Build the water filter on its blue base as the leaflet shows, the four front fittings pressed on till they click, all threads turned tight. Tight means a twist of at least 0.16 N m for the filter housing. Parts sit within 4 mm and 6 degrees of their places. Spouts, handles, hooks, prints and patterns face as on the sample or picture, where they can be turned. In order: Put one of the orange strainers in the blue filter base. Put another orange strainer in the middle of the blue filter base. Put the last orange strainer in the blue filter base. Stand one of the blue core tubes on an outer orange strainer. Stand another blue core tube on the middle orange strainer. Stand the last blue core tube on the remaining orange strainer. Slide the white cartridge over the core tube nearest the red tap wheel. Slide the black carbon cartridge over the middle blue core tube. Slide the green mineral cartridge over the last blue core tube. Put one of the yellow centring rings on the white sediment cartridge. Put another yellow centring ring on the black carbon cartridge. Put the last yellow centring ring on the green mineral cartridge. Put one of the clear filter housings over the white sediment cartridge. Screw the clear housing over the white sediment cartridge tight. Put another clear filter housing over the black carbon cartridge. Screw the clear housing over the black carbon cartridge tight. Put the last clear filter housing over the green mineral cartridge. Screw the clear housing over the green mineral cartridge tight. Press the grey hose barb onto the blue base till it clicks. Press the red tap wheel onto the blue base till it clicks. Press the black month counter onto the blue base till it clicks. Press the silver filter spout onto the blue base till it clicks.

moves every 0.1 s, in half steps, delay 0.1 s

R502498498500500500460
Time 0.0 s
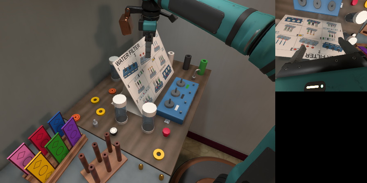C543 R513587409500600500485500401110

R489494496500506500460
R470490490500516502460
R439484483501532504500
R409478478503546504500
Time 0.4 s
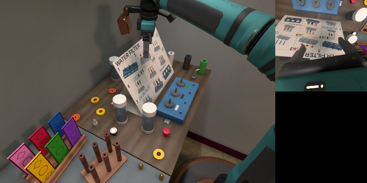C543 R511586409500600500480500402110

R381476471503560505500
R364474469502568506460
R358478465502574506478
R354486464503576505500
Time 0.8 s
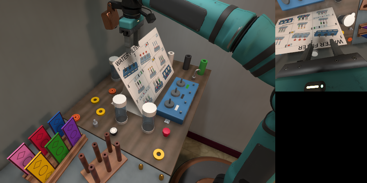C543 R492583405498600502451500413054

R359506457503578505500
R364530452505580506500
R381560446503580506500
R398584441502578504500
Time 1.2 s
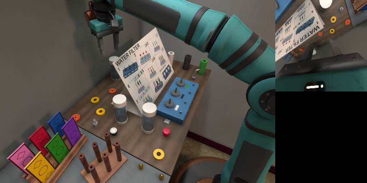C543 R470584399497600505419500441054

R414602438501576503500
R422610437499572502500
R427616438497568501500
R427618441496566501500
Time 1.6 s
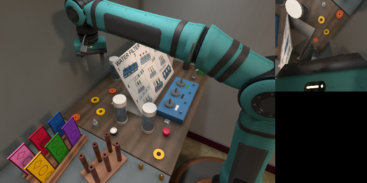C543 R456600390498600506402500479054

R426620443494564501500
R426620444494562500500
R425620445494560500500
R426622445494558501500
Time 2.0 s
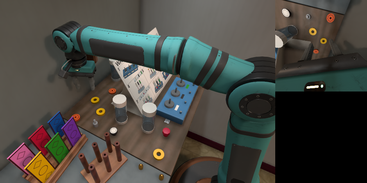C543 R444620381500600504401500513054

R430618448494556501500
R437612450496550501500
R448592459496540501500
R463572468499530503500
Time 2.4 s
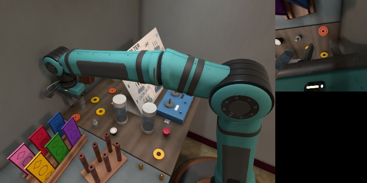C543 R432638373501600501409500542054

R476546478499518503500
hold
R496508493500504500500
hold
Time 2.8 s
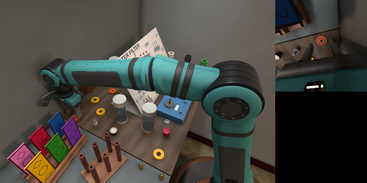C543 R428646370500600500414500551054

hold
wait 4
R503494498
hold
hold
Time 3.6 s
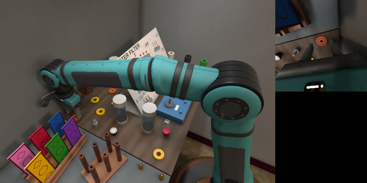C543 R428646370500600500414500551054

hold
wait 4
R500516500
R500532500
R500542500
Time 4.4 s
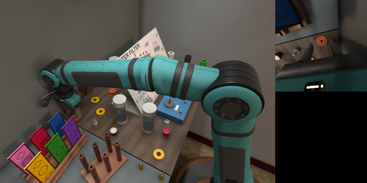C543 R428647370500600500414500551054

R500540500
R500526500
hold
hold
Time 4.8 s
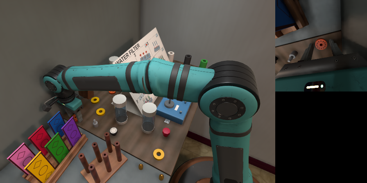C543 R428653370500600500414500551054

hold
R501498497500500500479
hold
hold
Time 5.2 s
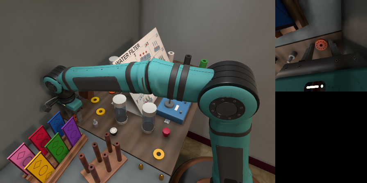C543 R428654370500600500414500551039

R502496499
hold
R502496499500500500496
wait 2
R503476498
R509452499
R517416501502500499500
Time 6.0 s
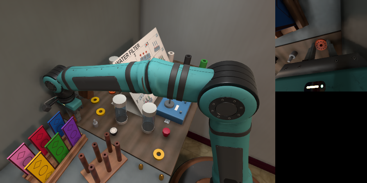C543 R428652370501600500414500551036

R528388504503498498500
R540368509505498497500
R552358513506496494500
R561354517508494493500
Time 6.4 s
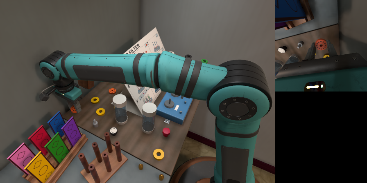C543 R432636371502600502414500551036

R568356518509494492500
R576360516509494492500
R587366515509494492500
R602382510508496493500
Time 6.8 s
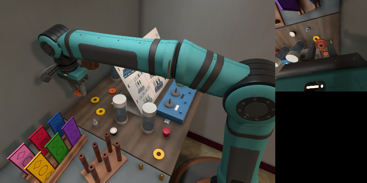C543 R443613374505600507412501548036

R618402503507498496500
R635430493505502497500
R647458486502504499500
R652488483498506501500
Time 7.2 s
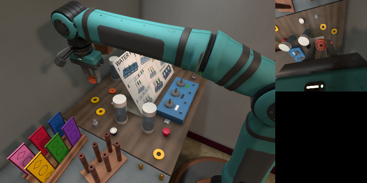C543 R461599375507599510412501547036

R653512484496506502500
R653532490497508502500
R649546495495508503500
R644558504495508503500
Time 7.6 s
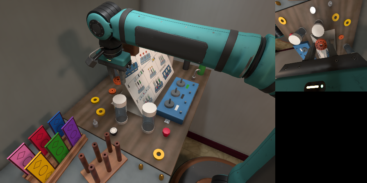C543 R485601373506599508414501550036

R640564512496508505500
R638570518496508505500
R637572523496508505500
R635574525495510503500
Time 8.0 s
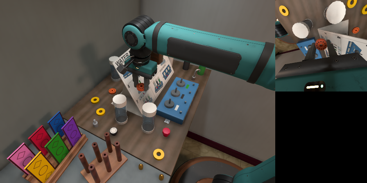C543 R507611375503600505416500554036

R633574528495508503500
R626572526495508503500
R616566524495508503500
R594554519
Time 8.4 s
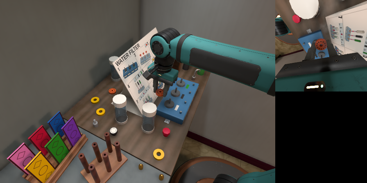C543 R527623379501600501418500558036

R569540514498504501500
R541522509
R521510505
hold
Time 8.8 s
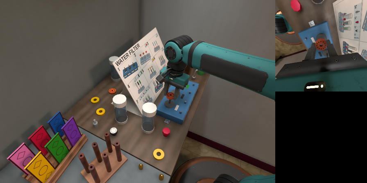C543 R537629382500600500420500560036

hold
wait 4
R500498500502500499500
R500502500
R500510500
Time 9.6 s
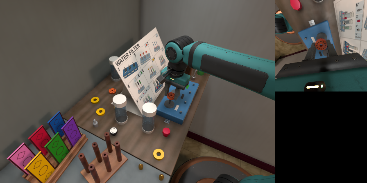C543 R538630382500600500420500560036

R500518500
R500522500
R502524499
R502532499
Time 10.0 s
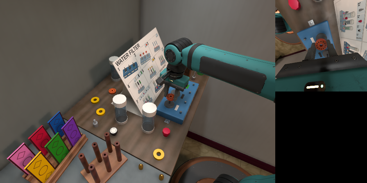C543 R538632382501600500420500560036

R503538500
R502538499
R502532499
R502520499
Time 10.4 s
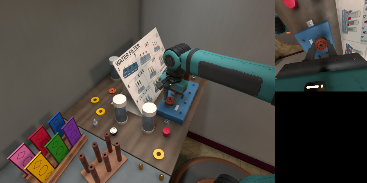C543 R538638382501600500420500560035

hold
hold
hold
hold
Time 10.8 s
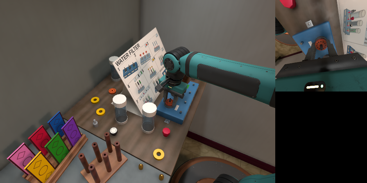C543 R538641382501600501420500560035

R502498499500500500516
hold
hold
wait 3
R500478500
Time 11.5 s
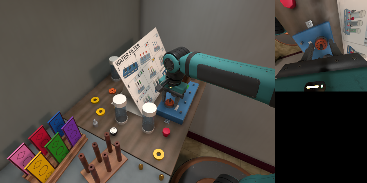C543 R538641382501600500420500560051

R497456502502500499500
R483426508506500498500
R468404517509502496500
R450386523510502493500
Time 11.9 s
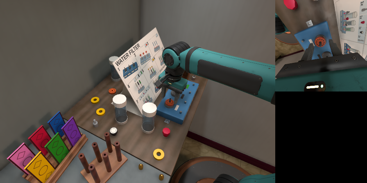C543 R537636383501600501420500560051

R437378530511502492500
R427376533513500490500
R422378537513500490500
R418380538513502490500
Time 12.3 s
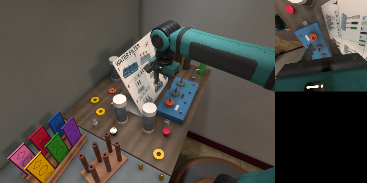C543 R526615387507599508420500560051

R415384540514502489500
R411386539514502489500
R408390542514502489500
R402396544515500490500
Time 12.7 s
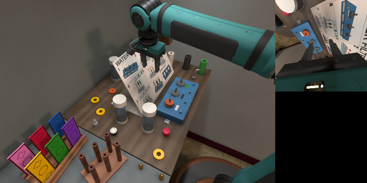C543 R513597394513598516421500561051

R397406547515500490500
R388424552516500487500
R379444556516502487500
R373470559516502487500
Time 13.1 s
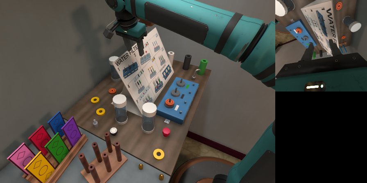C543 R496583402519595523421500561051

R372496558515502487500
R383530553517502489500
R397562545517500489500
R421594530517500489500
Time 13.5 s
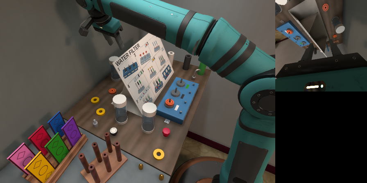C543 R479582410525592530422501562051

R442616521515500490500
R461632510513502491500
R473640505512500492500
R483642502511500491500
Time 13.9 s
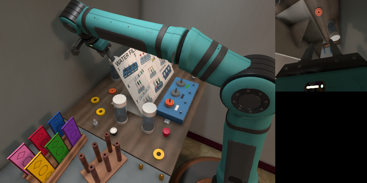C543 R467601414531587538422500563051

R489644499511500491500
R494646500509500492500
R500644503510500494500
R507636505
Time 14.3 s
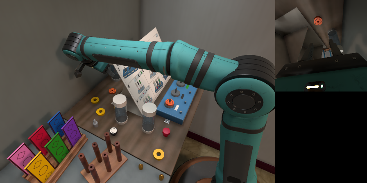C543 R465622415535584542422501563051

R511622506506498498500
R514596507504498499500
R511570506
R508540503
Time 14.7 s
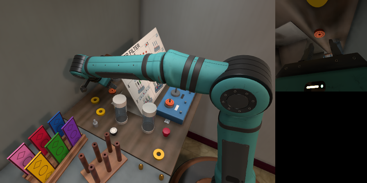C543 R466644416536581546422500562051

hold
hold
hold
hold
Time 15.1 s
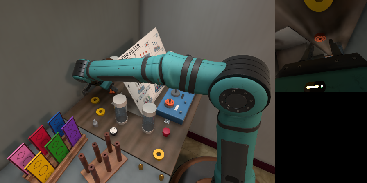C543 R467647417536581546422500562051

R502498499
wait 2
R502508499
R502518499
R502524499
R502522499
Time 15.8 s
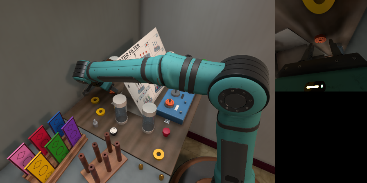C543 R467649417536581546422500562051

R502514499
hold
hold
hold
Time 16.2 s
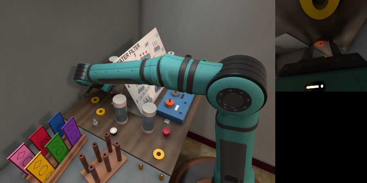C543 R467652417536581546422500562051

R502498496500500500481
hold
hold
hold
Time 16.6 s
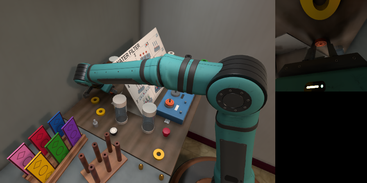C543 R467652417536581546422500562035

hold
R502498499500500500496
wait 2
R500476497502500499500
R497452497
R496414495503502497500
R496386495505502496500
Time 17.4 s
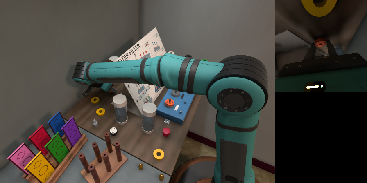C543 R466649417537581546422500562035

R500364497
R504352502
R512346505503500497500
R519344510
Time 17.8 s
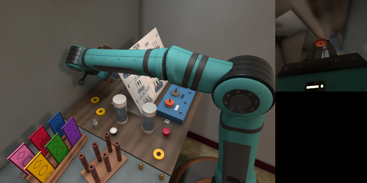C543 R466628417538579547422500563035

R528344510
R533346511
R542348508501500499500
R552354505501498499500
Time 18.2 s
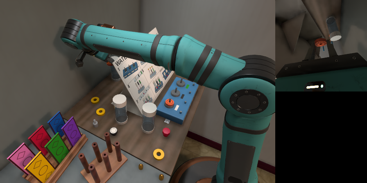C543 R469607418539579548422500563035

R570366497
R591384489
R614418478
R631452468
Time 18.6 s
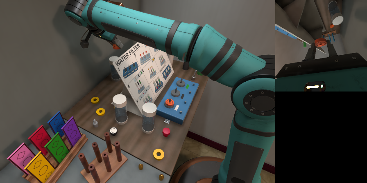C543 R479586419539578548422501562035

R637494463500498500500
R639530462
R632560463498498501500
R623580466
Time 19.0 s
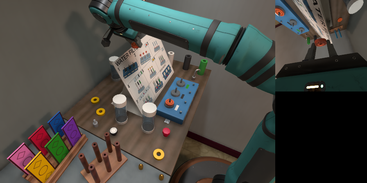C543 R502583414538578549421500561035

R618592468497500503500
R613600470
R610604470497500503500
R609606471
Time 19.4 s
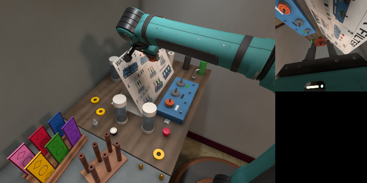C543 R521598409537579548421500561035

R609606471498498501500
R606606471498498501500
R600602473498498501500
R590594477
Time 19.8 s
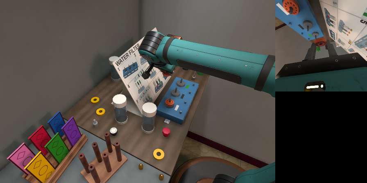C543 R535613405536580548420500561035

R573576481498500501500
R554554484
R534532491498500501500
hold
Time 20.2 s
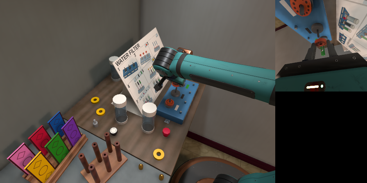C543 R548627402536581547420500560035

hold
hold
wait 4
R500500500
R498502501
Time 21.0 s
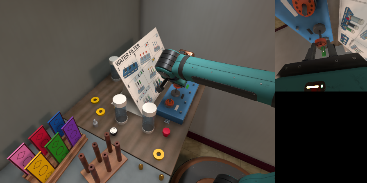C543 R549628402535581547420500560035

R498510501
R500516500
R502522499
R502524499
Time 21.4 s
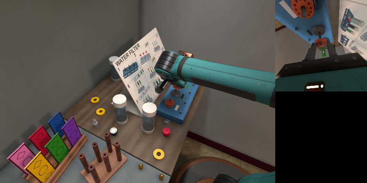C543 R549630402536581547420500560035

R502532499
R502540499
R502540499
R502532499
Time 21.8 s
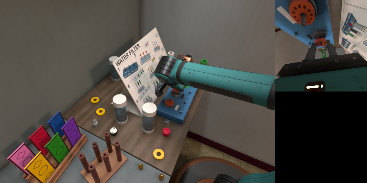C543 R549636402536581547420500560035

R502520499
hold
hold
hold
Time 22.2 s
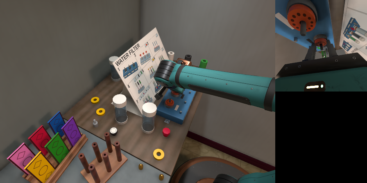C543 R549639402535581547420500560035

hold
R502498499500500500516
hold
hold
hold
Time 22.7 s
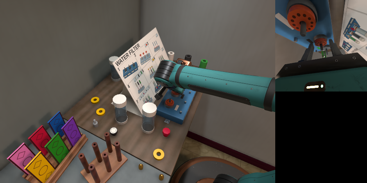C543 R549639402536581547420500560051

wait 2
R501478502500498500500
R498458507500492500500
R489428522500478500500
R477410539500462500500
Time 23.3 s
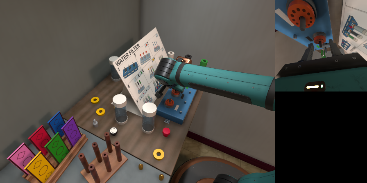C543 R549636403534581548419500558051

R463396561503444500500
R452394578503428501500
R445394589503420501500
R441394594503414501500
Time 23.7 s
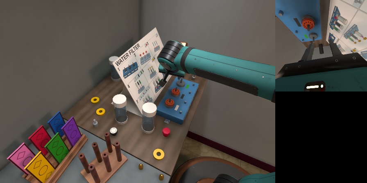C543 R543621412519581555405500532051

R438396595503410501500
R437396596504408501500
R434398597504408502500
R434400598504408502500
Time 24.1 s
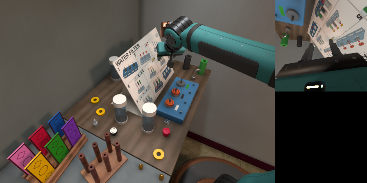C543 R534607425495581558400500490051

R436402596504406503500
R436406595503406503500
R435412593503406503500
R436422592502406504500
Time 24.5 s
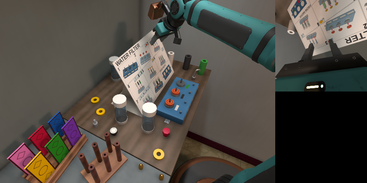C543 R524592440467581548417500444051

R434440591503406503500
R434460590503404503500
R434484589501404504500
R435506589499404503500
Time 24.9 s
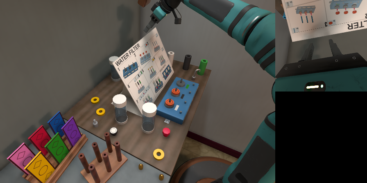C543 R512581456446581524461501408051

R436524588499406503500
R437536586499406502500
R443542581498412502500
R450542574498420502500
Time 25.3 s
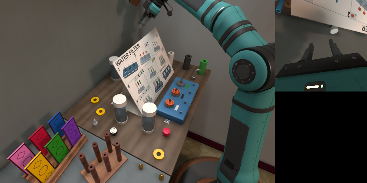C543 R502585470441580494511501401051

R460534557498436500500
R472526541498454500500
R484514522498472499500
hold
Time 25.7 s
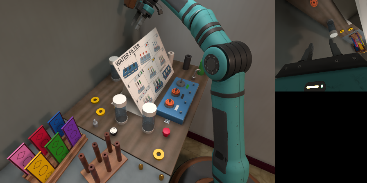C543 R495590480446580474544500410051

hold
hold
hold
hold
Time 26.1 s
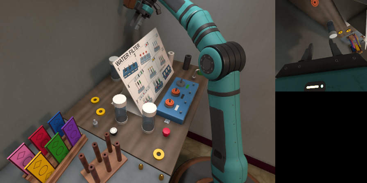C543 R495591481447580472547500412051

hold
R496496494 B500499499
R489496486500498500500 B500498496
R481498480500496500500 B499497493
R472498471 B499497491
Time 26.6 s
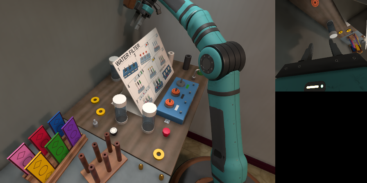C543 R495591481447580472547500412051

R463496462500494500500 B498496489
R452496453500492500500 B498494486
R443496447502492501500 B498493484
R437498441502490501500 B498492482
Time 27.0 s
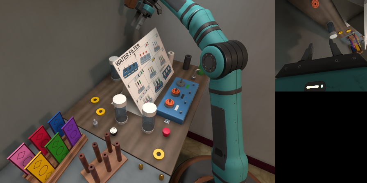C543 R496591482447580472547500412051

R430496434500490500500 B497492481
R426496428499488502500 B497491480
R419496424499488502500 B497491478
R416496421499488502500 B497490477
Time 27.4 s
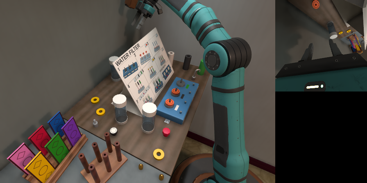C543 R497591483447580472546500411051

R412496419500488500500 B497490476
R411494416500488500500 B497490476
R411496417500488500500 B497490477
R411498417500486500500 B497490477
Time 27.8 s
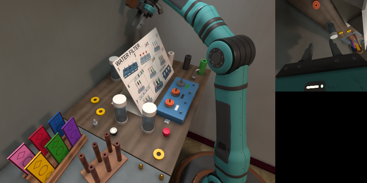C543 R498591483447580472546500411051

R414498420500486500500 B497490478
R417496422500488500500 B497491479
R422496426499490502500 B498492480
R427494430501490503500 B498493481
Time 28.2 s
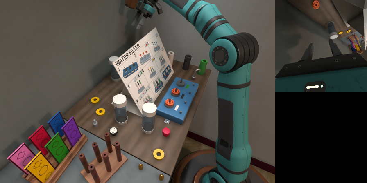C543 R497591483447580472546500411051

R432496437499490502500 B498493483
R441496446500492500500 B498493485
R450498452500492500500 B498494488
R459498461 B499496490
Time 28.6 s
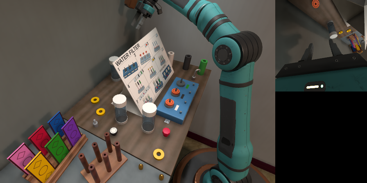C543 R496591482447580472546500411051

R467496467500494500500 B499497492
R476496475 B499498495
R487496485
R491496487 B500499499
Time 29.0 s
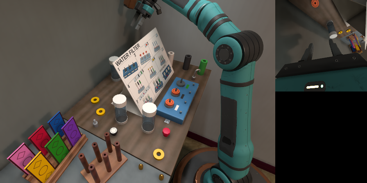C543 R495591481447580471547500412051

R489496486 B500499497
R483496481502498501500 B500498494
R474496470502496501500 B500496491
R465496461500494500500 B500495489
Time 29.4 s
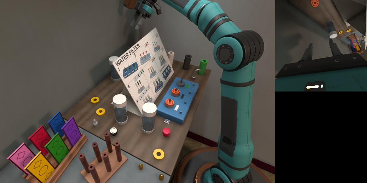C543 R495591481447580472547500412051

R458498453500492500500 B500494487
R450498443500492500500 B501493484
R442498435500490500500 B501492482
R436498430500490500500 B500491481
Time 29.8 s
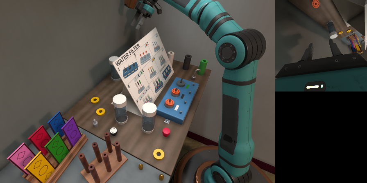C543 R496591483447580472546500411051

R427496424500488500500 B500490480
R426494419499488502500 B500490478
R420496416499488502500 B500490477
R418496411499488502500 B500489477
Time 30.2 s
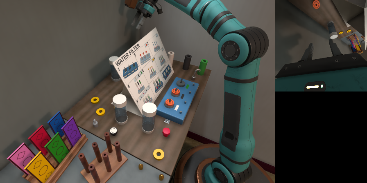C543 R497591483447580472546500411051

R416496410500488500500 B500489477
R415498412500486500500 B500489476
R418498411500486500500 B500490476
R419498414500486500500 B500490478
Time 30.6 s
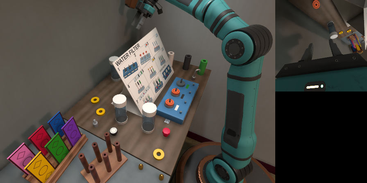C543 R497591483447580472546500411051

R422496417500488500500 B500490479
R427496421500490500500 B500491480
R432496428499490502500 B500492481
R438496431499490502500 B500493483
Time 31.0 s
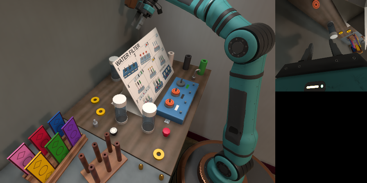C543 R497591483447580472547500411051

R444496440500492500500 B500493486
R451498448500492500500 B500494488
R461498457 B500495490
R470498466 B500497492
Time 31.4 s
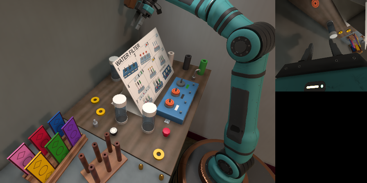C543 R496591482447580472547500412051

R479496474502496501500 B500498495
hold
R495498491 B500499499
R494498488 B501499497
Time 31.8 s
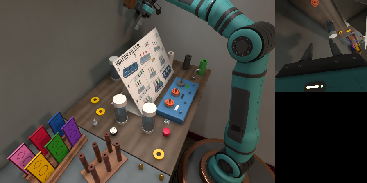C543 R495591481447580472548500412051

R487498480500498500500 B501498494
R476496471500496500500 B501496491
R467496458500494500500 B502495489
R460496450499494502500 B502494487
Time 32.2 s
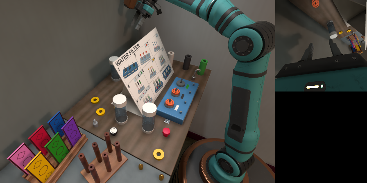C543 R496591482447580472547500412051

R451498441500492500500 B502493484
R448496433500490500500 B503492482
R442496426500490500500 B503492481
R436498421500488500500 B503491479
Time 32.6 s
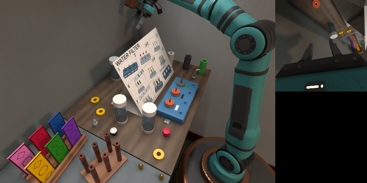C543 R497591483447580472547500411051

R432498415499488502500 B503490478
R429498411499488502500 B503490477
R425498410499488502500 B503490477
R424496407500488500500 B503490476
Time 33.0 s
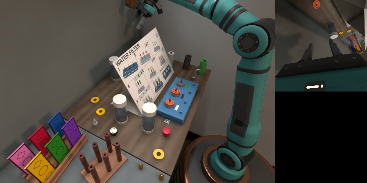C543 R497591483447580472546500411051

R425496405500486500500 B503490477
R426498408500486500500 B503490477
R428498409500488500500 B504490478
R430498414499488502500 B503490478
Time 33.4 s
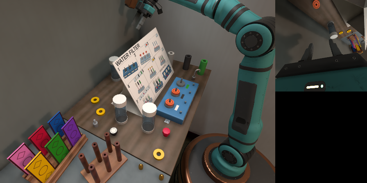C543 R497591483447580473546500411051

R434496418499488502500 B503491480
R441496424499490502500 B502492482
R444496432500490500500 B502493484
R451498439500492500500 B502494485
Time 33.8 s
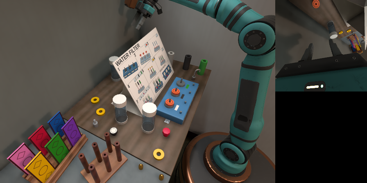C543 R497591482447580472547500411051

R459496447500492500500 B502495487
R465498457 B502496490
R474496466500496500500 B501497493
R483498476500496500500 B501498495
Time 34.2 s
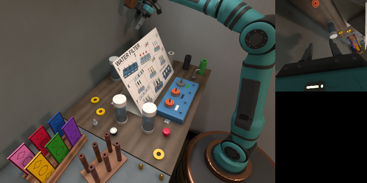C543 R496591482447580472547500412051

R490496484
R494498490 B500499499
R491498487 B501499497
R488496479499498502500 B502498494
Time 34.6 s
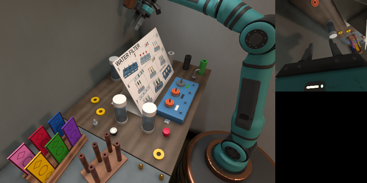C543 R495591481447580472547500412051

R479498470499496502500 B502497491
R473496458500494500500 B503496489
R466496446500492500500 B504495486
R459498438500492500500 B504494484
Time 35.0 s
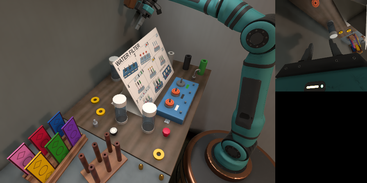C543 R496591482447580472547500412051

R453498431500492500500 B504493482
R448496422500490500500 B505493481
R443496418499488502500 B506493480
R439498412499488502500 B506492478
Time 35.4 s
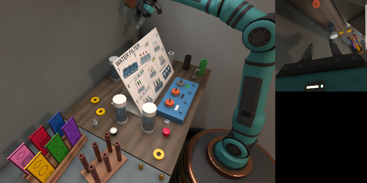C543 R496591483447580473546500411051

R438496407499488502500 B506491477
R437496404500488500500 B506491477
R435496403500486500500 B506492477
R435498403500486500500 B506492476
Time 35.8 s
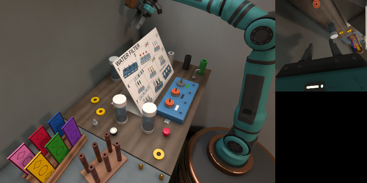C543 R496591483447580473546500411051

R437496404499486502500 B506492476
R438496407499488502500 B506491478
R439496409499488502500 B506492479
R443496415500488500500 B506493480
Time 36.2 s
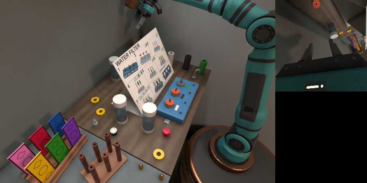C543 R496591483447580472546500411051

R446496422500490500500 B505494481
R450496428500490500500 B504494483
R458496434499492502500 B504494486
R465496444499492502500 B503495488
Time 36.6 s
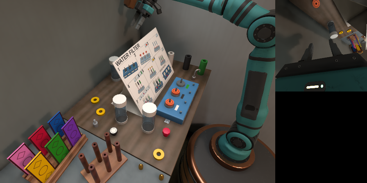C543 R496591482447580472547500412051

R471498453 B503496490
R478496463500496500500 B502498492
R485498475500496500500 B501499495
R492496485
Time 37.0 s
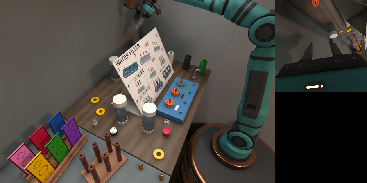C543 R495591481447580472547500412051

R497496492
hold
hold
hold
R507514504499496502500
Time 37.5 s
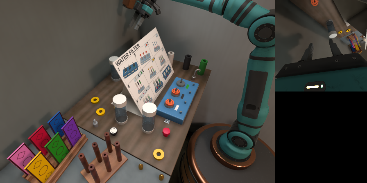C543 R494591480447580471548500412051

R512536508497490501500
R514566518496482503500
R513590522495478502500
R510614519
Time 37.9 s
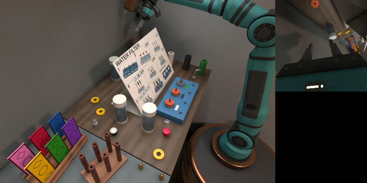C543 R495596482448579468551500414051

R508628509497490501500
R511634493500500500500
R514634478501506498500
R510632473501512498500
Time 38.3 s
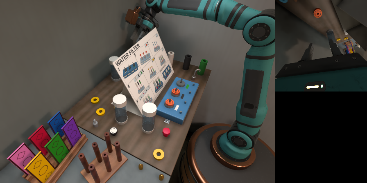C543 R496615484450578463557498418051

R501626475504514498500
R493616484504514498500
R488600493506512497500
R488580500
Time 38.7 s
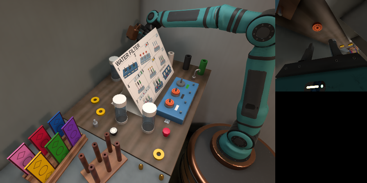C543 R497635480448579467552499414051

R492558503504506497500
R496536503503504499500
hold
hold
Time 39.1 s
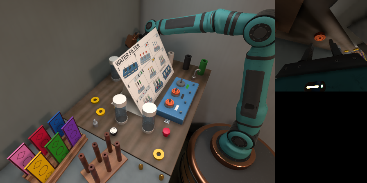C543 R495646481448580471549500413051

hold
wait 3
R504496500
hold
hold
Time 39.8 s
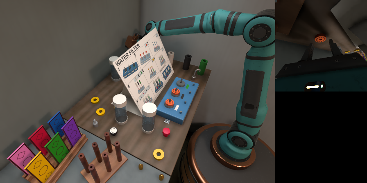C543 R495648481448581472548500412051

hold
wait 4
R502506496
R502516496
R500524496
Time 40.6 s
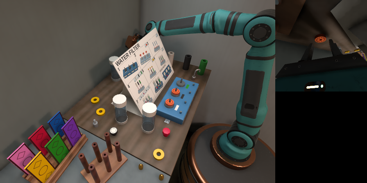C543 R495648481448581472548500412051

R499522497501500498500
R499514497
R501506498
hold
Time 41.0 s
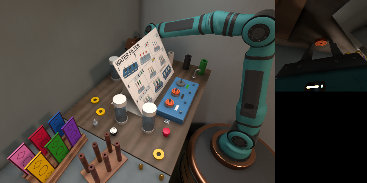C543 R495652480449581472548500412051

hold
R503498499500500500481
hold
hold
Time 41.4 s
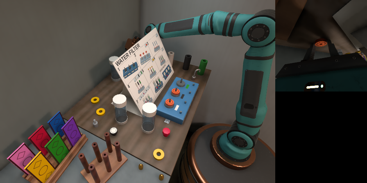C543 R495652480449581472548500412038

hold
hold
R501496498500500500494
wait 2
R504476497
R505454498499500502500
R509426500499498502500
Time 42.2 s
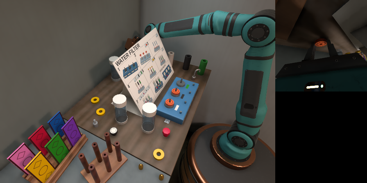C543 R495651480449581472548500412038

R511406501499496502500
R513388506497494501500
R512372513497492501500
R512360520496488500500
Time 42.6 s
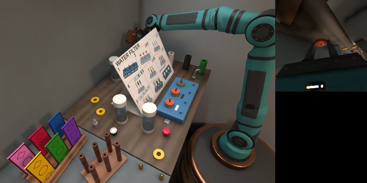C543 R496637481449581470550499413038

R513354523496486500500
R515350519496486500500
R519350511496488500500
R529352494
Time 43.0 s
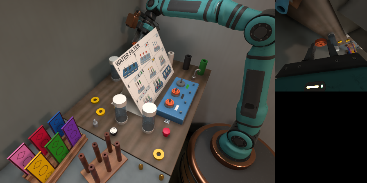C543 R498614485451580465556497417038

R540356473
R553366450499500502500
R564378434499502502500
R576398422499504502500
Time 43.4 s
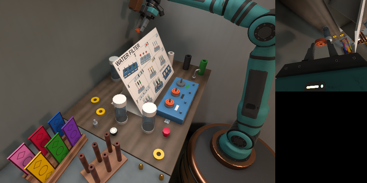C543 R504592481452580463557497418038

R584418411501506503500
R594448403502508501500
R599478396502508501500
R599514396500510500500
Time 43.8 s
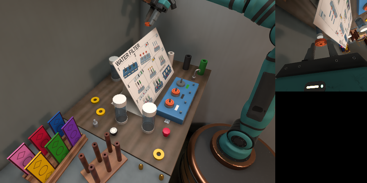C543 R515581469450579465555497416038

R595544400500510500500
R590570406503510499500
R584584409503508499500
R580594413504508497500
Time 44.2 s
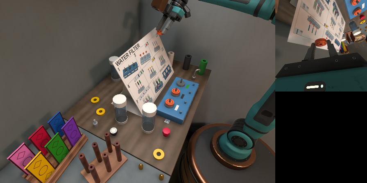C543 R531588452448579468550498413038

R577598416503508499500
R575600417503508499500
R574602416503508499500
R574604418504508497500
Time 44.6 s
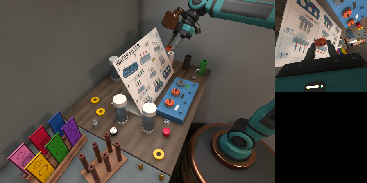C543 R542603438447580472546499411038

R572604419502510496500
R568598425501508498500
R562590431501508498500
R549570444503506499500
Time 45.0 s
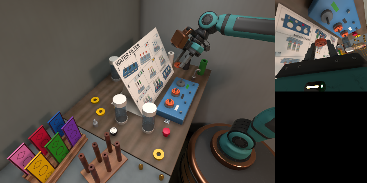C543 R553620426446580475542499409038

R536552458
R521530474
hold
hold
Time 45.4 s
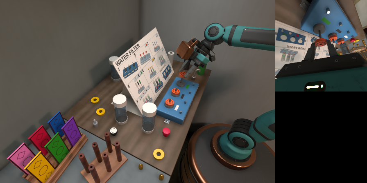C543 R559628420446581477539500408038

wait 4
R501500498
hold
hold
R498500499
hold
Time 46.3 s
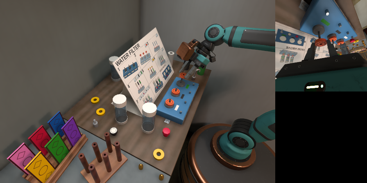C543 R559628419446581477540500408038

hold
hold
R501498498
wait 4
R496502499
R494504498
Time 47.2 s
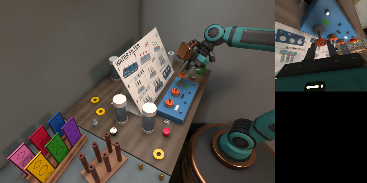C543 R559628420446581477540500408038

R494504498
hold
hold
hold
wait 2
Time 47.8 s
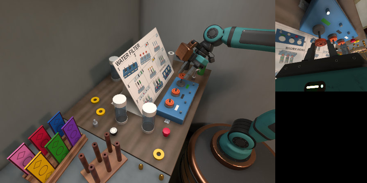C543 R558629419446581477540500408038

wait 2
R500500500
R500504500
R500510500
R500516500
R501520498
R501524498
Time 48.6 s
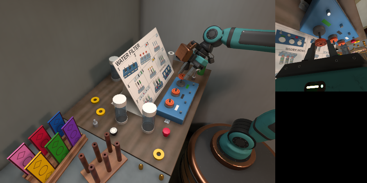C543 R558631420446581477539500408038

R501532498
R501538498
R501538498
R501530498
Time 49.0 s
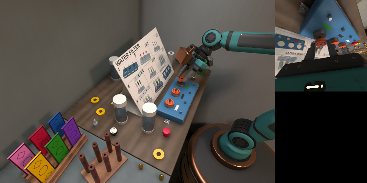C543 R558635420446581477540500408038

R501518498
hold
hold
hold
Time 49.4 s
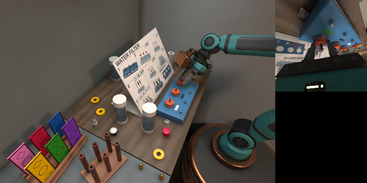C543 R558639420446581477540500408038

R498500499500500500513
hold
hold
R501498498
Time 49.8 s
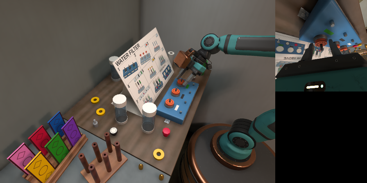C543 R558640420446581477540500408051

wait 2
R501478503
R498456510501502498500
R492430533502504494500
R484416558504506489479
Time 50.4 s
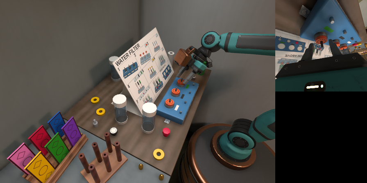C543 R558636421446581477539500408051

R478410588506508485500
R472410607507508481500
R468414620507510481500
R467418626506510481500
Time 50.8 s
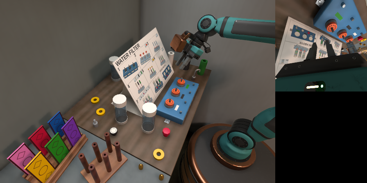C543 R554622434452586481535499406030

R465424630506510481500
R465426631507510479500
R464430633506512479500
R463434635506512479500
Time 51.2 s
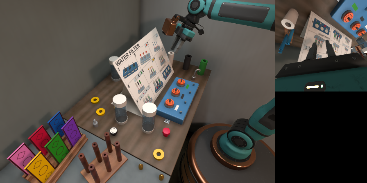C543 R549610455461591486530499405030

R460442636506512479500
R456454637506512477500
R448478636508512475500
R441502632508514475500
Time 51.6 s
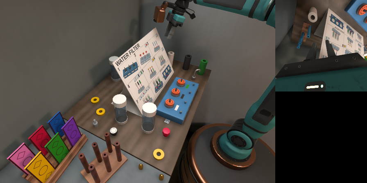C543 R542601476472595491524498403030

R435536621508514473500
R432562609506512471500
R432580583507512471500
R435586560507510471500
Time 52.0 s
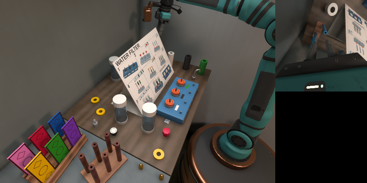C543 R532607496486599496517498401030

R448574535508510477500
R459556517506506483500
R477532507503504490500
hold
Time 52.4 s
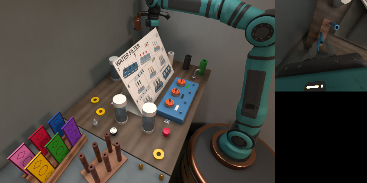C543 R523619502499600500512500401030

hold
hold
R502498498
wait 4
R504496498
hold
hold
hold
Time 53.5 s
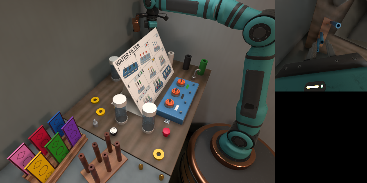C543 R522620502500600500511500401030

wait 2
R502508496
R502522496
R502538496
R502546496
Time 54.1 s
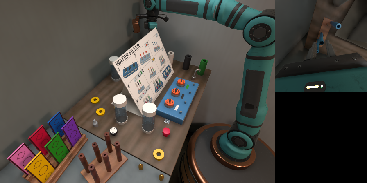C543 R522622502500600500511500401030

R502542496
R502534496
R500520498
hold
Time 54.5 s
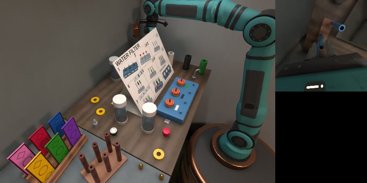C543 R522629501500600500511500401030

hold
hold
R502498498500500500481
hold
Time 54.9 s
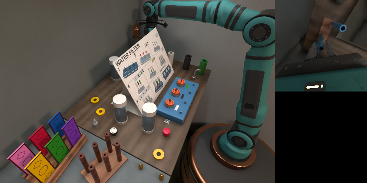C543 R522630501500600500511500401029

hold
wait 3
R502478498
R502458498
R504436498
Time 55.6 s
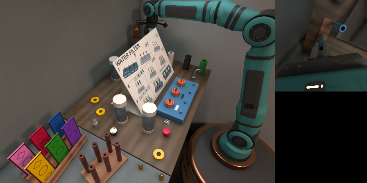C543 R522630501500600500511500401014

R505420494
R505398489502500502500
R503378478
R498362466502498504500
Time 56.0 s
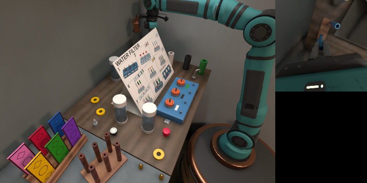C543 R522619501500600500511500401014

R491358455499498506500
R485358442499498506500
R480362433499500506500
R477364425501500506500
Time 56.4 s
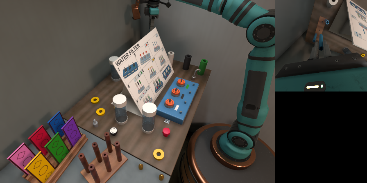C543 R521597495497600500512501401014

R476368418501500506500
R479374409
R483380401499500506500
R493394388
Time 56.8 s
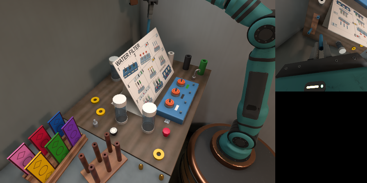C543 R517577483494600501512502401014

R504412378
R520444365500498500500
R528476358
R535512357498498498500
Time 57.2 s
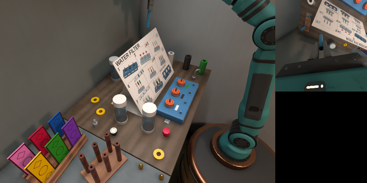C543 R516563465492600501512502401014

R539540360498500496500
R539560364
R539572368499500496500
R538578372
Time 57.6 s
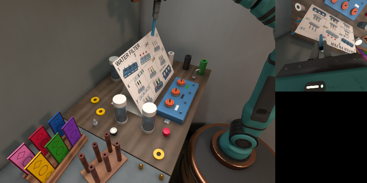C543 R522567443494600501513502401014

R538582374498498498500
R536584376498498498500
R536584376
R535586376499500496500
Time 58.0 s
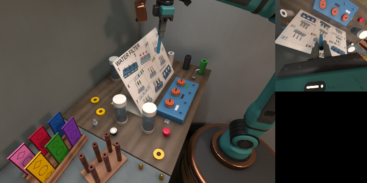C543 R527580423496600501513501401014

R535586376
R535586376499500496500
R535586378
R534582384
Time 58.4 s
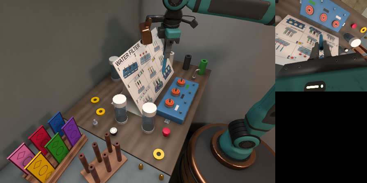C543 R532594404498600501513501401014

R531574393498500498500
R526558415
R519544436
R511526461
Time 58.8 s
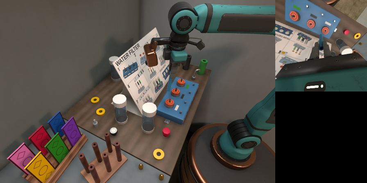C543 R537606387500600501514501401014

hold
hold
R503498496
hold
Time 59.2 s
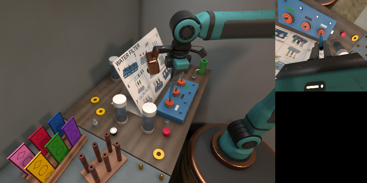C543 R538610382500600500514500401014

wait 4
R506498499
R508498501500498502500
hold
hold
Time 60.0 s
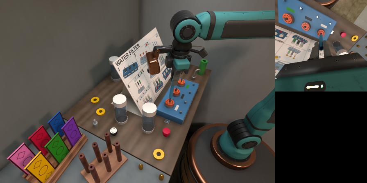C543 R538610382500600500514500401014

hold
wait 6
R503500496
R503508496
R503516496
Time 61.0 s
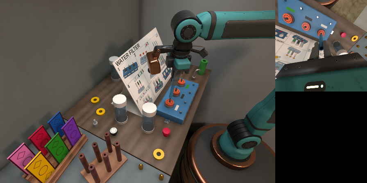C543 R538610382499600500514500401014

R502524498
R502528498
R502530498
R502528498
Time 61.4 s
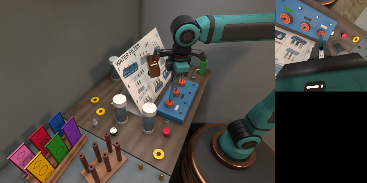C543 R538614382499600500514500401014

R502520498
hold
hold
hold
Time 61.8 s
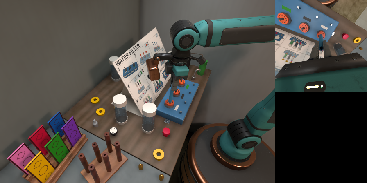C543 R538617382499600500514500401014

hold
R502498498500500500513
hold
hold
hold
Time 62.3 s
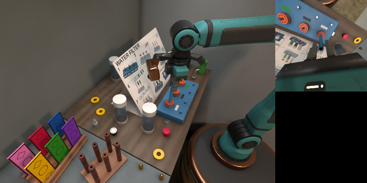C543 R538617382499600500514500401027

hold
hold
R502478498
R502456502
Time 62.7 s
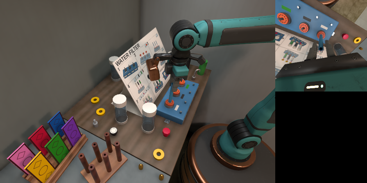C543 R538617382499600500514500401027

R497436520
R490428543500496500500
R479426574500492500500
R471428601500490500500
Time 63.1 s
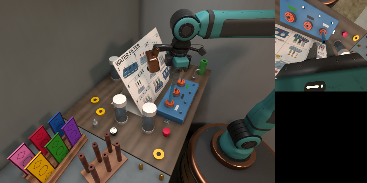C543 R537608386499600499515500401027

R466432620500488500500
R465438628500486500500
R464440632500486500500
R463442633502486500500
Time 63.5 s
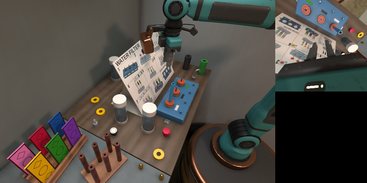C543 R532598405499600498522499402027

R462444635502486500500
R460446634502486499500
R460448636502486499500
R460450636502486501500
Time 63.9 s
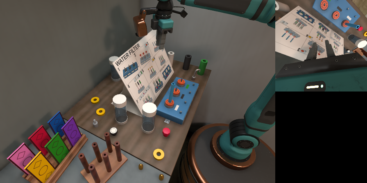C543 R525589426499600498529499404027

R458454638502486501500
R458462638502486501500
R456472639503486499500
R457486640503486499500
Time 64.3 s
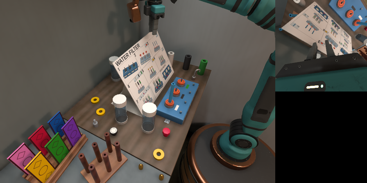C543 R518583448499600499537499407027

R460504641502484501500
R466524640502484501500
R477548632502484501500
R489570625501484498500
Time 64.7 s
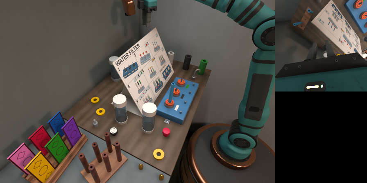C543 R512584470499600499544499410027

R500588614501486498500
R508600608503486499500
R514606602502486501500
R515608597502486501500
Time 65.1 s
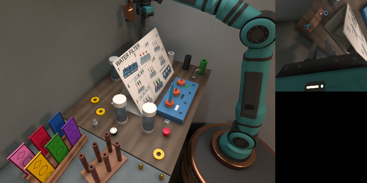C543 R511598488500600499551499414027

R516604589502486501500
R515594581502488501500
R513576564503490499500
R510556546
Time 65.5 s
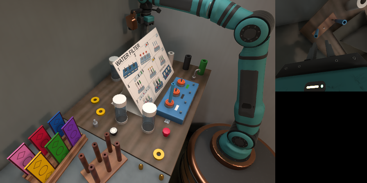C543 R513614503500600500557500418027

R506532526500496500500
R505514511500498500500
hold
hold
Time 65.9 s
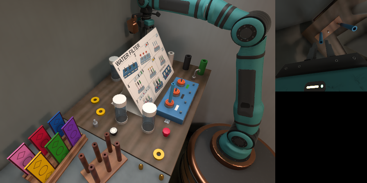C543 R514620507500600500559500420027

hold
R503496500
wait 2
R501510498
R501522498
R500538497
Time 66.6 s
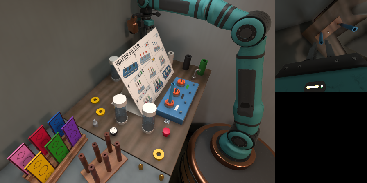C543 R514620507500600500559500420027

R500546497
R500542497
R501534498
R502520497
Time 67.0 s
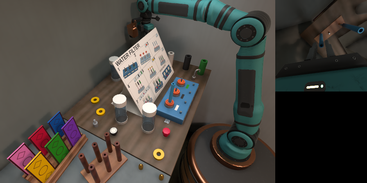C543 R513626507500600500559500420027

hold
hold
hold
R501498498500500500483
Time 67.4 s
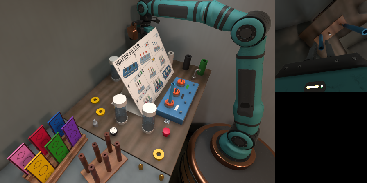C543 R513630507500600500559500420027

hold
hold
hold
hold
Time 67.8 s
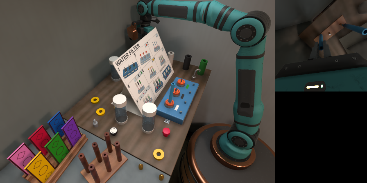C543 R513630507500600500559500420014

hold
R503478500
R503458500
R502436497
R503418492
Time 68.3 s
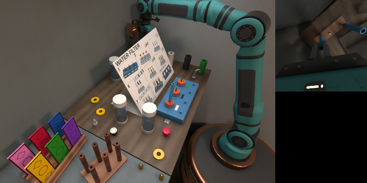C543 R513627507500600500559500420014

R505396479500502503500
R508378466
R508364449500504503500
R506358438500506503500
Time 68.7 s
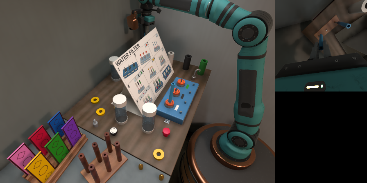C543 R514611504499600500559500419014

R504358429500508503500
R506360426500510503500
R507362420499510504500
R509364415498510503500
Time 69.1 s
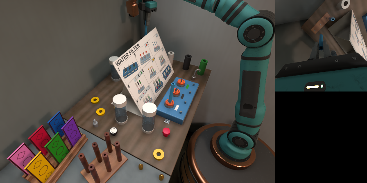C543 R514589494498600500555502417014

R513368411498510503500
R516376404499510502500
R525392394499512502500
R535414381500512500500
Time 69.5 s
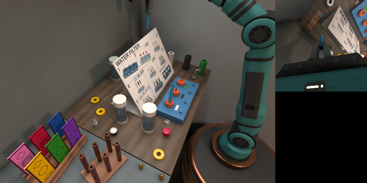C543 R515569480496600500550502414014

R547452373500512500500
R554492368500512500500
R560532369498512499500
R560558373499512497500
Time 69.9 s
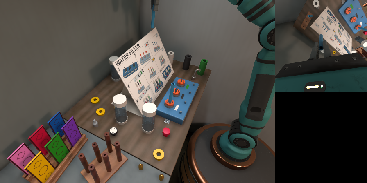C543 R522563460496600501544502410014

R557576377499512497500
R556586380499510497500
R556590383498510499500
R556592385500510500500
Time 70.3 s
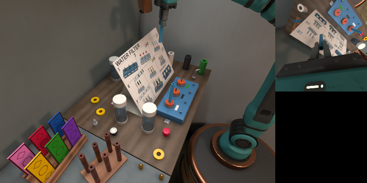C543 R531575441498600501539501408014

R554594386500510500500
R553596388498510499500
R553596388498510499500
R553596390498510499500
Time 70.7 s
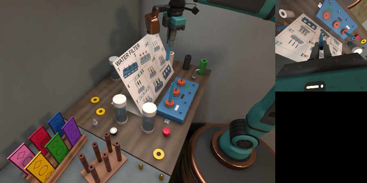C543 R539590423499600501534501406014

R550590393499510497500
R546582401499508497500
R538566422498506499500
R528548442498506499500
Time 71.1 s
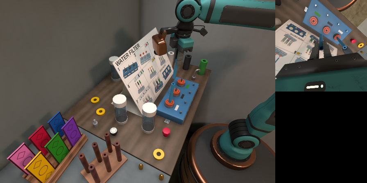C543 R546604407500600501529501404014

R519528464
hold
R505504491500500500500
hold
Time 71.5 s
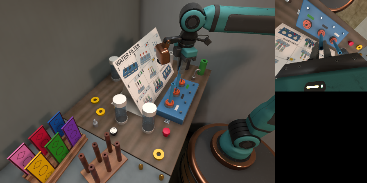C543 R549610401500600500527500404014

hold
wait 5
R502502499
R502510499
R502518499
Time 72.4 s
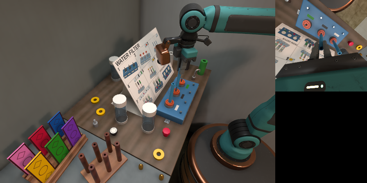C543 R549610401500600500527500404014

R501524498
R501528498
R501530498
R503528497
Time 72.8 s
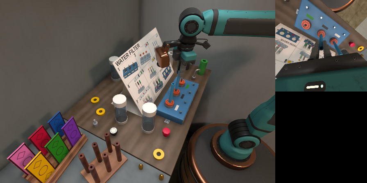C543 R549614401500600500527500404014

R503520497
hold
hold
hold
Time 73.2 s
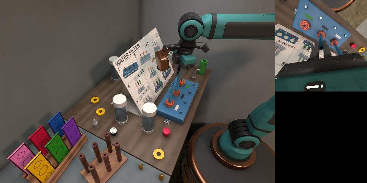C543 R549617401500600500527500404014

R501498498
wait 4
R501498498
hold
hold
R502498499500500500514
hold
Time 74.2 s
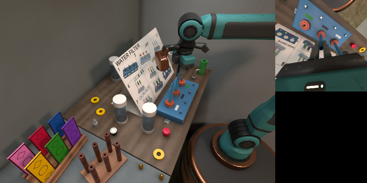C543 R549617401500600500527500404016

hold
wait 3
R501478496
R500458500500502500500
R499440518500508500500
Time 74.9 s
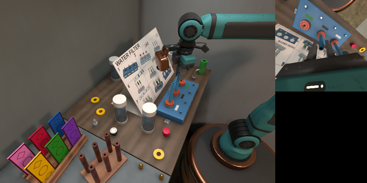C543 R549617401500600500527500404028

R498434543500518500500
R498438576501530498500
R497442604500540498500
R496448624503546496500
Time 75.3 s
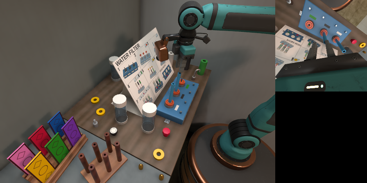C543 R548608407500600500519500402028

R495452635503550496500
R495456638502552496500
R497458640502552496500
R497462640502552496500
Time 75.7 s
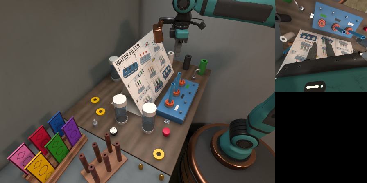C543 R547600427502600499494500400028

R497466642501552496500
R497472642499552496500
R496478642499552496500
R495492640498552494500
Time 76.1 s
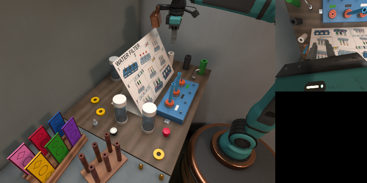C543 R546595449504600498466500406028

R491504637499550492500
R484518633498550492500
R478530627497550492500
R466542618495552493500
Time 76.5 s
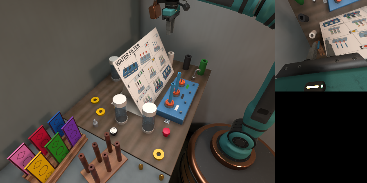C543 R544594471506600495441500419028

R456554604495552494500
R447566584496550496500
R449576562496548496500
R463584527498544499500
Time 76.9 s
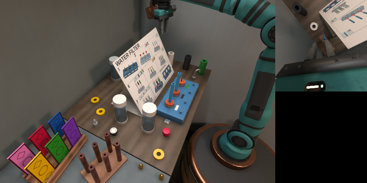C543 R538603488508599490421500439028

R481586499500540500500
R498572480503532502500
R509554475504522502500
R509532480504512502500
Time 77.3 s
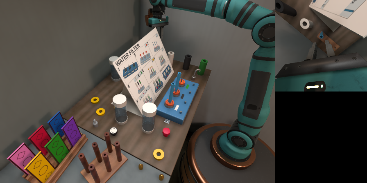C543 R533616491506599488409500458028

R507516488502506501500
hold
hold
hold
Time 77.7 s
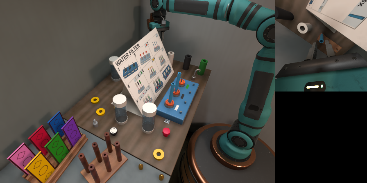C543 R534620489505599489407500463028

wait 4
R502508496
R502522494
R501536492
R501544492
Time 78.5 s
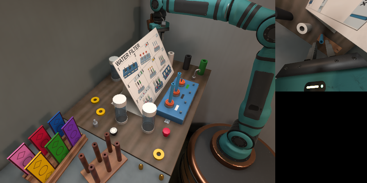C543 R534622488505599489407500463028

R504542491
R503534493
R504520495
hold
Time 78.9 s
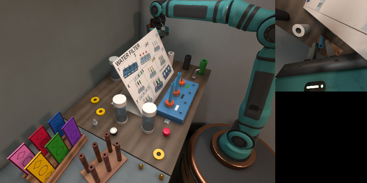C543 R534628487505599489407500463028

hold
hold
R501496498500500500483
hold
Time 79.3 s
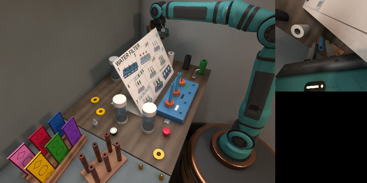C543 R534630487505599489407500463028

hold
R503498499
hold
R503498499502500501496
hold
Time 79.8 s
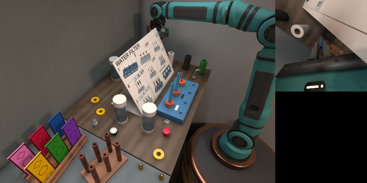C543 R534630487505599488407500463014

hold
hold
R503478499
R503460499
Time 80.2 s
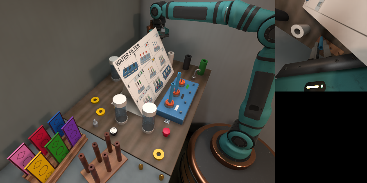C543 R534630487505599489407500463014

R499438502498500499500
R495426507498502499500
R490412513496502498500
R493402512495504496500
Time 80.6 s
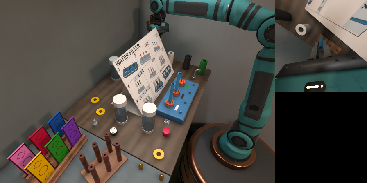C543 R534621488505599489407500464014

R514402497
R541408473497502497500
R571426444499500497500
R591444419501498498500
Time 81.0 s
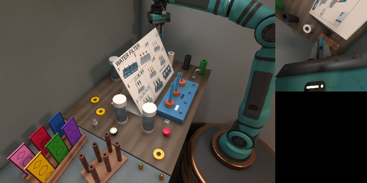C543 R536607487506599487406501465014

R595466397
R589482382503496499500
R571498369
R553508360502496501500
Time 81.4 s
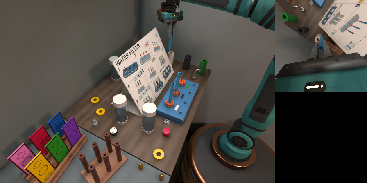C543 R550601471507599488407502464014

R538516353
R528520352501498503500
R523522349500498504500
R521522351500498504500
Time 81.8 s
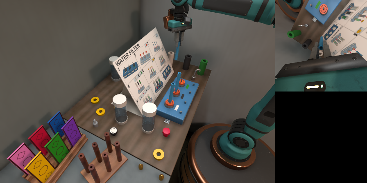C543 R555604449507599489407502462014

R520522359
R518522371498498504500
R513518397
R512512422
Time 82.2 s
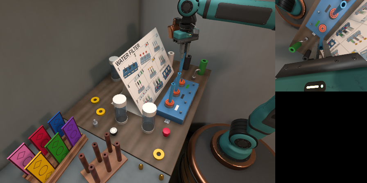C543 R558608427505599489408501461014

R507506453
hold
hold
hold
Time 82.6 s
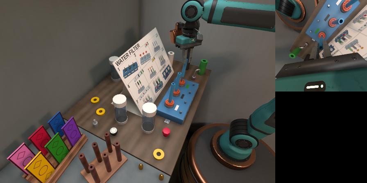C543 R559609420505599489408500461014

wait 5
R502500496
R502502496
R502508496
R502516496
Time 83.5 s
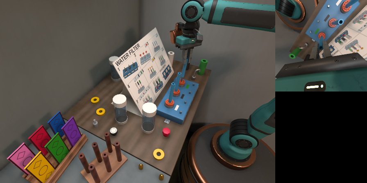C543 R559610419505599489408500461014

R501524498
R501530498
R501530498
R501528498
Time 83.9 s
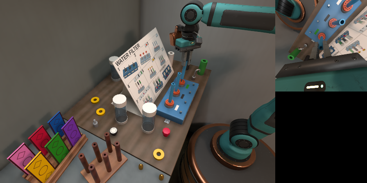C543 R559612419505599489408500461014

R501518498
hold
R503504499
hold
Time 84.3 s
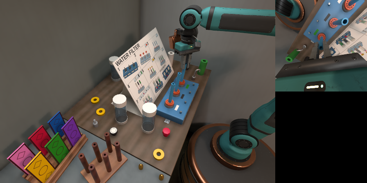C543 R559617419505599489408500461014

hold
hold
R501498498502500501514
hold
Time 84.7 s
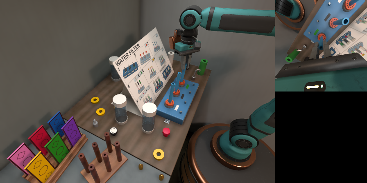C543 R559617419505599489408500461014

hold
hold
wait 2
R501480498
R502462501500498500500
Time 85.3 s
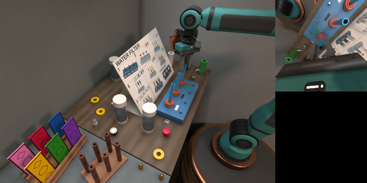C543 R559617419505599489408500461028

R502450516500494500500
R501450538502488501500
R505466572503482503500
R512484603505474504525
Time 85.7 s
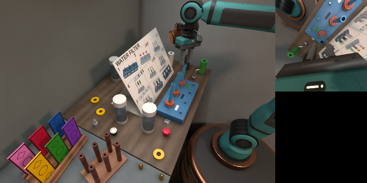C543 R559610423505599490409500458028

R518500625506468505500
R522512637507464504500
R523518642509464505500
R522526644508462506500
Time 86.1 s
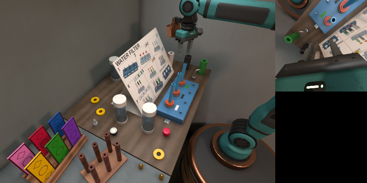C543 R561610442503600493418499443053

R513534641508460506500
R502540636506456505500
R484548624507454504500
R470552610506452503500
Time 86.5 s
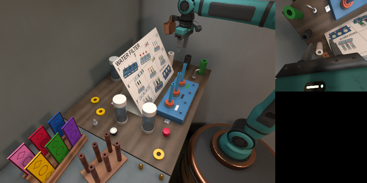C543 R563615461502600496430498429053

R461552586505454503500
R459548566504458502500
R465538542504466502500
R473526525504474502500
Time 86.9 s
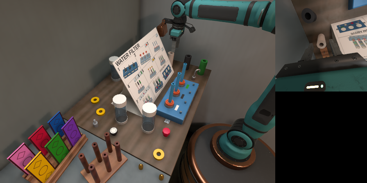C543 R557624478501600499452499412053

R486514512
R494506505
hold
hold
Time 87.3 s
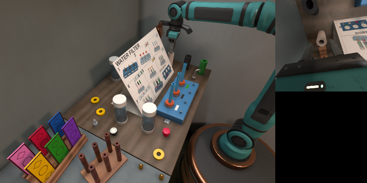C543 R554627480500600500460500408053

hold
R501510497
R501524497
R503538497
R503546497
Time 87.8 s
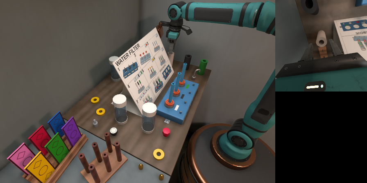C543 R554628480500600500460500408053

R501544497
R501536497
R501522497
hold
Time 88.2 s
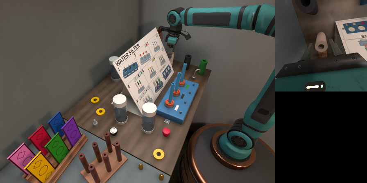C543 R554635480500600500460500408053

hold
hold
R502498499500500500480
hold
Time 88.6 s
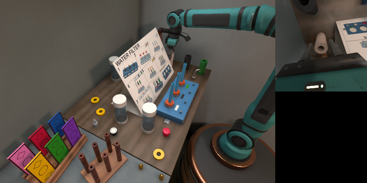C543 R554637480500600500460500408053

hold
hold
hold
R504498498500500500494
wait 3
R507478501
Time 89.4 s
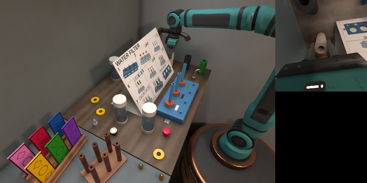C543 R554637480500600500460500408038

R513456501498504501500
R530424493499508503500
R546404480501512506500
R555390457501514506500
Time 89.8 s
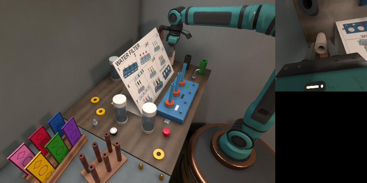C543 R555632480500600499458499409038

R552388433502512508500
R530394409
R507406388
R481420376501500502500
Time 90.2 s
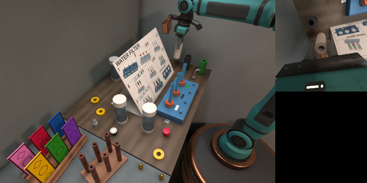C543 R563615472496600500453498412038

R463432370500498500500
R452438367500496500500
R447444365500494500500
R445448364500494500500
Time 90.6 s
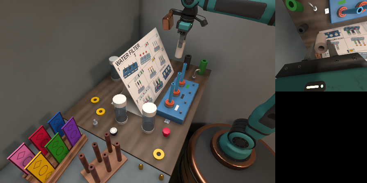C543 R558604452496600501453499412038

R444452362499494498500
R445456362497494499500
R445458360497494499500
R449464356497494499500
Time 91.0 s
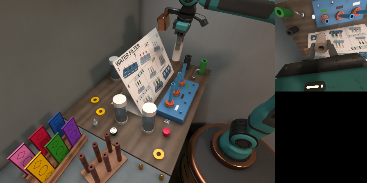C543 R550596431496600502456500410038

R454468354499494498500
R462480350498492496500
R468488350498492496500
R475498353
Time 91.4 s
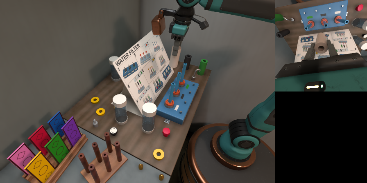C543 R542591409497600502459500409038

R483506366497494497500
R489510392497496497500
R492510419
R495506450
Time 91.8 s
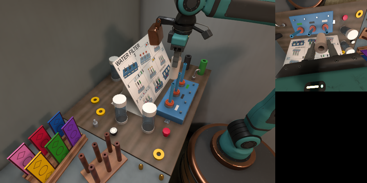C543 R539591388499600501462500407038

hold
hold
hold
hold
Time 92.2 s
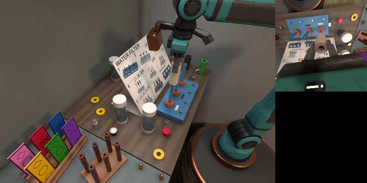C543 R538592382500600500462500407038

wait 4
R504498499
R506502500
R506508500
R504516499
R504524499
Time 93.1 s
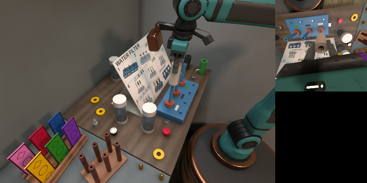C543 R538593382500600500462500407038

R503532497
R504548499
R504564499
R502584499
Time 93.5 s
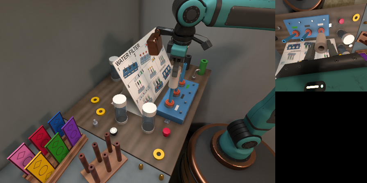C543 R538597382500600500462500407038

R501596497
R503596497
R504586499
R504566499
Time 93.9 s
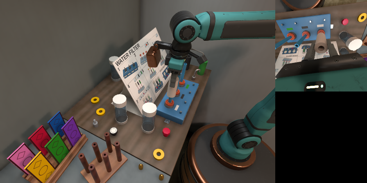C543 R538612382500600500462500407038

R504546499
R502526499
hold
hold
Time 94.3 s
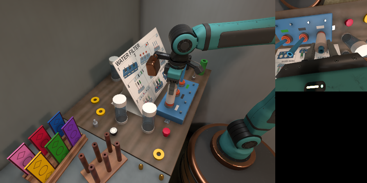C543 R538621382500600500462500407038

hold
R501498497500500500513
hold
hold
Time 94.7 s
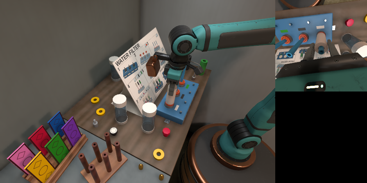C543 R538622382500600500462500407051

hold
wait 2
R504478499
R504456500
R509430511
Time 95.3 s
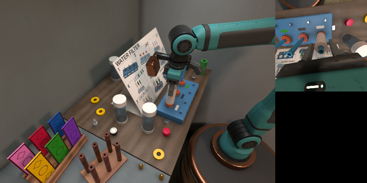C543 R538621382500600500462500407051

R516418530
R532422563
R546436594
R559454619
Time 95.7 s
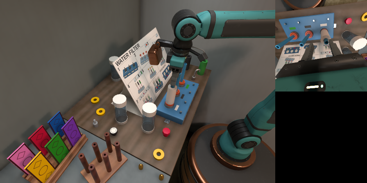C543 R541609388500600500463500407051

R564468632
R566480637
R565488640502502499500
R566494642
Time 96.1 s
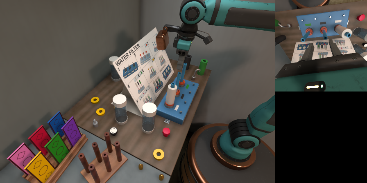C543 R550604409500600499462499407051

R566502642
R567516641
R567532637
R566548633502502499500
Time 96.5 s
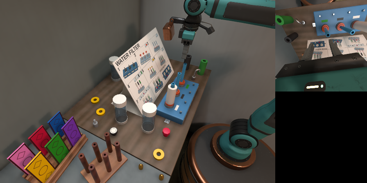C543 R560605431500600499462499408051

R566560628
R564568627
R563574623
R558572617
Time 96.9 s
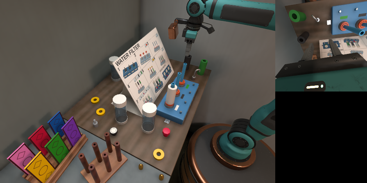C543 R570614451499600499461499408051

R554568605
R545554585504502498500
R534540564
R521526539
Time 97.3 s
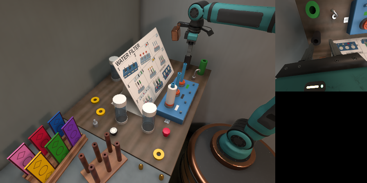C543 R577624467500600499460499408051

hold
hold
hold
hold
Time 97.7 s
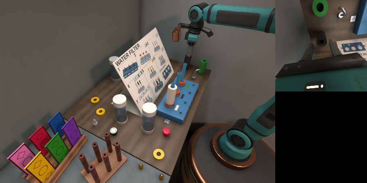C543 R579627471500600500460500408051

R502510499
R502524499
R502542499
R500550500
R500548500
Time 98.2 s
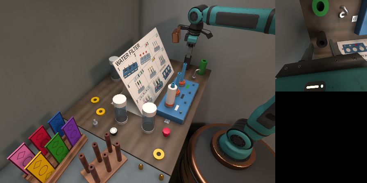C543 R579629471500600500460500408051

R500538500
R502524499
hold
hold
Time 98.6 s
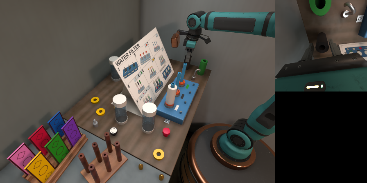C543 R579637471500600500460500408051

hold
R501498497500500500482
hold
hold
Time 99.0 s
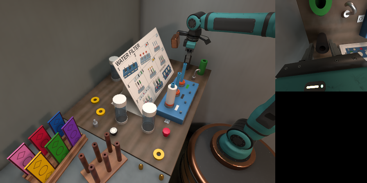C543 R579637471500600500460500408038

hold
R502498499500500500493
R502498499500500500504
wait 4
R498480495
R493460488
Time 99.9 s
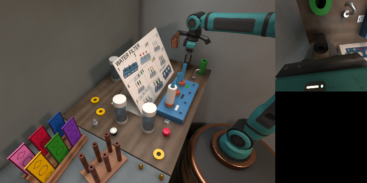C543 R579637471500600500460500408038

R480436469501498502500
R467422449
R454414428
R441410414501498502500
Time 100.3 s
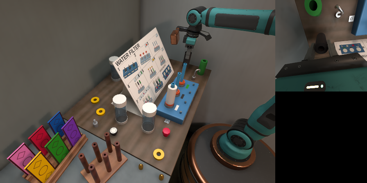C543 R576628467500600501461501408038

R437412408
R433412403500498504500
R432414401
R432416400
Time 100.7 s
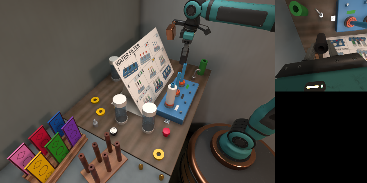C543 R566615453499600501461501408038

R432418398502500504500
R433420396
R437424390501498502500
R444430382
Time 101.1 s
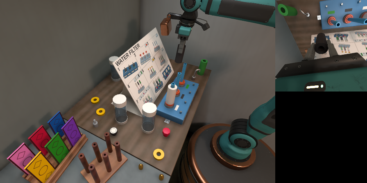C543 R555602437498600502462501408038

R460440373498498501500
R478452366497498499500
R492468369497500497500
R501480379496500495500
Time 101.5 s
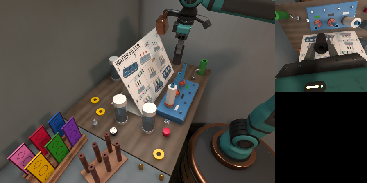C543 R548593418498600502463501407038

R504492402
R505498427
R504502455497500499500
hold
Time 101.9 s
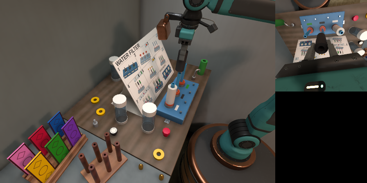C543 R549592403500600501463501407038

hold
hold
R503498497
hold
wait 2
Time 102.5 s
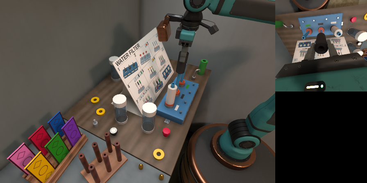C543 R549592401500600500463500407038

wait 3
R501500497
R501502497
R501508497
R502516499
R502524499
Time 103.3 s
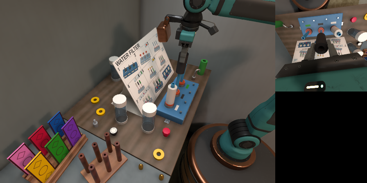C543 R549593401500600500463500407038

R502532499
R501546497
R501564497
R501584497
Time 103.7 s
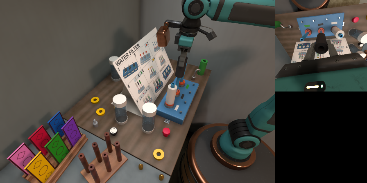C543 R549599401500600500463500407038

R502598499
R502598499
R502588499
R503568497
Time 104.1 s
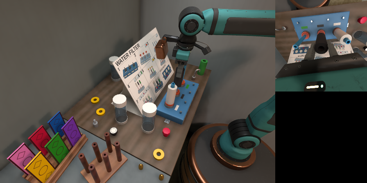C543 R548614401500600500463500407038

R503546497
R504526499
R502512499
hold
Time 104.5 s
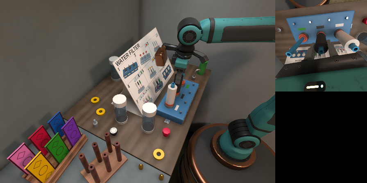C543 R549622401500600500463500407038

hold
hold
R501498497500500500513
hold
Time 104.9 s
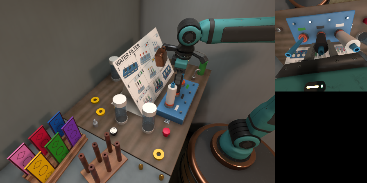C543 R549622401500600500463500407038

hold
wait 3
R502476499
R504454500
R517430506500498500500
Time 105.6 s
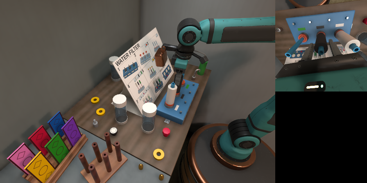C543 R549622401500600500463500407051

R533420517
R561426540500496500500
R584444566500496500500
R601472588500494500500
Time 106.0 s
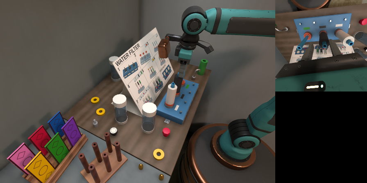C543 R553611404500600500464500407051

R609498600500494500500
R606520608502494499500
R604534611502494499500
R599544613502494499500
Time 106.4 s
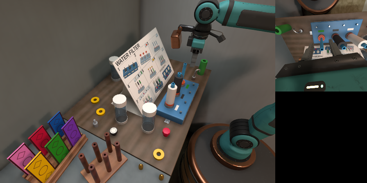C543 R568609419500600499467499406051

R595548615502494499500
R594552616502494499500
R592554615
R588556611504494499500
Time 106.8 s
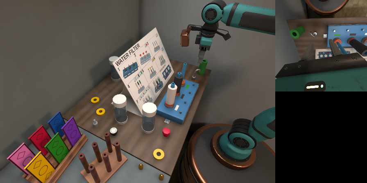C543 R583616437499600499470499405051

R582554600
R564544581
R549534559
R529522535501498498500
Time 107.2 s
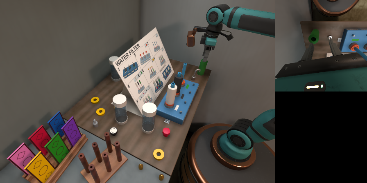C543 R596624453499600499472499404051

hold
hold
hold
hold
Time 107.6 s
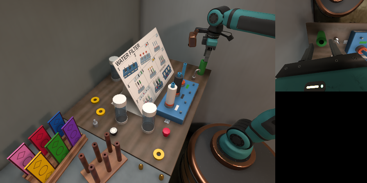C543 R599627457500600500473500404051

R500510500
R500524500
R500540500
R500550500
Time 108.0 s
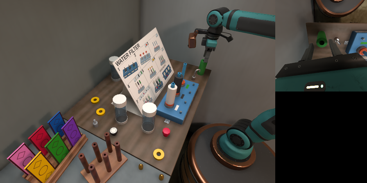C543 R599629458500600500473500404051

R502548499
R502538499
R502524499
hold
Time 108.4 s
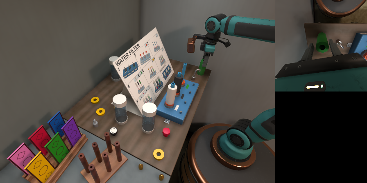C543 R600636458500600500473500404051

hold
hold
R501498498500500500481
hold
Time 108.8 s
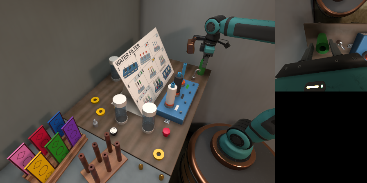C543 R600637458500600500473500404051

hold
hold
R499498498
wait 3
R499478498
R495454497
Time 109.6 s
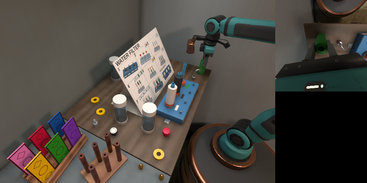C543 R599637458500600500473500404036

R484420496502500501500
R471396492
R453384474
R439384453500498500500
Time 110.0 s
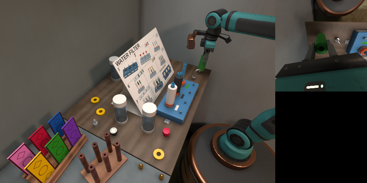C543 R597628458500600501473501404036

R427390431
R420400416
R417408409498498501500
R415412403498498501500
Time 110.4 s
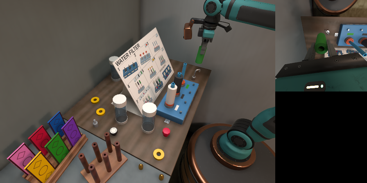C543 R587610449500600501473501404036

R413416401
R411422400498498501500
R412438403
R416456408498498501500
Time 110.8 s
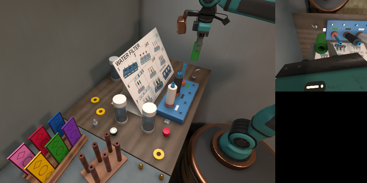C543 R573597434500600501474501403036

R430476423
R448490441
R468498463
hold
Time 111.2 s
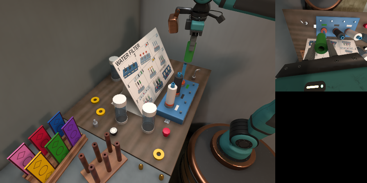C543 R562592422500600501475501403036

hold
hold
hold
hold
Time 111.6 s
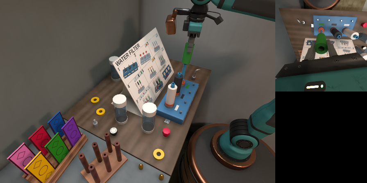C543 R559592420500600500475500403036

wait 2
R501500498
R501502498
R501510498
R501518498
R501526498
R501532498
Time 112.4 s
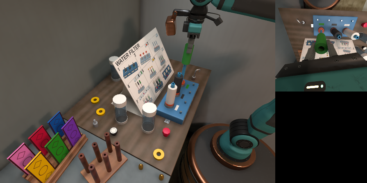C543 R559593420500600500475500403036

R502546500
R502562500
R502584500
R501598498
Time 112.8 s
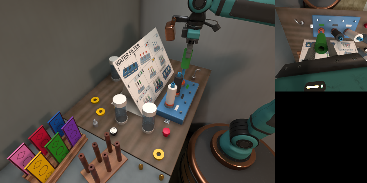C543 R559600420500600500475500403036

R501598498
R501590498
R501568498
R501548498
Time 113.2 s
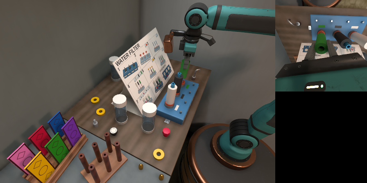C543 R559616420500600500475500403036

R501528498
hold
hold
hold
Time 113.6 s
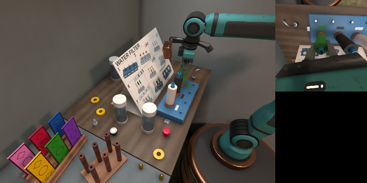C543 R559622420500600500475500403036

hold
R502500500500500500515
hold
hold
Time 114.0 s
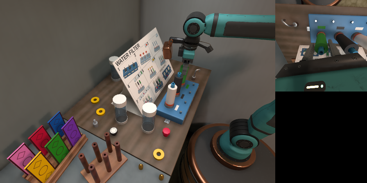C543 R559622420500600500475500403051

R501498498
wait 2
R501478498
R501458498
R499434488500506500500
R497424474500512502505
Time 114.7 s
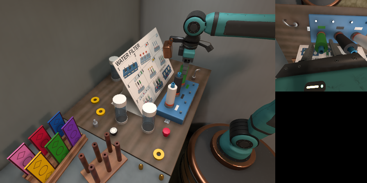C543 R559620420500600500475500403051

R494426444501526502500
R488436414501538502500
R483456386501550502500
R477472367501556502500
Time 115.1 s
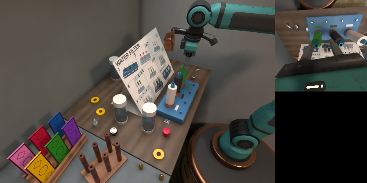C543 R558609413499600501464500407056

R477490359501560502500
R473502354499560503500
R468514355499562503500
R463524358500562503500
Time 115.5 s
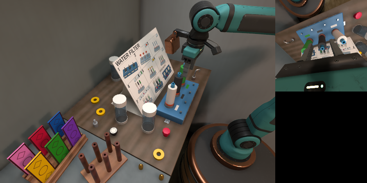C543 R555606395499600502441501419056

R457534362500562503500
R454542363499562501500
R450548366499564502500
R449554370500564500500
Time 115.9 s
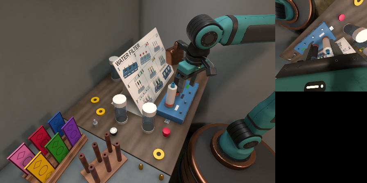C543 R548611371498600503415500447056

R450562374500564500500
R450572379500564500500
R449582386498566501500
R449590393496566501500
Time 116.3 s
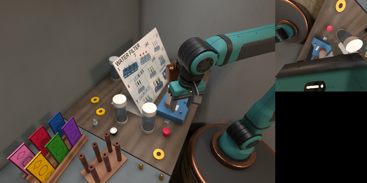C543 R540620351499600504402500479056

R446596399496564502500
R443598406494562500500
R441594415494556500500
R441582430494548501500
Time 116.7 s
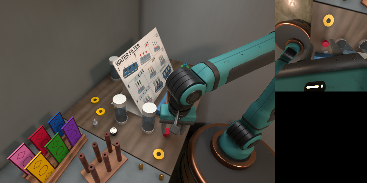C543 R531634335500600503401500514056

R449564448496538501500
R458546464498526501500
R476526479
R487512490
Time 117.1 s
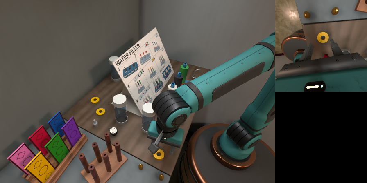C543 R523646326500600501407500537056

hold
hold
R502498499
hold
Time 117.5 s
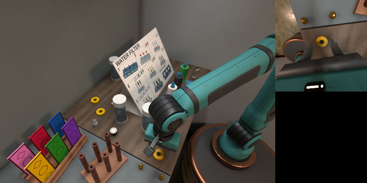C543 R521648325500600500408500539056

hold
hold
hold
R503498501
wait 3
R500512500500502500500
R501524502
R499534503
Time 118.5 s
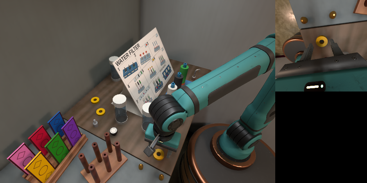C543 R521648325500600500408500539056

R501532502
hold
R500510500
hold
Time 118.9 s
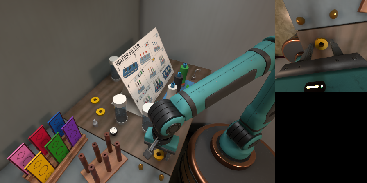C543 R521653325500600500408500540056

hold
R502498499500500500479
hold
hold
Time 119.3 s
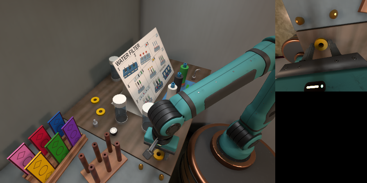C543 R520654325500600500408500540039

hold
hold
R503498501501500502495
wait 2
R502498499
hold
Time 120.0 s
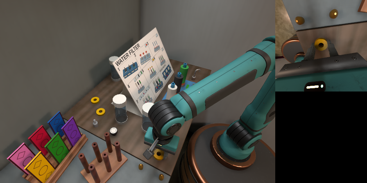C543 R521654325500600500408500540039

hold
R505478502
R511454506
R524424525
R534402544
R542388567
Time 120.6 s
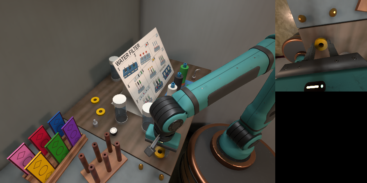C543 R522648326500600501408500540039

R545384583502500499500
R545384594
R544388603
R540396611502498499500
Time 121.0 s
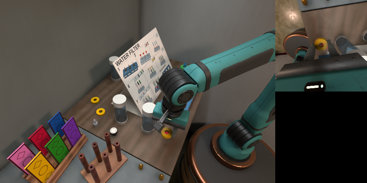C543 R528631338500600501408500540039

R535406622
R530418631
R527428636500498500500
R524446635500496500500
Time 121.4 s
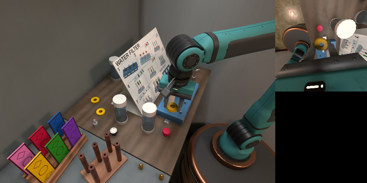C543 R534616356500600501408500539039

R523462627
R521482604
R518498577
R512504545
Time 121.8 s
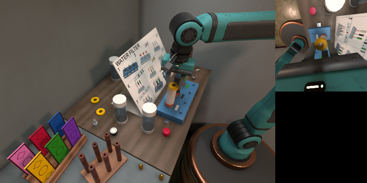C543 R537609377500600500407500537039

hold
hold
hold
hold
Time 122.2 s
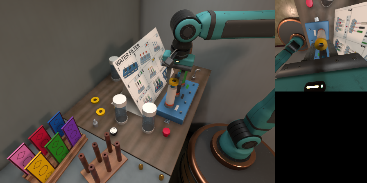C543 R538609382500600500407500537039

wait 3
R502500499
R500502500
R500506500
R500510500
R502516499
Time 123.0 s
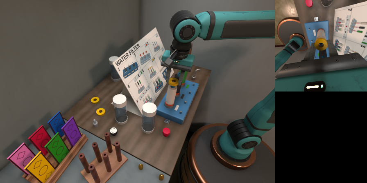C543 R538610383500600500407500537039

R504520499
R504522499
R504520499
R501514497
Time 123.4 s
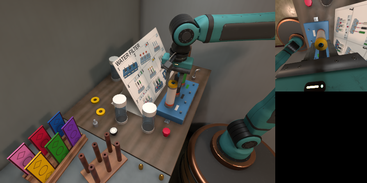C543 R538613383500600500407500537039

hold
hold
hold
hold
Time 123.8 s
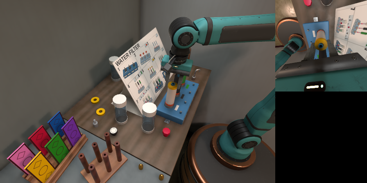C543 R538615383500600500407500537039

R504498499500500500515
hold
hold
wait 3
R495482498500498500500
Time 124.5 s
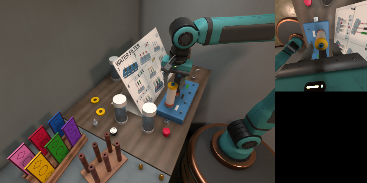C543 R538615383500600500407500537054

R484464493
R454452488502494499500
R424448483504492499500
R397452478506488498500
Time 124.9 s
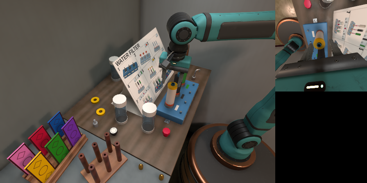C543 R534610382500600501407500536054

R379454475506486498500
R370458474508486497500
R365460474508486497500
R364464475507486496500
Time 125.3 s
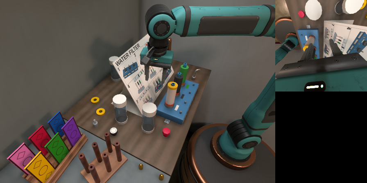C543 R515603378502600504404501529054

R362466478506484498500
R361470486506484498500
R358476493506486499500
R359488503508486498500
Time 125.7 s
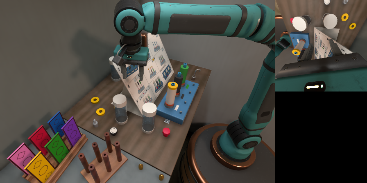C543 R493598376503600508402502521054

R360500513508486498500
R364520522506488499500
R373538528506490499500
R395568526504492499500
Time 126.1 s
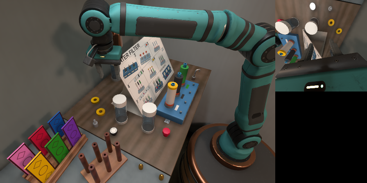C543 R471599378504599512401502514054

R418594520
R445618511500498502500
R464630502500502504500
R479638496498504504500
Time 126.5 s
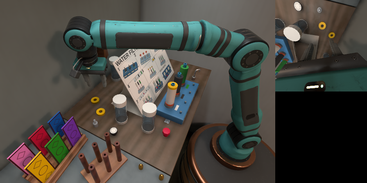C543 R458614381504599513401503511054

R489638493499504504500
R497632492499504504500
R503620492
R507594491
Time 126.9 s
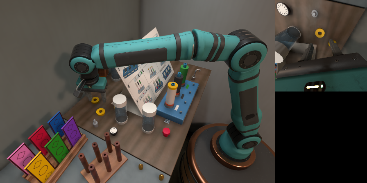C543 R456636380502599512401501513054

R507568493500502502500
R505538495
R504518497
hold
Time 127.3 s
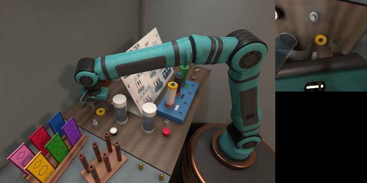C543 R456647379502599512401500514054

hold
hold
hold
R502510498
R502522498
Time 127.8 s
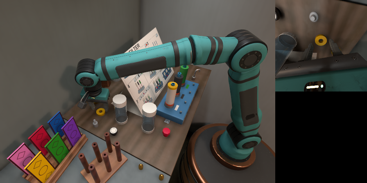C543 R456648379502599512401500514054

R501532496
R502530498
R502522498
hold
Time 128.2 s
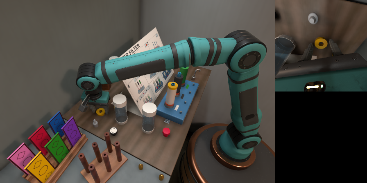C543 R456652379502599512401500514054

hold
hold
R502498498500500500481
hold
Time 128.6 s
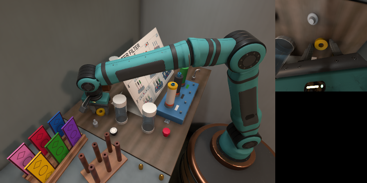C543 R456653379502599512401500514054

hold
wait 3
R500478500
R500454500
R496418501500498500500
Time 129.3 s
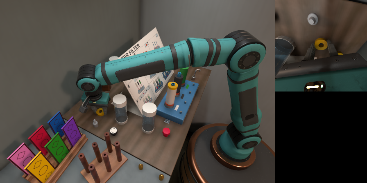C543 R456653379502599512401500514039

R496392503
R496370503502494498500
R503358504502492498500
R510352501501490496500
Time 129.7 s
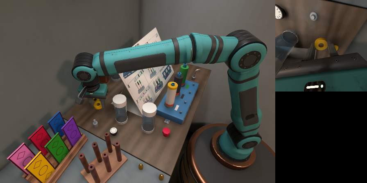C543 R455641379502599512401500514039

R520350499502490498500
R536352494502490498500
R551358489502492498500
R576378479
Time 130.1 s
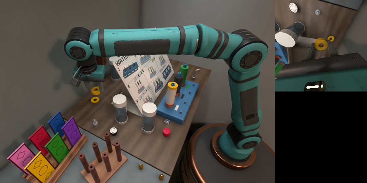C543 R456619380503599513400502509039

R598400473500496500500
R620428474
R635448479498500500500
R644470497498504500500
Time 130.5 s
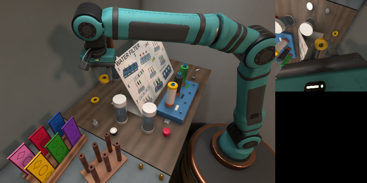C543 R470599376503599514400502505039

R645486515
R644498533498504502500
R644504544498504502500
R642508551
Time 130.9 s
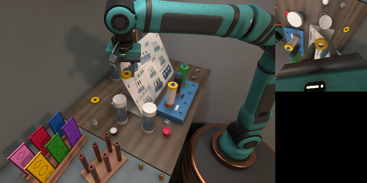C543 R493596378502599513400501507039

R641512555500504500500
R639514556
R638514558502504500500
R638514559
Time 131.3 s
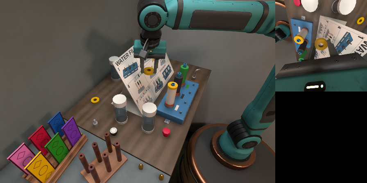C543 R514598386502599512400501509039

R637514559500504502500
R628514555
R616512550
R593510540502502500500
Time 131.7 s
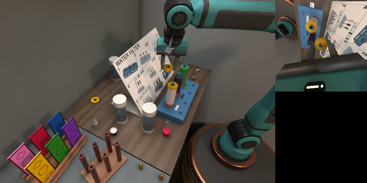C543 R535600396501599511401500511039

R570508530502502500500
R542504517
hold
hold
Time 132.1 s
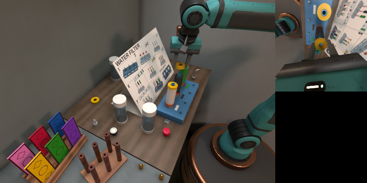C543 R548602401501599512401500512039

hold
hold
hold
hold
R501498496
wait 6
R501498496
R499502496
R499516496
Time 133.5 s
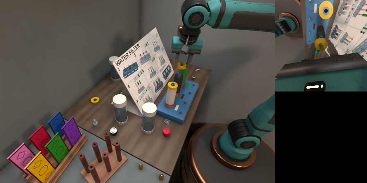C543 R549602402501599512401500512039

R499530496
R502540498
R502542498
R502538498
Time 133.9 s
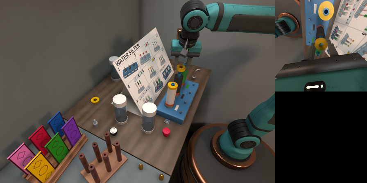C543 R548606401501599512401500512039

R502534498
R502530498
R502526498
R504520498
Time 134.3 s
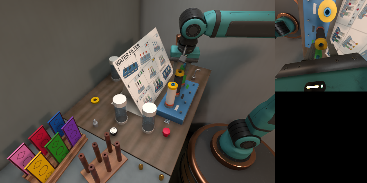C543 R548612401501599512401500512039

hold
R502502498
hold
hold
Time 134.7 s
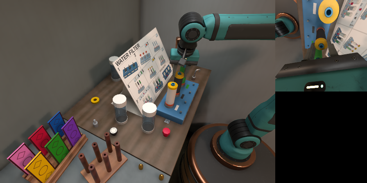C543 R548615401501599512401500512039

R502498498500500500515
hold
hold
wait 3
R496478499
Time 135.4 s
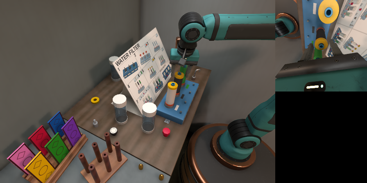C543 R548615401501599512401500512054

R486458500502500500500
R458436501504498499500
R430424503508498499500
R402420504510498499500
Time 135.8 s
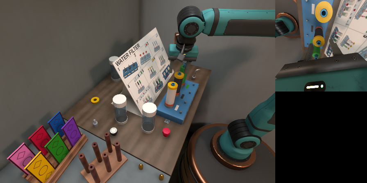C543 R545608402501599513401500511054

R384420504512498499500
R374422505512496499500
R368424506512496499500
R366428507512496499500
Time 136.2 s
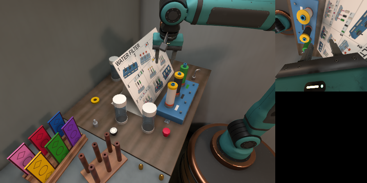C543 R527596403502598519400500510054

R364432507512496501500
R362436506512496501500
R360442508512496499500
R356454510512498499500
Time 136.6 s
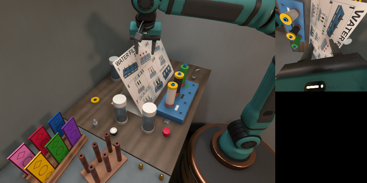C543 R505585404502597525400500508054

R354468509514498499500
R352486507514498499500
R354506505514496499500
R361536498512498499500
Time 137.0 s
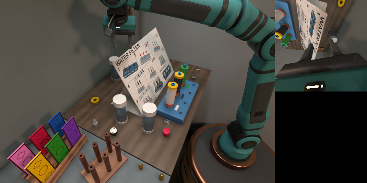C543 R482581405503595532400501506054

R375566492512498499500
R392592485512498501500
R410610481512498501500
R428624478510498501500
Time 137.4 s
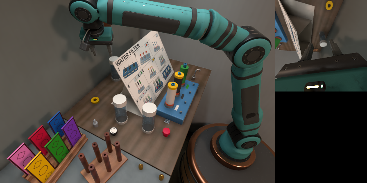C543 R463591405503593538400501505054

R440632475510498501500
R452638476510498501500
R460640479508498501500
R466644480508498501500
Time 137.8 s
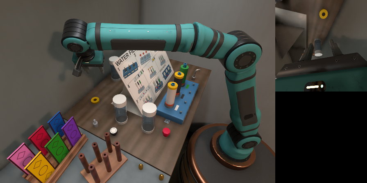C543 R453612401503590543400501504054

R471642484506496502500
R475636488506496502500
R479626493
R486600499
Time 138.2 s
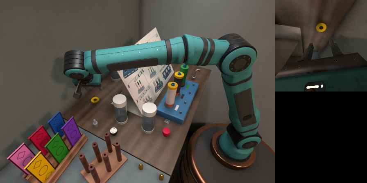C543 R448635399502589546400500503054

R492572502500498502500
R496542502
hold
hold
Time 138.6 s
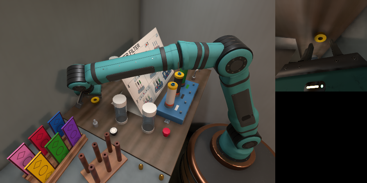C543 R446647399501588547400500502054

hold
hold
R502510498
R502522498
R502530498
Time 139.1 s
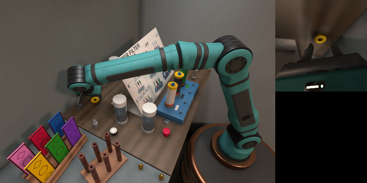C543 R446648399501589546400500502054

R502528500502500500500
R502520500
hold
R502502498500500500500
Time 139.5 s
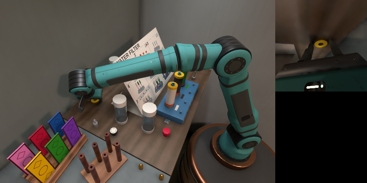C543 R446653399501588547400500502054

R502502498500500500481
hold
hold
hold
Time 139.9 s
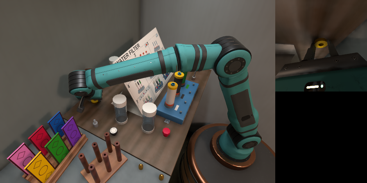C543 R446653399501588547400500502039

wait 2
R502482498
R504458498
R510420495500502500500
R516388495502502500500
R520368497502504500500
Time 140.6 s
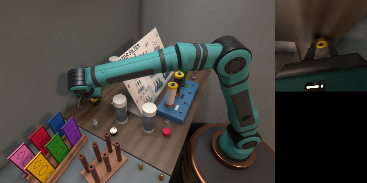C543 R446648399501588547400500502039

R524358503
R529352508502504498500
R533350514
R539352517
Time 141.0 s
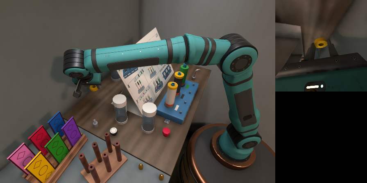C543 R449627399502588548400500504039

R548356520500502498500
R560360525
R570368529
R585378531502500500500
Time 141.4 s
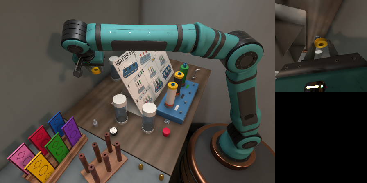C543 R456605403503588548400501505039

R597386532502498500500
R611400531
R621416531500498502500
R632442528500498502500
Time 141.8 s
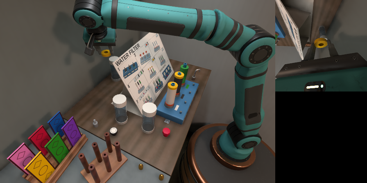C543 R470587408503588548400501504039

R642466524500496502500
R646490520
R647510517
R647526516500498500500
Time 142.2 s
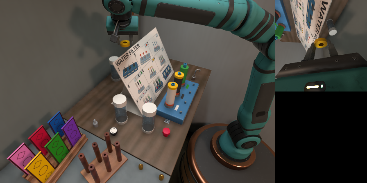C543 R491580412501588548400500502039

R645538516
R645544514498498500500
R643550515498498500500
R643552513
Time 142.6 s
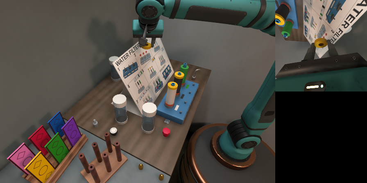C543 R513585415501588548400500501039

R641554514498498500500
R641554514
R639554515500498500500
R631552514500498500500
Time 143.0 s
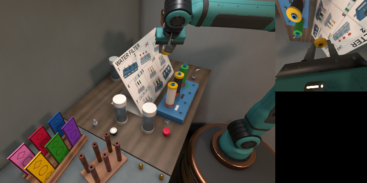C543 R535594418500588547400500500039

R620548512
R596538509
R572528506
R542516503
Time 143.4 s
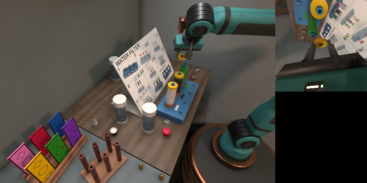C543 R552601420499588547400500499039

hold
hold
hold
hold
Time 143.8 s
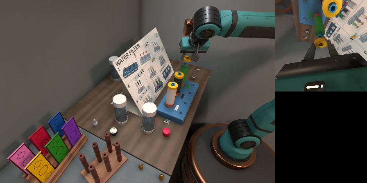C543 R559604421500588547400500499039

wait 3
R500500498
R500502500
R500514500
R500524500
R500530498
R502530498
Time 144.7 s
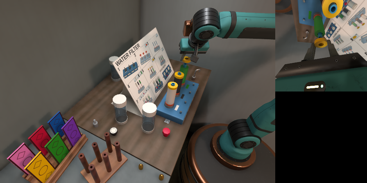C543 R559606421499588547400500499039

R502528498
R502526498
R500526498
R500524498
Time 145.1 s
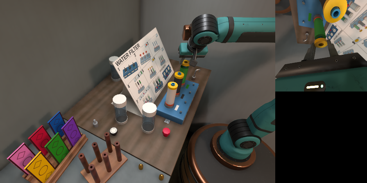C543 R559611421499588547400500499039

R500516498
hold
hold
hold
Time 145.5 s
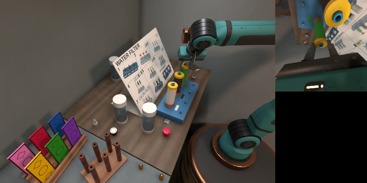C543 R559614421500588547400500499039

hold
R502498496500500500515
hold
hold
hold
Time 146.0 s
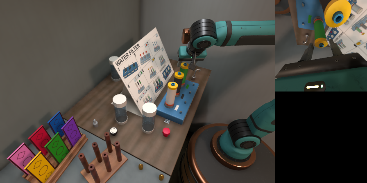C543 R559614421500588547400500499054

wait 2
R496484492498494500500
R488468482496486500500
R469458459490466498500
R448456434486448498514
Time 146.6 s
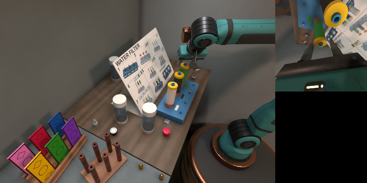C543 R558612420498589546400500495054

R430460409480430495500
R420462394479418493500
R415470385477410491500
R413480379479408488500
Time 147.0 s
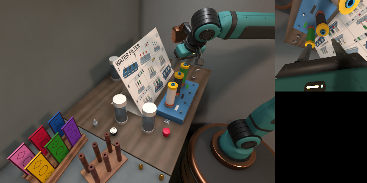C543 R547605406486593534409501459068

R414490377480406486500
R413500377482406483500
R415510378483406480500
R417518379484406479500
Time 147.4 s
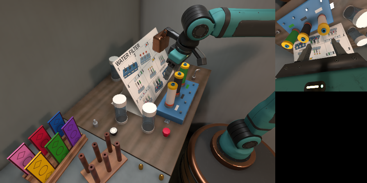C543 R534604388482597516440501420068

R420528378487406477500
R422536380491408478500
R429540387494414477500
R436542399497420478500
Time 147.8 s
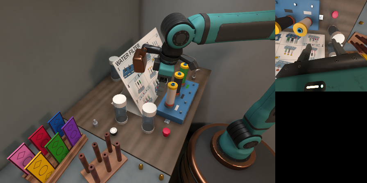C543 R522608372488599503480501402068

R451538420498436482500
R466528441500452488500
R482518466
R491508482498486498500
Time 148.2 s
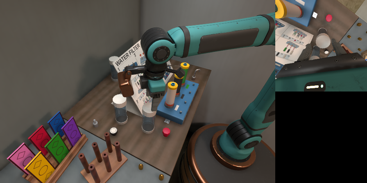C543 R513614357499600500521501402068

hold
hold
R502498499500500500500
hold
hold
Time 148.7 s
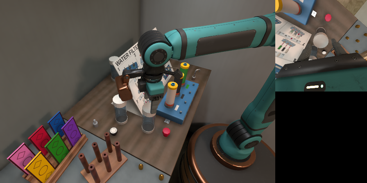C543 R512615356500600500524500403068

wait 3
R502510499
R502522499
R502538499
R502546500
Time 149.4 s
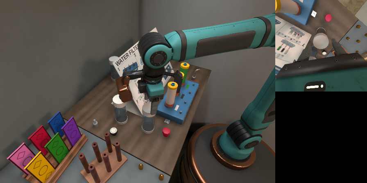C543 R512617356500600500524500403068

R502544500
R502536500
R502522499
hold
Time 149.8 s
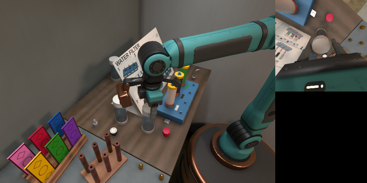C543 R512624356500600500524500403068

hold
hold
R502498499500500500482
hold
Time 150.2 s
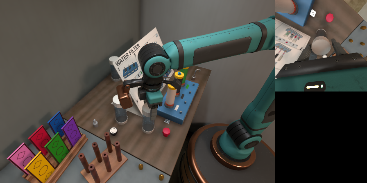C543 R512625356500600500524500403066

hold
hold
hold
R502498499502500500495
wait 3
R504476501500498500500
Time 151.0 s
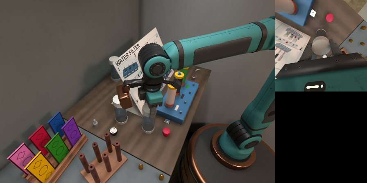C543 R512625356500600500524500403054

R505452503500494500500
R515418514500480500500
R527394524499466502500
R536376533499452502500
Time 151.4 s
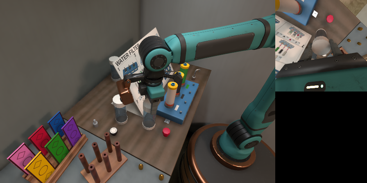C543 R513618357500600500530500405054

R543366540499444502500
R548362546499438502500
R551364549499434502500
R557372555499430502500
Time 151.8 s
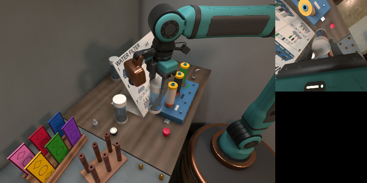C543 R519597364499600499557500418054

R567384561500428500500
R575414569501432499500
R580446573503438497500
R571476564503452498500
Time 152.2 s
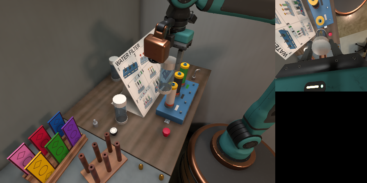C543 R529580374499600498583500445054

R558494549503464498500
R535500529504478498500
R519502513
hold
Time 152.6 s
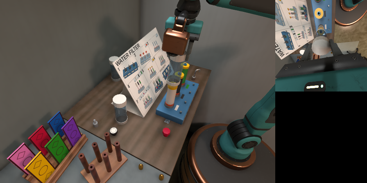C543 R538579382500600500593500462054

hold
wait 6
R503498501
R501498504
hold
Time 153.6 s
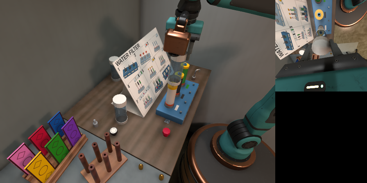C543 R538579382500600500593500463054

hold
hold
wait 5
R506498500
R507502502500496500500
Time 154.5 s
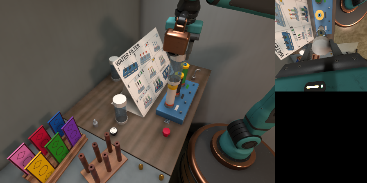C543 R538579383500600500593500463054

R507512502500474500500
R504522500500444500500
R502526499500408500500
R500528500500380500500
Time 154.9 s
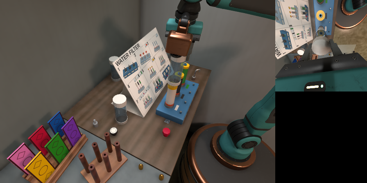C543 R538581383500600500597500474054

R500534498500364500500
R500548498500356500500
R499568496500354500500
R499586497500354500500
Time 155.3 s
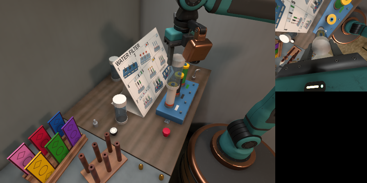C543 R538587383500600500591500541054

R500598497500370500500
R502602496500390500500
R502590496501428502500
R503574497501460502500
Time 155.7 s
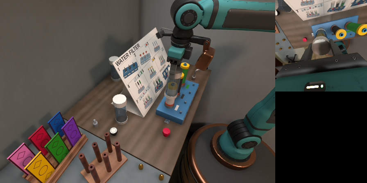C543 R537602383500600500541500591054

R504552499
R504534499
R504518499
hold
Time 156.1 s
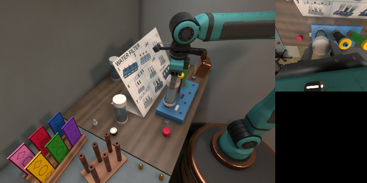C543 R538612383500600500524500597054

R501502498502500500500
R502498501502500500506
R502498501502500500505
hold
hold
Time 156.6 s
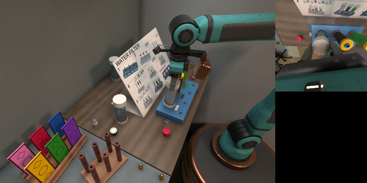C543 R538613383500600500524500597054

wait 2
R502498501502530500500
R502498501502564500500
R504498501502602499500
R504498499500626500500
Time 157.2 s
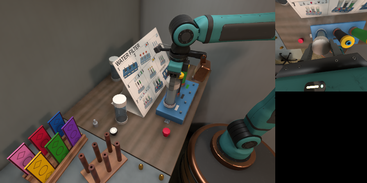C543 R538613383500600500536500593054

R504498498500640500500
R503498497500646500500
R503498497500648500500
R502498496500646500500
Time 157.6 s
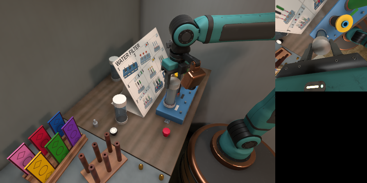C543 R538613383500600500588500547054

R501498496500648500500
R500498496500648500500
R502498496500648500500
R501498496500648500500
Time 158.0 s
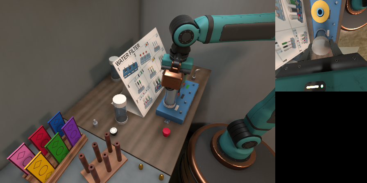C543 R538613383500600500592500460054

R500498496500648500500
R499498496500648500500
R498498496499648502500
R499498497499646502500
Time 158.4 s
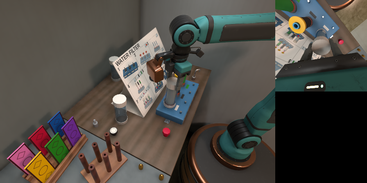C543 R538614383500600500535500406054

R499498498499646502500
R498498498500648502500
R498498498500648502500
R497498499501648502500
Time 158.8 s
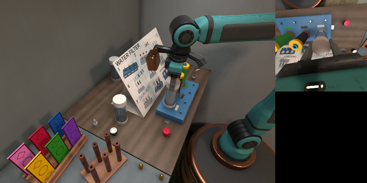C543 R538614382500600500457500410054

R499498498501648502500
R499498499501648501500
R498498499502648501500
R500498500502648501500
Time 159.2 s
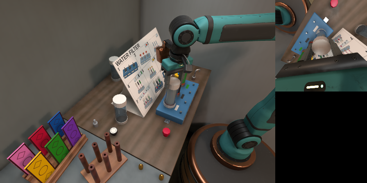C543 R538614382500600500405500469054

R500498500502648500500
R500498500502648502500
R500498500502648502500
R502498499503646501500
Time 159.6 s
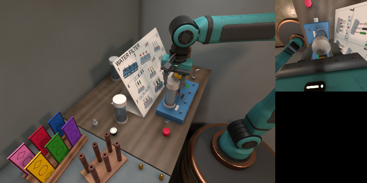C543 R538614382500600500408500538054

R503498501501634502500
R503498500501616501500
R503498499502580501500
R503498499502544501510
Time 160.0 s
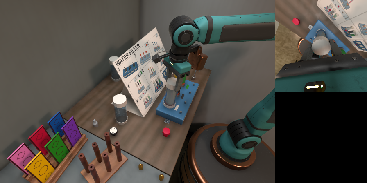C543 R538614382500600500464500593054

R503498499502518501509
hold
hold
R502498499500500500500
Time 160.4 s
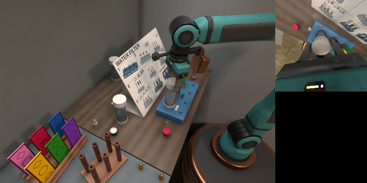C543 R538614382500600500476500597063

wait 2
R502498499500468500500
R502498499500436500500
R502498499500398500500
R503498499500376500500
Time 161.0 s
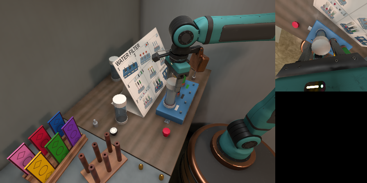C543 R538614383500600500464500593063

R502498497500362500500
R503498497500356500500
R503498497501354502500
R502498499501352502500
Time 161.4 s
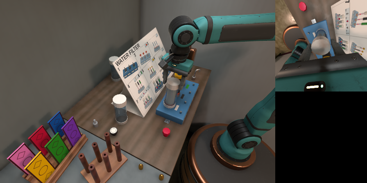C543 R538614382500600500412500548063

R502498499502352501500
R502498498502352500500
R502498498500352500500
R503498497500352500500
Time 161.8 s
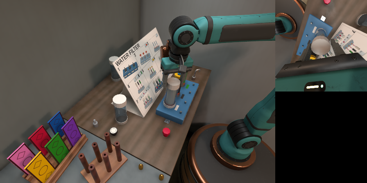C543 R538614383500600500405500470063

R504498497500352500500
R504498498500352500500
R502496499500352500500
R502496499500352500500
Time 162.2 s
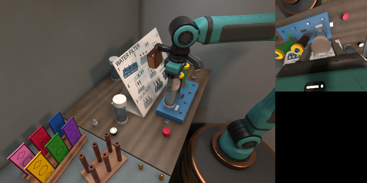C543 R538614382500600500456500410063

R501498498500352500500
R502498498500352500500
R502498498500352500500
R503498499500352500500
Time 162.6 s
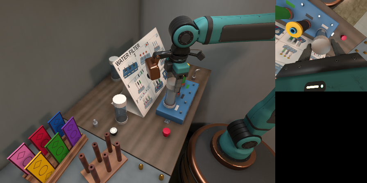C543 R538614382500600500534500406063

R503498499500352500500
R504498498500352500500
R503498498500352500500
R502498499500354500500
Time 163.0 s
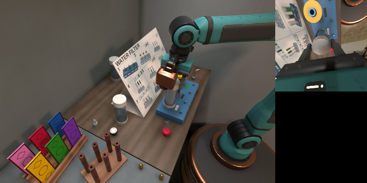C543 R538614382500600500592501460063

R502498498500354498500
R502498498500352498500
R502498498500352498500
R503498499500354500500
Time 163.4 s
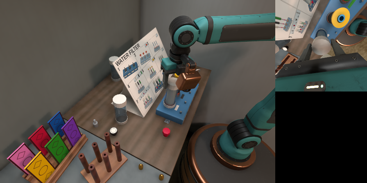C543 R538614382500600500596500528063

R501498498500366500500
R501498499500384500500
R502498499500420500500
hold
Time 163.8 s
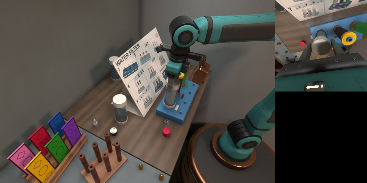C543 R538614383500600500549500587063

R503496497
hold
hold
R501498498502500501489
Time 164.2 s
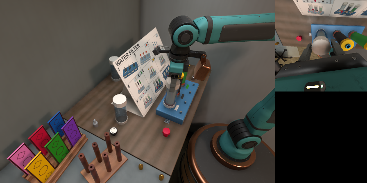C543 R538614382500600500524500597063

hold
hold
R501498498500500500500
hold
R501498498500500500497
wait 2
R501498498500530500500
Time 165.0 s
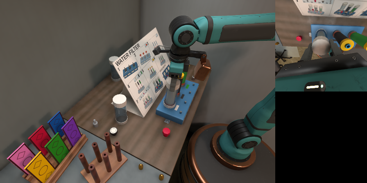C543 R538614383500600500524500597054

R501498498500564500500
R501498498500602500500
R503498497500626500500
R503498496500640500500
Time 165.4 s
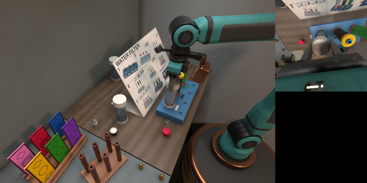C543 R538614383500600500548500588054

R503498497500646500500
R503498497500648500500
R502498496500648500500
R501498496500648500500
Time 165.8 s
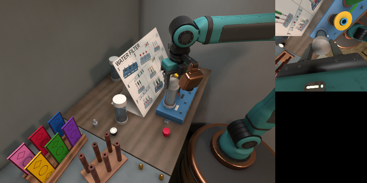C543 R538614383500600500596500529054

R500498496500648500500
R500498496500650502500
R501498496501650502500
R501498497501650502500
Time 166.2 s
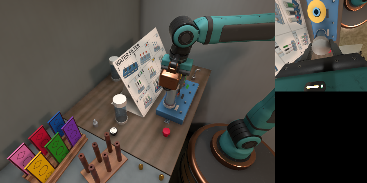C543 R538614383500600500588500452054

R500498497501648502500
R500498497502648501500
R499498497502648501500
R499498498501650502500
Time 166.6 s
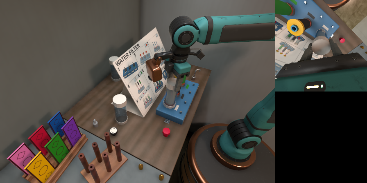C543 R538614383500600500526500403054

R498498498500650502500
R500498498500650502500
R499498498501650502500
R499498498501648502500
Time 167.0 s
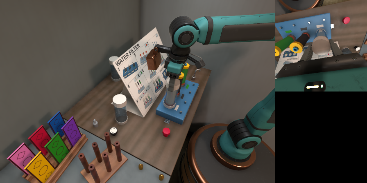C543 R538614382500600500448500414054

R499498499501648501500
R500498500502648501500
R500498500502650501500
R500498500500650500500
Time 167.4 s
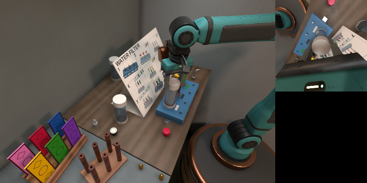C543 R538615382500600500402500478054

R500498500500650500500
R502500500500650500500
R502500499500646500500
R502498499500636500500
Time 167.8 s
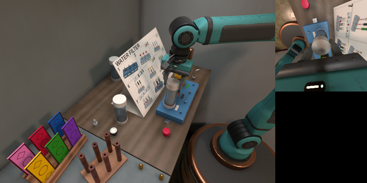C543 R538615382500600500417500555054

R501498499500616500500
R501498498500580500500
R503498499500544500509
hold
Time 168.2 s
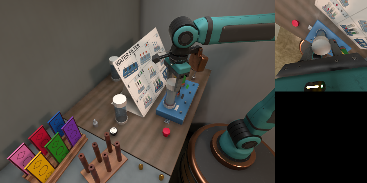C543 R538615382500600500468500595054

hold
hold
hold
hold
R502498499500468500500
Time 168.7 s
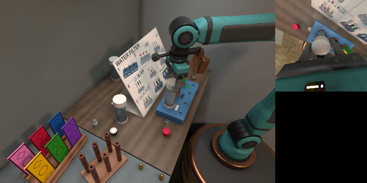C543 R538615383500600500476500597063

R502498499502436500500
R502498499502400501500
R501498496500376500500
R502498497500362500500
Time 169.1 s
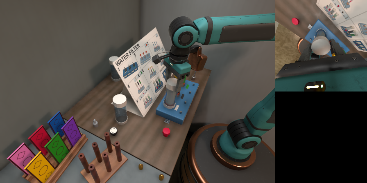C543 R538615383500600500451500587063

R501498498500354500500
R502498499500352500500
R504498498500352500500
R503498497500352500500
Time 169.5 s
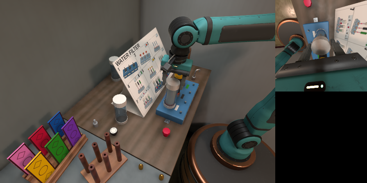C543 R538615382500600500408500539063

R504498498500352502500
R502498498500352502500
R503498499502352501500
R503498499502352501500
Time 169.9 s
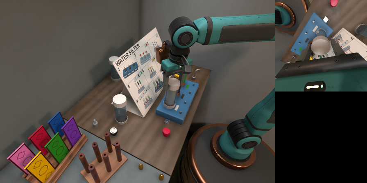C543 R538615382500600500408500460063

R501498498500352500500
R502496499500354500500
R502498499500354500500
R503498497500352500500
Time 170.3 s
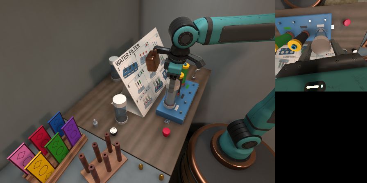C543 R538615382500600500475500403063

R504498498500352500500
R502498498500352500500
R503498499500352500500
R501498498500352500500
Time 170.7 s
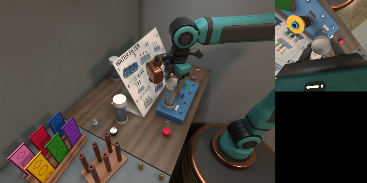C543 R538615382500600500544500410063

R501498499500352500500
R502498499500352500500
R504498498500352500500
R503496497502352498500
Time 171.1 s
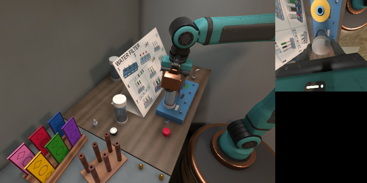C543 R538615382499600500598501479063

R502496498502352498500
R502498498500352498500
R501498498500356500500
R501498498500366500500
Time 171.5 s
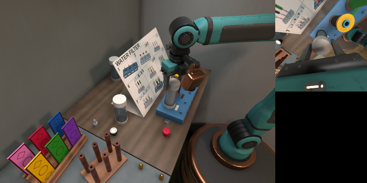C543 R538615382500600500583500556063

R503498497500384500500
R503498498500420500500
hold
hold
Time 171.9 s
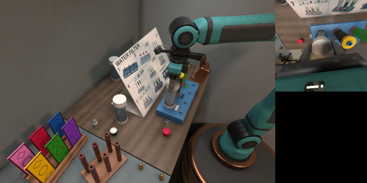C543 R538615382500600500531500595063

hold
R501498498502498500500
R501498498502500500489
hold
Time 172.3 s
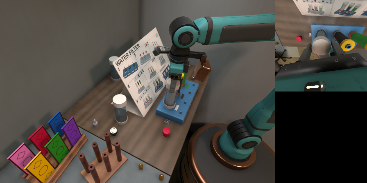C543 R538615382500600500524500597063

R502498500500500500500
hold
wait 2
R501498498500532500500
R501498498500564500500
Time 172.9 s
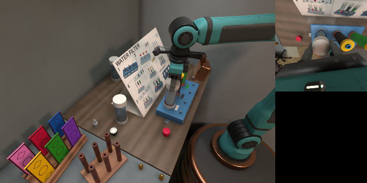C543 R538615383500600500524500597053

R501498498500602500500
R503498497501624502500
R503498496501638502500
R502498496500644503500
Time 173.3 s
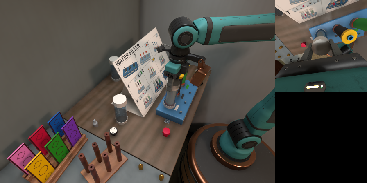C543 R538615383500600500563500577053

R503498497499648502500
R502498496499648502500
R501498496499648502500
R500498496500648502500
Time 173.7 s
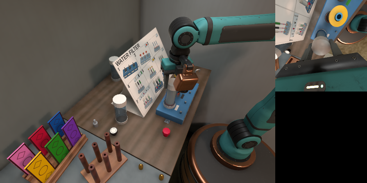C543 R538615383500600501600500509053

R500498496500648502500
R501498496499648503500
R501498497499648503500
R500498497500648503500
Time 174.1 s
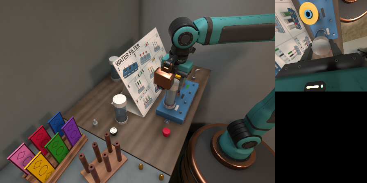C543 R538615383501600501582500443053

R500498497500648503500
R499498497501648503500
R499498498501648502500
R498498498502648502500
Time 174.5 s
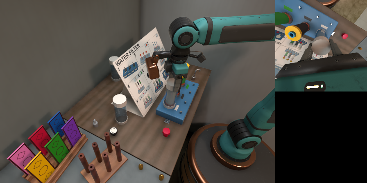C543 R538615382500600500505500400053

R500498498500648502500
R499498498501648502500
R499498498501648502500
R499498499500648500500
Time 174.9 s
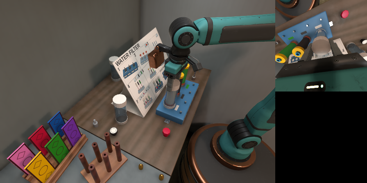C543 R538615382500600500431500427053

R500498500500648500500
R500498500500648500500
R500498500502648500500
R500498500500646500500
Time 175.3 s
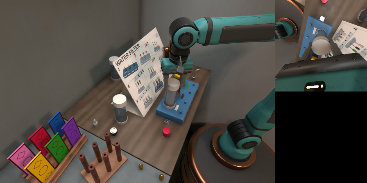C543 R538615382500600500400500499053

R502498500500634500500
R502498499500620500500
R502498499500600500500
R500498497500586500500
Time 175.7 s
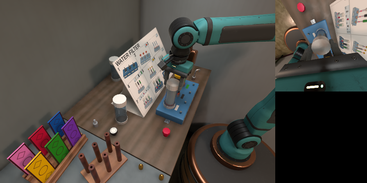C543 R538615383500600500425500567055

R500498497500570500500
R501498498500560500500
R501498498500550500500
R503500499500540500500
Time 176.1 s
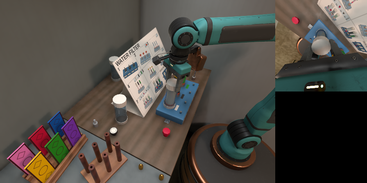C543 R538615382500600500458500591055

R501500498500528500500
hold
hold
hold
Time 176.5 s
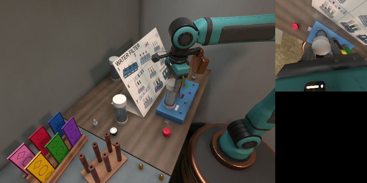C543 R538615382500600500475500597054

hold
hold
R502498499500502500512
hold
R502498499
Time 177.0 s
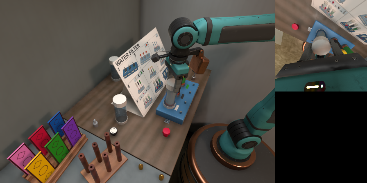C543 R538615382500600500475500597066

hold
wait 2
R502480499
R500464498
R485456492502496500500
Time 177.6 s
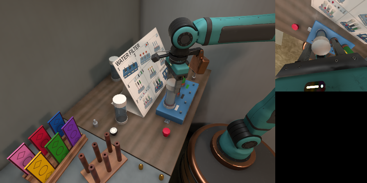C543 R538615382500600500476500597066

R466458486502492500500
R435470473500486500500
R408482463500480500500
R386494455500478500500
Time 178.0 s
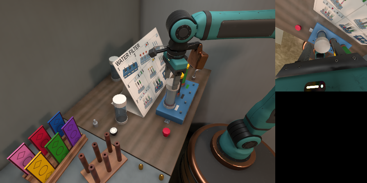C543 R533609381500600500473500596066

R376500448499474502500
R373504445499474502500
R371508446499472502500
R370512448499472502500
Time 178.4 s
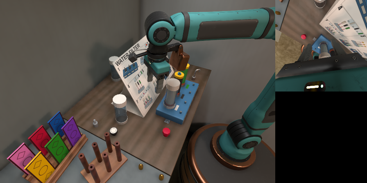C543 R514608374500600500460500592066

R371518454499474502500
R380522471500476500500
R394526488500478500500
R416526502500484500500
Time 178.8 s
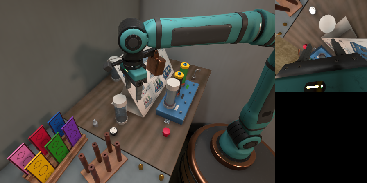C543 R494611367500600500447500585066

R441522509499488502500
R467514509
hold
hold
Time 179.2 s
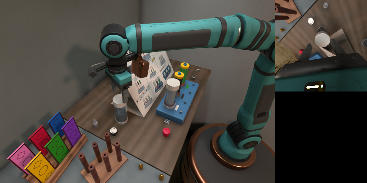C543 R482615368500600500441500581066

hold
hold
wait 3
R503508500
R503522500
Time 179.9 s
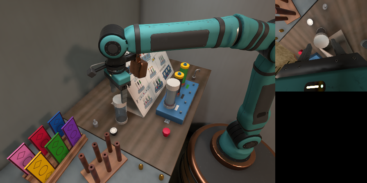C543 R482615368500600500441500580066

R501536498
R500544500
R501542498
R502534501
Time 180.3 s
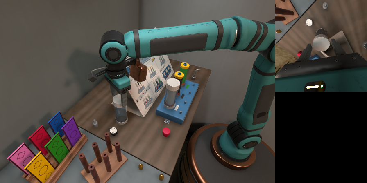C543 R481621368500600500441500580066

R503522500
hold
hold
hold
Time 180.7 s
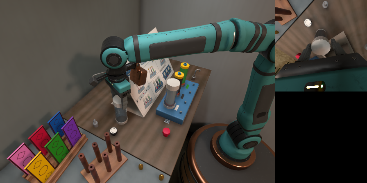C543 R481625368500600500441500580066

R501496498502500501484
hold
hold
R504498498500500500500
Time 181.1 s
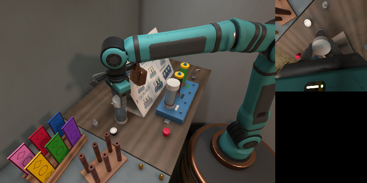C543 R481625368499600500441500580054

hold
hold
R501496498
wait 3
R505478496500496500500
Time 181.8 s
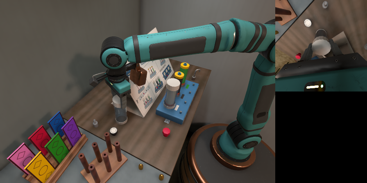C543 R481625368500600500441500580054

R509456494500488500500
R521428488498468503500
R535410481495446504500
R546404479493426505500
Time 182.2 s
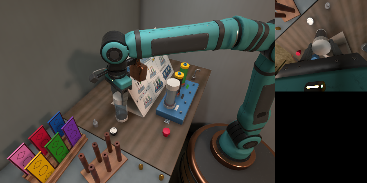C543 R483619367499600499433500574054

R554404480493414504500
R557412487494408502500
R559418496496406500500
R561426511497404499500
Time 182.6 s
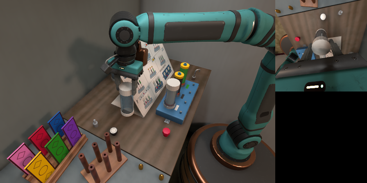C543 R491604365499600495407501537054

R562430524498404501500
R561434536500404500500
R562438545502404500500
R562440551504404500500
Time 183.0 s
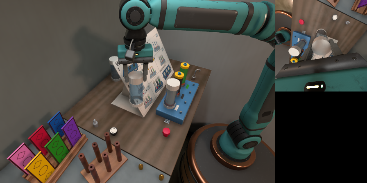C543 R500594369502600494401501485054

R560444554504404501500
R560446558504404501500
R560448558504404502500
R561450560503404502500
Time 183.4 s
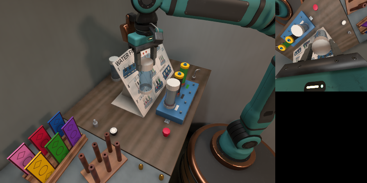C543 R509585378503600497422501438054

R562452559503406503500
R563454559503404503500
R565460556502404503500
R570466553501404502500
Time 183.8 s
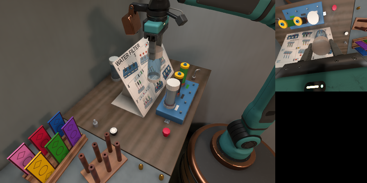C543 R518578387502600500463501407054

R573474550501404502500
R577482545500404502500
R580492540500404502500
R582502533500404500500
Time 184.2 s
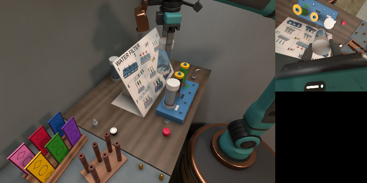C543 R529574395501600501515501401054

R582510528500406500500
R579518522500412500500
R574522518498420499500
R560520512498434499500
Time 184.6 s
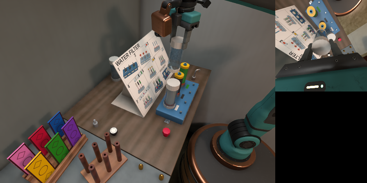C543 R542576400500600501560501420054

R545516506498450499500
R528508503500470500500
hold
hold
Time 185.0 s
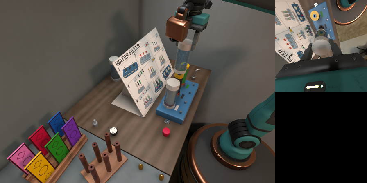C543 R548579401500600500579500439054

R503498498
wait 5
R502500499
R502502499500496500500
R502512499500472500500
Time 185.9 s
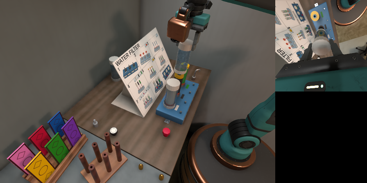C543 R549579401500600500580500440054

R502522499500444500500
R503528498500406500500
R503530498500380500500
R504536498500362500500
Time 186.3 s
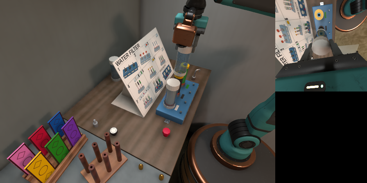C543 R549583401500600500595500469054

R502546498500354500500
R500568498500352500500
R500586498500354500500
R501600498501368498500
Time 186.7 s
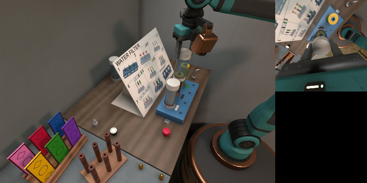C543 R549592401499600500589501545054

R501602498501390498500
R503592497500426500500
R503576498
R503554498
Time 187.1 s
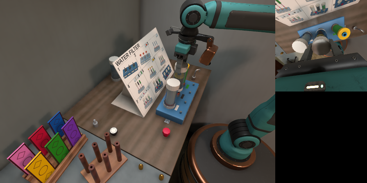C543 R549607401500600500551500586054

R502536499
R501518497
hold
hold
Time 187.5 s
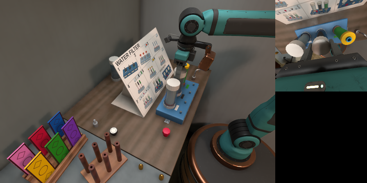C543 R549613402500600500548501588054

hold
R504500498502530499500
R504500498502564499500
R503500498500600500500
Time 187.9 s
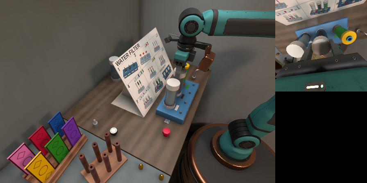C543 R548613401500600500553501585054

R503500498500624500500
R503500497500638500500
R503500500500644500500
R503500499500646500500
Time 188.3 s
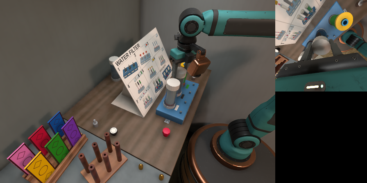C543 R548614401500600500594501535054

R502500499500646500500
R502500498500648500500
R502500498500648500500
R504500499500648500500
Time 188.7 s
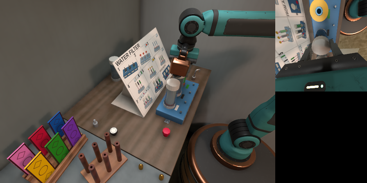C543 R548614401500600500591500458054

R503500498500646500500
R503500497500646500500
R501500498500646500500
R503500499500646500500
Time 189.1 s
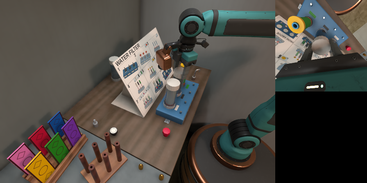C543 R548614401500600500533500406054

R502500499500646500500
R502500498500646500500
R502500498498646500500
R502500499498646501500
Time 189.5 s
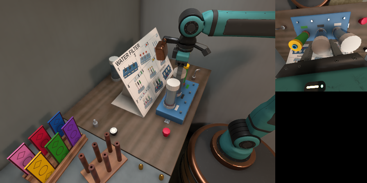C543 R549614401500600500455500410054

R502500499498646501500
R501500499499646501500
R501500498499646502500
R503500499499646502500
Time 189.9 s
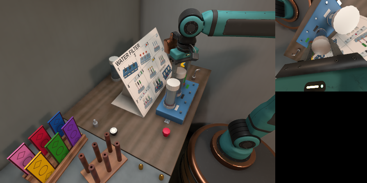C543 R548614401500600500405500469054

R502500498500646502500
R502500498500646502500
R502500500500646502500
R502500499501646502500
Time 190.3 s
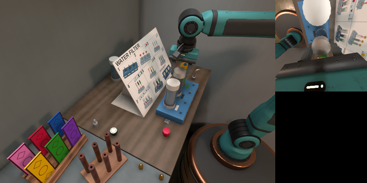C543 R548614401500600500411500546054

R502500499501644502500
R503500500501632501500
R503500499502614501500
R503500499502578501500
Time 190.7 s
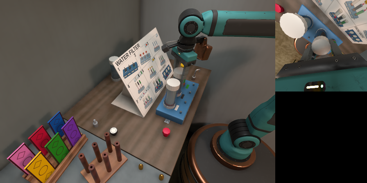C543 R548614401500600500468500595054

R502500499502544501510
R502500498502518500509
R502500498
hold
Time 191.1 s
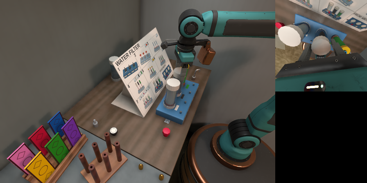C543 R549614401500600500493500600063

hold
hold
R502498498500468500500
R502498498500436500500
R502498498500400500500
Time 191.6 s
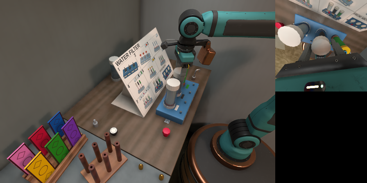C543 R549615401500600500491500600063

R502498498500376500500
R501498498500362500500
R501498498500354500500
R501498498500352500500
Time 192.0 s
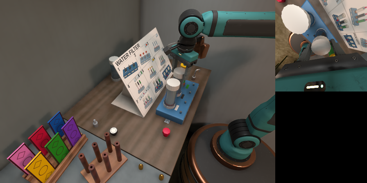C543 R549615401500600500436500577063

R503498498501352502500
R503496496501352502500
R501496498501352502500
R502498498500352500500
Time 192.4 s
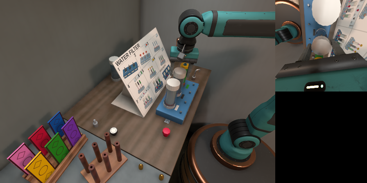C543 R549615401500600500400500507063

R502498498500352500500
R503498499500352500500
R501498498500352500500
R501498499501354501500
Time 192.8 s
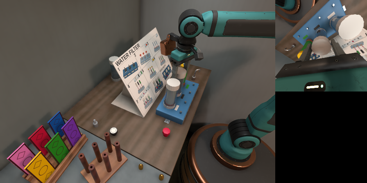C543 R549614401500600500426500433063

R502498499501354502500
R502498499500352500500
R501498498500352500500
R502498498500352500500
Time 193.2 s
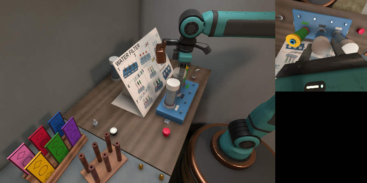C543 R549614401500600500487500401063

R502498498500352500500
R503498499500352500500
R501498498500352500500
R501498499500352500500
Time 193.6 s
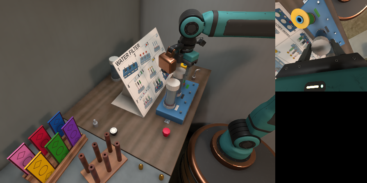C543 R549614401500600500570500429063

R501498497500352500500
R501498497500352500500
R502498498500352500500
R502498498500352500500
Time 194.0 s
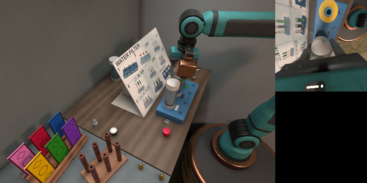C543 R549614401499600500600501501063

R502498498502356500500
R501498498503366499500
R501498498501384498500
R500498497501420499500
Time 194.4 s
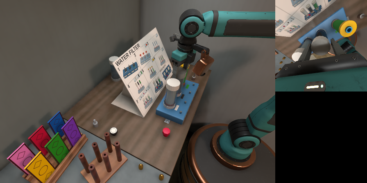C543 R549614401499600500570501572063

R500498497500456500500
hold
hold
hold
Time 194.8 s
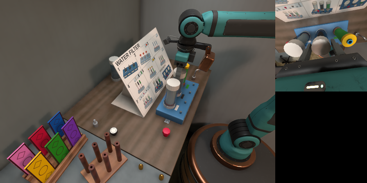C543 R548614401500600500541500591063

R504498498500500500489
hold
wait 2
R501498497
hold
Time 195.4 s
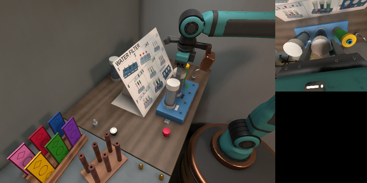C543 R549614401500600500541500591063

hold
hold
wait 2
R502498499500532500500
R502498499500564500500
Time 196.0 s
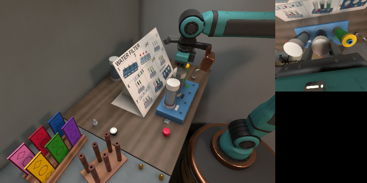C543 R549614401500600500541500591054

R502498499500602500500
R502498499500624500500
R502498499500640500500
R501498498500646500500
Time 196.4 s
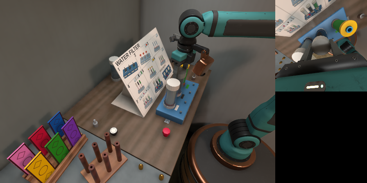C543 R549615401500600500581500558054

R503498499500648500500
R502498501500648500500
R502498500500648500500
R502498500500648500500
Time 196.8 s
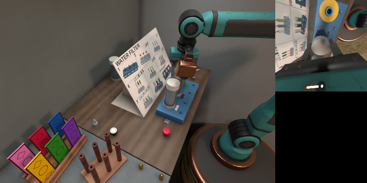C543 R548615401500600500598500482054

R502498499500650500500
R504498498500650500500
R504498499500650500500
R503498500500648500500
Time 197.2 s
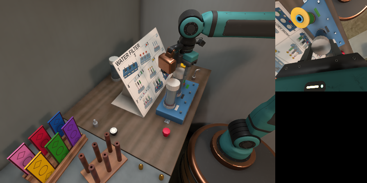C543 R548615401500600500555500416054

R503498499500648500500
R504498499499648502500
R504498498500648502500
R504498498500648500500
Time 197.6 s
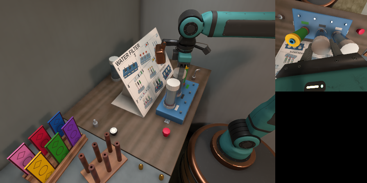C543 R548615401500600500478500402054

R504498499500648500500
R503498498500648500500
R503498497500648500500
R504498498500648500500
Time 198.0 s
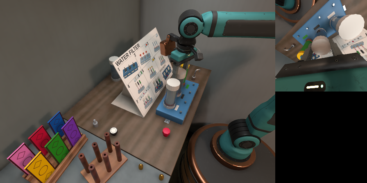C543 R548615401500600500414500448054

R504498497500648500500
R503498497500648500500
R502498498500648500500
R502498498500648500500
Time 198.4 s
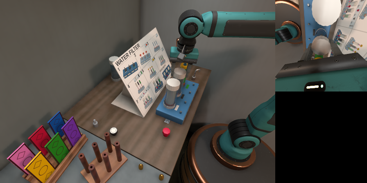C543 R548615401500600500404500526054

R501498497500648500500
R502498499500646500500
R501498499500634500500
R501498498500616500500
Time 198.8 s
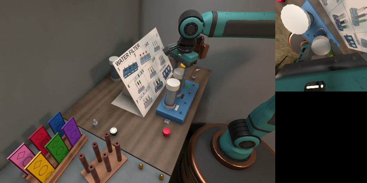C543 R549615401500600500452500588054

R501498498500580500500
R501498498500544500509
hold
hold
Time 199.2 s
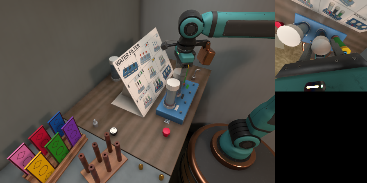C543 R549615401500600500491500600060

R502498498
hold
hold
R502498498500468500500
R502498498500436500500
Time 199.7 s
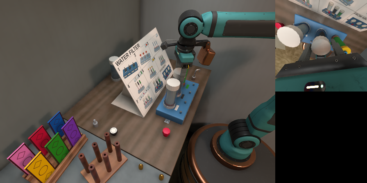C543 R549615401500600500493500600063

R502498498500398502500
R502498498502376502500
R501498496502362501500
R502498497502356501500
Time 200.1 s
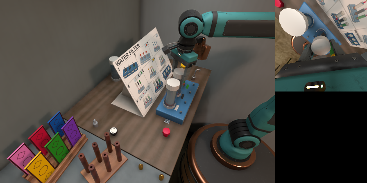C543 R549615401500600500443500582063

R501498498500354500500
R502498499500352500500
R502498499500352500500
R501498498502352501500
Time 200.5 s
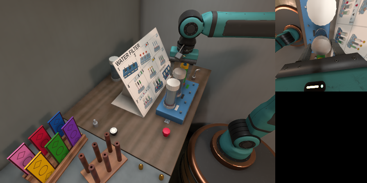C543 R549615401500600500404500527063

R502498498502352502500
R502498498500352500500
R503498499500352500500
R501498498500352500500
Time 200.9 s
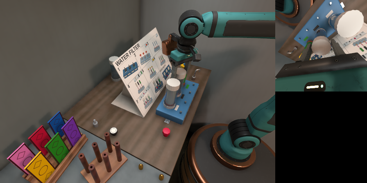C543 R549615401500600500419500441063

R503498497500352500500
R503498498500352500500
R502498499500352500500
R502498500500352500500
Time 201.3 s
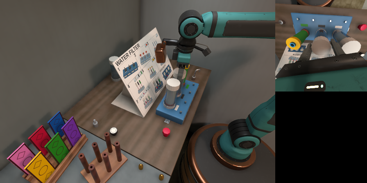C543 R549615401500600500487500401063

R500498498500352500500
R500498498500352500500
R501498498500352500500
R501498498500352500500
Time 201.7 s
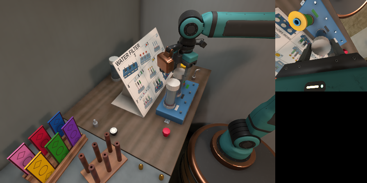C543 R548615401500600500563500422063

R503498497500352500500
R503498498500354500500
R501498497500354500500
R502498498500352500500
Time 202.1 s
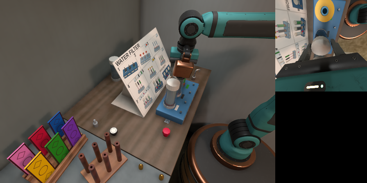C543 R549615401500600500600500491063

R502498498500352500500
R502498498500354500500
R501498498501366498500
R501498498501384498500
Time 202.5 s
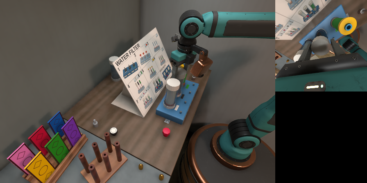C543 R549615401499600500576501565063

R500498497501420499500
hold
hold
hold
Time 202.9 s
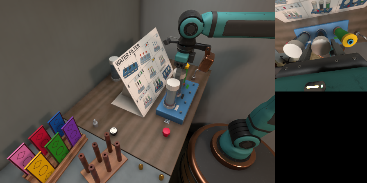C543 R548615401500600500542500591063

hold
R502498499500500500489
hold
hold
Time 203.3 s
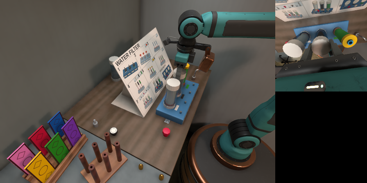C543 R548615401500600500541500591054

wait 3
R504498498500530500500
R504498498501564502500
R504498498500602500500
R502498499500626500500
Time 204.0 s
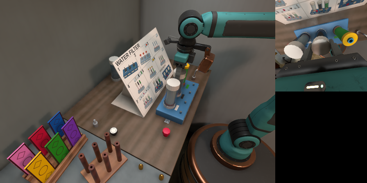C543 R548615401500600500552500586054

R502498499500640500500
R501498498500646500500
R503498499500646500500
R503498499499648502500
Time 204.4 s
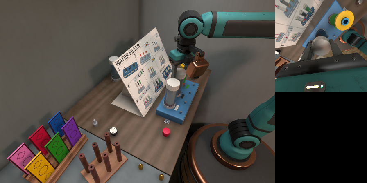C543 R548615401500600500595500531054

R502498498500648502500
R502498498500648502500
R502498499501648502500
R502498499501648502500
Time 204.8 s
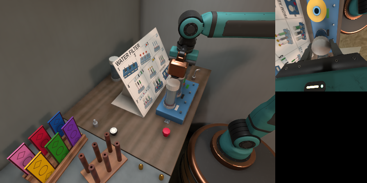C543 R548615401500600500588500453054

R502498499501648502500
R501498498500648500500
R503498499500648500500
R502498499500648500500
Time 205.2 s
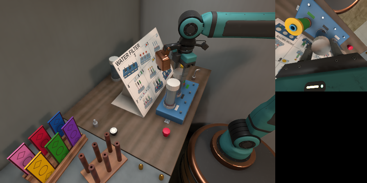C543 R548615401500600500527500404054

R502498498500648500500
R502498498500648500500
R502498499500648500500
R502498499500648500500
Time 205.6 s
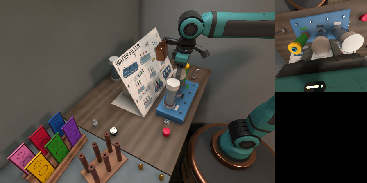C543 R548616401500600500449500414054

R501498499500648500500
R503498500500648500500
R503498499500648500500
R502498499500648500500
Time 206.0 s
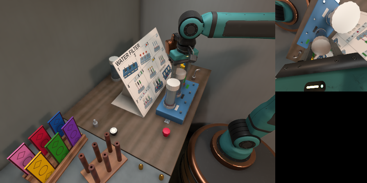C543 R548616401500600500403500477054

R502498498500646500500
R502498500500644500500
R502498499500634500500
R502498499500620500500
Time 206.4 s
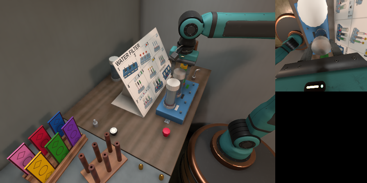C543 R548616401500600500411500545054

R501498499500600500500
R503498500500584500500
R503498499500570500500
R503498499500560500500
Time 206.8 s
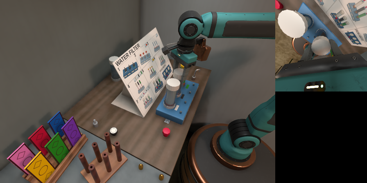C543 R549616401500600500459500591054

R503498499500550500500
R501498498500542500500
R500498498500528500500
hold
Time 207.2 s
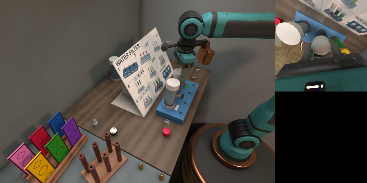C543 R549616401500600500487500599054

hold
hold
hold
R500498498500502500500
R502498498500500500512
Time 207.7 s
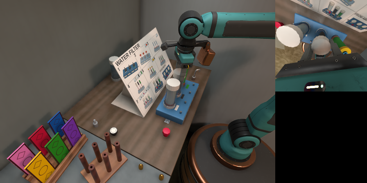C543 R549616401500600500492500600054

hold
hold
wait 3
R500478498
R498458500
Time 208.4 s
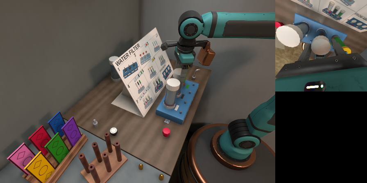C543 R549616401500600500492500600066

R485436507500494500500
R466424517500490500500
R439416533500480500500
R415416545500474500500
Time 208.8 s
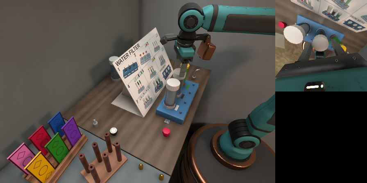C543 R547608402500600500490500599066

R396418555500468500500
R388422560502466500500
R382424563502464500500
R381428566502464501500
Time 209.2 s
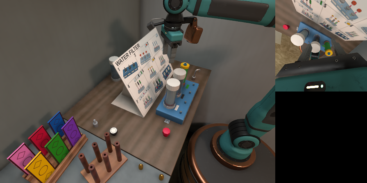C543 R532595410500600500475501597066

R378434568500464500500
R376442569500464500500
R372456569499464502500
R371472573499462502500
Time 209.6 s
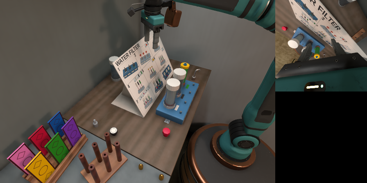C543 R513584421501600500456500590066

R371492573500462500500
R372514571500460500500
R382548564502462501500
R397580557502462501500
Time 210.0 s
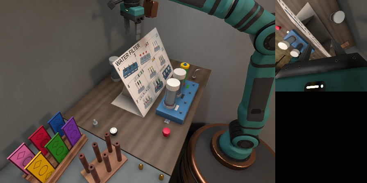C543 R492582432501600499439501579066

R414606547502462501500
R429620540501464501500
R440622532500466503500
R449614527500472503500
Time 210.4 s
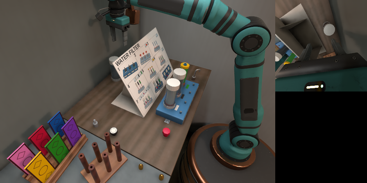C543 R477596441501600500424501565066

R461592522501478502500
R473568517501484502500
R484540508
hold
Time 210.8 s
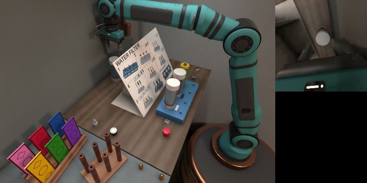C543 R470613445500600500415500553066

hold
hold
hold
hold
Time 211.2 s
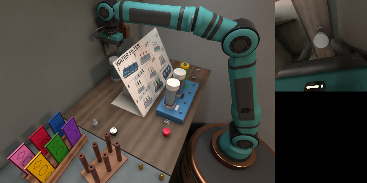C543 R469615445500600500415500552066

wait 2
R503510498
R502522499500498500500
R502538499
R501544497
R502542496
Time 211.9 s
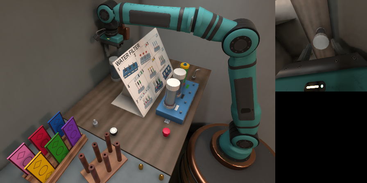C543 R469618445500600500414500552066

R502534496
R503520498
hold
hold
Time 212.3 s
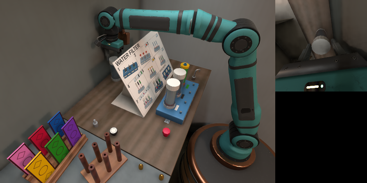C543 R469625445500600500414500551066

hold
R502498499500500500484
hold
hold
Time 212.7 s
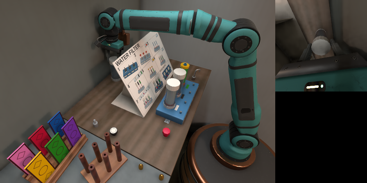C543 R469625445500600500414500551054

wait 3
R505476497
R508452498500496500500
R516416495503486501500
R526388494504472500500
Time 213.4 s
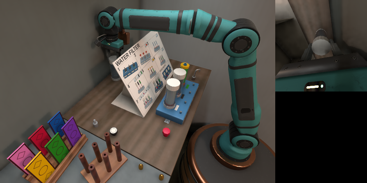C543 R469623445500600500414500551054

R537368493505458502500
R546356492506448499500
R551354493506438499500
R555352493506432500500
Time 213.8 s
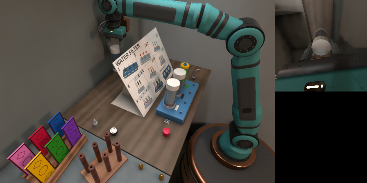C543 R473605444500600502406499534054

R558352493507426502500
R560352492507424503500
R562354492508420503500
R564358491506418502500
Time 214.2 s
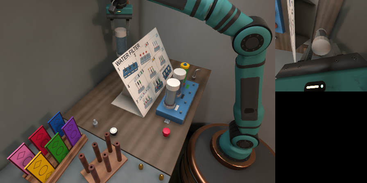C543 R482582443498600505400498495054

R573364487506412503500
R582376481503408503500
R597404472502404501500
R611434466500404500500
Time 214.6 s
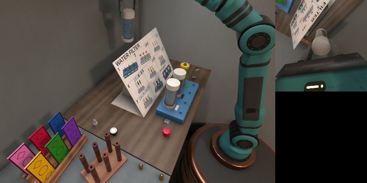C543 R492561442493600506413497451054

R627472457500402497500
R634504455499402496500
R638532453499404496500
R639550452499406494500
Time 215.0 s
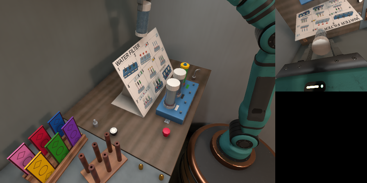C543 R510554436492600502450498413054

R636562452500408494500
R634566453502408493500
R633570455503410493500
R631572456504410494500
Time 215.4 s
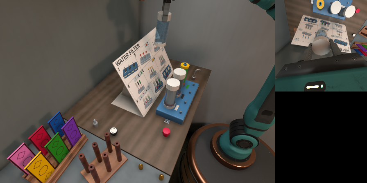C543 R531563429495600499499499400054

R625570460503416494500
R614564463503422495500
R592552470501438496500
R569538478502454496500
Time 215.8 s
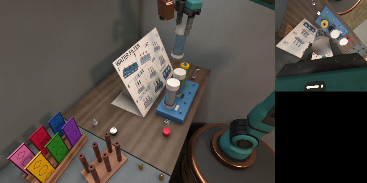C543 R551574423499600499544500410054

R542522485501472498500
hold
hold
hold
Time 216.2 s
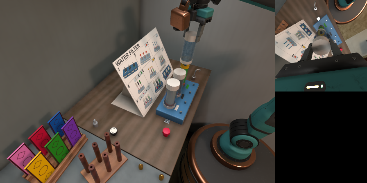C543 R559580420500600500562500421054

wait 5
R501498498
R501502498500496500500
R501512498500474500500
R501522498500444500500
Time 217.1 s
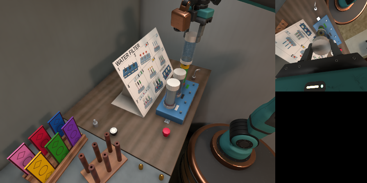C543 R559580420500600500563500422054

R503528497500408500500
R503528497500380500500
R503536498500362500500
R502548499500354500500
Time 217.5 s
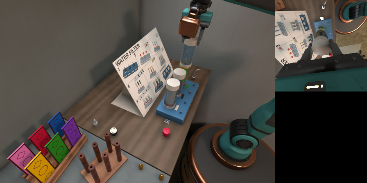C543 R559585420500600500592500461054

R502568499500352500500
R502588498500354500500
R502600498500368500500
R503602499500390500500
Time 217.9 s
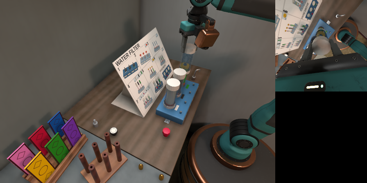C543 R559596420500600500592500539054

R501590498500426500500
R502574497
R503554497
R503536497
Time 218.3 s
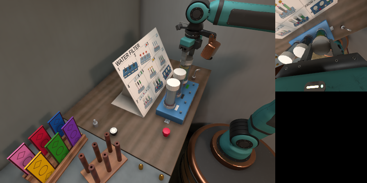C543 R559610420500600500570500572054

R501520499
hold
hold
hold
R499508499501530499500
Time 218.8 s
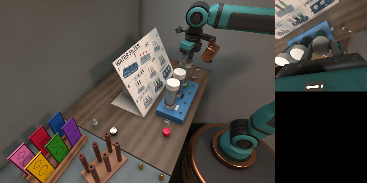C543 R560613420499600500569501573054

R499508499501564499500
R501504499500600497500
R506502499500622497500
R504502500499636497500
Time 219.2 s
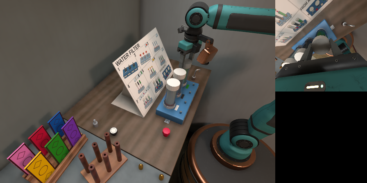C543 R559613420499600500585501553054

R504500500499642497500
R504500501498646498500
R504500500498646498500
R504498501500646498500
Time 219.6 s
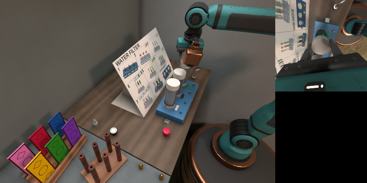C543 R559613420499600500598501481054

R504498500499646498500
R506498501499646498500
R506496500499646499500
R507496500498646499500
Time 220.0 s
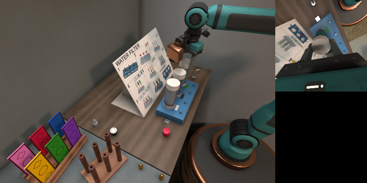C543 R559613420500600500556501417054

R506496501498646499500
R506496499498646500500
R506496500498646500500
R506496499500646500500
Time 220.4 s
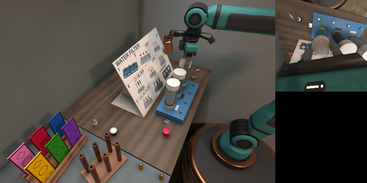C543 R559613420500600500481500402054

R506496500500648500500
R506496498500648500500
R507496499500646500500
R506496499500646500500
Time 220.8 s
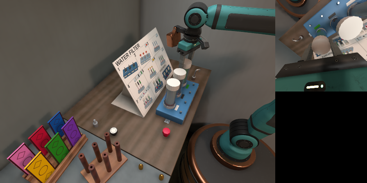C543 R559614420500600500417500444054

R505496498500646500500
R504496499500646500500
R504496498500646500500
R504496499500646500500
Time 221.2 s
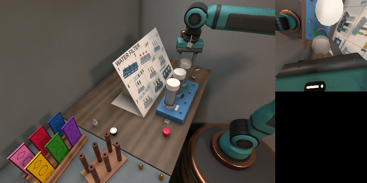C543 R559614420500600500402500519054

R504496498500646500500
R504496499501646502500
R504496499501644501500
R503496499502634501500
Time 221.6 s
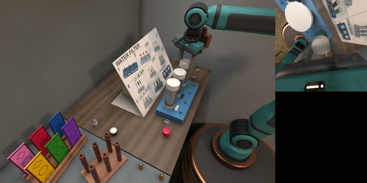C543 R559614420500600499444501583054

R503496499502616501500
R504496499502580500500
R504496500502546500510
R504496500502520500509
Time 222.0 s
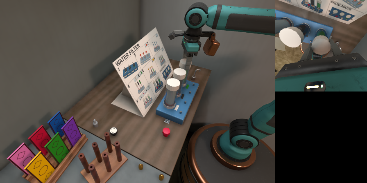C543 R559614420500600499505501600054

hold
hold
hold
hold
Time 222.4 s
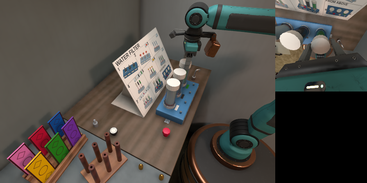C543 R560614420500600500514500599063

R500498498500468500500
R500498498500436500500
R500498498500398500500
R502498498500376500500
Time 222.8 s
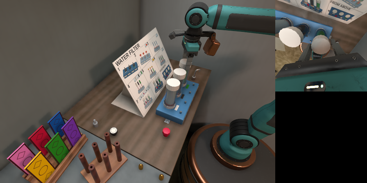C543 R559614420500600500495500600063

R502498498500362500500
R503498499500356500500
R501498498500354500500
R501498498500352500500
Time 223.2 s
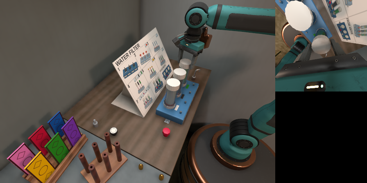C543 R559613420500600500436500577063

R502498499500352500500
R501498497501352502500
R501498498501352502500
R502498498500352502500
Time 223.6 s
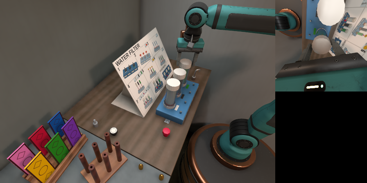C543 R559614420500600500400500497063

R502498498500352500500
R501498498500352500500
R501498498500352500500
R501498499500352500500
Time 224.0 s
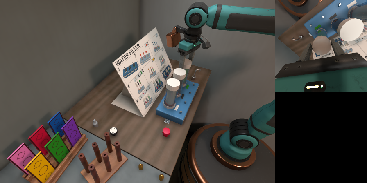C543 R559613420500600500433500426063

R502498499500352500500
R502498499500352500500
R501498498500352500500
R502498498500352500500
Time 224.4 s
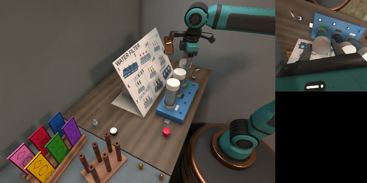C543 R559613420501600500507500400063

R500498498500352500500
R501500498498354499500
R501500498498354499500
R501498499500352500500
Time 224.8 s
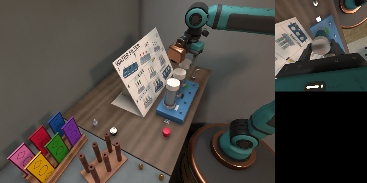C543 R559613420500600501570500429063

R502498499500352500500
R502498499500352500500
R502498498500352500500
R500498498500354500500
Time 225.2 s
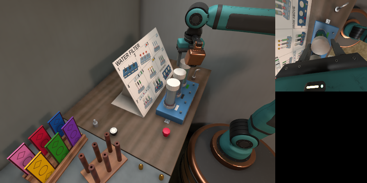C543 R559614420500600500599500511063

R500498498500366500500
R501498498501384498500
R501498498501420498500
hold
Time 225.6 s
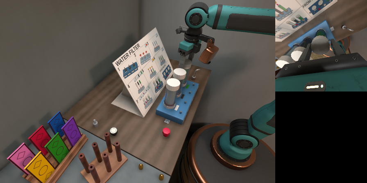C543 R559614420500600500568500573063

R503498497500482500500
hold
R502498499
R500498497500500500489
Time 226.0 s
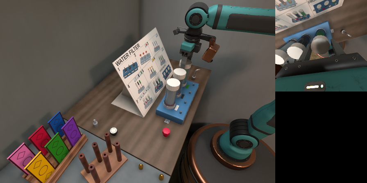C543 R560614420500600500558500581063

hold
hold
R503498500
hold
R503498500500500500497
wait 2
R503498500500532500500
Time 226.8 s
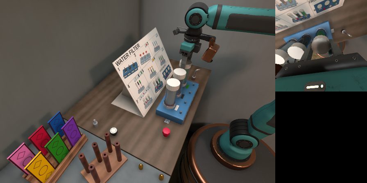C543 R559614420500600500558500581054

R503498500500566500500
R503498500500602500500
R503498500500626500500
R503498503500640500500
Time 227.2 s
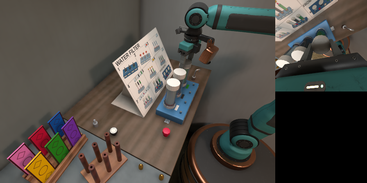C543 R559614420500600500577500563054

R503498502500646500500
R504498501500648500500
R504498502500648500500
R504498502500650500500
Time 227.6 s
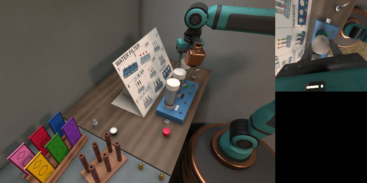C543 R559614420500600500600500492054

R505498503500650500500
R505498502500650500500
R507500502500650500500
R507500501500650500500
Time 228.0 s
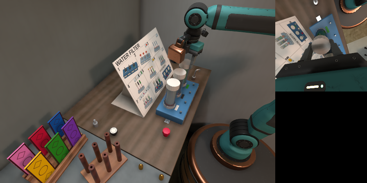C543 R559614420500600500563500423054

R506500501500650500500
R506500500500648500500
R508500501500648500500
R508500499500648500500
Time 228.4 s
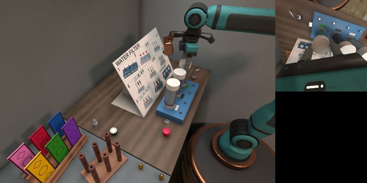C543 R559614420500600500488500401054

R508500499500650500500
R506500499500650500500
R507500499500650500500
R507500498500650500500
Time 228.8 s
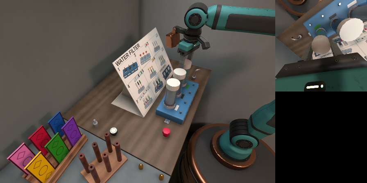C543 R559614420500600500420500440054

R505500498500650500500
R505500497500650500500
R504500498500648500500
R504500497500648500500
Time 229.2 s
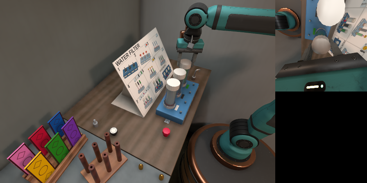C543 R559614420500600500401500516054

R504500499500648500500
R503500498500650500500
R504500499500646500500
R504500498500636500500
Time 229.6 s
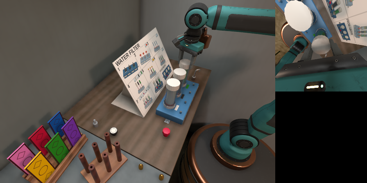C543 R559614420500600500443500582054

R503498499500618500500
R502498498500580500500
R502498500500544500509
hold
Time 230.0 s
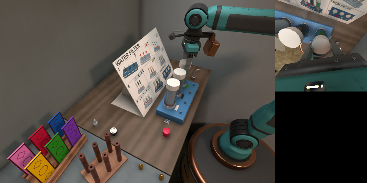C543 R559614420500600500506500600054

hold
R502498498
hold
hold
R502498498500470500500
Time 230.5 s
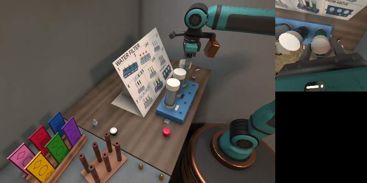C543 R559614420500600500514500599063

R502498498500436500500
R502498498500400500500
R502498498500376500500
R500498498500362500500
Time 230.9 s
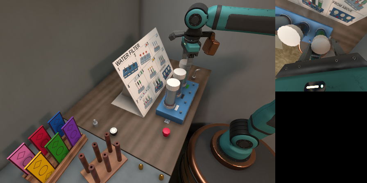C543 R559614420500600500495500600063

R501498498500354500500
R501498498500352500500
R501498498500352500500
R502498499501352502500
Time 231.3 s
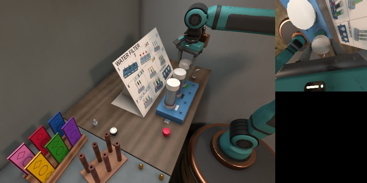C543 R559614420500600500429500570063

R501498497501352502500
R501498498501352502500
R502498498500352500500
R502498498500352500500
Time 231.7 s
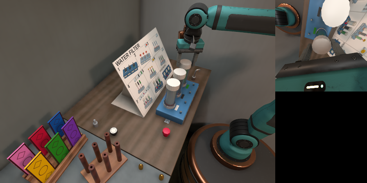C543 R559614420500600500401500487063

R501498498500352500500
R501498498500352500500
R501498499500354500500
R502498499500354500500
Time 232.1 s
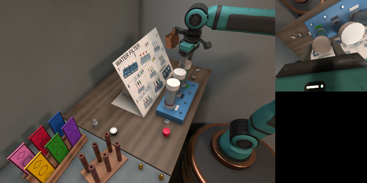C543 R559614420500600500441500419063

R502498499500352500500
R501498498500352500500
R502498498500352500500
R500498498498352500500
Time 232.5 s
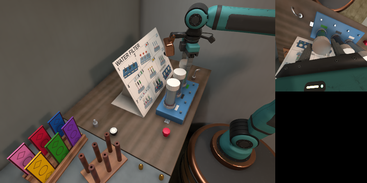C543 R559614420500600500517500401063

R501498498498352499500
R501500498500352500500
R501500499500352500500
R502498499500352500500
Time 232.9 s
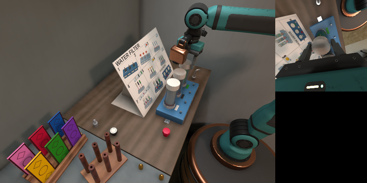C543 R559614420500600500583500444063

R502498499500352500500
R502498498500352500500
R502498498500356500500
R500498498500366500500
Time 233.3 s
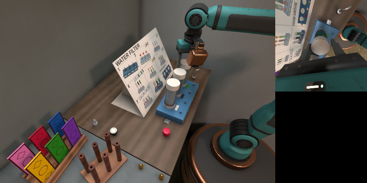C543 R559614420500600500598500521063

R501498498501384498500
R501498498501420498500
hold
R500498497500482500500
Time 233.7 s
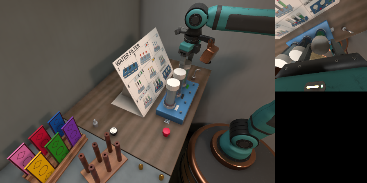C543 R559614420500600500565500576063

hold
hold
R502498499500500500488
hold
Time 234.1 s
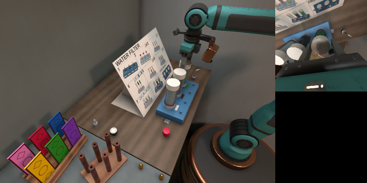C543 R559614420500600500558500581063

hold
hold
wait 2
R503498500500532500500
R503498500500566500500
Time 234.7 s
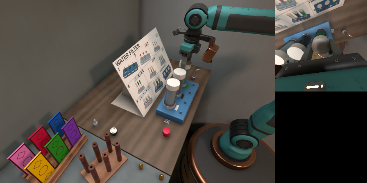C543 R559614420500600500558500581053

R503498500500602500500
R503498500500626500500
R504498501500640500500
R503498502500646500500
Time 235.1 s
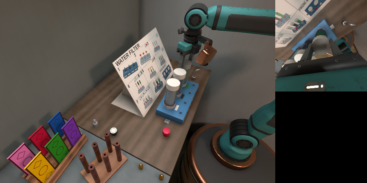C543 R559614420500600500587500549053

R504498501500648500500
R504498500500648500500
R504498502500650500500
R504498501500650500500
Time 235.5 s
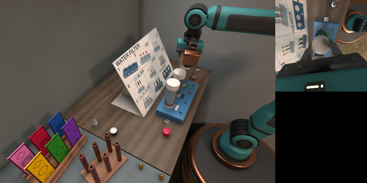C543 R559614420500600500596500472053

R505498502500650500500
R506498501500650500500
R507498501500650500500
R506498501501648498500
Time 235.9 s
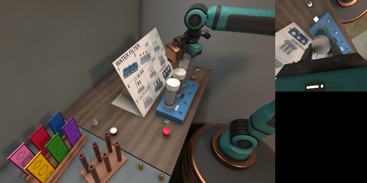C543 R559615420500600500547500411053

R506498500501648498500
R506498500500650498500
R506498499500650500500
R506498500500650500500
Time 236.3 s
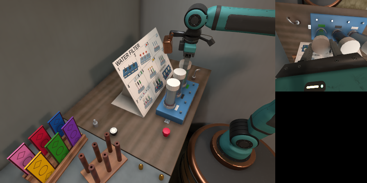C543 R559615420500600500469500405053

R506498499500650500500
R507498499500650500500
R506498499500650500500
R505498498500648500500
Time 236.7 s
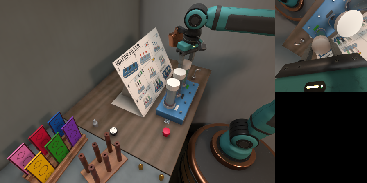C543 R559615420500600500410500457053

R504498499500648500500
R504498498500648500500
R504498499500650500500
R504498499500650500500
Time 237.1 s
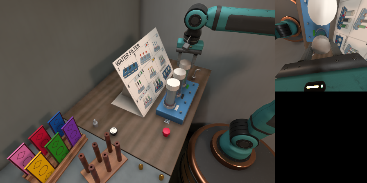C543 R559615420500600500406500535053

R503498498500650500500
R504498499500648500500
R504498498500636500500
R503498499500618500500
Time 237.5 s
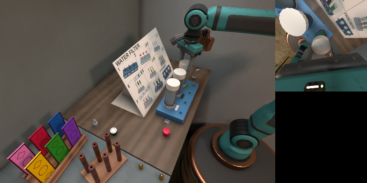C543 R559615420500600500460500592054

R502498499500584500500
R500498500500548500509
hold
R500498500500510500500
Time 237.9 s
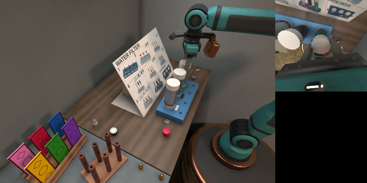C543 R560615420500600500509500600063

R502498498
hold
hold
hold
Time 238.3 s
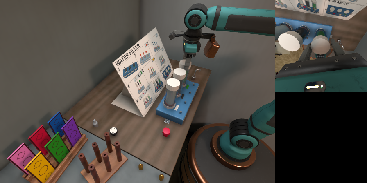C543 R559615420500600500514500599063

R502498498500468500500
R502498498500436500500
R502498498500400500500
R502498498500376502500
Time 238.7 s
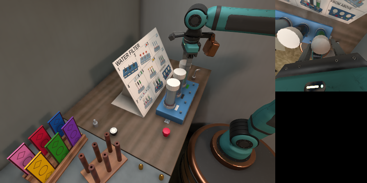C543 R559615420500600500495500600063

R500498498500362502500
R501498498500356500500
R501498498502352501500
R501498498502352501500
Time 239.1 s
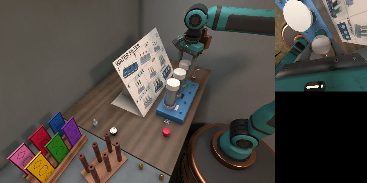C543 R559615420500600500429500570063

R502498499500352500500
R502498499500352500500
R501498498500352500500
R502498498500352500500
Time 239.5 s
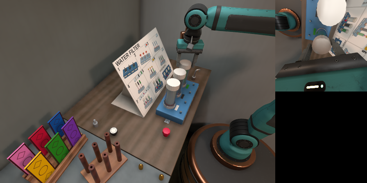C543 R559615420500600500400500497063

R502498498500352500500
R501498498500352500500
R501498498499352502500
R501498499499352501500
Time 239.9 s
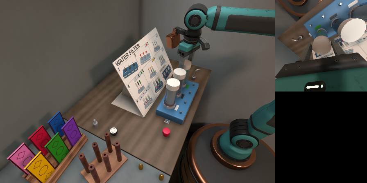C543 R559615420501600500433501426063

R502498499498352501500
R502498499500352500500
R501498498500352500500
R502498498500352500500
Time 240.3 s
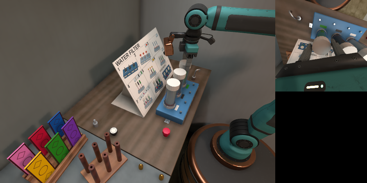C543 R559615420500600500507500400063

R500498498500354500500
R501498498500354500500
R501498498500352500500
R501498499500352500500
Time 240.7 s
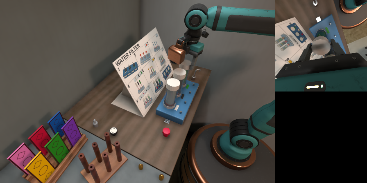C543 R559615420500600500577500436063

R502498499500352500500
R501498497500352500500
R502500498500352500500
R500500498500354500500
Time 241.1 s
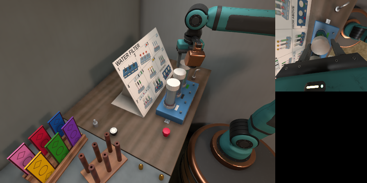C543 R559615420500600500599500511063

R500498498500366498500
R501498498501384498500
R501498498500420500500
R501498499500456500500
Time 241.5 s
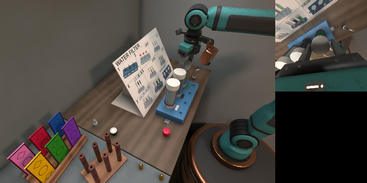C543 R559615420500600500568500573063

hold
hold
hold
R502498499500500500489
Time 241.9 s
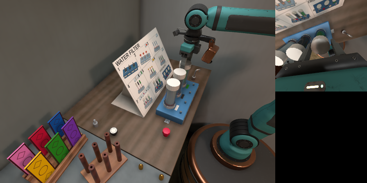C543 R559615420500600500558500581063

hold
R502498499
hold
hold
R503498500500500500497
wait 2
R503498500500532500500
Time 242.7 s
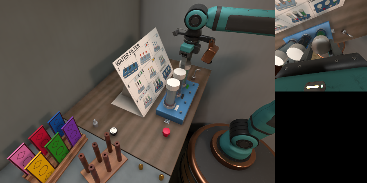C543 R559615420500600500558500581054

R503498500500566500500
R503498500500602500500
R501498501500628500500
R503500503500642500507
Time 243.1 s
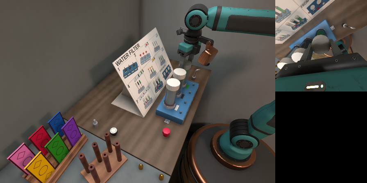C543 R559615420500600500577500564054

R503500502500650500500
R504500501500652500500
R504500501500652500500
R504500502500654500500
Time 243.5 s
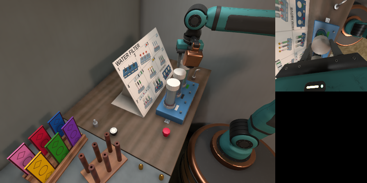C543 R559615420500600500599500484055

R504500501502654499500
R504500500502654499500
R504500499502654499500
R504500498500652500500
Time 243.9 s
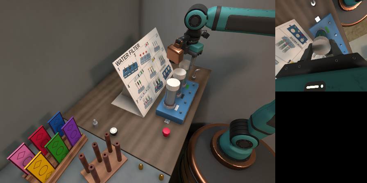C543 R559615420500600500557500418055

R503500499500652500500
R501500498500652500500
R500500500500652500500
R498500500500652500500
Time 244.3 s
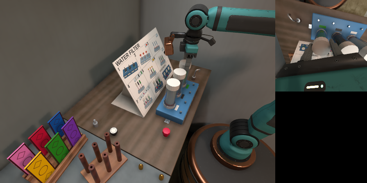C543 R560615420500600500480500402054

R501500502500652500500
R501498502499652498500
R501498502500652500500
R502500504500654500500
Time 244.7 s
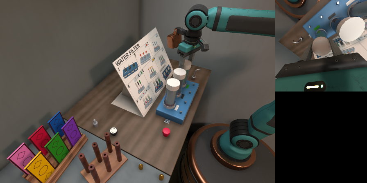C543 R559615420500600500416500446054

R503500504500654500500
R504500501500652500500
R504500502500652500500
R505500503500652500500
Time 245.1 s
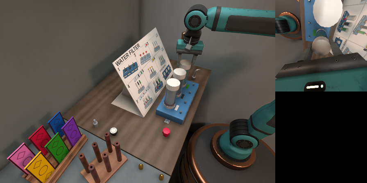C543 R559615420500600500403500524054

R504500501500652500500
R505500501500652500500
R504500499501650499500
R503498500500640500500
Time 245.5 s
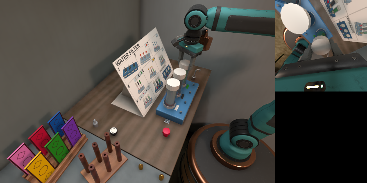C543 R559616420500600500450500587054

R501498498500620500500
R500498498500584500500
R500498500500548500510
R500500500500522500509
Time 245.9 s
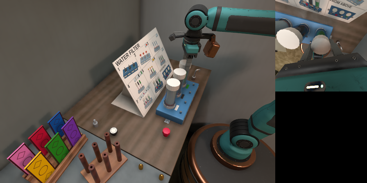C543 R560616420500600500507500600054

hold
hold
hold
hold
R500498498500470500500
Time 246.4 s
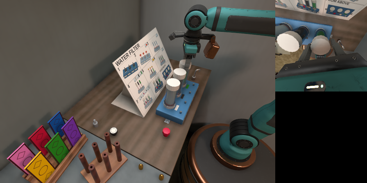C543 R560616420500600500514500599063

R500498498500434500500
R500498498500398500500
R502498498500374500500
R502496498500360500500
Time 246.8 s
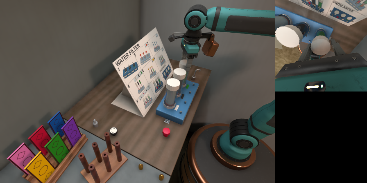C543 R559616420500600500487500599063

R503498499500354500500
R501498498500352500500
R501498498502350501500
R500498497501350502500
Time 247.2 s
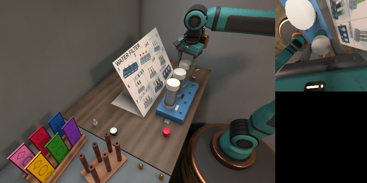C543 R559616420501600500421501562063

R501498497501352502500
R501498498500364500500
R502498498500382500500
R502498498500420500500
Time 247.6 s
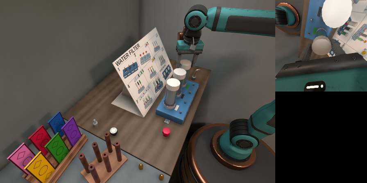C543 R559616420500600500401500486063

R502498499500456500500
hold
R501498498
hold
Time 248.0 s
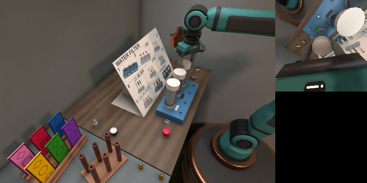C543 R560616420500600500411500453063

R501498498500500500489
hold
hold
hold
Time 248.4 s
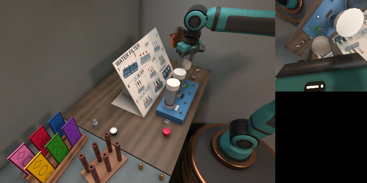C543 R559616420500600500412500453054

hold
hold
R504498500500526500500
R504498500500556500500
R504498500500590500500
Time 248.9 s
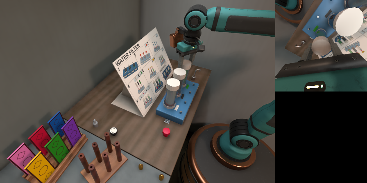C543 R559616420500600500409500458054

R504498502500612500500
R504498501500626500500
R504498500500630500500
R504498500500620500500
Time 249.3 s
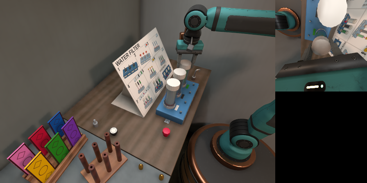C543 R559616420500600500401500513055

R504500501502610500500
R504500500502594499500
R504500500500582500500
R504498499500570500500
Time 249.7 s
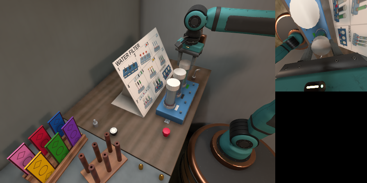C543 R559616420500600500424500565054

R504498499500560500500
R503498497500550500500
R501498498500542500497
R503498499500528500500
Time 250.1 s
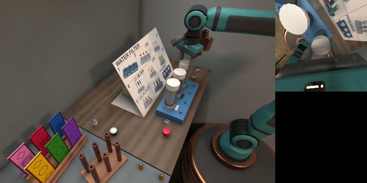C543 R559616420500600500447500585054

hold
hold
hold
hold
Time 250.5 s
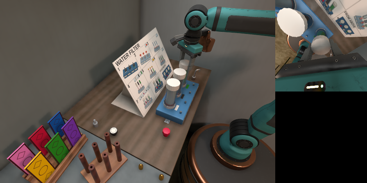C543 R559616420500600500454500589054

hold
hold
hold
R503498499500500500512
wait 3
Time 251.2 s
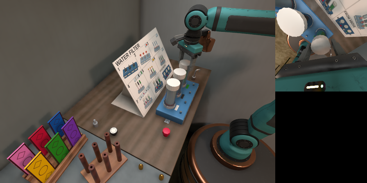C543 R560616420500600500454500589066

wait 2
R501480498
R499460497500498500500
R485448490500492500500
R466446478499482502500
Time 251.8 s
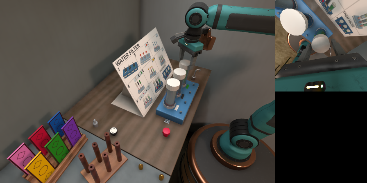C543 R559612420500600500454500589066

R435450461499466502500
R409456445499452502470
R388460433497442501500
R378462427496436502500
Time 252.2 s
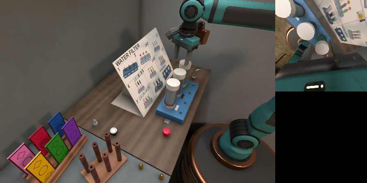C543 R549605415499600499439500579044

R373464424496434502500
R373466423496432501500
R373468421496432501500
R373468422496432501500
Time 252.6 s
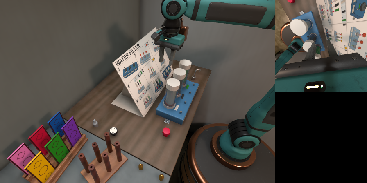C543 R529599403500600498415501552036

R373470421496434502500
R373472422494434502500
R372476424494432502500
R370480425494432499500
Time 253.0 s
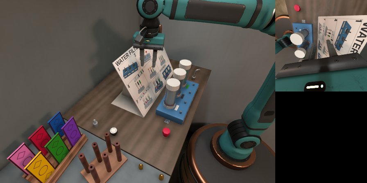C543 R509595391501600496402502518036

R370488428496432499500
R370500428494432500500
R372518432494432500500
R376538436492432499500
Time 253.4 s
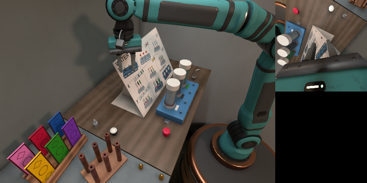C543 R488594380504600494402503480036

R388562438490436498500
R401584439491440497500
R417604446488444497500
R429618450489446496500
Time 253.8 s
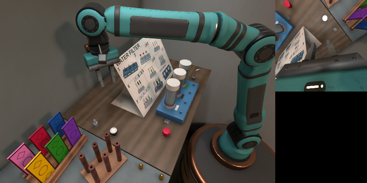C543 R470604371508599492415503448036

R439626454487448494500
R446630459488452493500
R453626465490456493500
R461616470490460493500
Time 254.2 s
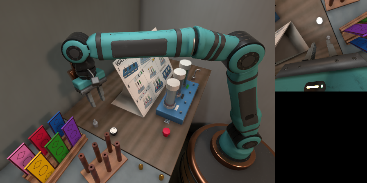C543 R460624364515598488433502426036

R470592476493468495500
R480568483495476496500
R488538489
hold
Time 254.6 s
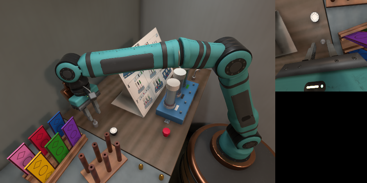C543 R455638360520597488447500415036

hold
hold
R503498498500500500500
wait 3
R502512499
R502528499
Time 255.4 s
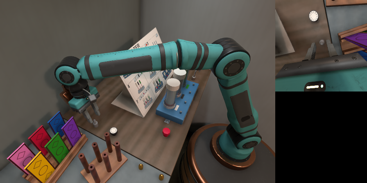C543 R454640360521597488448500414036

R502546499
R503556498
R503554498
R503544498
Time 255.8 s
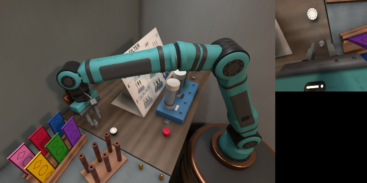C543 R454646360521597488448500414036

R503526498
hold
hold
R502500499
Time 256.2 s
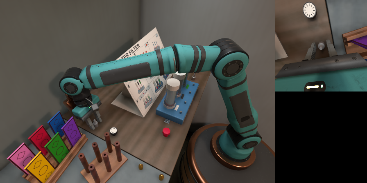C543 R454652360521597488448500414036

R502498499500500500472
hold
hold
hold
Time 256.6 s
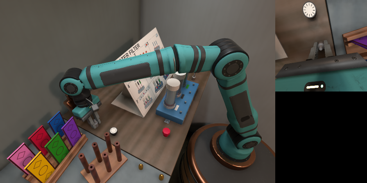C543 R454652360521597488448500414020

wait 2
R512480500500494500500
R526464501500486500500
R558448501501466502500
R591442500501446502500
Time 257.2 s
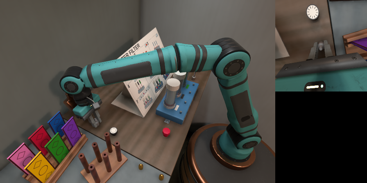C543 R456650360521597488452500412020

R620440499501428502500
R638442501501418502500
R648448500500412500500
R652452501500410500500
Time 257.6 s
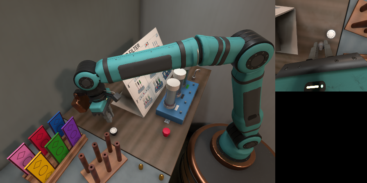C543 R474641360523597497488500401020

R652460508500408500500
R653466513500408502500
R654474514500406500500
R653482511500404500500
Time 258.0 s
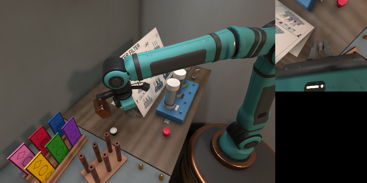C543 R498635361521598508537500407020

R652490509501402498500
R651494506501402498500
R651500509501402499500
R648504511502402499500
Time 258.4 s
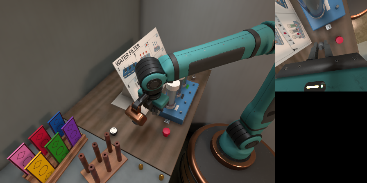C543 R519634363515597517575500434020

R637510521502408499500
R623516531502416499500
R595518535502434499500
R567516532502452500500
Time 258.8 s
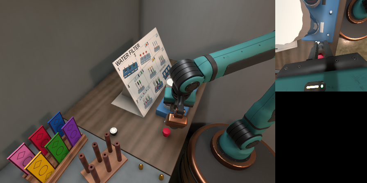C543 R541635366504597523598500479020

R538510522502472500500
R518506511
hold
hold
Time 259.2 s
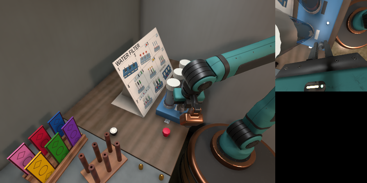C543 R549637370499597524600500501020

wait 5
R502498500
R502500502
R502506502
R502512502
R502516500
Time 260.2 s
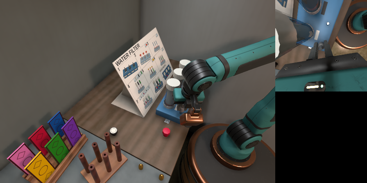C543 R549638371499597524600500501020

R500518498
R500518498
R502518498
R502520500
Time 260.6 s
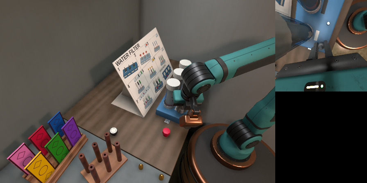C543 R549641371499597524600500501020

R502520500
R502520500
R502524500
hold
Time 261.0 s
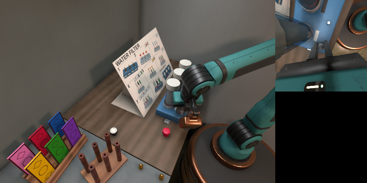C543 R549642371499597524600501501020

hold
R502526500
hold
hold
R502530500
R502534500
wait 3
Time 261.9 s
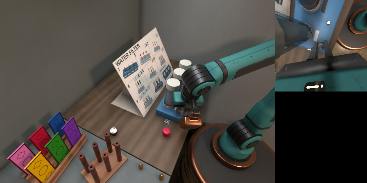C543 R549642371498597525600501501020

R502538500
R502542500
R502542500
R502540500
hold
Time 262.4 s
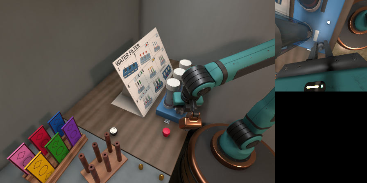C543 R549643371498597525600502501020

hold
R502538500
R502540500
R502542500
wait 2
R502528500
R502514500498500498500
R502502500
R502494500
R502492500
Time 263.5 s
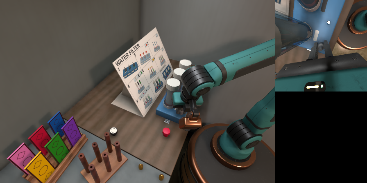C543 R549643371499597524600501501019

hold
hold
hold
hold
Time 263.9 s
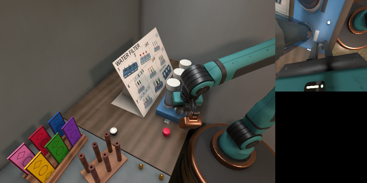C543 R549643371499597524600500501019

hold
R502498500500500500511
hold
hold
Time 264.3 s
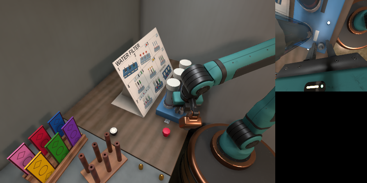C543 R549642371500597524600500501030

hold
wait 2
R502486500
R502476500
R502470502
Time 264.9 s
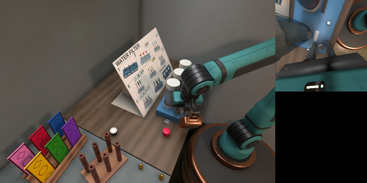C543 R549642371500597524600500501030

R502472502
hold
R502488500
hold
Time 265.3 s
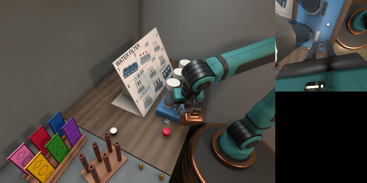C543 R549638372500597524600500501030

hold
R500498498500500500469
hold
hold
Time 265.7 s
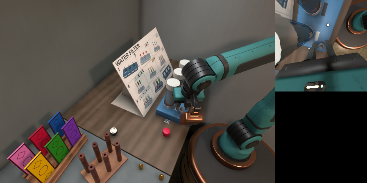C543 R549638372500597524600500501020

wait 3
R502502498
R502504498
R502512498
R502522498
R502530500
R502536500
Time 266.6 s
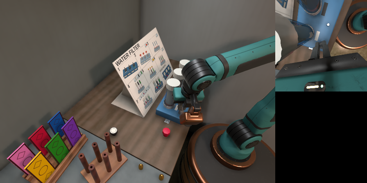C543 R549638371499597524600500501011

hold
hold
hold
R502522500
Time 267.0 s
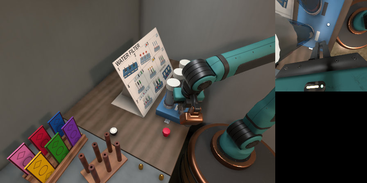C543 R549638372499597524600501501011

R502510500
R502500500
R502494498
R504492498
hold
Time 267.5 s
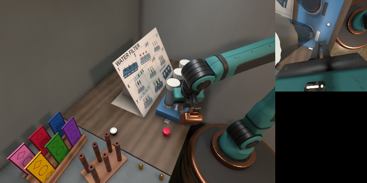C543 R549638372499597524600500501011

hold
hold
R502494500
R502498500500500500511
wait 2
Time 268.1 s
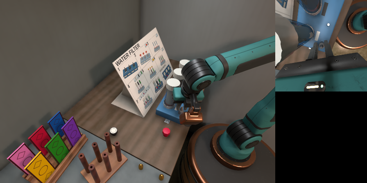C543 R549638372499597523600500501022

hold
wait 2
R502488498
R502480498
R502472498
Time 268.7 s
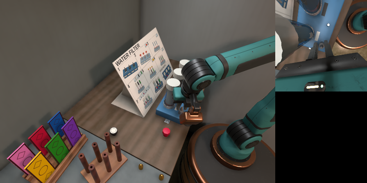C543 R549637372499597524600500501022

R498470494500498500500
R490470484502492500500
R481474467504484500500
R466480449508474500500
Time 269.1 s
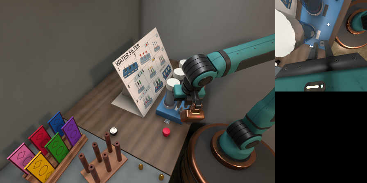C543 R548633371499597524600500503022

R452490433510466501524
R443510424512458501500
R439530422512454504500
R440546426511456504500
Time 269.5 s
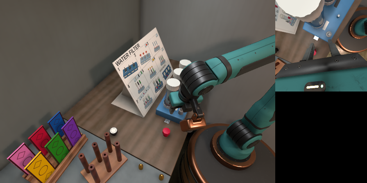C543 R541632361494596528598500522046

R446552433509460505500
R457548447508468503500
R468536461506476502500
R482522476504484502500
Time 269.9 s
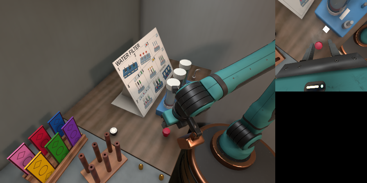C543 R532640351486594531591500541046

hold
hold
hold
R501498498
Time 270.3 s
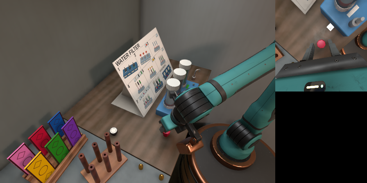C543 R530642349484593532589500546046

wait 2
R500514500
R499530502
R499540502
R499538502
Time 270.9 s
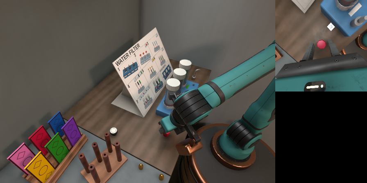C543 R530645349484593532589500546046

R500524500
hold
hold
R503500499
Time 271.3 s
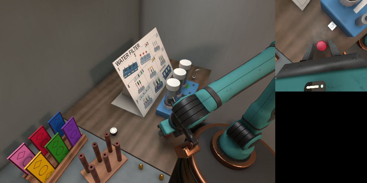C543 R530649349484593532589500546046

R503498499500500500471
hold
hold
R502498501
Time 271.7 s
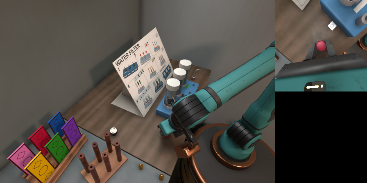C543 R530649349484593532589500546031

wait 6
R505478503
R511454509
R526426523500496500500
R542404539500492500500
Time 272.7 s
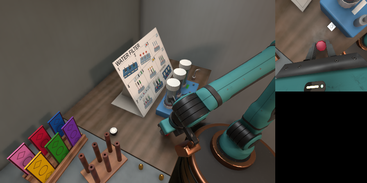C543 R530647350484593532589500546031

R559392554502490501500
R571390564502488501500
R581406574502488501500
R586430582500488500500
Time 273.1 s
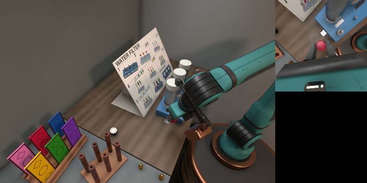C543 R538632357482593531586500551031

R592468593500488500500
R591502602500488500500
R575534603502488501500
R551552596503488500500
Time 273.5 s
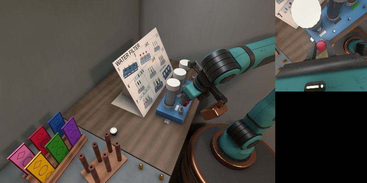C543 R551624371480594529583500556031

R526556575501490498500
R507548553
R499532530500496500500
hold
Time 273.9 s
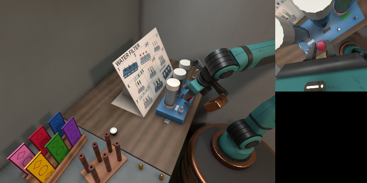C543 R557632384478594528579500561031

hold
hold
hold
hold
hold
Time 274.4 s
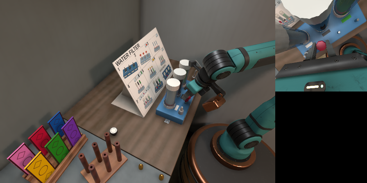C543 R557635386478593528579500562031

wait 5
R498500499
hold
hold
R500498497
hold
hold
R500500497
R498502496
R498508496
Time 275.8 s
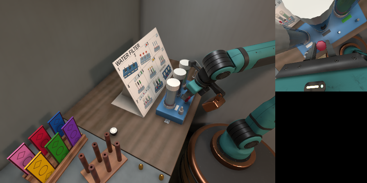C543 R557635386478593528579500562031

R498512496
R500516497
R500516497
R501518498
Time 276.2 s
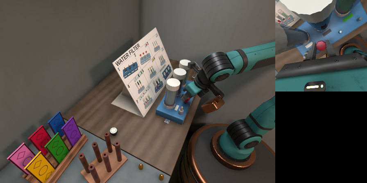C543 R557636386478593528579500562031

R501520498
R501524498
R501526498
R500528497
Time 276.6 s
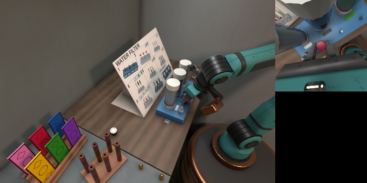C543 R557640386478593528579500562031

R498532499
hold
hold
hold
R498522499
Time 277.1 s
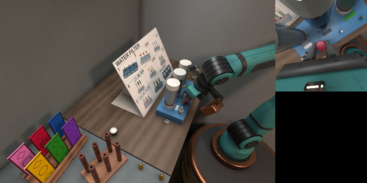C543 R557640386477593529579500562031

R498510499
R498502499
R498494499
R498492499
hold
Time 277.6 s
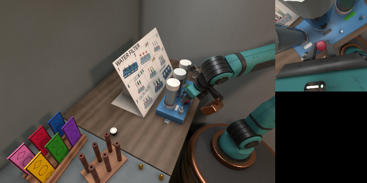C543 R557640386478593528579500562031

hold
hold
R500496497
R501498498500500500510
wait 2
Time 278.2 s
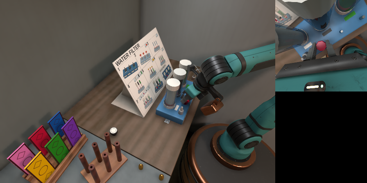C543 R557640386478593528579500562032

hold
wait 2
R501482496500502500500
R500462490500506500500
R505444468500522500500
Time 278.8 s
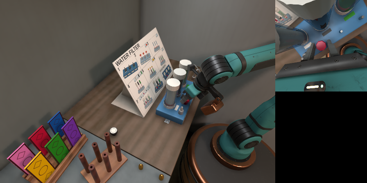C543 R557638386478593528579500561041

R508438442500542500506
R497442422500564500500
R482450413498578499500
R462466417498588499500
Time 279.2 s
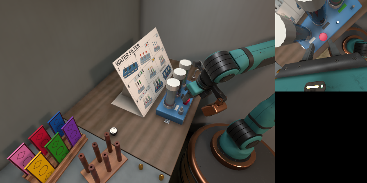C543 R557629378485594532591500542047

R445480425500594500500
R432494439500596500500
R422502450500594500500
R417510463500594500500
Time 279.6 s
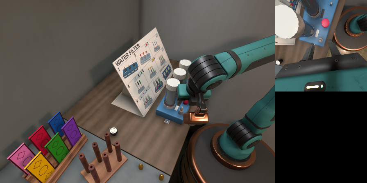C543 R549626366502594535600500492047

R412514468500594500500
R407516474502594500500
R404516475502594499500
R405518477502594499500
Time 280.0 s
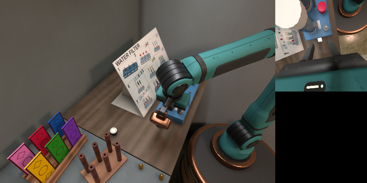C543 R534628361519594529583500444047

R404518476500594500500
R402520478500594500500
R398520476500594500500
R397520476500594500500
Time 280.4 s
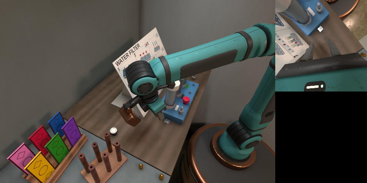C543 R519631358532594516545500411047

R394522476500594500500
R394522476500594500500
R393524476500594500500
R391526476500594500500
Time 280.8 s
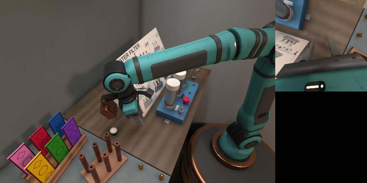C543 R504635355536593500501500400047

R391528474500594500500
R396532476500588500500
R406532476500580500500
R426528482500564500500
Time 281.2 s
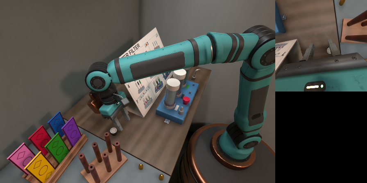C543 R485640350531593482448500415047

R445524486500548500500
R467514490
hold
hold
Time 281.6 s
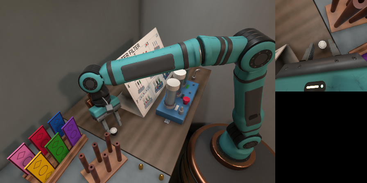C543 R476644349526593474428501431047

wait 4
R504496499
hold
hold
R504512499500502500500
R503526500
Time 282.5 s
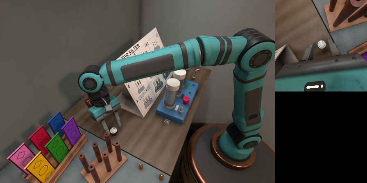C543 R476644348525593474427500431047

R503534500
R503532500
hold
hold
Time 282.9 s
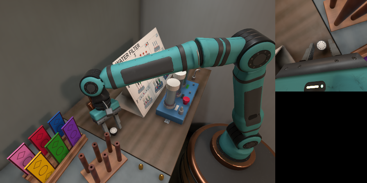C543 R476649349525593474427501432047

R501502499
R501500499
R501500499500500503471
hold
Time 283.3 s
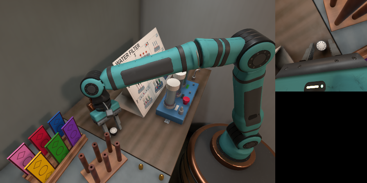C543 R476650349525593474427500432045

hold
R501496499500500500500
hold
hold
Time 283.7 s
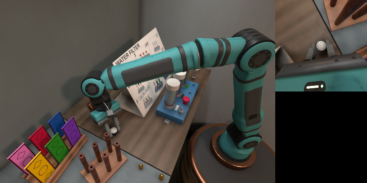C543 R476650349524593474427500432031

hold
R507478496501502501500
R513456493503504503500
R531428483507512504500
R550410471510520504500
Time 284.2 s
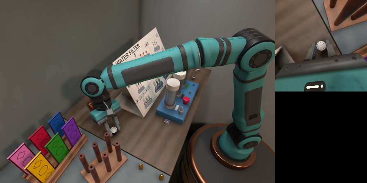C543 R476648348524594474426500433031

R572402458513530507500
R588400455515538508500
R601402461515546507500
R609404475514554505500
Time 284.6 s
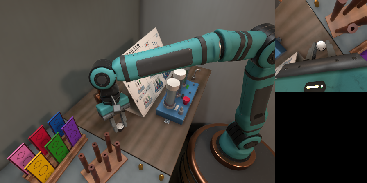C543 R485634343517596477417501444031

R616412495510562504500
R622418516508568502500
R625428532506570502500
R629434543504572501500
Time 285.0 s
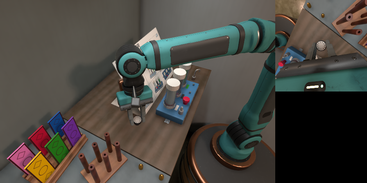C543 R503620341508598479404502473031

R630446552502574500500
R631456559502576500500
R632472563500578500500
R632486566498578502500
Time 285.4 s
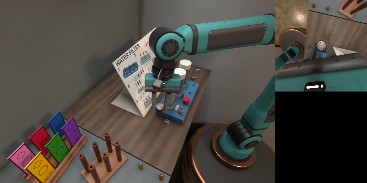C543 R523611349499598479401501513031

R630504570495578503500
R624518574493578504500
R616534581494580505500
R608546587495580508500
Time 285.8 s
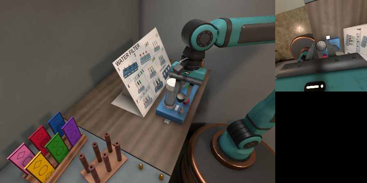C543 R543610360488597479415501553031

R593556597496580508500
R580564606495580510500
R566570614497578510500
R554574619499578509500
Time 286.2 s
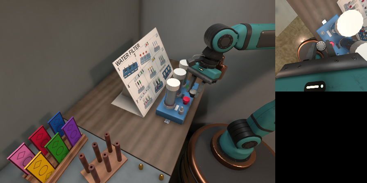C543 R558619375476596484445501584031

R540572617500572509500
R526566610501564507500
R513554591500550506500
R504538570501538504500
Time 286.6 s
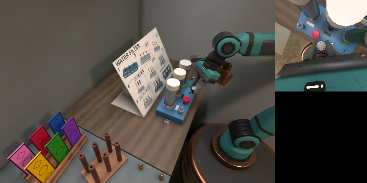C543 R566630393466594493482501598031

R498522542
hold
hold
hold
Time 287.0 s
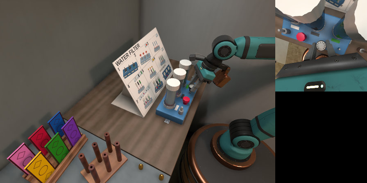C543 R566635402464593499499500600031

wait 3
R498500500
R496500500
hold
hold
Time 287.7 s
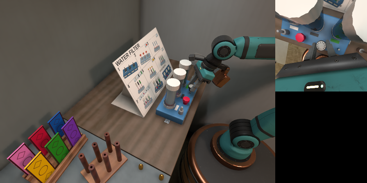C543 R566635402464593500499500600031

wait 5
R500500496
R500504496
R500508496
R498514496
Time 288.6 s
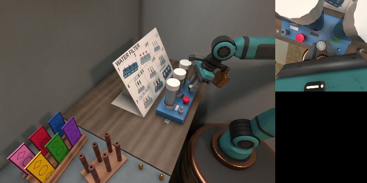C543 R566636402464593500499500600031

R498516498
R498518498
R500520498
R500522498
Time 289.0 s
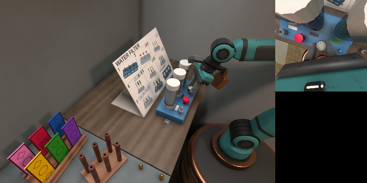C543 R566638402464593500499500600031

R500524498
R500526500
R500528498
R498532498
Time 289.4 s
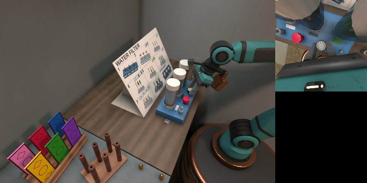C543 R566641402464593499499500600031

R498534498
hold
hold
hold
R498522498
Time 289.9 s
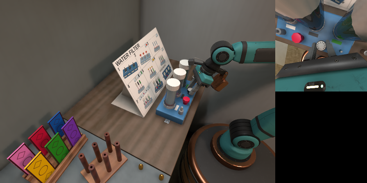C543 R566641402463593500499500600031

R500510498
R500502498
R500494498
hold
R500492498
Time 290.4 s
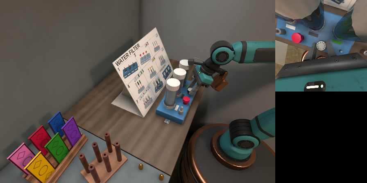C543 R566641402463593500499500600031

hold
hold
R500496498
R500498498500500500511
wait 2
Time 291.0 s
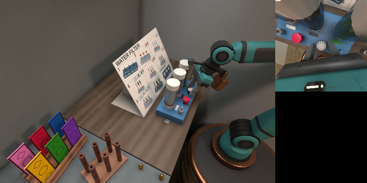C543 R566640402463593500499500600042

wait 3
R504484500
R512468506
R533458525500496504500
R552458548500492506479
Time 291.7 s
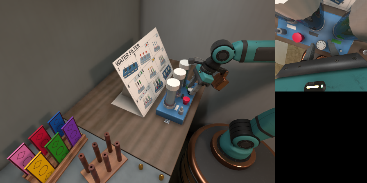C543 R566639402463593499499500600042

R555464568502488508500
R547472581502486508500
R537478591502486506500
R531482597499486506500
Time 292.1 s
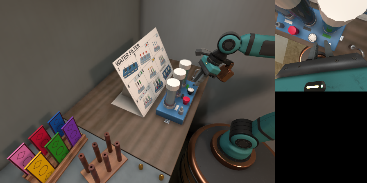C543 R574633411460592497493500600021

R528484604499486506500
R528488607501486508500
R529494610501484508500
R527502600501486506500
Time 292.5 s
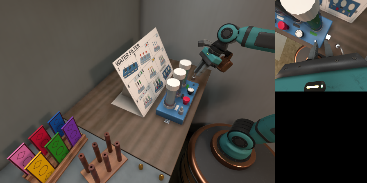C543 R579630427457590493485501599021

R522508580499488504500
R516510555
R509508529501496502500
hold
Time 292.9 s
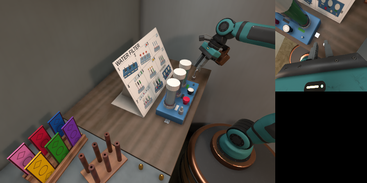C543 R583631440455588490478500598021

hold
hold
hold
hold
R502498501 B499501500
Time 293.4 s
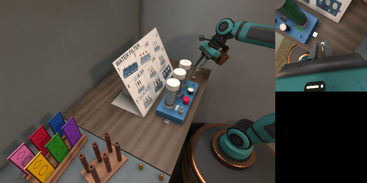C543 R583632442454588490478499598021

R505498505 B497502500
R506498510 B496503500
R509498515 B494505500
R511498521 B492506500
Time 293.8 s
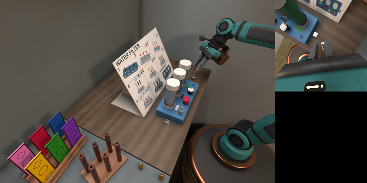C543 R583631442454588490478499598021

R512498524 B491507500
R517498529 B490508500
R518500532 B489509500
R518500534 B488510500
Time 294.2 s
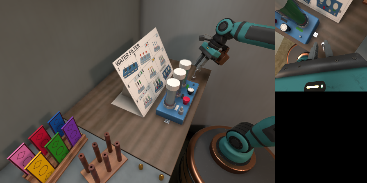C543 R583631442454588490478499597021

R520498534 B488510500
R519498536 B487510500
R519498536 B488509500
R520498534 B488509500
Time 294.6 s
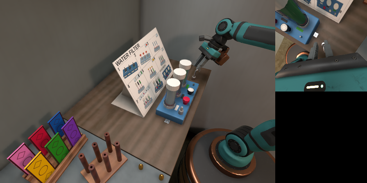C543 R583631441454588490478499597021

R518500534 B489509500
R517498529 B490508500
R516498527 B492507500
R513498522 B493505500
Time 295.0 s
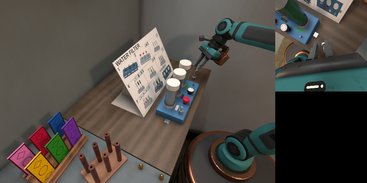C543 R583632441454588490478499598021

R510498517 B495504500
R507498512 B497503500
hold
R503498503
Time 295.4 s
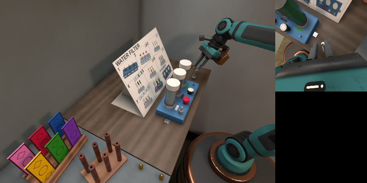C543 R583631442454588490478499598021

hold
hold
hold
R501518498
R499540498
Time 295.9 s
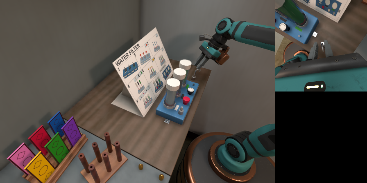C543 R583631443454588490478499598021

R499568498
R497584497500498500500
R499582498
R499566498
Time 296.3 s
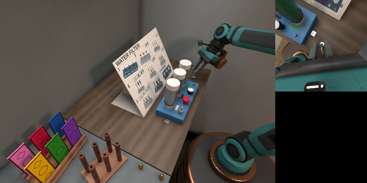C543 R583638443454588490478499598021

R501540498
R501520498
hold
hold
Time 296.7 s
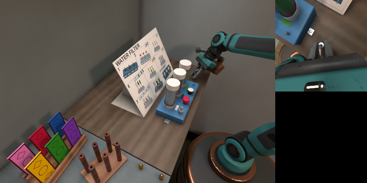C543 R583649442454588489477500597021

R501500498500500500478
hold
hold
hold
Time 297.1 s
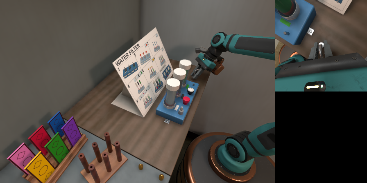C543 R583649442454588489477500597018

hold
hold
R501498498500500500510
R501498498500500500508
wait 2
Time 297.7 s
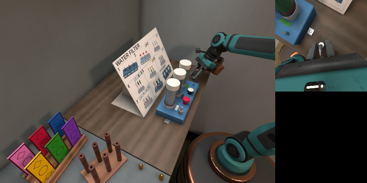C543 R583649442454588489477500597028

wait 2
R499490498
R499484498
R499484498
hold
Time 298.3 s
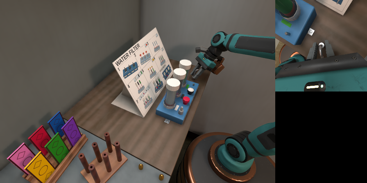C543 R582648442454588489477500597026

hold
hold
R501498498500500500474
hold
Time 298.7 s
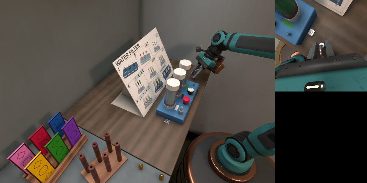C543 R582647442454588489477500597025

hold
hold
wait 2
R498482493500504500500
R495464486500512500500
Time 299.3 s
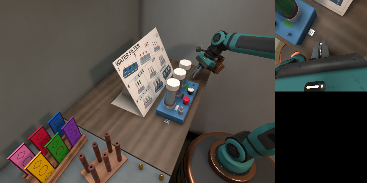C543 R582647442454588489477500597007

R490444466500530500500
R483432444500550500500
R479432424500566500500
R475438416502574502500
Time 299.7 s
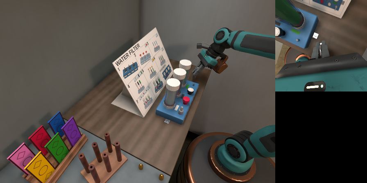C543 R580639437453588497494500600007

R475454417500574502500
R475468421500568502500
R478482431500558502500
R481494445501546502500
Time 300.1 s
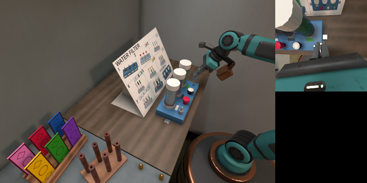C543 R577632424456589516533499594007

R484500461499532503500
hold
hold
hold
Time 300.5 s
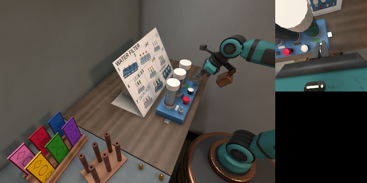C543 R575632418459588523549500587007

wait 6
R499500498
R499502498
R499508498
R500514500
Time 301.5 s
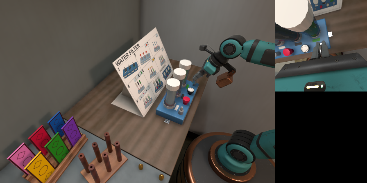C543 R574632418459588523549500587007

R500516500
R498518501
R498518501
R499522498
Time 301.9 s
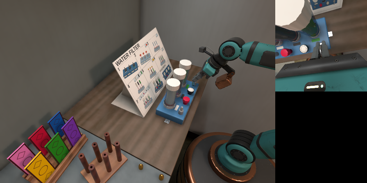C543 R574635418459588523549500587007

R499524498
R499526498
R500528500
R500534500
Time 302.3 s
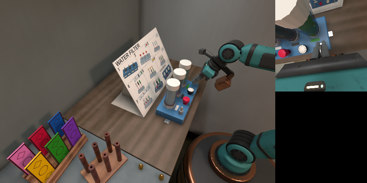C543 R574637418458588524549500587007

R498536501
hold
R497534499
hold
hold
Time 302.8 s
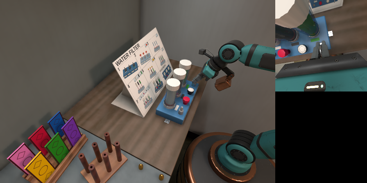C543 R575637418458588523549500587007

R497522499
R497512499
R497502499
R497496499
R497494499
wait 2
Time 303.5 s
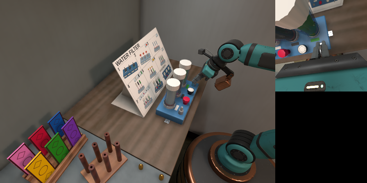C543 R574637418459588523549500587007

hold
R499496498
R499498498500500500515
hold
hold
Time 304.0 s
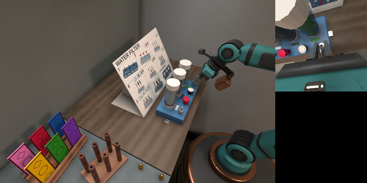C543 R574637418459588523549500587022

R500500500
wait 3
R499480498
R499458498
R499436498
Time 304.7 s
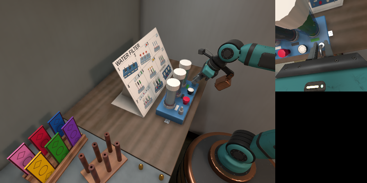C543 R574637418459589523549500587022

R501422497
R508410494
R515402485500500500528
R528398476
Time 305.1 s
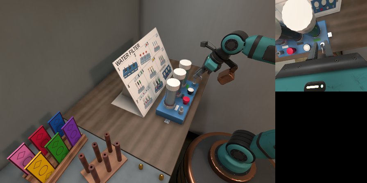C543 R574628418459589523549500587022

R535398468
R538414469
R531436473
R520464483
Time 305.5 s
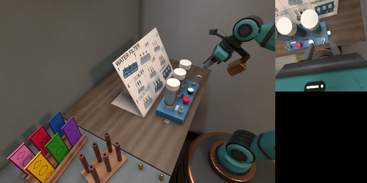C543 R580610414459588523549500587050

hold
hold
hold
hold
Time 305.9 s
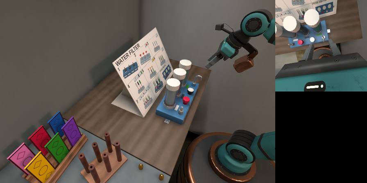C543 R582606412459588523549500587050

hold
hold
hold
hold
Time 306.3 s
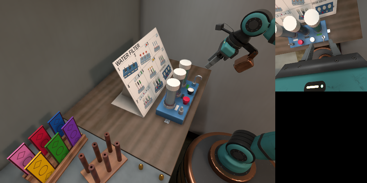C543 R582606412459588523549500587050

hold
hold
hold
hold
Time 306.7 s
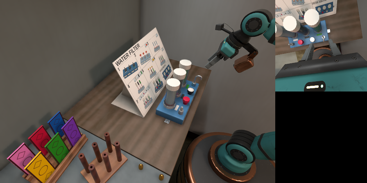C543 R582606412459588523549500587050

done
